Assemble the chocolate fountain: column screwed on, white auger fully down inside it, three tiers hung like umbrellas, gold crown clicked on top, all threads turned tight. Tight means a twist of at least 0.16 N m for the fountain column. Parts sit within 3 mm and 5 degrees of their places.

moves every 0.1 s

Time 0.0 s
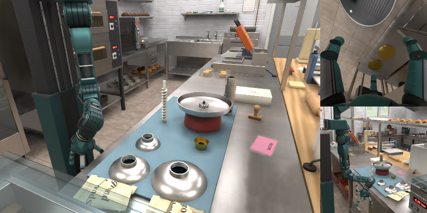C525 R418651428500600500593500464148t500416653i573542653m427542653e414586484

hold
R500497500
R500491500e500491500
R500482500e500482500
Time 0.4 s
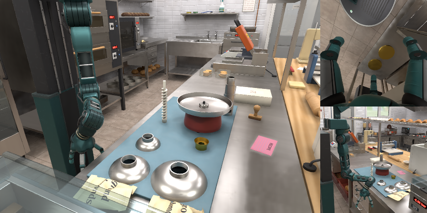C525 R418648428500600500593500464148t500416653i573542653m427542653e414585484

R500476500e500477500
R500474500e500478500
R500475500e500479500
R500478500e500479500
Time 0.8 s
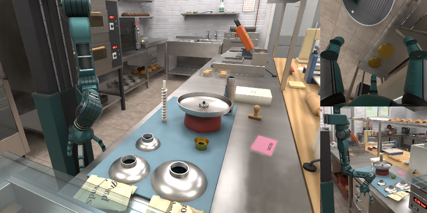C525 R418637428500600500593500464148t500416653i573542653m427542653e414575484

R500482501e500479500
R500488500e500481500
hold
hold
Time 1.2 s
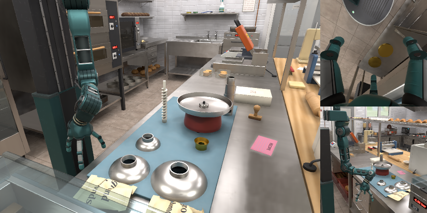C525 R418633428500600500593500464148t500416653i573542653m427542653e414568484

hold
hold
hold
R496493501500496500500t500505500i496498500m504498500
R492484501499492500500t500510500i491495500m509495500
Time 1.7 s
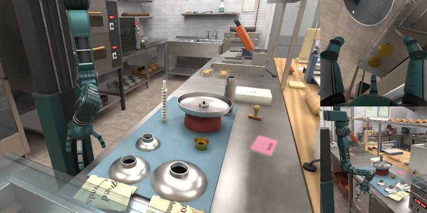C525 R418632428500600500594500466148t500417653i572542653m428542653e414568485

R490475500498488500500t500511500i490494500m510494500
R489470500498484500500t500510500i491495500m509495500
R492468499498482501500t500507500i491495500m509495500
R496468498498481501500t500505500i491495500m509495500
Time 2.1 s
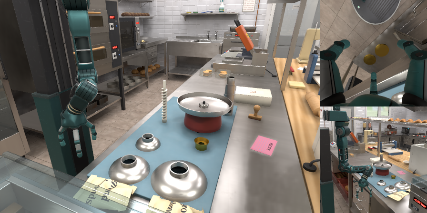C525 R413620428500600497599499487122t500430653i560535653m440535653e412568490

R501470496498480501500t500505500i491495500m509495500
R506473495499480501500t500506500i491495500m509495500
R510476494499480501500t500507500i490494500m510494500
R514478493500480500500t500508500i490494500m510494500
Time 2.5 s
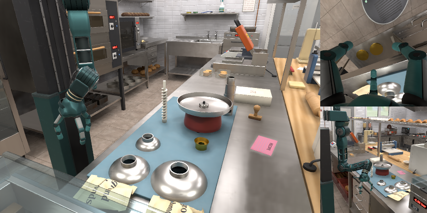C525 R415609426500600495599501516101t500437653i549528653m451528653e412568492

R517480492500481500500t500508500i490494500m510494500
R520481492500481501500t500508500i490494500m510494500
R523482491499480501500t500508500i496497500m504497500
R525484491500480500500t500508500i496497500m504497500
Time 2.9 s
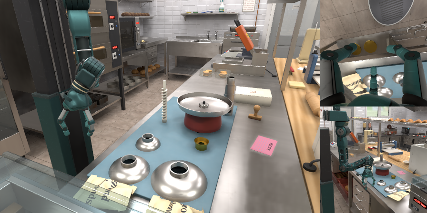C525 R423601423500600495590502543077t500447653i538522653m462522653e413568488

R527484490500481500500t500511500
R528485490500481500500t500503500i494496499m506496499
R530485489500480500500t500511498i483490495m517490495
R532485488500480500500t500503500i500500499m500500499
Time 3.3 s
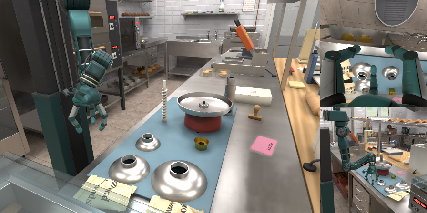C525 R435594418501600496574502567061t500456653i531518652m469518652e417568482

R534485488500480500500t500503500i504502501m496502501
R535484488501481500500i509505502m491505502
R536484487501481500500
R538484486500480500500
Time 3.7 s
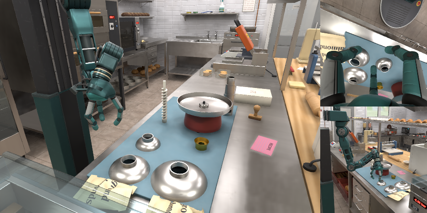C525 R449587412501600497552502585065t500459653i535520652m465520652e425566474

R540483486500480500500
R541482486500480500500
R543482485500481500500
R545482484500481500500
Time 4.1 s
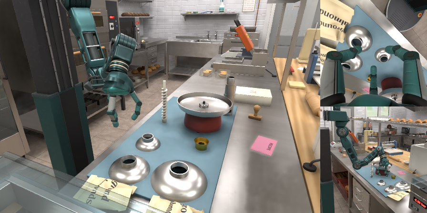C525 R467580406501600497525502597065t500459653i536521652m464521652e435561465

R546481484500480500500
R547481484500480500500
R549480483500481500500
R550480482500481500500
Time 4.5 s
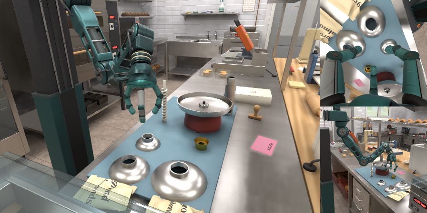C525 R486572398500600498497502600065t500459653i536521652m464521652e447553455

R551480482500481500500
R551480483500482499500
R551480482500482499500
R551480482500482500500
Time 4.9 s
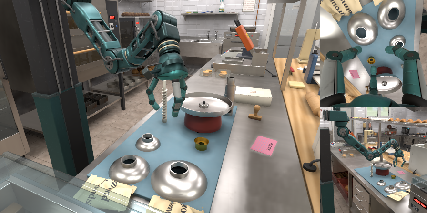C525 R508564390500600499470501596066t500459653i536521652m464521652e460539447

R550481483500483500500
R548482483500485499500
R541484485500487499500
R533487488500489499500
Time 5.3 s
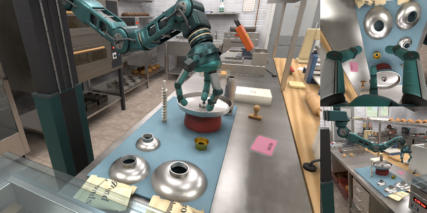C525 R527557383499600500450499586066t500459653i536521652m464521652e471518439

R522491492500493499500
R513495495500496499500
R507498497
R504499498499499499500
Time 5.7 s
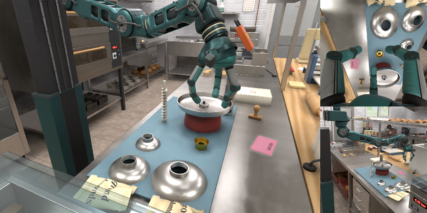C525 R534554380499600501443499582066t500459653i536521652m464521652e475507437

hold
hold
hold
B499500501
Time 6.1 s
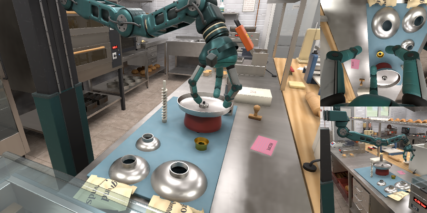C525 R534554380500600500443500582066t500459653i536521652m464521652e475507437

B491500505
B476500513
B461499522
R494495504 B450499528
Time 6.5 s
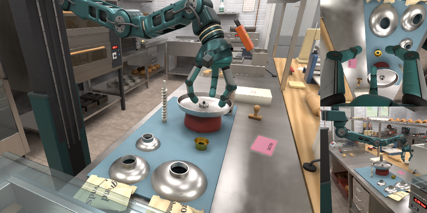C525 R532555387499600500440499580066t500459653i536521652m464521652e468507443

B446499529
B449499527
B460499524
B475499515
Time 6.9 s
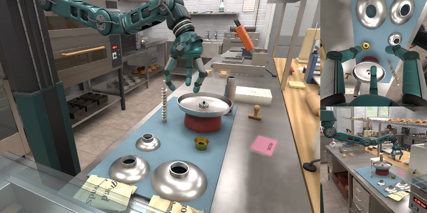C525 R517552407501600499434501575066t500459653i536521652m464521652e453507456

R507505496 B491500507
B500500510
B502500525
R502500502 B500500543
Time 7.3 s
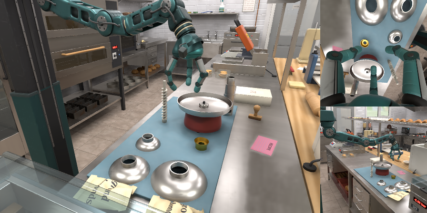C525 R521554412500600500431500572066t500459653i536521652m464521652e453507460

B500500556
R498497505 B500500566
B500500572
B500500574
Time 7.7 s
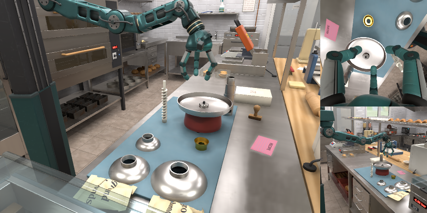C525 R535553444500600500419500559066t500459653i536521652m464521652e460507477

B500500572
B500500567
B500500558
B500500546
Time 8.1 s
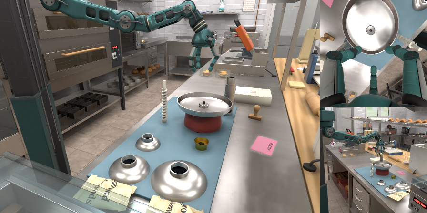C525 R545554478500600500409500542066t500459653i536521652m464521652e464507497

B500500530
R500500498 B500500514
R500501496 B506500503
B519500499
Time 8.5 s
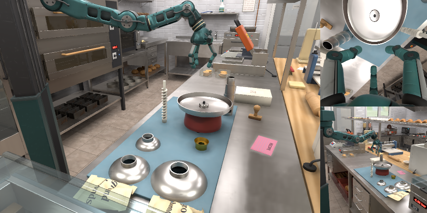C525 R546554488500600500407500536066t500459653i536521652m464521652e465507502

B534500499
R506503502 B547500500
B556500500
B561500500
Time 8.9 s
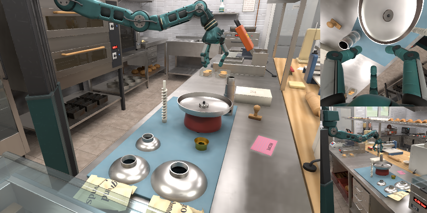C525 R563554492500600500407500536066t500459653i536521652m464521652e483507506

B559500500
B552500500
B541500500
B528500500
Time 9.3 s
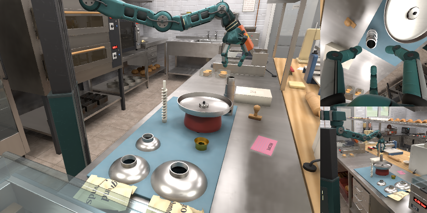C525 R586555497500600500407500536066t500459653i536521652m464521652e504507511

hold
hold
hold
R496497499
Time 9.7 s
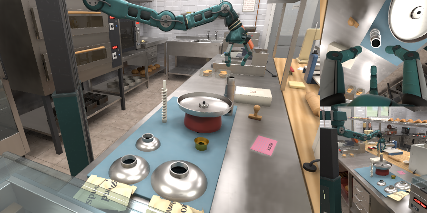C525 R588554498500600500407500536066t500459653i536521652m464521652e507507512

hold
hold
hold
hold
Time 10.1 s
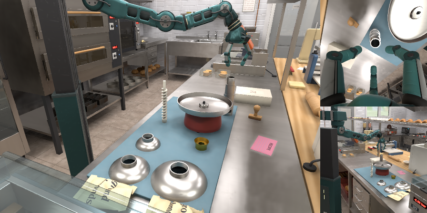C525 R588554498500600500407500536066t500459653i536521652m464521652e507507512

hold
hold
hold
hold
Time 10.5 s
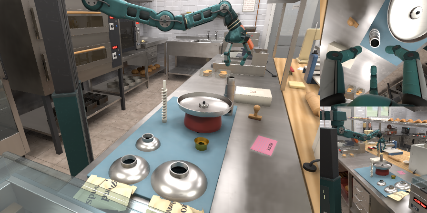C525 R588554497500600500407500536066t500459653i536521652m464521652e507507512

hold
hold
hold
hold
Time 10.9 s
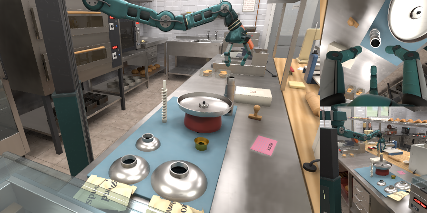C525 R588554498500600500407500536066t500459653i536521652m464521652e507507512

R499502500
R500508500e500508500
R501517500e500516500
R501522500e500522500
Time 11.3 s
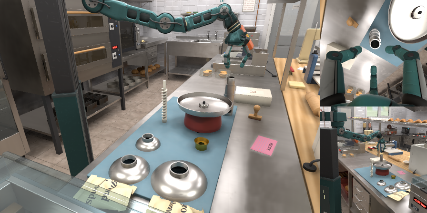C525 R588557498500600500407500536066t500459653i536521652m464521652e507511512

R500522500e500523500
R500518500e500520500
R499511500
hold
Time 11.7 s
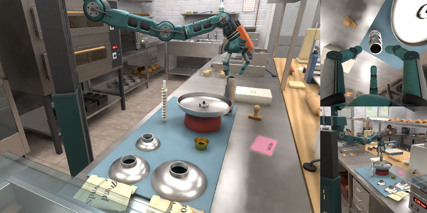C525 R588565497500600500407500536066t500459653i536521652m464521652e507519512

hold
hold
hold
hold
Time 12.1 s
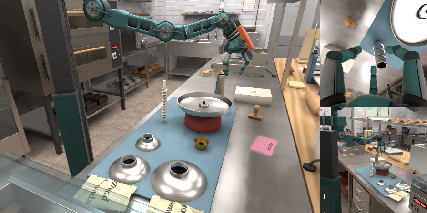C525 R588565498500600500407500536066t500459653i536521652m464521652e507519512

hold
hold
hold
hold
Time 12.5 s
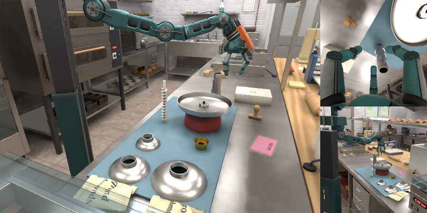C525 R588565498500600500407500536066t500459653i536521652m464521652e507519512

hold
hold
R496494509
R491490518
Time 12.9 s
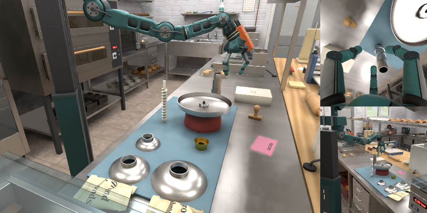C525 R587564499500600500407500536066t500459653i536521652m464521652e506520512

R483491527
R477495532
R477501529
R481506521
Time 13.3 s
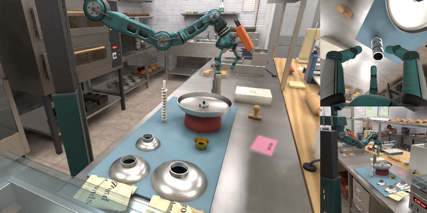C525 R580562511501600500407501536066t500459653i536521652m464521652e502531519

R488507511
R494506505500501501500
R497503501
R498502501
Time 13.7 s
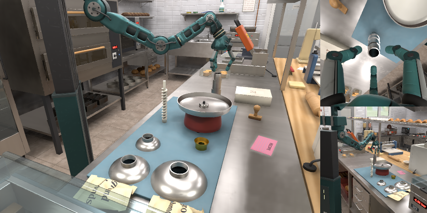C525 R576564514500600500407500537066t500459653i536521652m464521652e500535521

hold
hold
hold
hold
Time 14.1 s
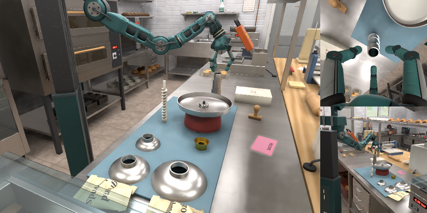C525 R576564514500600500407500537066t500459653i536521652m464521652e500535521

R500510500t500501500i499500500m501500500
R500521501t500505499i494496499m506496499
R500532501t500502500i498499500m502499500
R500537501t500504499i496498499m504498499
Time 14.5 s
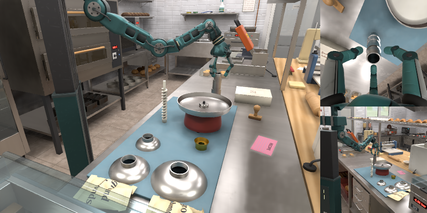C525 R576574514500600500407500537059t500462652i532519652m468519652e498538521

R500537501501500500500t500510498i489494497m511494497
R500534501t500502500i498499500m502499500
R500526500t500506499i492495499m508495499
R499518500t500499501i504502502m498501502
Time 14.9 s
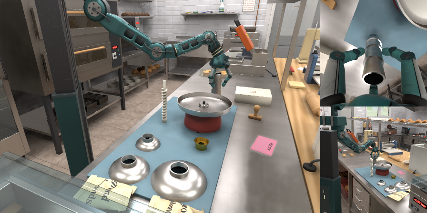C525 R576587514500600500407499537045t500468651i526515651m474515651e496543521

R500508500t500506501m502499501
Rt500499501i501500501m499500501
Rt500505499i491495498m508495498
R500500500500501500500t500511496i481489494m516491494
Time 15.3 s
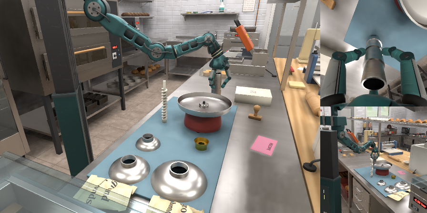C525 R576588515500600501407500537042t500470652i526515652m475514652e495543521

Rt500517494i477487490m522487490
hold
Rt500515494
Rm519489490
R500499500
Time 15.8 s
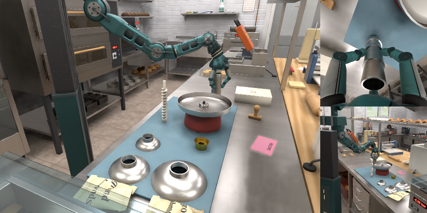C525 R576588515500600500408500538039t500472652i524514652m476514651e495543521

R500494500e500496500
R500486500e500488500
R500477500e500481500
R499474500e500478500
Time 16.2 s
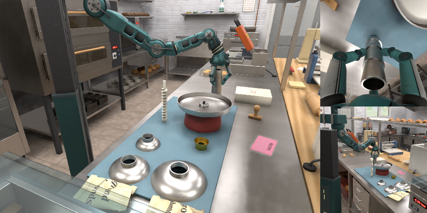C525 R576582514500600500408500538039t500472652i524514652m477514651e495539521

R499476500e500478500
R499483500e500482500
hold
R500499500
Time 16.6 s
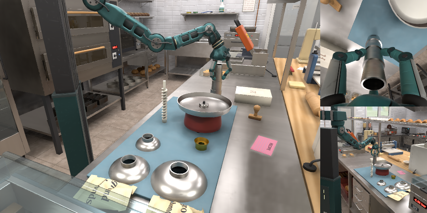C525 R576577514500600500407500538039t500472652i524514652m477514651e495532521

hold
hold
hold
R498492497
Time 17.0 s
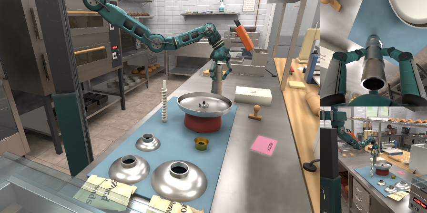C525 R576577514500600500407500538039t500472652i524514652m477514651e495532521

R496485494
R494476489500501500500
R492468485500502500500
R490460479500503500500
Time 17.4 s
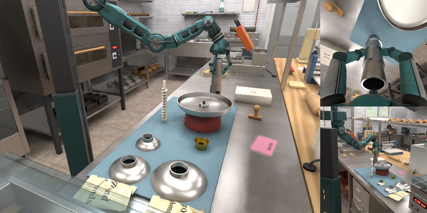C525 R573566509500600500408500540039t500472652i524514652m477514651e495532519

R488457475500504500500
R484460469500505500500
R481466464500506500500
R478478458500507501500
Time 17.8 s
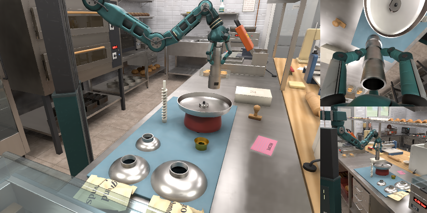C525 R566551496501600500412501547039t500472652i524514652m477514651e496530513

R477488454500508501500
R476497453500508501500
R476502454500508501500
R477506457500507501500
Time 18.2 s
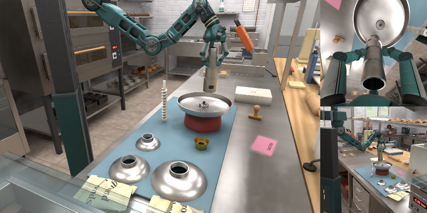C525 R556550477500600501418500557039t500472652i524514652m477514651e492533503

R478507461499506500500
R483505470499504500500
R488504479500503500500
R493502487
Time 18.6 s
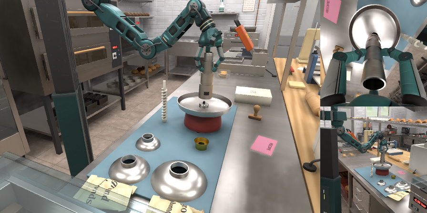C525 R549553465500600501421500561039t500472652i524514652m477514651e487536496

R496501493
R498500497
R499499499
hold
R499499500
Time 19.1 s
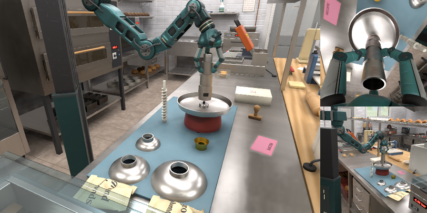C525 R548554464500600501421500561039t500472652i524514652m477514651e487537495

hold
hold
R500506501
R499513501
R499516501
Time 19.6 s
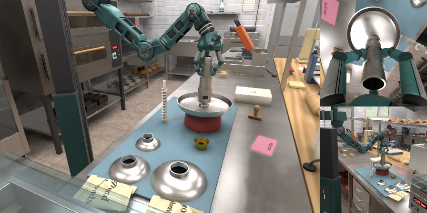C525 R548558464500600501421500561039t500472652i524514652m477514651e485538496

R500513501499501500500
R499511501
R499509500
hold
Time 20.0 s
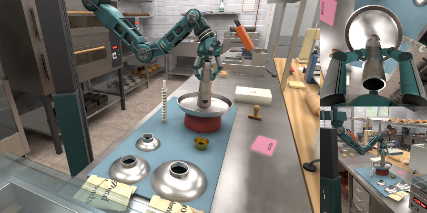C525 R548562464500600500421500562039t500472652i524514652m476514651e484541497

R499501499
hold
hold
R499501499500511500500t500513495i481488491m518489492
R499501499500524500500i482489492m517489492
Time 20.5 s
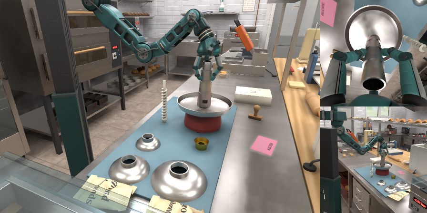C525 R548562464500600500425500566039t500472652i524514651m476514651e484540497

R499501499500540500500t500512495i483489492m516489492
R499501500500551501500i484490492m516489492
R500501500500557501500i484490493m516490493
R500501500500554501500t500509497i488492495m512492495
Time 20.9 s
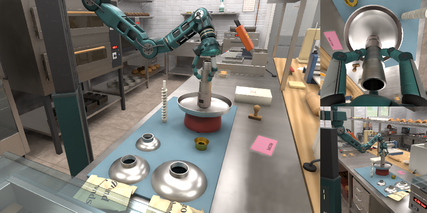C525 R548562464500600500483500598039t500472651i524514651m476514651e490535500

R499501499499538500500t500503499i496497499m504497499
R499501499499519500500t500499500i501500500m499500500
R499502500500497500500t500498500
R500502500500478500500t500498500i501501500m499501500
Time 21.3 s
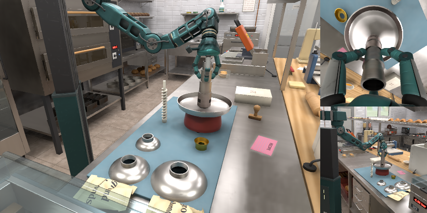C525 R548562464500600500515500599043t500470651i525515652m474515652e493531500

R500501499501460501500
R500499499500449500500t500499500
R500499500500444499500t500501500
R499500500500446499500t500501501i499499501m499500501
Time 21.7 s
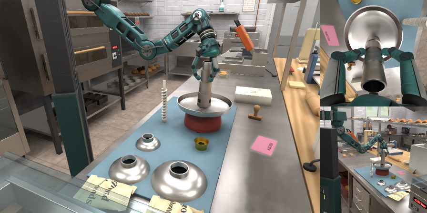C525 R548563464499600500450500587045t500469652i526515652m473515652e486539499

R500499500500461499500t500503501i498499501
R500500500500481499500t500500501i499499500m502499500
R501500500500503500500t500506498i491495497m510494497
R501500500500521500500t500512495i484491492m518490492
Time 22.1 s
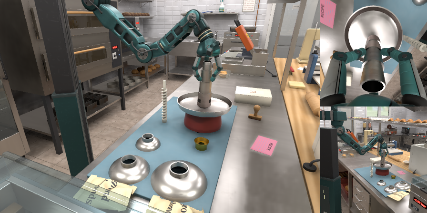C525 R548563464500600500425500567042t500470652i524514652m474515653e484541497

R501500501500539500500t500514495i483490492m519489492
R500499501500551500500t500511496i485492493m516490493
R501499500500557500500i487492494m515491494
R501499500500555500500t500508497i490494496m511493496
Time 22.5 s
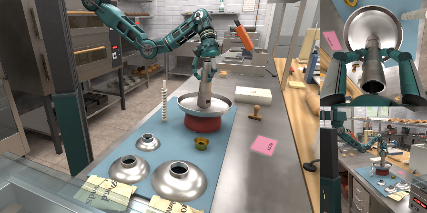C525 R548563464500600501482499598039t500472652i523513651m475514652e489535500

R501499500499539500500t500503499i496498499m504498499
R501499500499519500500t500499500i501500500m499500500
R500499499500497500500t500498500
R500500499500479500500t500498500i501501500m499501500
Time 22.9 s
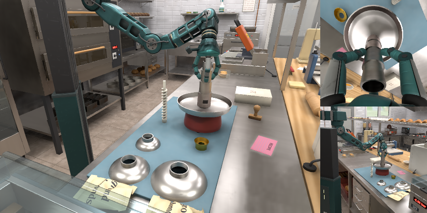C525 R548563464500600500514500599043t500470652i525514652m474515652e493531500

R500500500500461501500t500498500i501501500m498501500
R500500500500449500500i500500499
R499500500500444500500
R499500499500446500500t500502501i498499501m503498500
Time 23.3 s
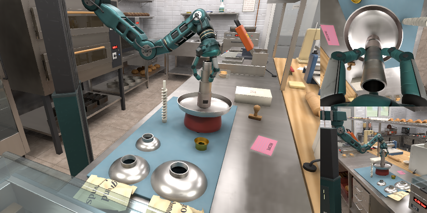C525 R548563464499600500450500587046t500468652i526515652m472516652e486539499

R500500499500461499500t500501500i499499500m503498499
R500500499500481499500t500507498i491495497m511494496
R500500500500504500500t500515495i482490492m519489492
R500500500500522500500t500516494i479488490m521488490
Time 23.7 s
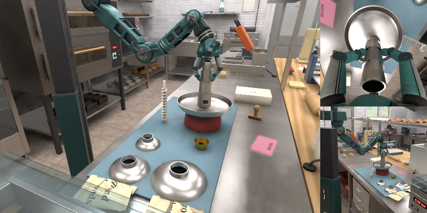C525 R548563464500600500425500567039t500472651i523513651m475514652e484541497

R500499500501539500500
R500499500500551500500t500513495i482490492m519489492
R500499500500556500500t500512495i484491492m517490492
R500499500499554500500t500509497i488493495m513493495
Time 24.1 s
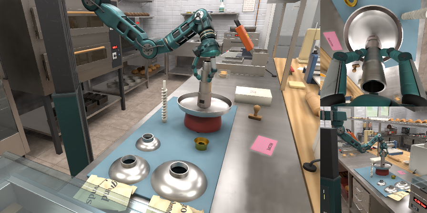C525 R548563464500600501482499598038t500472651i523513651m476514652e489535500

R500499500499539500500t500503499i496498498m505497498
R500499500499519500500t500499500i501500500m499500500
R500499499500497500500t500499500
R500500499501479500500t500498500i501501500m499501500
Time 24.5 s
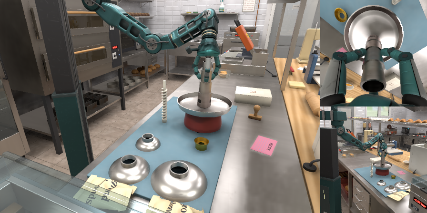C525 R548563464500600500514500599042t500471652i525514652m474515652e493531500

R500500500501461501500t500498500m498501500
R500500500500449500500
R499500500500443500500
R499500500500446499500t500501501i499499501m502499501
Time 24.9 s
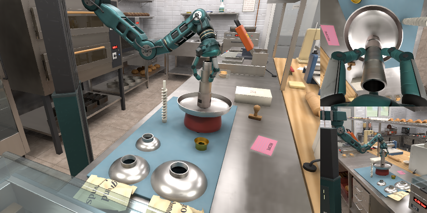C525 R548563464499600500450499587045t500469652i526515652m472516652e486538499

R500500499500461499500t500501500i498499500m502499500
R500501499500481499500t500508498i490494497m511494497
R500500500500503500500t500515494i481489491m519489491
R500500501500522500500t500517494i479488490m521488490
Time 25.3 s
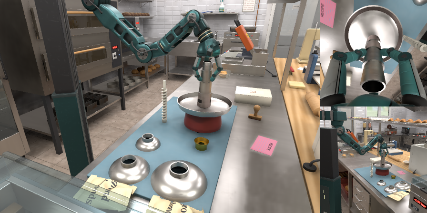C525 R548563464500600500425500566039t500472651i523513652m475514652e484541497

R500500501500539500500t500514495i482490491m519489491
R500499501500551500500t500512495i483490492m517490492
R500499500500557500500t500511496i485491493m516491493
R500499500500555500500t500508497i489493495m512493495
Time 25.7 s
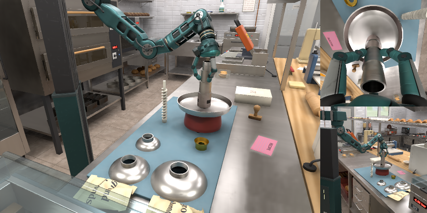C525 R548563464500600501482499598038t500472651i523513652m475514652e489536500

R500499500499539500500t500503499i496498499m504498499
R501499500499519501500t500499500i501500500m499500500
R500500500500497501500t500499500
R500500499500479500500t500498500i501501500m499501500
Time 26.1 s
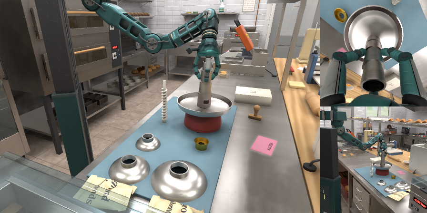C525 R548563464500600500514500599042t500471652i525514652m474515652e493531500

R500500500500461500500t500498500i501501500m498501500
R500500500500449500500
R499500500500443500500
R499500499500446500500t500501501i498499500m502499500
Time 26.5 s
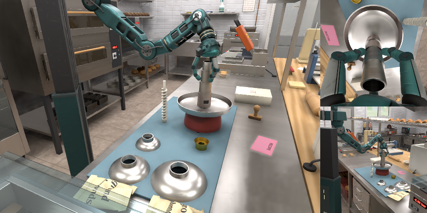C525 R548563464499600500450500587045t500469652i526515652m473516652e486539499

R500500499500462500500t500500501
R500500499501481499500t500507498i490494496m510494496
R500500500501503499500t500514495i482490492m518489492
R500500500500522500500t500516494i479488490m521488490
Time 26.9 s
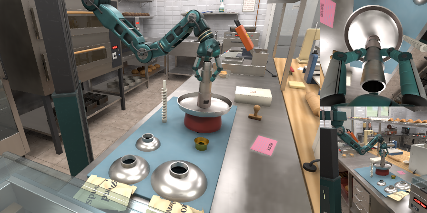C525 R548563464500600500425500566039t500472651i523513651m475514651e484541497

R500500500500539500500i481489491
R500500500500551500500t500513495i482490492m518489492
R500499500500556500500t500512495i483490492m517490492
R501499500499554501500t500511496i484491493m516491493
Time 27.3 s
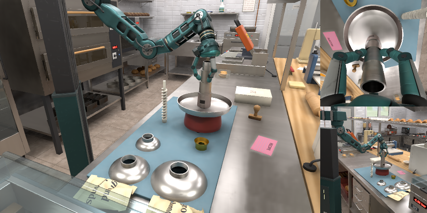C525 R548563464500600501482499598038t500472651i523513651m476514651e489536500

R500499500499535501500
Rt500510496i485491493
R500499499
Rm515492494
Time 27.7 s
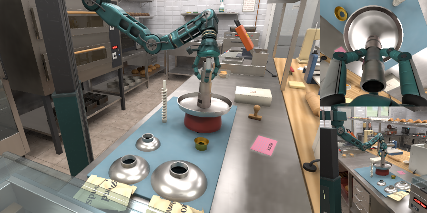C525 R548563464499600500513500599038t500472651i523513651m476514651e493531500

R500499499500501500500t500507498i489494496m511494496
R500499499500504499500t500502499i496498499m504498499
R500500499500506499500t500499500i501500500m499500500
R500500499500495500500t500499500
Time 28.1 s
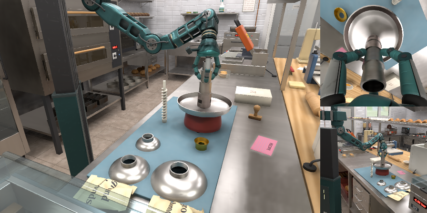C525 R548563464500600500518500598040t500471652i524514652m475515652e493531500

R500500500500479500500t500498500i501501500m499501500
R500501500500461500500t500498500m499501500
R500500500500449500500
R500500500500443500500i500500499
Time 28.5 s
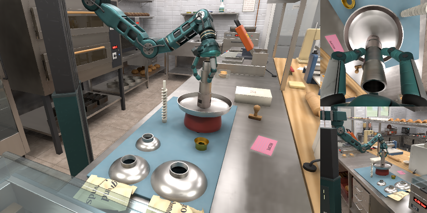C525 R548563464500600500469500595044t500469652i526515652m473515652e488537500

R499500499500446500500t500501501i498499500m501499501
R500500499500461500500t500500501m502499500
R500500500500481500500t500506498i491495497m509495497
R500500500500503499500t500513495i483490492m517490492
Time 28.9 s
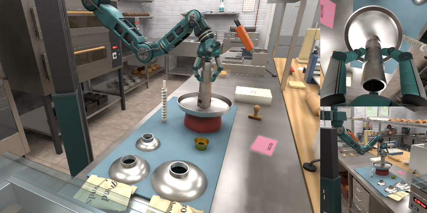C525 R548563464499600500423500564042t500470652i524514652m474515652e484541497

R500500500500522499500t500516494i479488490m520488490
R500500500501539500500t500513495i481489491m519489491
R500499500501551500500
R500499500500557500500i482490492m518490492
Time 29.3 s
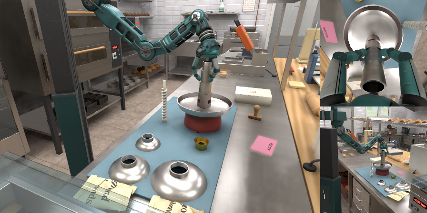C525 R548563464500600501462499593038t500472651i523513651m476514651e487538499

R501499500499555501500t500509497i487492495m514492495
R501499500499539501500t500503499i495497498m505497498
R500499500499519500500t500499500i500500499m499500500
R500500500500496500500t500499500i501500500m499501500
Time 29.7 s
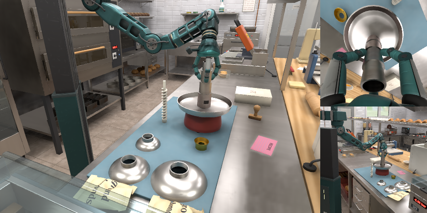C525 R548563464500600500518500598040t500471651i524514652m475515652e493531500

R500500500500478500500t500498500i501501500m499501500
R500500500501461500500m499501500
R500500500501449500500
R500500500500444500500
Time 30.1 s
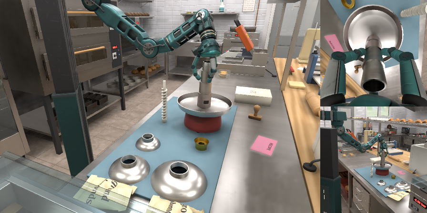C525 R548563464499600501469499595044t500469652i526515652m473515652e488537500

R499500499500446499500t500501501i499499501m501499501
R500500499500461499500t500501500i497498499m503498499
R500500499500481499500t500508498i488493496m512493496
R500500500500504500500t500515495i481489491m520489491
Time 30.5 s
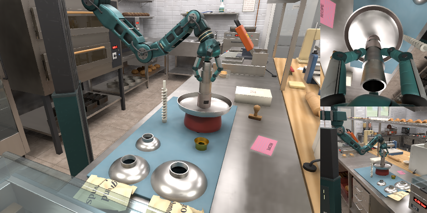C525 R548563464500600500423500564041t500471652i524514652m475514652e483541497

R500500500500522500500t500516494i479488490m521488490
R500500500500539500500t500514495i481489491m519489491
R500500500500551500500t500512495i483490492m517490492
R500500500500556500500t500511496i484491493m516491493
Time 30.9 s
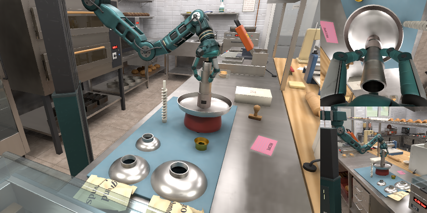C525 R548563464500600500463500593038t500473651i523513652m476514652e487538499

R500500500500554501500t500508497i488493495m512493495
R500500500499539501500t500503499i496498499m504498499
R500500500499519500500t500499500i501500500m499500500
R500500500500497500500t500499500
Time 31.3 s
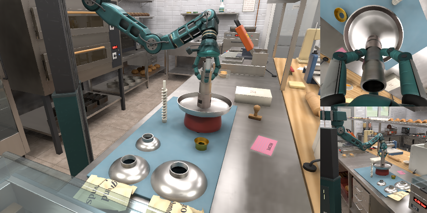C525 R548563464500600500518500598040t500471652i524514652m475514652e493531500

R500500499500479500500t500498500i501501500m499501500
R500500500500461500500t500498500i501501500m498501500
R500500500501449500500
R500500500500443500500
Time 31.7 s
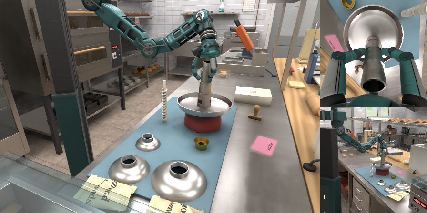C525 R548563464499600500469499595045t500469652i526515652m473516652e488537500

R499500499500445500500t500501501i498499500m502499500
R500500499500461499500t500501500i497498499m503498499
R500500499500481499500t500508498i488493496m512493496
R500500500500504500500t500515494i481489491m519489491
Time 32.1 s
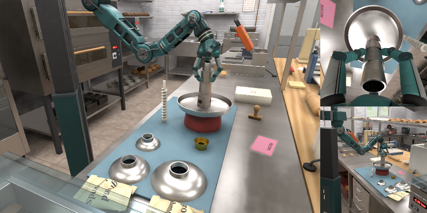C525 R548563464500600500423500564041t500471652i524514652m475515652e483541497

R500500500500522500500t500516494i479488490m521488490
R500500500500539500500t500514495m520489491
R500499501500551500500t500513495i482489491m519489492
R500499500500556500500t500512496i483490492m517490493
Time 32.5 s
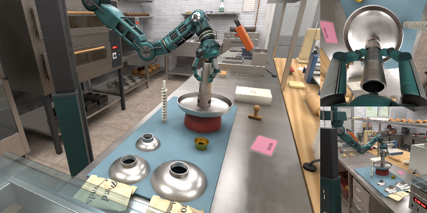C525 R548563464500600500463500593038t500472651i523513651m476514651e487538499

R500499500500554500500t500509497i487493495m513493495
R500499500499539500500t500503499i495497498m505497498
R500499500499519500500t500499500i501500500m500500499
R500500500500497500500t500499500m499501500
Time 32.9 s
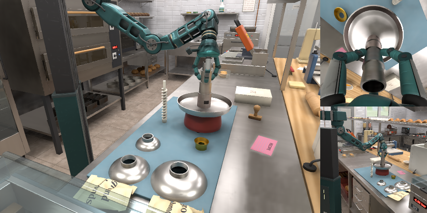C525 R548563464500600500518500598040t500471652i524514652m475515652e493531500

R500500499500479500500t500498500i501501500m499501500
R500500500500461500500m499501500
R500500500500449500500
R500500500500443500500i500500499
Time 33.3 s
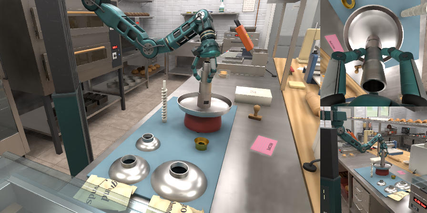C525 R548563464500600500469500595044t500469652i526515652m473515652e488537500

R500500499500446500500t500501501i498499500m501499501
R500500499500462500500t500502500i496498499m503498500
R500500499500481500500t500508497i488493496m511494496
R500500500500503499500t500515494i480489491m519489491
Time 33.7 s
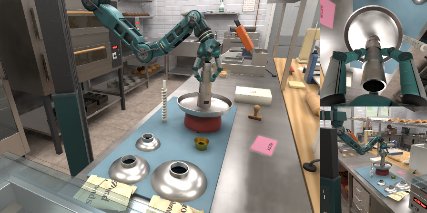C525 R548563464499600500423500564040t500471652i524514652m475515652e484541497

R500500500500522499500t500515494i480488490m520488490
R500500501501539500500m519489491
R500500501500551500500t500513495i481489491
R500500500500557500500i482490491m518490492
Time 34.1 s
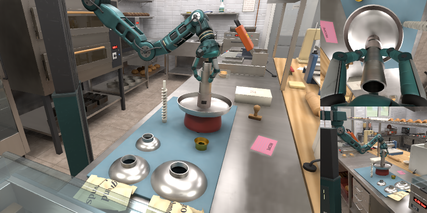C525 R548564464500600501462500593038t500473651i523513651m476514651e487538499

R500499500500555500500t500509497i486492494m513492495
R501499500499539501500t500503499i495497498m505497498
R501499500499519501500t500499500i501500500m499500500
R500500500500497500500t500499500
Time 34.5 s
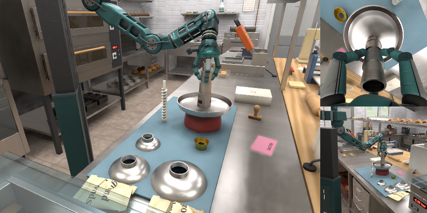C525 R548563464500600500518500598040t500472651i524514652m475515652e493531500

R500500500500478500500t500498500i501501500m498501500
R500500500500461500500
R500500500500449500500
R499500500501443500500
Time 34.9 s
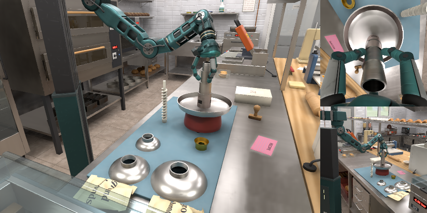C525 R548563464500600500469500595044t500469651i526515652m473516652e488537500

R499500499500446500500t500500501i499499501m501499501
R500500499500462499500t500501500i497499499m503499499
R500500500500481499500t500508498i489494496m511494496
R500500500500503500500t500515494i481489491m519489491
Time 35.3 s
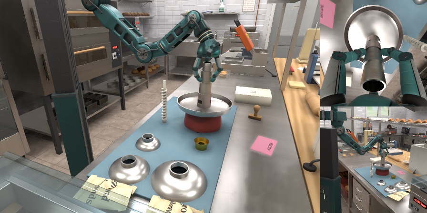C525 R548563464500600500423500564041t500471652i524514652m475515651e483541497

R500500500500522500500t500516494i479488490m521488490
R500500500500539500500
R500500500500551500500
R500499500500557500500t500514495i481489491m519489491
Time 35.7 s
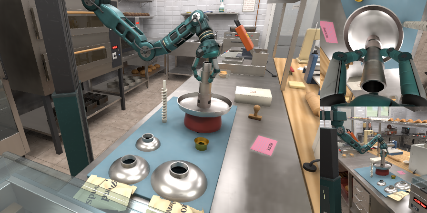C525 R548564464500600500462500593038t500472651i523513651m476514651e487538500

R500499500500554500500
R500499500499534500500t500513495
R500499500499513500500
Ri482490491m518490492
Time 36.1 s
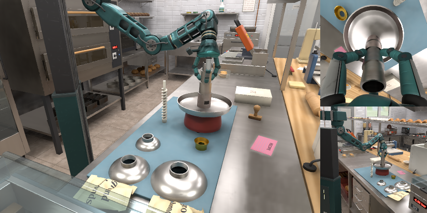C525 R548564464500600499513501599038t500472651i523513651m476514651e492532500

hold
R500499499500500500500t500509497i487492495m513492495
R500499499500504500500t500503499i495497498m505497498
R500500500500506500500t500499500i501500500m499500500
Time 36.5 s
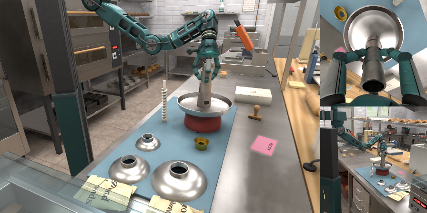C525 R548564464500600500515500599039t500472651i523513652m475514651e493531500

R500500500500495500500t500499500
R500500499501479500500t500498500i501501500m499501500
R500500500501461500500
R500500500500449500500
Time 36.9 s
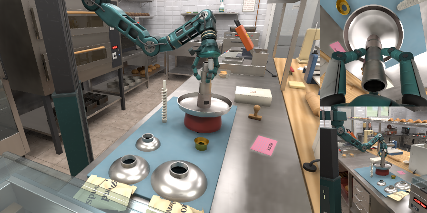C525 R548564464500600501488499599044t500470651i526515652m474515652e490535500

R499500500500444500500
R499500499500446500500t500501501i501501500m501500501
R500500499500461499500t500501500i497498499m502499500
R500500499500481499500t500508498i489493496m511494496
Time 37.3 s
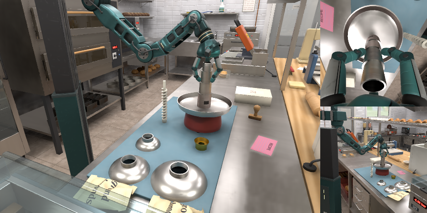C525 R548563464500600500426500567044t500470652i526515652m474515652e484541497

R500501500500503500500t500514494i480489491m519489491
R500500501500522500500t500515494i480488490m521488490
R500500501500539500500i481489491
R500500501500551500500
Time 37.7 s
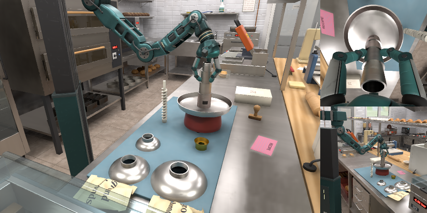C525 R548564464500600500445500583038t500473651i523513651m476514651e485540499

R500500500500557500500
R500499500500555500500t500510497i485492494m515491494
R500499500499539500500t500503499i495497498m505497498
R501500500499519501500t500499500i501500500m499500500
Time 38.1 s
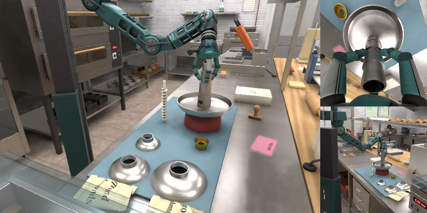C525 R548564464500600500514500599039t500472651i523513651m475514652e492532500

R500500500500497501500t500499500
R500500500500479500500t500498500i501501500m499501500
R500501500500461500500
R500500500500449500500
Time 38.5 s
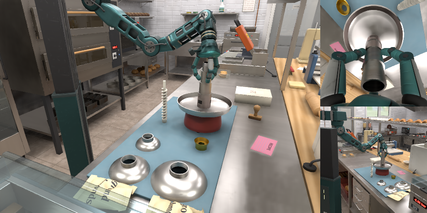C525 R548564464500600500489500599044t500470651i526515652m474515652e490535500

R500500500500443500500
R499500499500446500500t500500501i499500501m501500501
R499500499500461499500t500502501i498499501m502499501
R500500499501481499500t500501500i497498499m503498499
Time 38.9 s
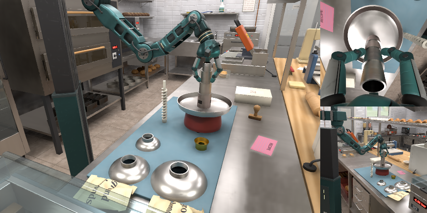C525 R548564464500600499426500567043t500470652i525515652m474515652e483541498

R500500500501503500500t500509497i489493495m512493495
R500500500500522500500t500514494i482489491m519489491
R500500501500539500500t500514495i482490492m519489491
R500499501500551500500i482490492m519489491
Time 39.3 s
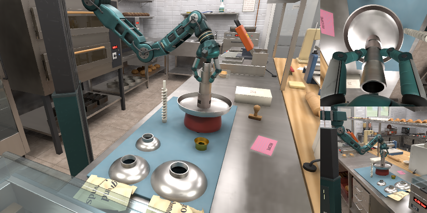C525 R548564464500600500445500583038t500472651i523513651m476514652e485540499

R500499500500557500500
R501499500499555501500t500510496i487493494m514492494
R501499500499539501500t500503499i495497498m505497498
R500499500499519500500t500499500i501500500m499500500
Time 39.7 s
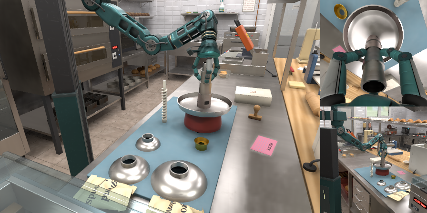C525 R548564464500600500514500599039t500472651i523513651m476514652e492531500

R500499499500497500500t500498500m499501500
R500499499500479500500t500498500i501501500m499501500
R500500500500461500500
R499501500500449500500
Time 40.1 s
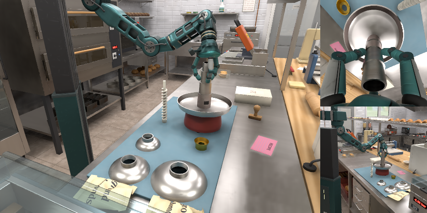C525 R548564464500600500489500599044t500470651i526515652m474515652e490535500

R499500500500443500500
R500500499500446500500t500500501i499500501m501499501
R500500499500461500500t500503501i499499501m502499501
R500500499500481500500t500501500i498499499m503498499
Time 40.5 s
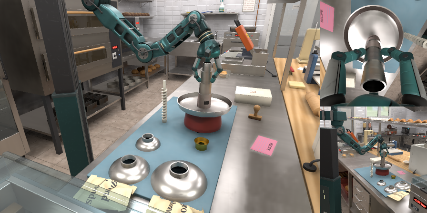C525 R548564464500600500426500567043t500470652i526515652m474515653e484541497

R500500500500503500500t500507497i489494495m511494495
R500500501501522500500t500512495i482490492m518489491
R500500501501539500500t500512495i483490492
R500499500500551500500t500513495i482490492m519489491
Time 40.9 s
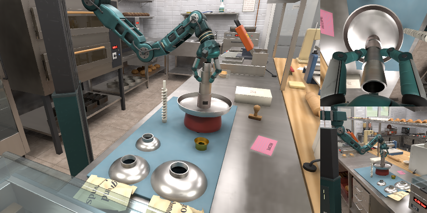C525 R548564464499600501445499583038t500472651i523513651m476514651e485540499

R500499500499557500500
R500499501499555500500t500510497i486492494m515491494
R500499500499539500500t500503499i495497498m505497498
R500499500499519500500t500499500i501500500m499500500
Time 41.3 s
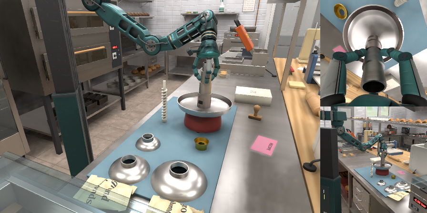C525 R548564464500600500514500599039t500472651i523513651m475514652e492532500

R500499500500497500500t500499500i501501500m499501500
R500500500500478500500t500498500i501501500m499501500
R500500500500461500500
R500500500500449501500
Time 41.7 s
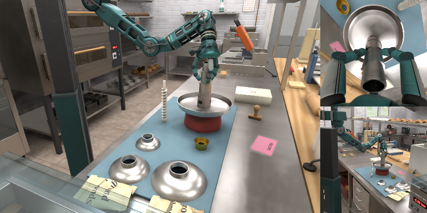C525 R548564464500600500488500599044t500470651i526515652m474515652e490535500

R500500500500444500500
R499500499500446500500t500500501i499500501m501499501
R499500499500461499500t500502501i498499501m502499501
R500500499500481499500t500501500i497499499m503498499
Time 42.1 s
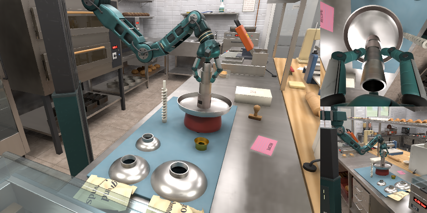C525 R548564464500600499426500567043t500470652i525515652m474515653e483541498

R500501500501503500500t500508497i489494495m512493495
R500500500501522500500t500514494i482490491m519489490
R500500500500539500500i482490492m519489491
R500499500500551500500t500514495i482489492m520489491
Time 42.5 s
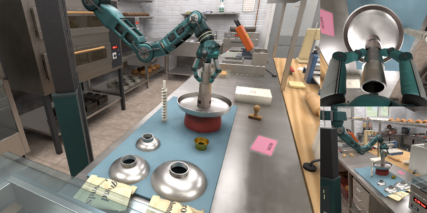C525 R548564464500600501445500583038t500472651i523513651m476514651e485540499

R500499500500556500500
R501499500499554501500t500510496i486492494m515491493
R501499500499539501500t500503499i495497498m505497498
R500499500499520500500t500499500i501500500m499500500
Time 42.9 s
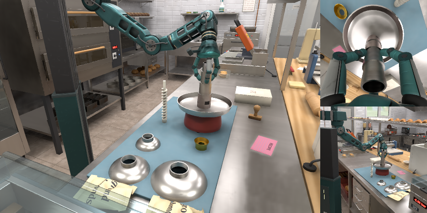C525 R548564464500600500513500599039t500472651i523513651m476514652e492532500

R500499500500497500500t500499500m499501500
R500500500500478500500t500498500i501501500m499501500
R500500500500461500500
R500500500500449500500
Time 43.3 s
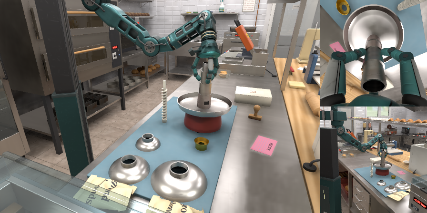C525 R548564464500600500489500599044t500469651i526515652m474515652e490535500

R500500500500443500500i499500499
R499500499500446500500t500500501i499499501m501499501
R500500499500462499500t500502501i501501501m502499501
R500500499501481499500t500501500i498499500m503498499
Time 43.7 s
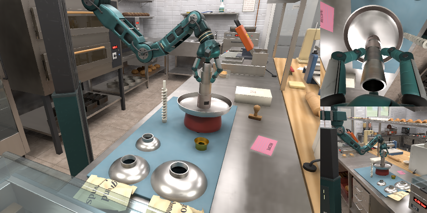C525 R548564464500600499426500567044t500469652i526515652m474515653e483541498

R500501500501503500500t500508497i489494495m512493495
R499500500500522500500t500513495i481489492m519489491
R500500500500539500500t500514495i481489491m520488490
R500500500500551500500
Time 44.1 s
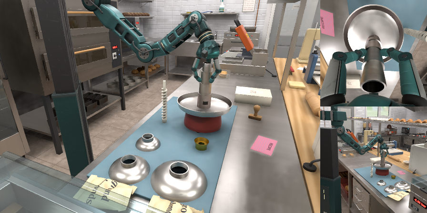C525 R548564464500600500445500583038t500472651i523513651m476514652e485540499

R500499500500557500500
R500499500499554501500t500512495i483490492m518489491
R500499500499534501500i484491493
R500499500499513500500t500511496m517490492
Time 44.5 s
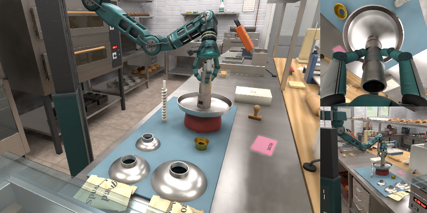C525 R548564464500600500511500599038t500472651i523513651m476514652e492532500

hold
hold
R500499500500504500500t500508497i488493495m513492495
R500499500500506500500t500503499i496498499m505497499
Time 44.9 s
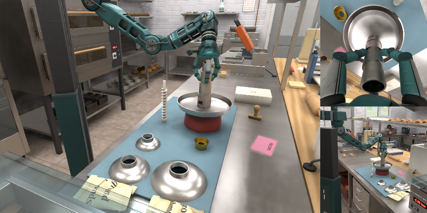C525 R548564464500600500515500599038t500472651i523514651m476514652e493532500

R500499499500495500500t500499500i501500500m499500500
R500500499501479500500t500499500
R500500500501461500500t500498500i501501500m498501500
R499500500500449500500
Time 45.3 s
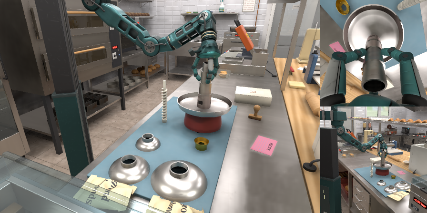C525 R548564464500600501488499599043t500470651i526515652m474515652e490535500

R499500500500444500500
R500500499500446500500t500498501i501501500m502499500
R500500500500461499500t500502500i495497499m505497499
R500500500500481499500t500511497i485492494m515491494
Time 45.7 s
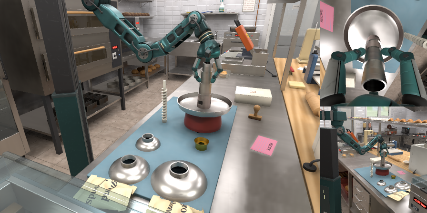C525 R548564464500600500426500567044t500469652i526515652m474515652e484541497

R499501500500503500500t500519493i476486489m524486488
R500500499500522500500t500518493i476486488m524486488
R500500500500539500500t500515494i479488490m521488489
R500500500500551500500t500513495i481489491m519489491
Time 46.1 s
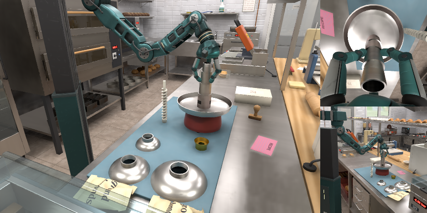C525 R548564464500600500445500583038t500472651i523514651m476514652e485540499

R500500500500556500500t500512495i483490492m518490492
R500500500500554500500t500509497i487493495m513493495
R500500500499539500500t500503499i495497498m505497498
R500500500499520501500t500499500i501500500m499500500
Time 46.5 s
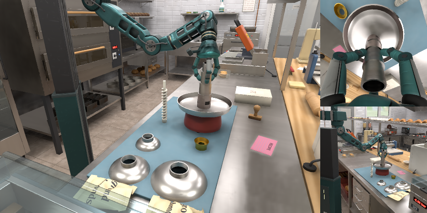C525 R548564464500600500514500599039t500472651i524514652m476514652e492532500

R500500499500497501500t500499500
R500500499501478500500t500498500i501501500m499501500
R499501500501461500500m499501500
R499500500500449500500i501500500
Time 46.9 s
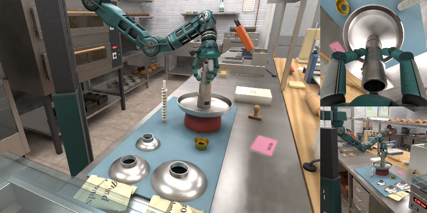C525 R548564464500600501489499599044t500470652i526515652m474515652e490535500

R500500500500443500500
R500500500500446499500t500501501i499499501m502499500
R500500499500461499500t500502500i497498499m504498499
R500500499500481499500t500510497i486492495m514492495
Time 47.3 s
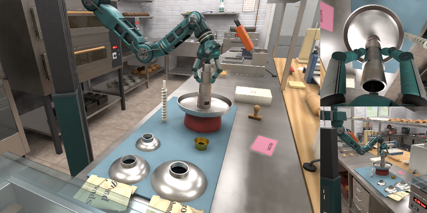C525 R548564464500600500426500567043t500470652i526515652m474515652e483541498

R500500500500503500500t500517493i478487489m522487489
R500500500500522500500t500517493i478487489m523487488
R500499500500539500500t500514494i480489490m521488489
R500499500500551500500t500513495i482489491m519489491
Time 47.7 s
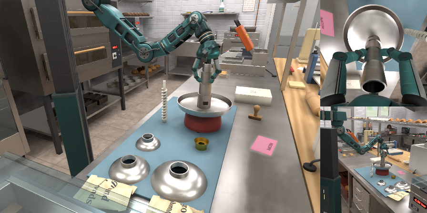C525 R548565464500600500445500583038t500473651i523513651m476514651e485540499

R500499500500557500500t500512496i483490492m518490492
R500499500499554500500t500509497i487493494m514492494
R500499500499539500500t500503499i495497498m505497498
R500499500500519500500t500499500i501500500m499500500
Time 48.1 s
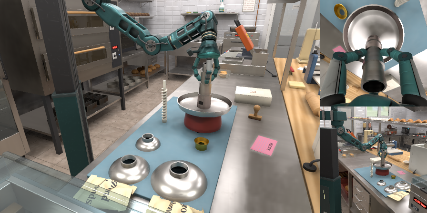C525 R548565464500600500514500599039t500472651i524514651m476514652e492532500

R500499500500497500500t500499500
R500500500500478500500t500498500i501501500m499501500
R500500500500461500500
R499500500500449500500
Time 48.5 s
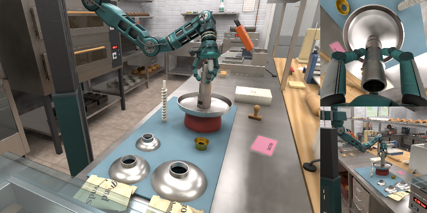C525 R548565464500600500489500599044t500470652i526515652m474515652e490535500

R499500500500443500500m499500500
R500500499500446500500t500501501i499499501m501499501
R500500499500461500500t500502500i497498499m503498499
R500500499500481499500t500510497i487492495m513492495
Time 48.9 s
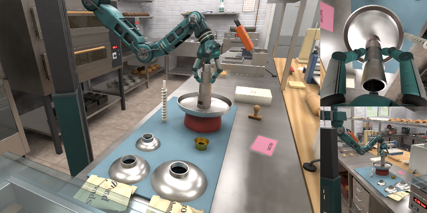C525 R548564464499600499426500567043t500470652i526515652m474515652e484541498

R500501500501504499500t500516493i478487489m522487489
R500500500501522500500t500516493i478487489m523487489
R500500500500539500500t500514494i480489490m521488489
R500500500500551500500i481489491m520488490
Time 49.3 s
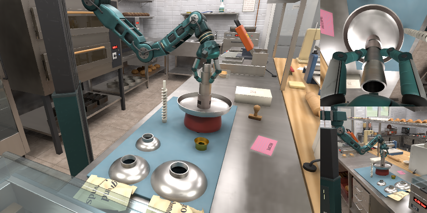C525 R548565464500600500445500583038t500473651i523513651m476514651e485540499

R500499501500556500500t500513495
R500499500499554501500t500510497i486492494m515491494
R500499500499539501500t500503499i495497498m505497498
R500499500499519500500t500499500i501500500m499500500
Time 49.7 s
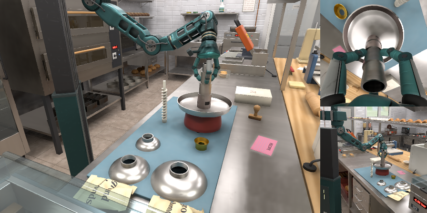C525 R548565464500600500513500599039t500472651i524514651m475514652e492532500

R500500500500497500500t500499500
R500500500500479500500t500498500i501501500m499501500
R500500500501461500500
R500500500501449500500
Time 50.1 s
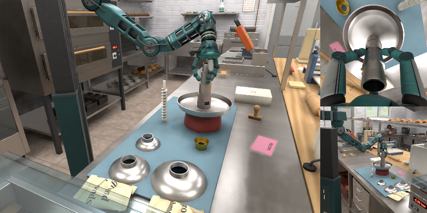C525 R548565464500600500488500599043t500470651i526515652m474515652e490535500

R500500500500444500500
R499500499500446499500t500498501i501501501m501499501
R499500499500461499500t500501500i497498499m504498499
R500500499500481499500t500510497i486492495m514492495
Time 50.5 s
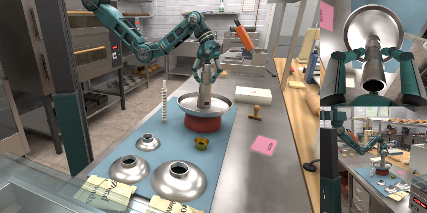C525 R548564464500600500426500567045t500468652i526515652m474515652e483541497

R500501500500504500500t500518493i477487489m523487489
R500500500500522500500t500518493i477486488m524486487
R500500500500539500500m523487488
R500500500500551500500t500516494i479488489
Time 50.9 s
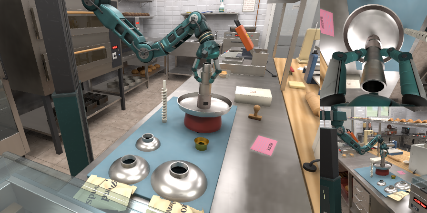C525 R548565464500600500444500583038t500472651i523513651m476514651e485540499

R500500500500557500500t500515494m521488489
R501500499499556500500t500512496i485491493m516491493
R501500499499540501500t500504498i495497498m505497498
R501500499499521500500t500500499i501501500m499500500
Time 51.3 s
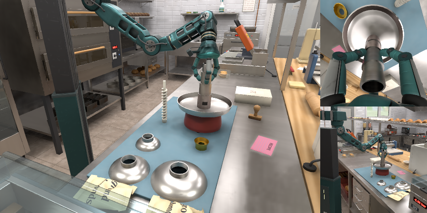C525 R548565465500600500512500599039t500470652i523513651m475514652e492532500

R501500498500499500500t500500499i502501500
R500500498501480500500t500499500i502501500m499501500
R500500499500461500500
R500500500500449500500
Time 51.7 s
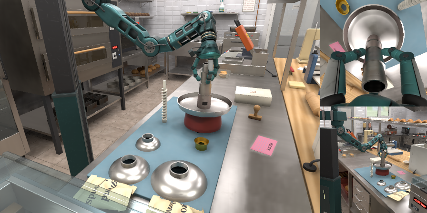C525 R548565464500600500488500599044t500469651i526515651m474515652e490535500

R499500501500444500500t500501500
R499500500500446500500t500500501i502501501m501499501
R500500500500461499500t500502501m503498501
R501500499500481499500t500503501
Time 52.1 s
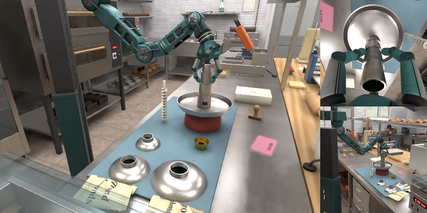C525 R548565464500600500426500567044t500470652i527516652m474515653e483541498

R500501499500504500500t500502499i496498499m504497498
R499501500500522500500t500509497i486492495m514492494
R499500501500539500500t500515493i478487490m523487488
R500500500500551500500t500515494
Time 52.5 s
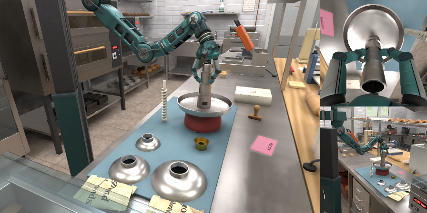C525 R548565464500600500445500583038t500471652i523514651m477514652e485540499

R500500499500557500500i483490492m519489490
R500499498499554500500i484490492m518489491
R500499498499535500500
R500499499499515500500m518489491
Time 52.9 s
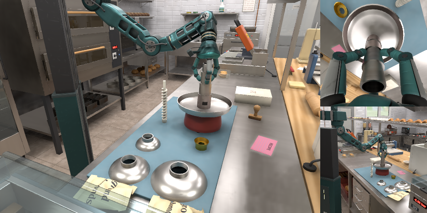C525 R548565464500600500509500600039t500471652i524514651m477514651e492533500

hold
Ri481489491m519488490
Rt500512496i485491494m514491494
Rt500504498i495497498m505497498
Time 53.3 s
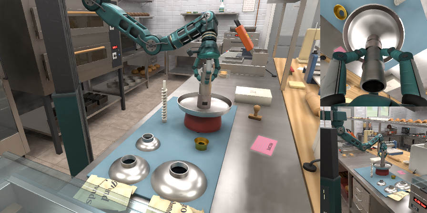C525 R549565464500600499512501599040t500471652i524514651m477514651e492532500

R499499499501502500500t500499500i501500500m499500500
Rt500499500
Rt500498500i502501500m499501500
Rt500498500i502501500m499501500
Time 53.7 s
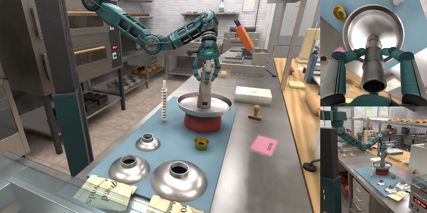C525 R548565464500600500514500599045t500469652i526515651m474515652e492532500

Rt500495500i505503500m495503500
Rt500495500m494504500
Ri504502500
R500499501500499500500t500498501i502501501
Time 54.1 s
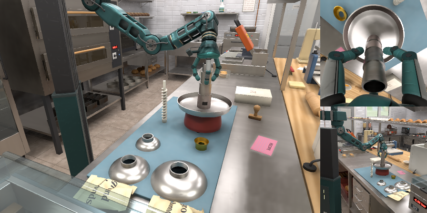C525 R548565464500600500514500599056t500464652i531518651m468518652e492532500

R500496500500496500500i502501501
R500492500500492500500
R500487500500488500500
R500484500500484500500
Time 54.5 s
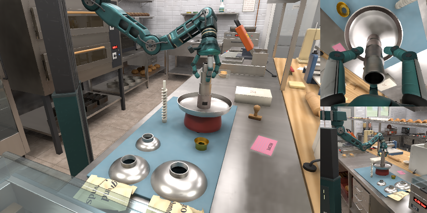C525 R548561464500600500500500600058t500463653i532519652m467519652e492532500

R500481500500482500500
R499480500500481500500t500499500
R500479500500480500500
R500479500500481500500t500504500i498499500m502499500
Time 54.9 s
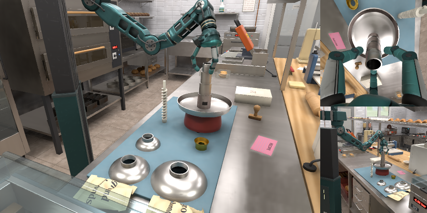C525 R548552464500600500472500596058t500463653i532519652m467519652e492532499

R501475502500483500500t500510499i493496500m507496500
R501472506500485500500t500512499i490494500m510494500
R502476517500485499500t500505500i491495500m510494500
R502483530499484498500t500504500i496497500m504498500
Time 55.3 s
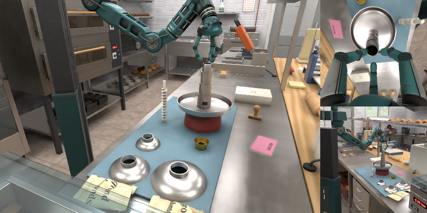C525 R549542469501600500451501587037t500473652i523513652m477513652e494529499

R499495544499483498500t500500501i499500500
R495505552500482499500t500506498i494496497m505497498
R491513555500483500500t500502500i498499500m501499500
R489515554500483500500t500504498i495497498m505497498
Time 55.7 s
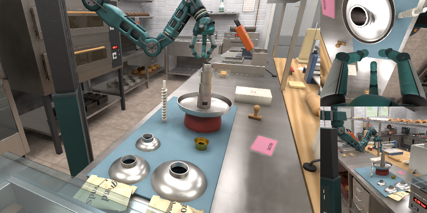C525 R547544490503600498431503572030t500477652i520511651m479512651e492536509

R487517553500484500500t500508497i490494496m510494496
R485517552501484500500t500499501i502501501m499500501
R484516551501484500500
R484515552500484500500i507504503
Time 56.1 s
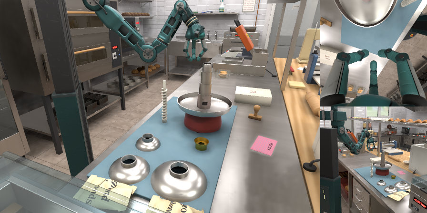C525 R542551512504600499416504554029t500477652i519511652m481511652e485545520

R483514552500483500500
R481513552501483500500
R480511552501483500500
R479510551500483500500
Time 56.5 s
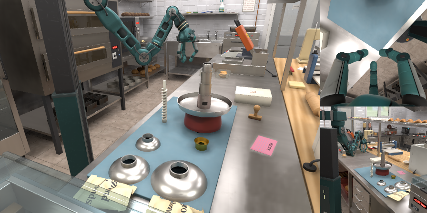C525 R534556534504600500405504532032t500476653i521512652m479512652e477551531

R478509551500483500500
R477507551501483501500
R476505551501482501500
R475504551500482501500
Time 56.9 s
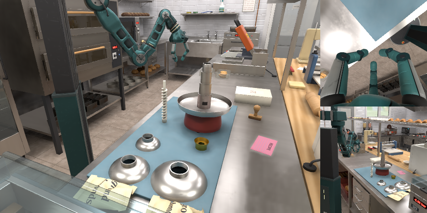C525 R525559556504600501400504507032t500476653i521512652m479512652e469554539

R474503550500483501500
R473502550500483501500
R473501549500483501500
R472499549500483501500
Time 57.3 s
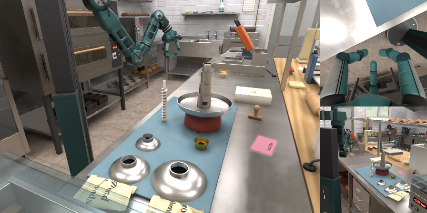C525 R514560577502600500402502482032t500476653i521512652m479512652e464555548

R471497548501483501500
R470497548500483501500
R470496546500484501500
R471494544500485501500
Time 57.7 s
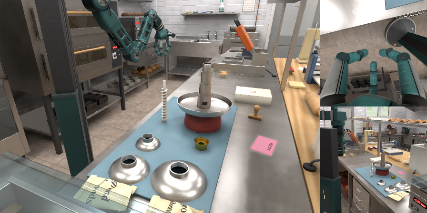C525 R502558597501600500409501459032t500476653i521512652m479512652e459553558

R475494537500488501500
R480495529500491501500
R486497519500494501500
R492498511500496501500
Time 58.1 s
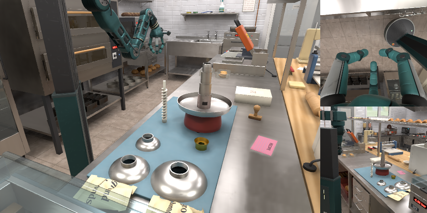C525 R495557609500600499415500448032t500476653i521512652m479512652e456550565

R496499505
R498499503
hold
hold
hold
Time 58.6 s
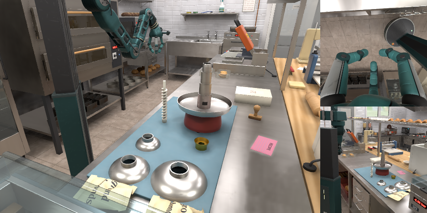C525 R494556610500600500415500447032t500476653i521512652m479512652e456549566

B497500500
B488500500
B476500500
B463500500
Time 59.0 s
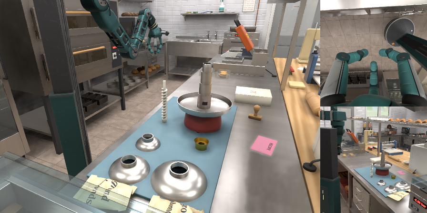C525 R491557609499600500415499447032t500476653i521512652m479512652e451549565

B452500500
R494497498 B443500500
B437500500
B434500500
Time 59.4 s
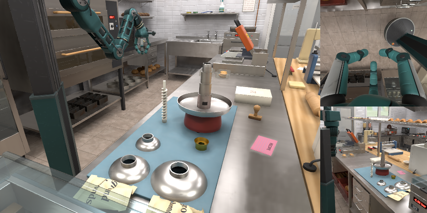C525 R467556604500600500415500447032t500476653i521512652m479512652e429549560

B435500500
R501500500500499500500 B438500500
B443500500
B451500500
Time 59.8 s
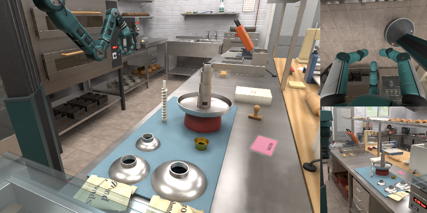C525 R442556598500600500415500447032t500476653i521512652m479512652e404549554

B461500500
B474500500
R504502501 B487500500
B497500496
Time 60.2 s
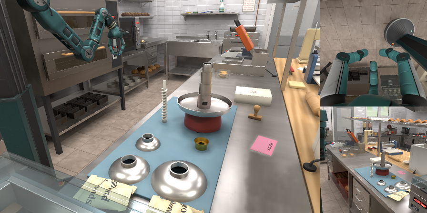C525 R429556595500600500415500447032t500476653i521512652m479512652e392549551

B500500485
B501500471
B500500457
R498498498 B500500446
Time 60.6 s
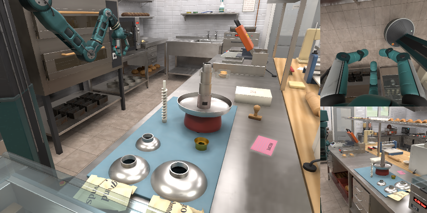C525 R437557589500600500412499453032t500476653i521512652m479512652e395549548

R499499498 B500500436
R501500498500501500500 B500500429
B500500424
B500500421
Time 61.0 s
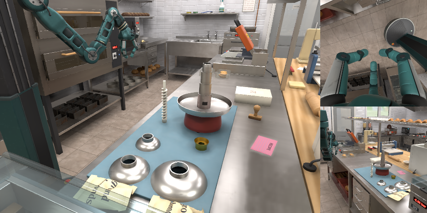C525 R452556568500600500404500472032t500476653i521512652m479512652e403549536

B500500422
B500500425
B500500431
B500500439
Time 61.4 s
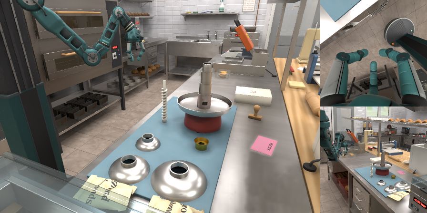C525 R464556542499600500400499494032t500476653i521512652m479512652e409549522

B500500450
B500500462
R500500502 B500500475
B501500488
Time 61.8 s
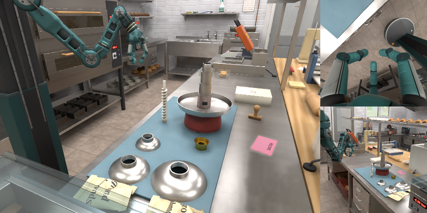C525 R468556527499600500400499506032t500476653i521512652m479512652e411549514

B507500493
R500500501500499500500 B519500486
B534499475
B547498464
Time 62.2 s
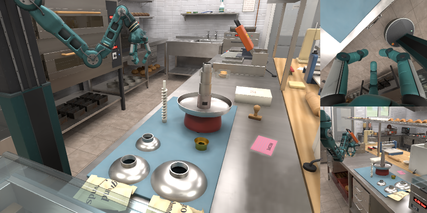C525 R474556520500600499400500509032t500476653i521512652m479512652e418549508

B556498458
R505502495 B560498455
B560498455
B556498457
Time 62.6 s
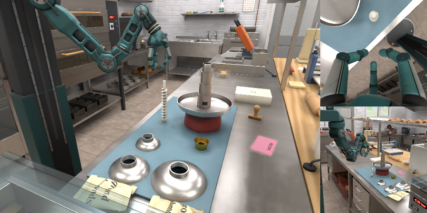C525 R499557491499600500402499522032t500476653i521512652m479512652e440549487

B547498464
B535499473
B520499486
R497498504
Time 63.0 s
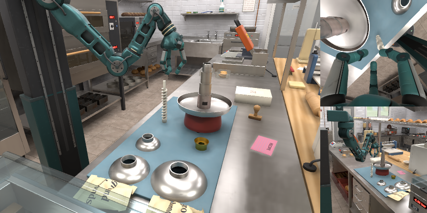C525 R512557471499600501405499530032t500476653i521512652m479512652e453549473

hold
hold
hold
hold
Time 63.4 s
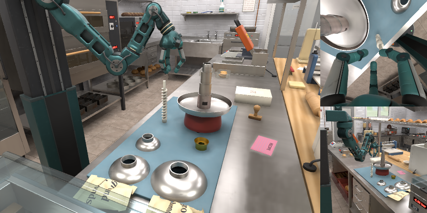C525 R510556473500600500404500530032t500476653i521512652m479512652e453549473

hold
B500500500
hold
hold
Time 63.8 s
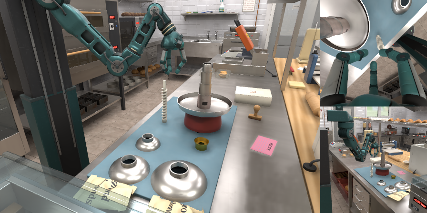C525 R511556472499600500404499530032t500476653i521512652m479512652e453549473

hold
hold
R492500499t500504500i497498500m504498500
R482502500t500503499i497498499m503498499
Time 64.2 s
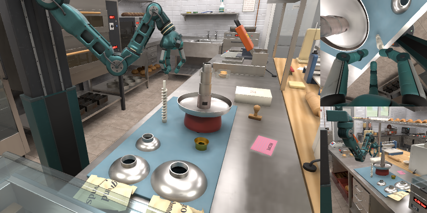C525 R510556472500600500405500530031t500477653i521512652m479512652e452550473

R480510502t500507498i492496497m508496497
R484520502500499500500t500502500i498499500m502499500
R491528501t500503499i497498499m503498499
R497530500t500499501i502501502m498501502
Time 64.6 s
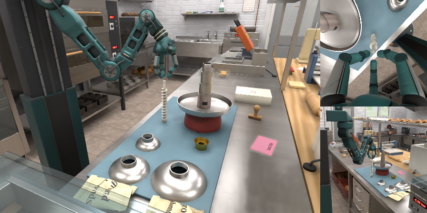C525 R503563473500600500404500529020t500481652i516509651m484509651e444556473

R500525499t500502500i498499500m502499500
R501517499t500501501i500500501m500500501
R500508500t500504501i497498501m503498501
R500502500500501499500t500504501i497498501m503498501
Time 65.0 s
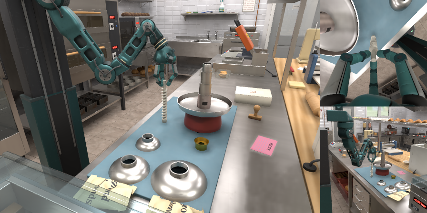C525 R503571473499600500404499529018t500483652i516509652m485509652e439558472

Rt500505500i496498500m504498500
R500500500500501500500t500506500i495497500m505497500
R500500500t500506500i495497500m505497500
Rt500502499i498499499m502499499
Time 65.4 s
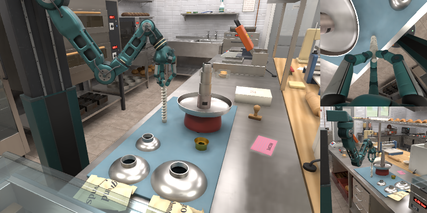C525 R503571473500600500405500530010t500488654i512507654m488507654e439558472

Rt500505496i493496495m507496495
Rt500509494i488493492m512493492
R500499500t500511494i486492491m514492491
R500493500
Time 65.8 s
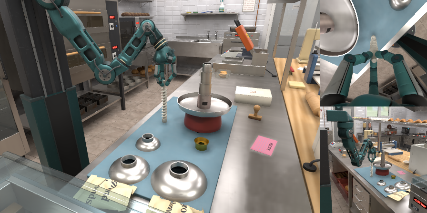C525 R503571473500600500405500530008t500489652i511507652m489506652e439558472

R501485501
R504476508500498500500
R510469517500495500500
R517467527500492500500
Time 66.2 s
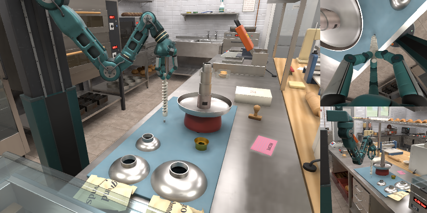C525 R505562476500600500404500527008t500489652i511506652m489506652e446554475

R523468534500491500500
R527467535500492500500
R529465532500493499500
R530461525
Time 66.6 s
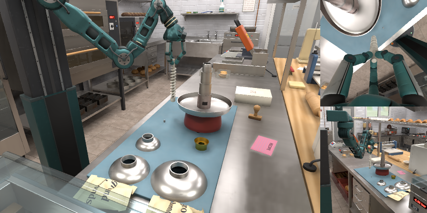C525 R517548490500600500401500516008t500489652i511506652m489506652e459542483

R531458518501498499500
R530455509
R529453502500501500500
R527452494500503500500
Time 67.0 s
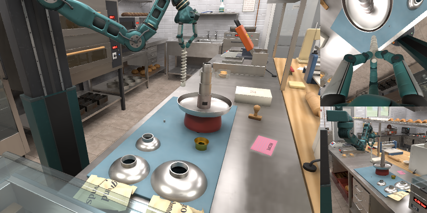C525 R529530494500600500401500514008t500489652i511506652m489506652e472523486

R525452489500505499500
R522452483500506499500
R520453478500507500500
R519455472501508500500
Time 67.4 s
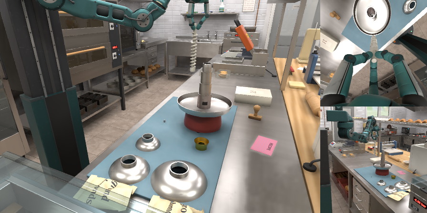C525 R539510488499600500403500523008t500489652i511506652m489506652e481503483

R518459468500508499500
R516466464500509499500
R515474462500510500500
R512485465500509500500
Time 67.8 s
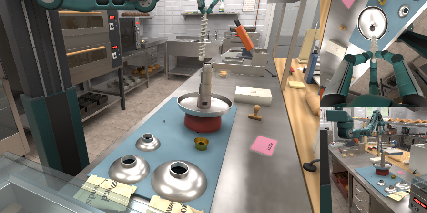C525 R546495473499600500406499535008t500489652i511506652m489506652e484485475

R509495472500507499500
R506501482500504499500
R504501490499502500500
R502501496499501500500
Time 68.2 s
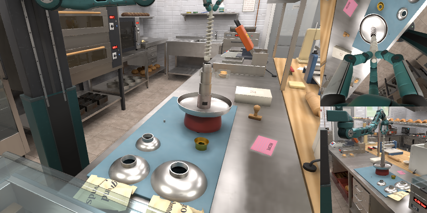C525 R548494464499600500409499542008t500489652i511506652m489506652e484482470

R501501498
R500501499500501499500
hold
R500499500500500500500
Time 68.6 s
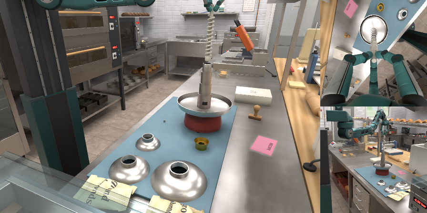C525 R549495464500600500410500543008t500489652i511506652m489506652e484482470

R500499500
hold
hold
R499500501
R498501501
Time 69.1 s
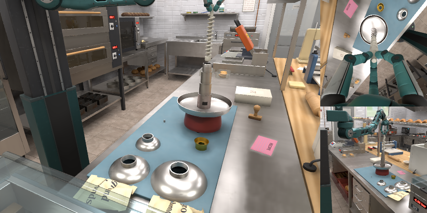C525 R549495464500600500409500542008t500489652i511506652m489506652e484482470

hold
hold
hold
R502504503
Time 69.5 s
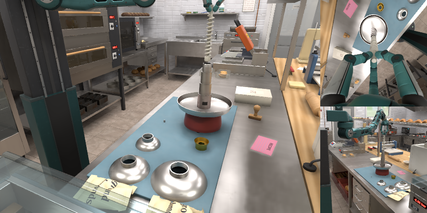C525 R548495464500600500409500542008t500489652i511506652m489506652e484483470

R503509505
R503512505
R501511502
R500512500
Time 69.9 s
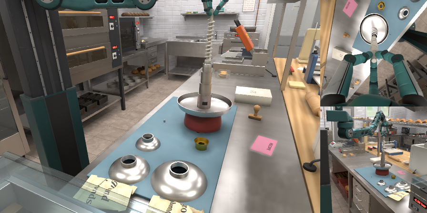C525 R549499466500600500409500542008t500489652i511506652m489506652e484486471

R499513499
R500514499
R499521500
R500535500
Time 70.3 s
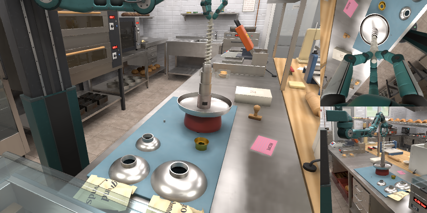C525 R549502465502600500409502542007t500489652i511506651m490506651e484490471

R502550500
R504562501
R506551500
R500545499
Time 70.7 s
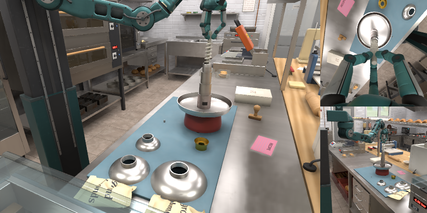C525 R550523465499600500409500542008t500489652i512507651m490506651e481506471

R495541498
R495535499
R498530500
R502523500
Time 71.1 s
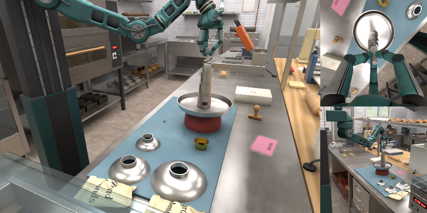C525 R548538465500600500409500542007t500489652i512507652m490506651e478517470

R503517500
R501511500
R498509500t500508496i490494495m509495495
R498505500t500503499i496498499m503498499
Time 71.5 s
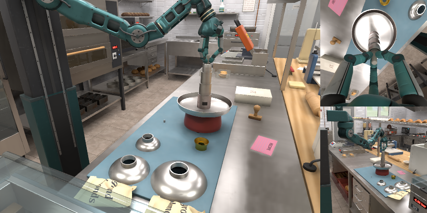C525 R549544465500600500409500542008t500489652i512507652m490506651e476520470

Rt500499500i501500500m499500500
Rt500499500i501501500m499501500
Rt500498500i502501500m498501500
Rt500498500i502501500m498501500
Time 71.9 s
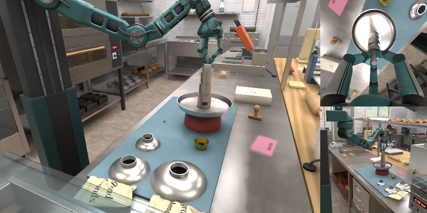C525 R549544465500600500409500542011t500487652i513508651m488507652e476520470

Rt500493500i506503501m495503500
Rt500490500i510506501m491505501
Rt500492500i511506501m489506501
Ri510506501m495503501
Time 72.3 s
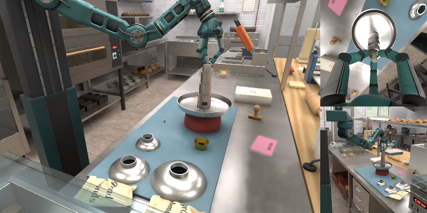C525 R549544465500600500409500542029t500478652i521512652m481511652e476520470

Ri502501500
Ri497498500m501499500
hold
hold
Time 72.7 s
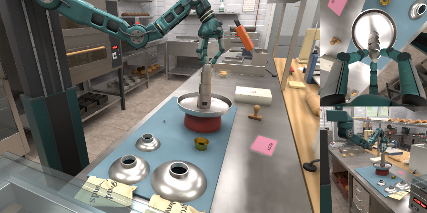C525 R549544465500600500409500542031t500477652i522512652m479512652e476520470

hold
hold
hold
hold
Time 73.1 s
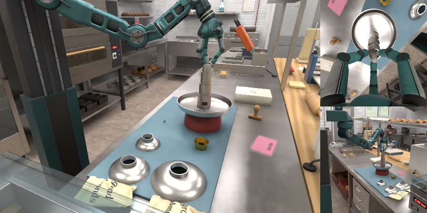C525 R549544465500600500409500542030t500477652i520512652m479512652e476520470

hold
hold
hold
hold
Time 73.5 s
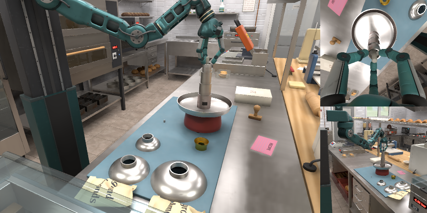C525 R549544465500600500409500542030t500477652i520512652m479512652e476520470

hold
hold
hold
hold
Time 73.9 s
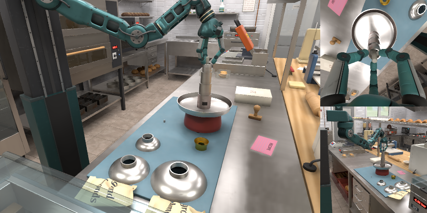C525 R549544465500600500409500542030t500477652i520512652m479512652e476520470

hold
hold
hold
hold
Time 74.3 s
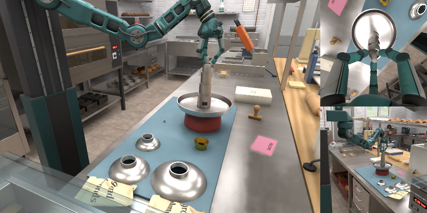C525 R549544465500600500409500542030t500477652i520512652m479512652e476520470

hold
hold
hold
hold
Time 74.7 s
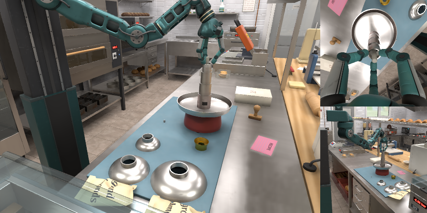C525 R549544465500600500409500542030t500477652i520512652m479512652e476520470

hold
hold
hold
hold
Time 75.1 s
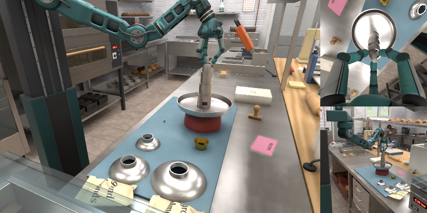C525 R549544465500600500409500542030t500477652i520512652m479512652e476520470

hold
R499490499t500495500i504502500m497502500
R496482497t500490500i508505500m492505500
R487484489500501500500t500485500i513507500m487507500
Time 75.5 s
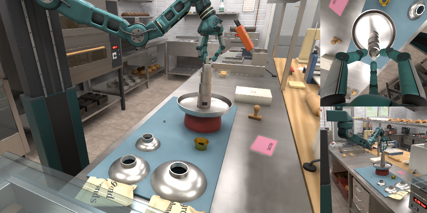C525 R548541464500600500409500542037t500473652i523513652m477513652e477519470

R476495480500502500500t500483500i515509500m485509500
R469508471500504501500t500484500i515509500m485509500
R469517464500505501500
R473525459500507501500
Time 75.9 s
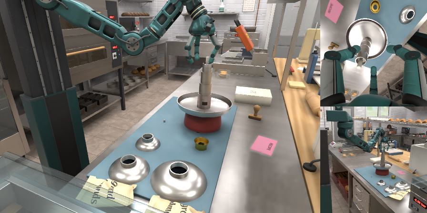C525 R537542454500600500412500547075t500454652i540523652m460523652e471528464

R478528458500509500500
R483530457500510501500
R486531457500510501500
R488532457500510500500
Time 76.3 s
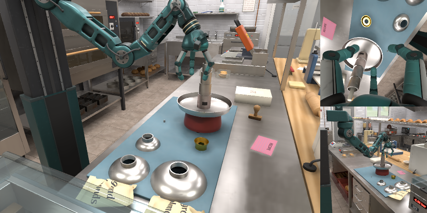C525 R528555436500600500419499559080t500452652i542524652m458524652e463538455

R488532457500510500500
R488532457500510500500
R489533457499510500500
R489533457499510500500
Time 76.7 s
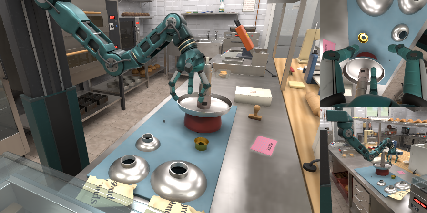C525 R523568418500600501428499570080t500452652i542524652m458524652e456543448

R488533458499510500500
R489532458500510500500
R489533457500510500500
R489533457499510499500
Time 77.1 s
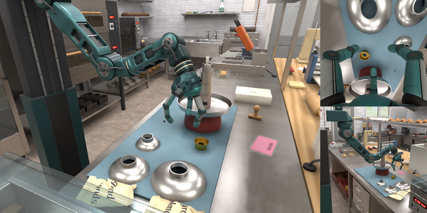C525 R518582400499600501439498580080t500452652i542524652m458524652e451545441

R489533457499509499500
R490531459499509500500
R491528462499508500500
R493524470499506499500
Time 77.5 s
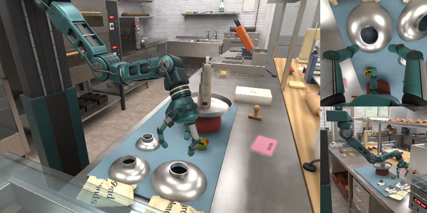C525 R513596383499600501450499587080t500452652i542524652m458524652e450543434

R495518477499505499500
R497511485
R498505492499502500500
R499503496
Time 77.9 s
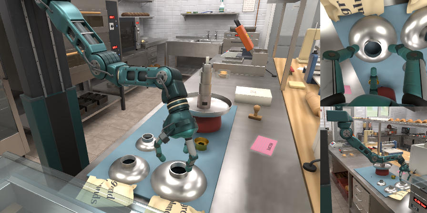C525 R511601376500600500455500589080t500452652i542524652m458524652e450541430

hold
R500500499
hold
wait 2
R501510500t500501500
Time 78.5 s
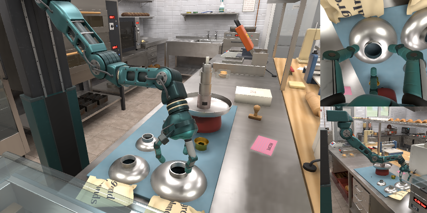C525 R511602375500600500455500589080t500452652i542524652m458524652e450541430

R501519499t500504500i495497500m505497500
R501520499t500502500i498499500m502499500
R501514499t500502500i498499500m503499500
R500508500500501499500t500507499i492496499m508495499
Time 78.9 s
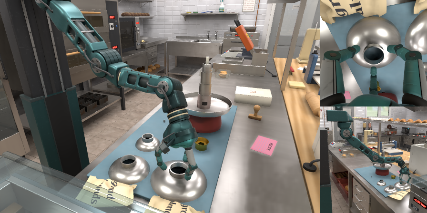C525 R511609375499600500455500589074t500454652i539523652m461523652e451539429

Rt500505500i496498500m504497500
Rt500509500i492495500m508495500
R500500500t500504500i498499500m501500500
Rt500506499i493496499m508496499
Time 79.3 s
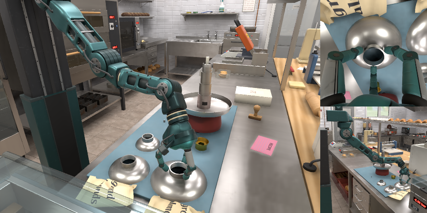C525 R511609375500600500456500590058t500463652i533519652m468519652e451539429

Rt500510497i487492496m514492496
Rt500513496i483490494m518490494
Ri484491495
R500498500
R501493503t500511497
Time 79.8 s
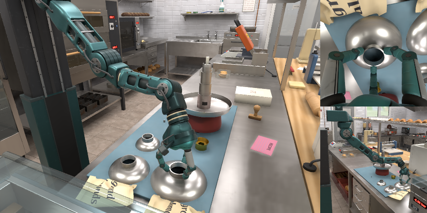C525 R511610375500600500456500590054t500465652i531518652m470518652e451539429

R502485505
R503472508
R503460509500499500500
R505453515500497500500
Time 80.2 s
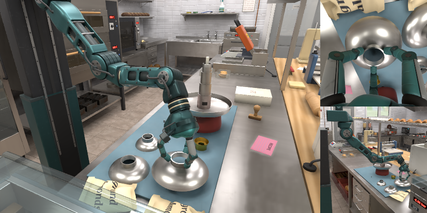C525 R512599378500600500455500590054t500465652i531518652m470518652e450542432

R507450522500496501500
R509450528500495501500
R511452531500493500500
R511454533501493500500
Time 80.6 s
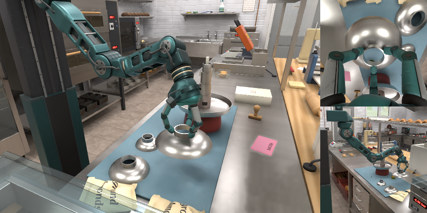C525 R516579388500600499449501586054t500465652i531518652m470518652e452542436

R512454534501493500500
R512454535501492501500
R512455535500492501500
R512455536500492500500
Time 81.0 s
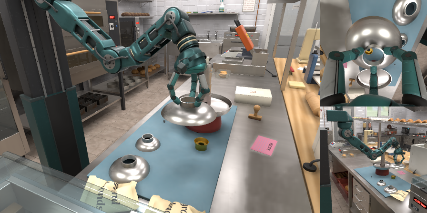C525 R521561402500600500440500580054t500465652i531518652m470518652e459537440

R513456536500492500500
R513457536501492500500
R513458537501492500500
R513459538500491500500
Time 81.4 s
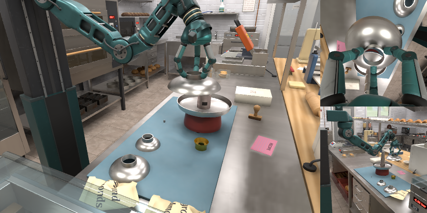C525 R527543418501600500431501572054t500465652i531518652m470518652e467529445

R514460539500491500500
R515463541500491500500
R516468543501491500500
R518475546501490500500
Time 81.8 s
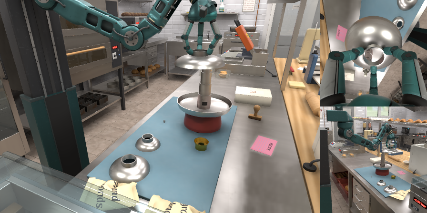C525 R534528435501600500422501562054t500465652i531518652m470518652e476518454

R520483548500489500500
R522493549500489500500
R522500547500490500500
R518504539501493500500
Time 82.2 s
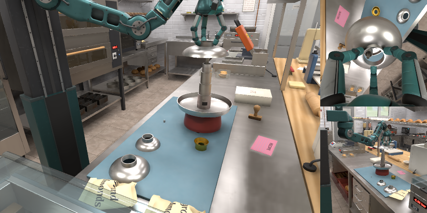C525 R544524454500600500413500550054t500465652i531518652m470518652e480511465

R513505529501495500500
R508504518500496500500
R505503510
R502501505500499499500
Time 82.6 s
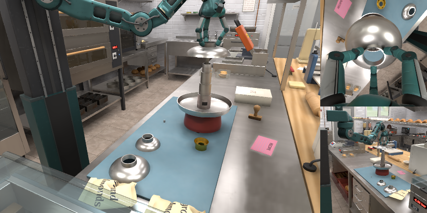C525 R548526464499600500411499545054t500465652i531518652m470518652e480509470

R501500502
Ri485490494
Ri485490494
Ri485490494
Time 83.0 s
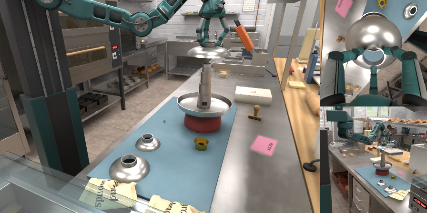C525 R549527464500600500410500544054t500465652i531518652m470518652e480509470

Ri485490495
Ri485490495
R499499500i485490495
Ri485490494
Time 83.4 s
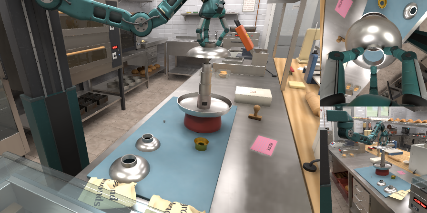C525 R549527464500600500410500544054t500465652i531518652m470518652e480509470

R498499500i485490494
Ri485490494
Ri485490494
Ri485490494
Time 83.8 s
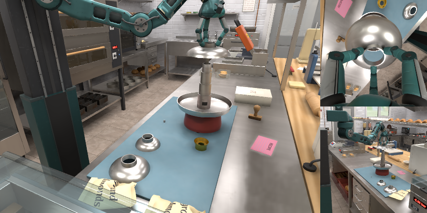C525 R548527464500600500410500544054t500465652i531518652m469518652e480509470

Ri485490495
Ri485490495
Ri485490494
Ri485490494
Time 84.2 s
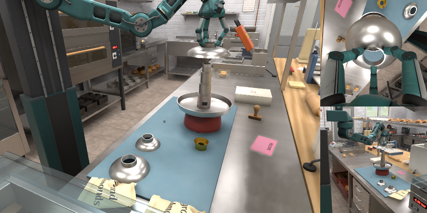C525 R548527464500600500410500544054t500465652i531518652m470518652e480509470

Ri485490494
Ri485490494m516490494
Ri485489494m516490494
Ri486489494m516490494
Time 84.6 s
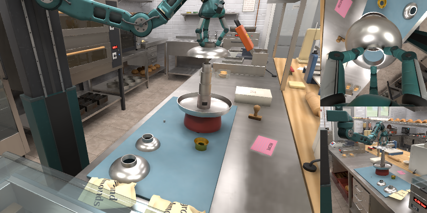C525 R548527464500600500410500544054t500465652i531518652m470518652e480509470

Ri486489494m516490494
Ri486489494m516490494
Ri486489495m516490494
Ri486489495m516490494
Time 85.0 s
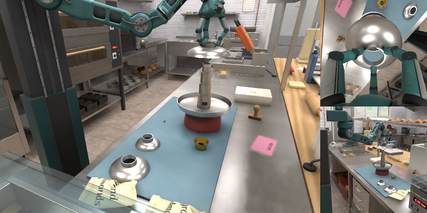C525 R548527464500600500410500544054t500465652i531518652m470518652e480509470

Ri486489495m516490494
Ri486489494m516490494
Ri486489494m516490494
Ri486489494m516490494
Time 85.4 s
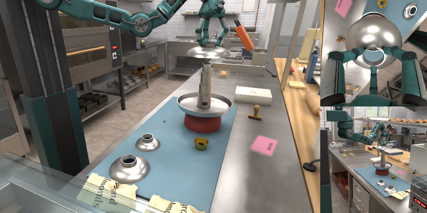C525 R548527464500600500410500544054t500465652i531518652m470518652e480509470

Ri486489494m516490494
Ri486489494m516490494
Ri486489494m516490494
Ri486489495m516490494
Ri486489495m516490494
Ri486489494m516490494
Ri486489494m516490494
Ri486489494m516490494
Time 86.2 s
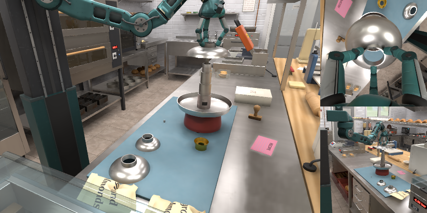C525 R548527464500600500410500544054t500465652i531518652m470518652e480509470

R500503500i486489494m516490494
R500510500i486489495m516490494
R500519501i486489495m516490494
R500528501i486489495m516490494
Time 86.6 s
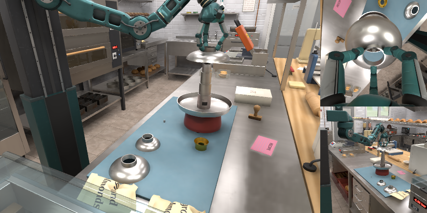C525 R548532464500600500410500544054t500465652i531518652m470518652e479512470

R500536500i486489494m516490494
R499540500i486489494m516490494
R499541500i486489494m516490494
R499541500i486489495m516490494
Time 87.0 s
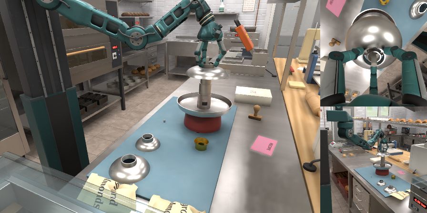C525 R548549464500600500410500544054t500465652i531518652m470518652e475522470

R499538500i486489495m516490494
R499533500i486489495m516490494
R500525500i486488495m516490494
R500516500i486488495m516490494
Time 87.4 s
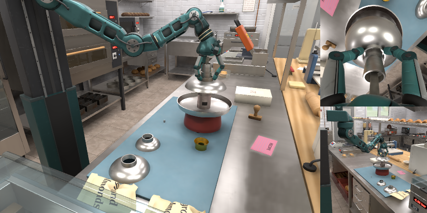C525 R548562464500600500410500544054t500465652i531518652m470518652e471528470

R499509500t500505499i493494498m508495498
R499503500t500499500i499500500m501500500
Ri501500500m499500500
R500499500t500499500i501501500m499501500
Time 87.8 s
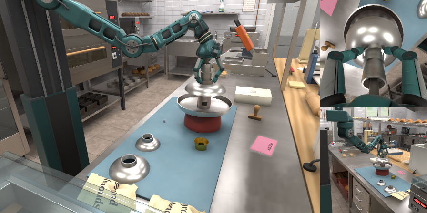C525 R548564464500600500410500544057t500463652i532518652m468518652e471530470

Rt500498500i502501500m498501500
Rt500494500i506503500m494503500
Rt500494500m494504500
Rt500495500i505503500
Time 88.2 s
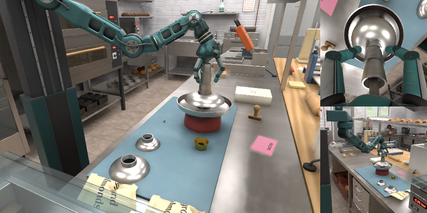C525 R548564464500600500410500544068t500458652i536521652m464521652e471529470

hold
R500500499
hold
hold
hold
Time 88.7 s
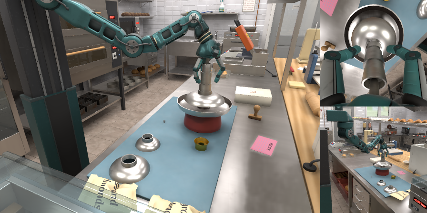C525 R548564464500600500410500544071t500456652i538522652m462522652e471529470

hold
hold
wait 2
R500500500
hold
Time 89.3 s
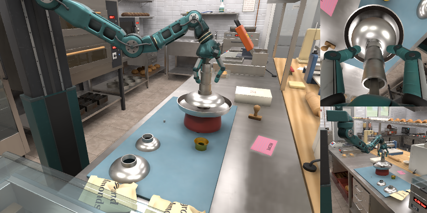C525 R548564464500600500410500544071t500456652i538522652m462522652e471529470

hold
R500490500t500499500m499501500
R500478500
R500465500
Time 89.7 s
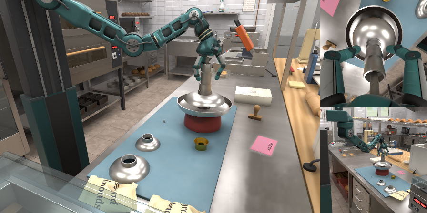C525 R549560464500600500410500544072t500456652i538522652m462522652e472528470

R499458500
R500454500
R498459498
R488473492500501501500
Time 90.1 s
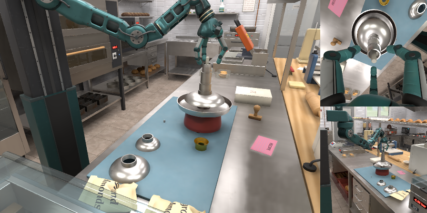C525 R548542464500600500410500544072t500455652i538522652m461522652e476520470

R477490484500503501500
R468506477500504500500
R463515472500505500500
R462522469500507501500
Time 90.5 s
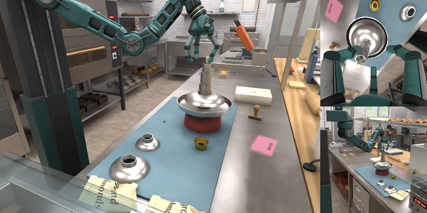C525 R536542456501600500413501549072t500455652i538522652m461522652e471529466

R463526468500507501500
R466529468500508501500
R468530467500509501500
R470531466500509501500
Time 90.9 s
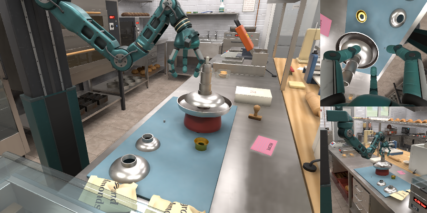C525 R521554443500600500419500559072t500455652i538522652m461522652e460542459

R471532466500509501500
R471532466500510501500
R471531466500511500500
R471531466499511500500
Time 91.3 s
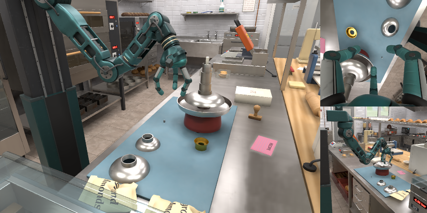C525 R508567429500600501429500570072t500455652i538522652m461522652e447552454

R470531466499510500500
R470530466500511500500
R470529466500511500500
R470529466500512501500
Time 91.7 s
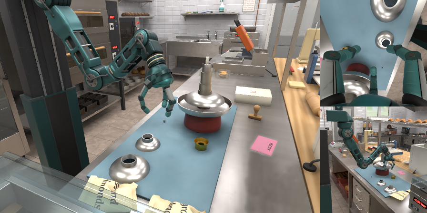C525 R495580415500600501440500580072t500455652i538522652m461522652e435559451

R469529466499512501500
R469529466499512500500
R470529466499512500500
R471527467499512500500
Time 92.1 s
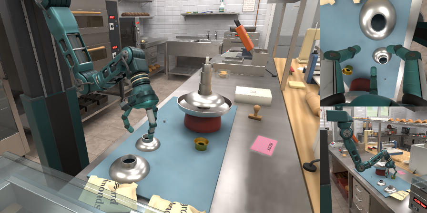C525 R482592401500600501455499590072t500455652i538522652m461522652e425562450

R473525469500511500500
R478520475500509500500
R483515481499507500500
R489510488499505500500
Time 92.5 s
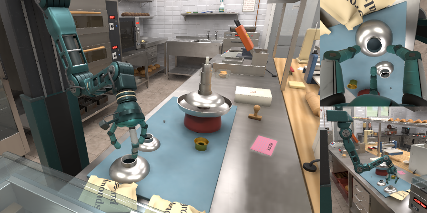C525 R472601390500600501468499595072t500455652i538522652m461522652e420564448

R494505493
R497503497
hold
R499501499500501500500
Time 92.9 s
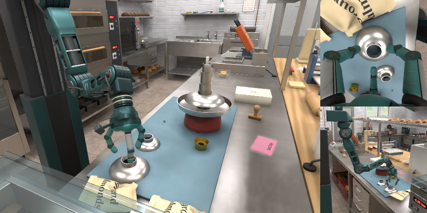C525 R470602388500600501470500595072t500455652i538522652m461522652e419564448

hold
hold
hold
R500509501t500504500i497498500m504498500
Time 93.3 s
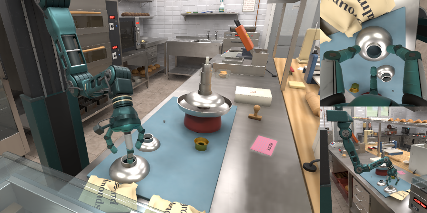C525 R470603388500600501471499596072t500455652i538522652m461522652e419564448

R501518502499499501500t500503500i495497499m505497499
R500521502t500501500i499499500m501499500
R500516501500500500500t500504501i496498501m504498501
R500509500t500510501i493496501m507496501
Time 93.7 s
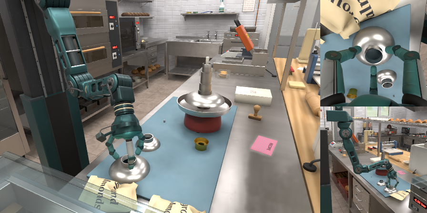C525 R470610389499600500470500596066t500458652i535520652m464521652e418564450

Rt500511500i490494500m510494500
R500500500500501500500t500503499i498499499m503499499
Rt500505499i493496498m507496498
Rt500508497i488493495m513493495
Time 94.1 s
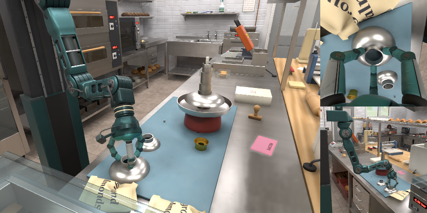C525 R470611389499600500471500596051t500467652i529517652m470517652e418564450

Rt500513496i483490494m518490493
hold
Rm516491494
hold
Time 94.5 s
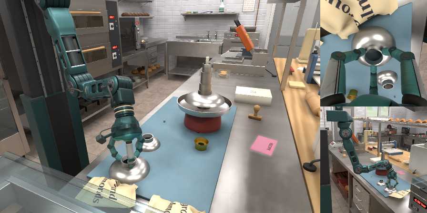C525 R470611389499600500471500596047t500469652i527516652m472516652e418564450

hold
hold
hold
hold
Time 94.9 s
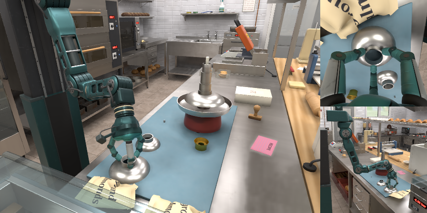C525 R470611389499600500471500596047t500469652i527516652m472516652e418564450

hold
hold
hold
R501493503
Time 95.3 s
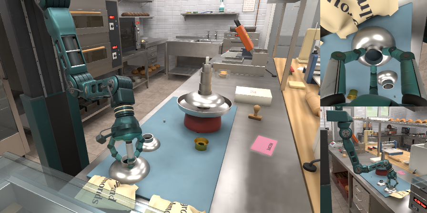C525 R470610389499600500471500596047t500469652i527516652m472516652e418564450

R502484505
R504473506500499500500
R507464507500498500500
R514457512500495500500
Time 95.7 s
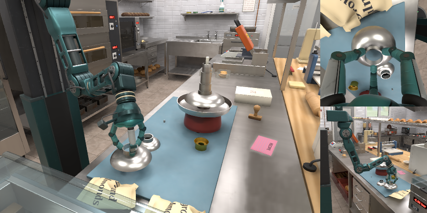C525 R473598392500600500469500595047t500469652i527516652m472516652e420564449

R521455517500493500500
R527456520500491500500
R530458522500490500500
R531459524500489500500
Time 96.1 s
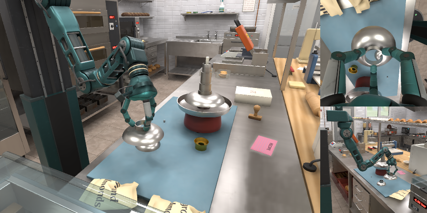C525 R484580400500600499457501590047t500469652i527516652m472516652e429560446

R532460525500489499500
R532462525500489499500
R532462525501490500500
R532462525501490500500
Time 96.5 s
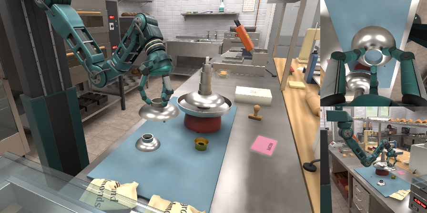C525 R498564410501600499444501583047t500469652i527516652m472516652e443553446

R532462526500490500500
R532463526500490499500
R532463527500491499500
R531463527501491500500
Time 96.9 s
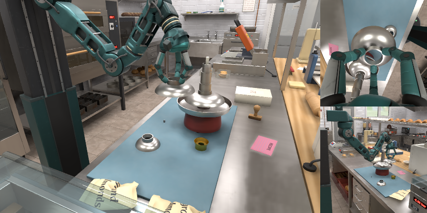C525 R512549421501600499433502574047t500469652i527516652m472516652e457543447

R530463528500491500500
R530463529500491499500
R530465531500492499500
R531468533501492499500
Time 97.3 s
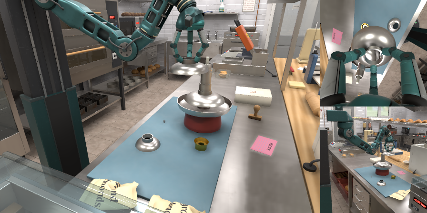C525 R525534433501600499424501565047t500469652i527516652m472516652e469530452

R531471536501491500500
R530476540500491500500
R529482543500491500500
R528491543500491500500
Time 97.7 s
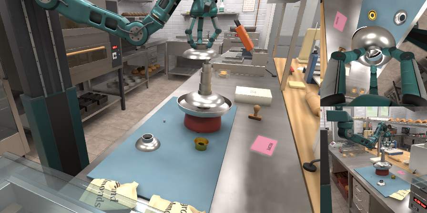C525 R538525449500600500416500554047t500469652i527516652m472516652e477517461

R526497542500492500500
R521503535500494500500
R516505526500495500500
R510505515
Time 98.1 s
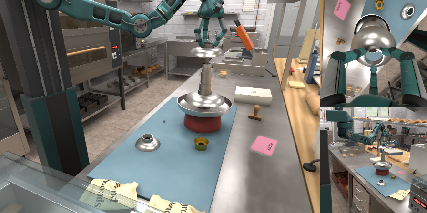C525 R547527463499600499411500546047t500469652i527516652m472516652e480510469

R506503508501498499500
R502501503
R501500502
hold
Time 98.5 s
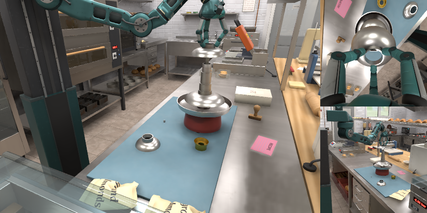C525 R548527464500600500411500546047t500469652i527516652m472516652e480510470

hold
hold
hold
R499508498
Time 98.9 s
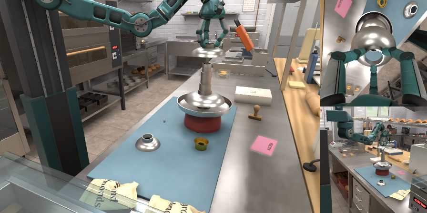C525 R549528464500600500411500546047t500469652i527516652m472516652e480509470

R498518498
R498530498
R499537499
R500540500
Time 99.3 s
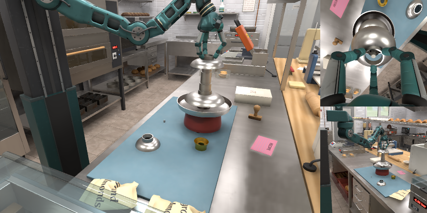C525 R548541464500600500411500546047t500469652i527516652m472516652e477517470

R500537500
R499528500
R499520500
R500515500
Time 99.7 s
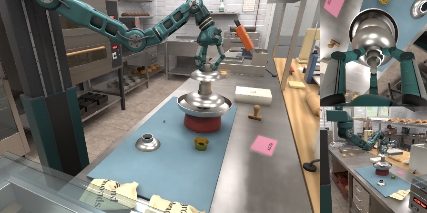C525 R548552464500600500411500546047t500469652i527516652m472516652e474524470

R499516500
R500520500
R500525500
R500522500
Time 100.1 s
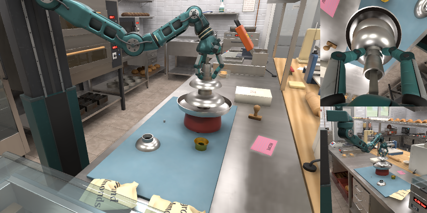C525 R548561464500600500411500546047t500469652i527516652m472516652e472528470

R499516500t500508497i488493496m512493496
R499508500t500503499i496498499m504498499
Rt500499500i501500500m499500500
Rt500499500i501501500m499501500
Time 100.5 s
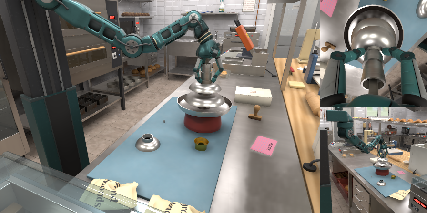C525 R548564464500600500411500546050t500467652i528516652m471517652e471530470

Rt500498500i502501500m499501500
Rt500498500i502501500m498501500
Rt500494500i505503500m495503500
Rt500494500i505503500
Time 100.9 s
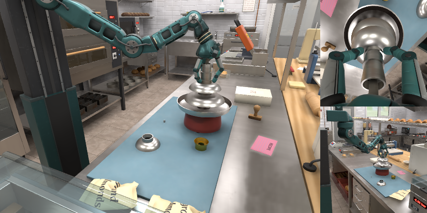C525 R548564464500600500411500546057t500463652i532518652m467519652e470530470

Ri505503500
R500499500t500497500
R500490500
R500479500
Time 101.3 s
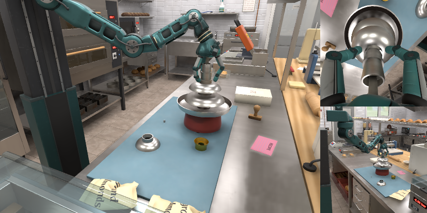C525 R548562464500600500411500546065t500459652i535520652m465520652e471529470

R501465500
R500457500
R499451499499501501500
R497454498
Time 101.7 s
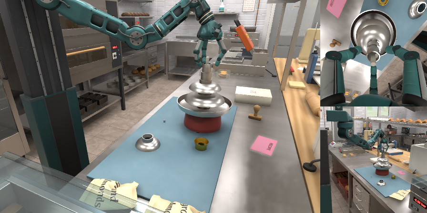C525 R548544464500600499411500546065t500459652i536521652m465520652e475522470

R490464494500502500500
R480479488500503500500
R471499481500505500500
R466515477500506500500
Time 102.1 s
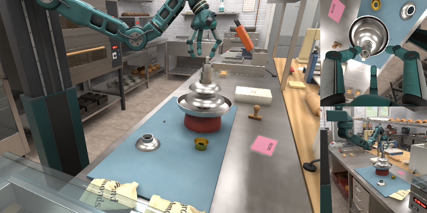C525 R539538458501600499414501551065t500459652i536521652m465520652e475522468

R465528476500505501500
R467535476500505501500
R468539478500505501500
R469540479500506501500
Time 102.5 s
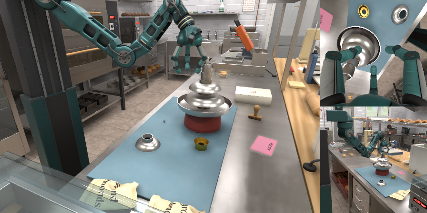C525 R524552449500600500418500557065t500459652i536521652m465520652e464538463

R469540480500506501500
R469541480500506501500
R468541480500505500500
R468540480500505500500
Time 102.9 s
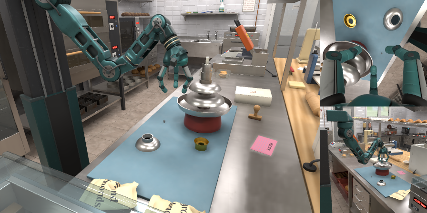C525 R511569441500600500423500564065t500459652i536521652m465520652e449552460

R468540480500506500500
R469540481500507501500
R469540481500507501500
R469540481499507500500
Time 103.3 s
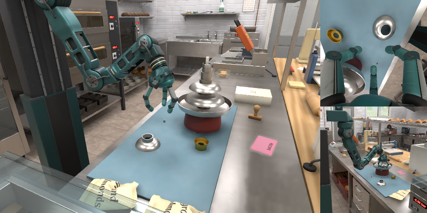C525 R498586433500600500430499571065t500459652i536521652m465520652e433561459

R470539482499507500500
R473536483500507500500
R478529486500506500500
R484522490500504500500
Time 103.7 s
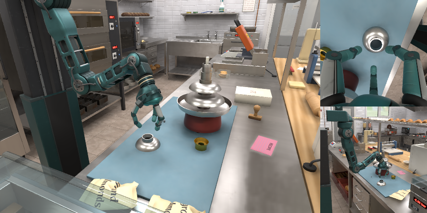C525 R487600427500600500437500577065t500459652i536521652m465520652e419566460

R490514494499503500500
R494508497
R497504498500501500500
R498502499
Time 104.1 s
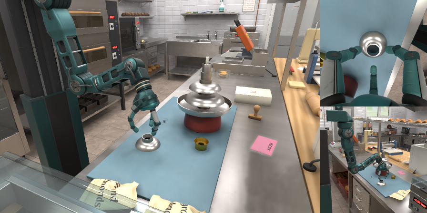C525 R485603426500600500438500579065t500459652i536521652m465520652e415567461

R499501499
hold
hold
hold
R501510500t500504500i496498500m503498500
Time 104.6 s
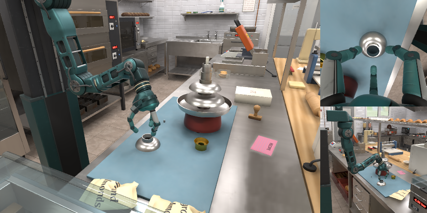C525 R484603426500600500438500579065t500459652i536521652m465520652e415567461

R501520500
R500522500
R500517500t500502500i496498499m504498499
R500509500i499499500m501499500
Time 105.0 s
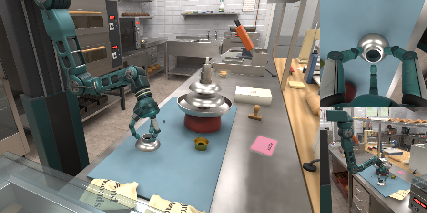C525 R485611426500600500438500579057t500463652i532518652m468518652e413567462

R500503500499501500500t500506501i495497501m506497501
Rt500510501i491495501m509495501
R500500500500501500500t500511500i491495500m509495500
Rt500505499i494496498m507496498
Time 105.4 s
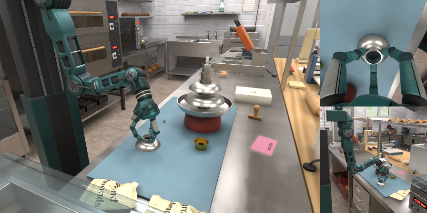C525 R485612426500600499439500579042t500470653i525515653m474515653e413567462

Rt500508496i490494495m511494495
Rt500513494i484491492m517490491
Rm516491492
R500498500t500512496m515491493
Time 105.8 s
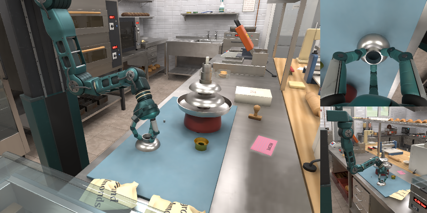C525 R485612426500600500439500580040t500471652i524514652m476514652e413567462

R500492500
R501484500
R503473501500499500500
R506463502500498500500
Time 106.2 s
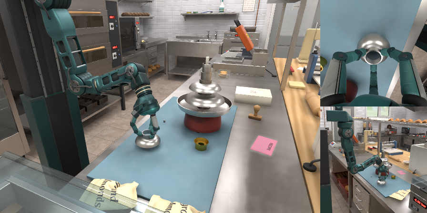C525 R485606426500600500439500579040t500471652i524514652m476514652e415567461

R512456505500497500500
R519452507500496500500
R525451510500495500500
R528452511500494500500
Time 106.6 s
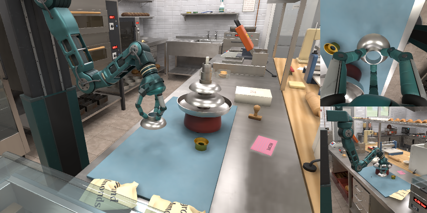C525 R492586428500600499435501576040t500471652i524514652m476514652e427563459

R529454512500494500500
R530455512500494500500
R530455512500494500500
R530455513500494499500
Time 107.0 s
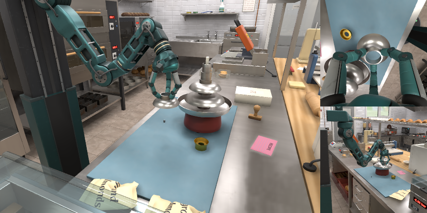C525 R505567433500600499428501570040t500471652i524514652m476514652e445554457

R530455514500494499500
R530455514501495499500
R529455514501495500500
R529455516500495500500
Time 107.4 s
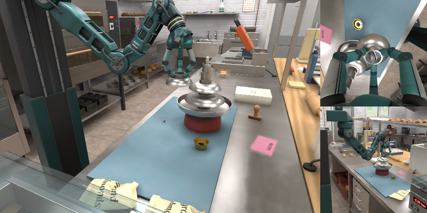C525 R518549438501600500423501564040t500471652i524514652m476514652e461541457

R529457519500494499500
R530459521500494499500
R532464526500494500500
R534470531500494500500
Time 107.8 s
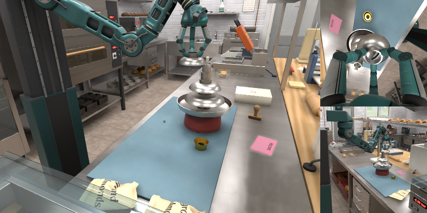C525 R531532447501600500418501557040t500471652i524514652m476514652e473525461

R534481534500494500500
R532491534500494500500
R526500529500495500500i486491494m514490493
R520505522501496500500
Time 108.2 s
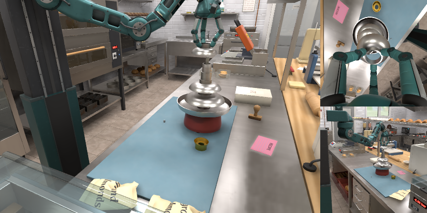C525 R544527460500600499413500550040t500471652i524514652m476514652e479512469

R512506513
R507504507500498499500
R503502503500499499500
R501501502i486491494m514490493
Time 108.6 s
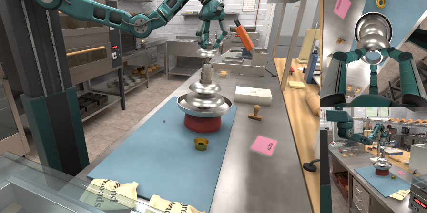C525 R548529464500600500412500547040t500471652i524514652m476514652e480510471

R501500501i486491494m514490493
Rt500512495i486491494m514490493
Ri486491494m514490493
Ri486491494m514490493
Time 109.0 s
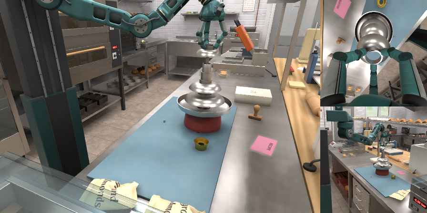C525 R549529465500600500412500547040t500471652i524514652m476514652e480510471

R499501499i486491494m514490494
R498507499i486491494m514490494
R498514499i486491494m514490494
R499523499i486491494m514490493
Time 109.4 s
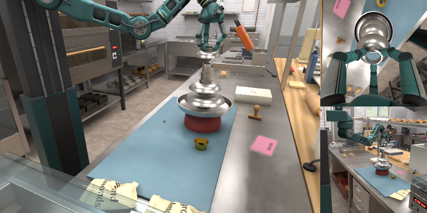C525 R548532464500600500412500547040t500471652i524514652m476514652e479513471

R500528499i486491494m514490493
R499526500i486491494m514490493
R499519500i486491494m514490494
R500513500i486491494m514490494
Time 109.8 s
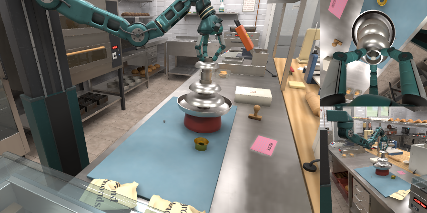C525 R548542464500600500412500547040t500471652i524514652m476514652e476519470

R500512500i486491494m514490494
R499515500i486491494m514490493
R499519500i486490494m514490493
R500517500i486490494m514490493
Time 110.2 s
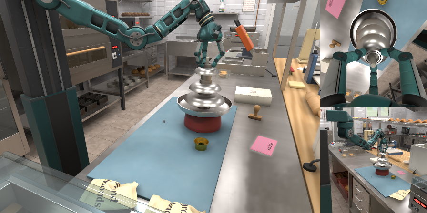C525 R548549464500600500412500547040t500471652i524514652m476514652e475523470

R500512500t500509497i490493496m511492496
R500507500t500503499i496497499m504497499
Rt500499500i501500500m499500500
Rt500499500m499501500
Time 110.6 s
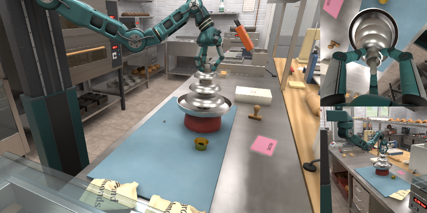C525 R548552464500600500412500547042t500470652i525514652m475515652e474524470

Rt500498500i502501500m498501500
Rt500498500i502501500m498501500
Rt500494500i505503500m494503500
Ri505503500
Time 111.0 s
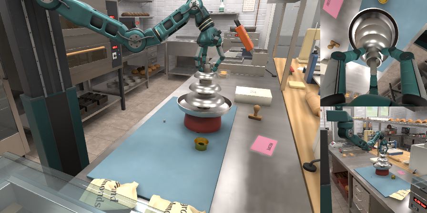C525 R548552464500600500412500547048t500467652i528516652m472516652e474524470

hold
R500498499t500498500i503502500
R500489499t500493500i507504500m494503500
R500479500t500490500i509505500m492505500
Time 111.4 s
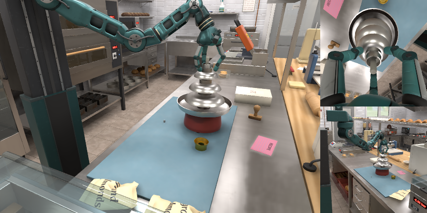C525 R548551464500600500412500547059t500462652i533519652m467519652e474524470

R499470500
R496467498
R486476490500499500500
R477491481500498500500
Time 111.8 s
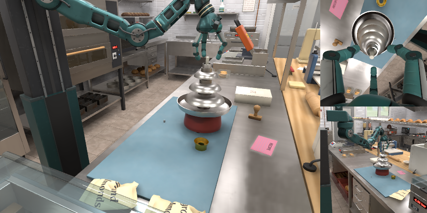C525 R546539463500600500412500547075t500454652i540523652m460523652e476519469

R472509472500498501500
R472520465
R477528460
R484532460500502500500
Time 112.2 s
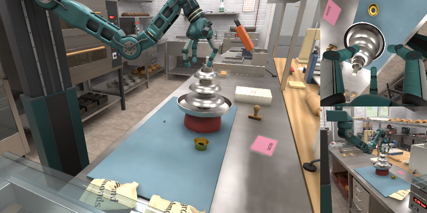C525 R534546449500600500411500545076t500454652i540523652m460523652e469531462

R490536461500503500500
R494539462500504501500
R497541463500503501500
R499542465499503500500
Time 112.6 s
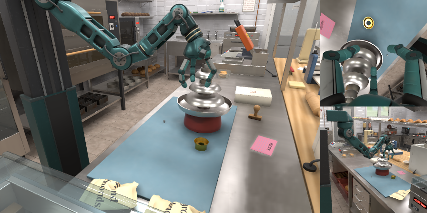C525 R531561433499600500413499550076t500453652i540523652m460523652e462539454

R501544469
R504546472500502499500
R506549477
R508550481
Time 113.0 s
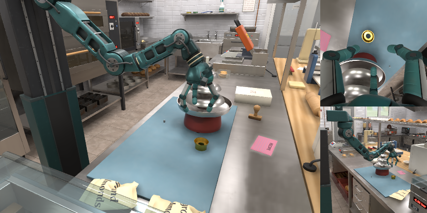C525 R532581421499600500415499552076t500453652i540523652m460523652e457543449

R510549488499499499500
R511545493499498499500
R510537498
R508527501500499499500
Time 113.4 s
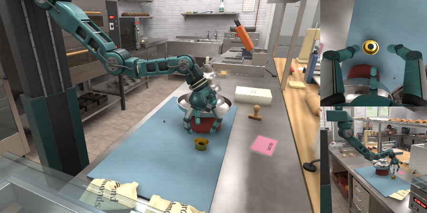C525 R535600417499600500414499551076t500453652i540523652m460523652e458541447

R506516502500499499500
R504510503
R503505503
R502502502
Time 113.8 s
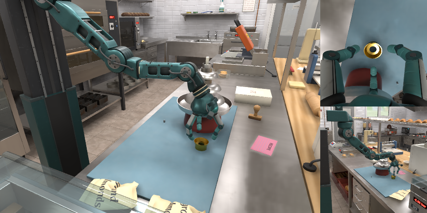C525 R537605418500600500413500550075t500453652i540523652m461523652e460539447

R501501501
Rm498501500
hold
hold
R500508502499499500500t500505500i496498500m503498500
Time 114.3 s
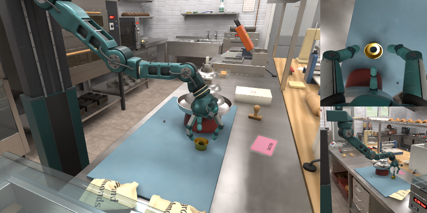C525 R537605418500600500413500550076t500453652i540523652m461523653e460539447

R500516502t500507499i492495499m509495498
R500523501t500516497i480488495m521488494
R501524499t500524493i470483488m531482487
R501520499t500497502i504502502m495503502
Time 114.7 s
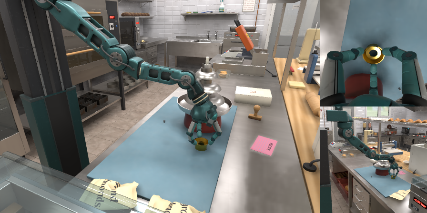C525 R538613418500600499413500549047t500467650i528516649m474515649e462536447

R500517499t500498502i500500502m500500503
R499519500t500498502i497498502m502499502
R499519500501501502500t500504499i496498501m503498501
Rt500505499i495497501m504498501
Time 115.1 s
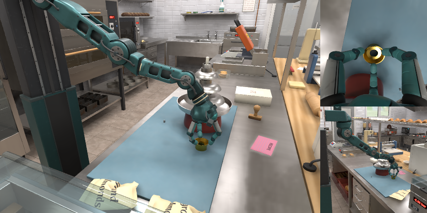C525 R538612418500600499413501549046t500466651i527516649m475514648e465532446

Rt500505499i493496501m505497501
R499519499500501500500t500506499i492496500m506496500
Rt500506498i491495499m507496499
Rt500507498i490494499m509495499
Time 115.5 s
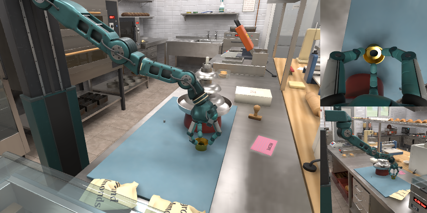C525 R538612418500600499413501550045t500467651i527515649m475514649e466532446

R499519499501502500500t500507498m510494499
Rt500508498i488493498m511494498
Rt500509497i487493497m512493497
R499520500500501501500t500509497i486492496m513492496
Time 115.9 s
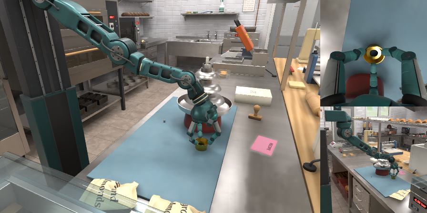C525 R538612418501600500414501550044t500469651i527515649m475514649e465532446

Rt500509497i485491496m514492496
Ri484491495m515491495
Rt500506499i483490495m516491495
Rt500507498i482490494m517490494
Rt500508497i481489493m518489493
hold
Rt500510497i479488492m520488492
Rt500510496i478487491m521488491
Rt500511496i477487491m522487491
Rt500512495i476486490m523487490
Rt500513495i475486489m524486489
Rt500514494i474485488m525486488
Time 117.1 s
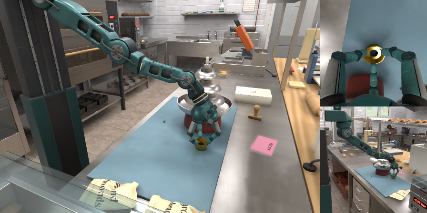C525 R538612418500600499414501550041t500474649i526515649m475514649e466532446

R499519500m526485488
R499515500t500510497i478487492m521488492
R499509500t500501501i491495499m508495499
R499503500t500493503i502501503m497502503
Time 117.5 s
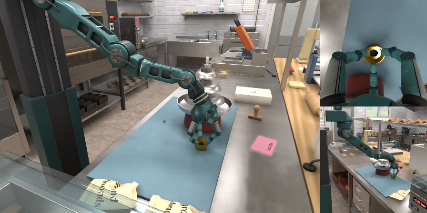C525 R538612418500600500414500551040t500474650i526515650m475514650e464535446

R499497500t500490503i505503503m494504503
R499494500t500483503i511506502m487507503
R499493500t500480501i514508501m485508501
Rt500490500i509505500m491505500
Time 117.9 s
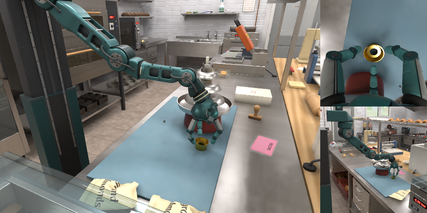C525 R538610418500600500414500551070t500455653i537521653m463521653e461538447

R499498500500499500500t500497500
hold
R501500499500499500500
Rt500501500
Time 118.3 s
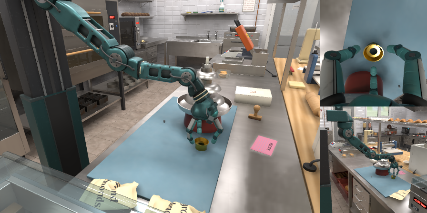C525 R538609418499600500413500550074t500455653i539523653m461522653e461538447

R500500500
hold
hold
R500506500
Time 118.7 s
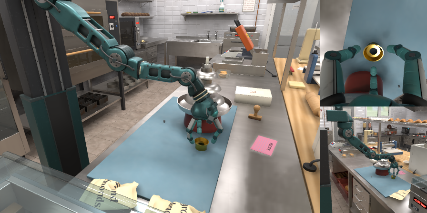C525 R538609418500600500413500550073t500455653i539523653m461522653e461538447

R500511499
R500514499
R500514499500500499500
R499513500
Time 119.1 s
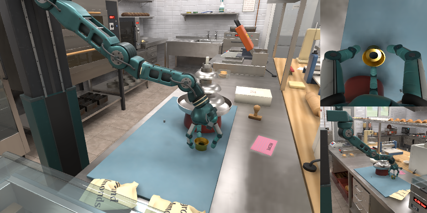C525 R538615418500600500413500550073t500455653i539523653m461523653e463536446

R499510500
hold
R500502500
hold
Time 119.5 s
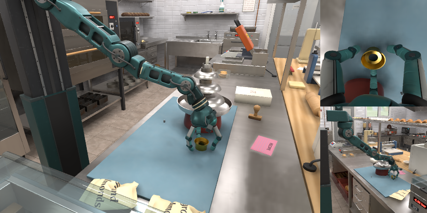C525 R537617418500600500413500550073t500455653i539523653m461523653e464534446

hold
Rt500503500i497499500m502499500
R500500500500501500500t500509500i493496500m507496500
Rt500512500i489494500m510494500
Rt500512500i489494500m511494500
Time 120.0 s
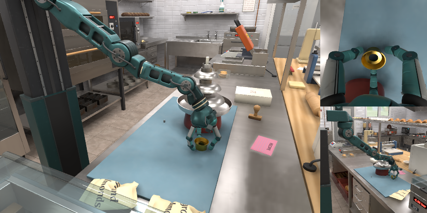C525 R538617418500600500414501550056t500465653i532518653m468519653e464534446

Rt500513500i489494500m511494500
R500500500500501500500t500506500i494496500m509495500
Rt500500499i495497500m505497500
Rt500510496i488493495m512493495
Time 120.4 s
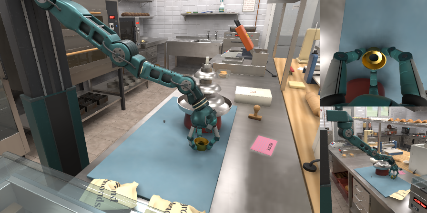C525 R538617418500600500414501551044t500470653i526515653m474515654e465533446

Rt500520492i477486488m523487488
Rt500527488i468482481m531482481
Ri468482481m531482481
hold
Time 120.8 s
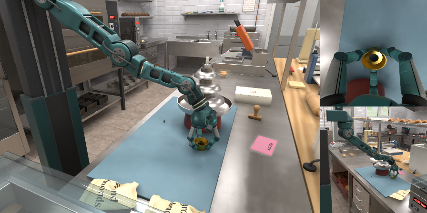C525 R538617418500600500414500551040t500473652i525515653m475514652e465533446

R499499500i469482481
R499493500
R499486499500501500500
R497478491500502500500
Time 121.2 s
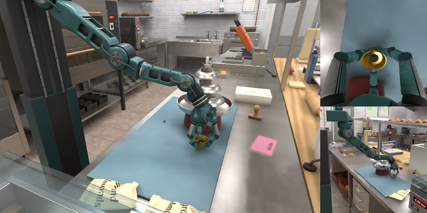C525 R537613418500600500415501552040t500473652i525514652m475514652e462537447

R494472482500503500500
R490469475500504500500
R489467474500505501500
R493462487
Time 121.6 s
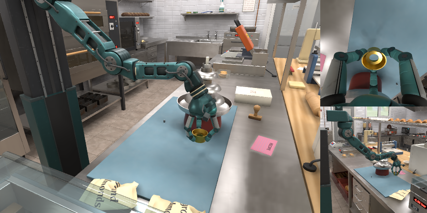C525 R533600408500600500418500557040t500473652i525514652m475514652e458541444

R498457503
R502454518500499500500
R504453526500498500500
R506454530500497501500
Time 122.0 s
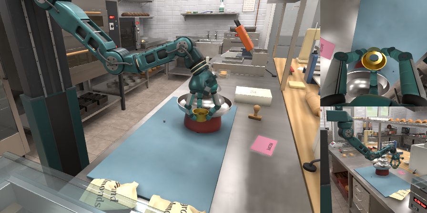C525 R534581416501600499417501556040t500473652i525514652m475514652e458541446

R506454531500496501500
R507453530500496501500
R506454529501496500500
R506453529501497500500
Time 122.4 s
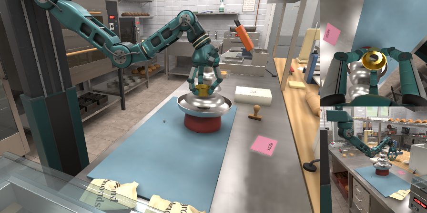C525 R537562428501600500414501551040t500473652i525514652m475514652e464536450

R505453529500497501500
R506453530500497501500
R507455531500496500500
R508459535500496500500
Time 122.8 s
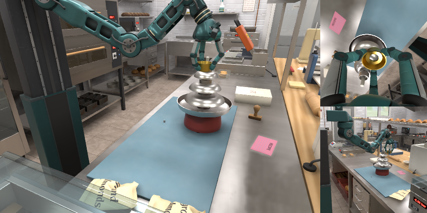C525 R540542440501600499412501547040t500473652i525514652m475514652e472527456

R510464538500496501500
R512474542501495501500
R513484543501495500500
R511495536500495500500
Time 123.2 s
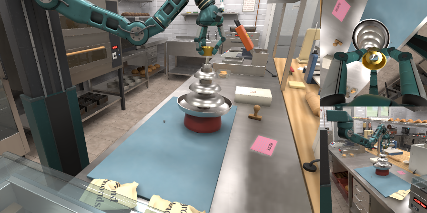C525 R546533458500600500409500540040t500473652i525514652m475514652e477517465

R509501527
R506504517500498500500
R503502509
R501501504
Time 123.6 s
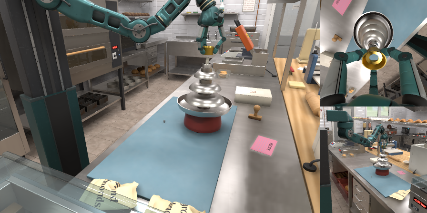C525 R548534464500600499408500538040t500473652i525514652m475514652e478515469

R501501502
hold
hold
hold
hold
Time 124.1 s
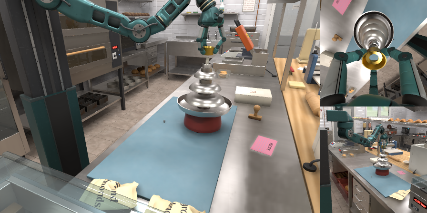C525 R548534465500600500408500538040t500473652i525514652m475514652e478515470

R500507499
R501515499
R501521499
R500521500
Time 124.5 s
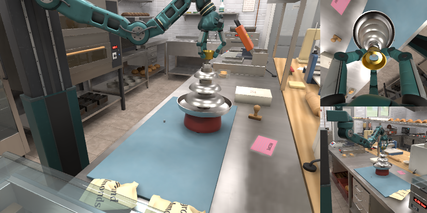C525 R548539464500600500408500538040t500473652i525514652m475514652e477518470

R500517500
R500513500
R500510500
R499510500
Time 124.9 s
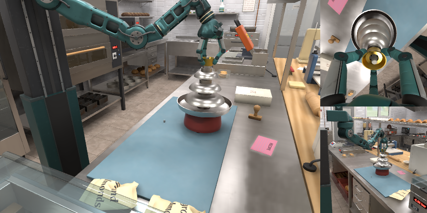C525 R549546464500600500408500538040t500473652i525514652m475514652e475521470

R499510500
R500509500
R500509500
hold
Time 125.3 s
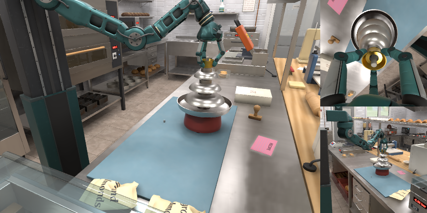C525 R548547464501600499408501538040t500473652i525514652m475514652e475523470

hold
R500502500
R500497500
R500497500
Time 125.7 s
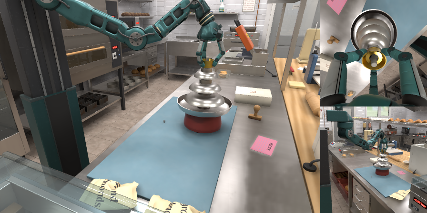C525 R548547464500600500408500538040t500473652i525514652m475514652e475522470

hold
Ri469481480m531483481
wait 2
R500499500
R500500500t500519492i475485487m524487487
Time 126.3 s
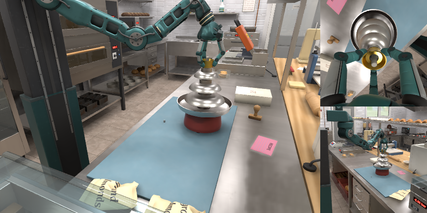C525 R548547464500600500408500538040t500473652i525514652m475514652e475522470

Rt500506498i491495497m509495497
Rt500499500i501500500m500500501
Rt500499500m499500500
R500501500500501500500t500499500i501501500m499501500
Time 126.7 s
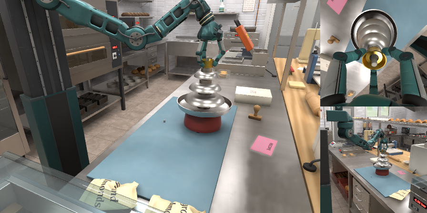C525 R548547464500600500408500538044t500471652i527516653m473515653e475522470

Rt500498499i501501499m499501499
Rt500494500i504502500m496503500
Rt500488500i510506500m490506500
R500498500500501500500t500487500i511506500m489506500
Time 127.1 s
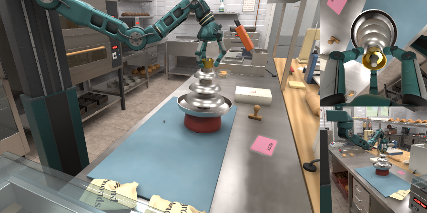C525 R548547464500600500408500539059t500462652i533519653m467519653e475522470

R500490500t500491500i508504500
R500479500
R499470496
R498465490500502500500
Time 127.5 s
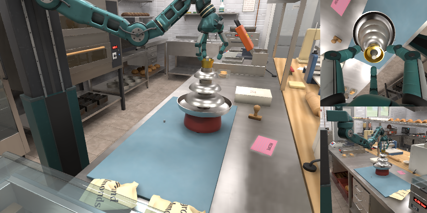C525 R548538463500600499408501540072t500456652i538522652m461522652e477518469

R497469476500504500500
R496476462501506500500
R496483453501508501500
R496488451500509501500
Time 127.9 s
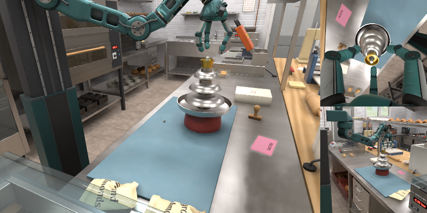C525 R546528448500600500413500549072t500456652i538522652m461522652e479512462

R496492456500508500500
R496495465500506500500
R497496477500504500500
R499497486499502500500
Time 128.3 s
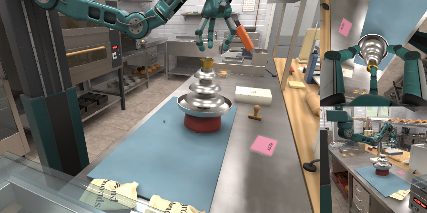C525 R545526434500600501417500556072t500456652i538522652m461522652e479510453

R500499493
hold
R500500500
hold
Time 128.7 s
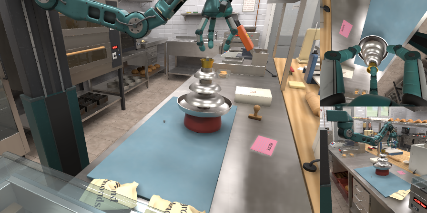C525 R545526433500600500417500556072t500456652i538522652m461522652e479509452

hold
hold
hold
hold
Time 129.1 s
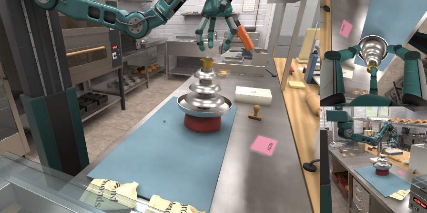C525 R545526433500600500417500556072t500456652i538522652m461522652e479509453

done
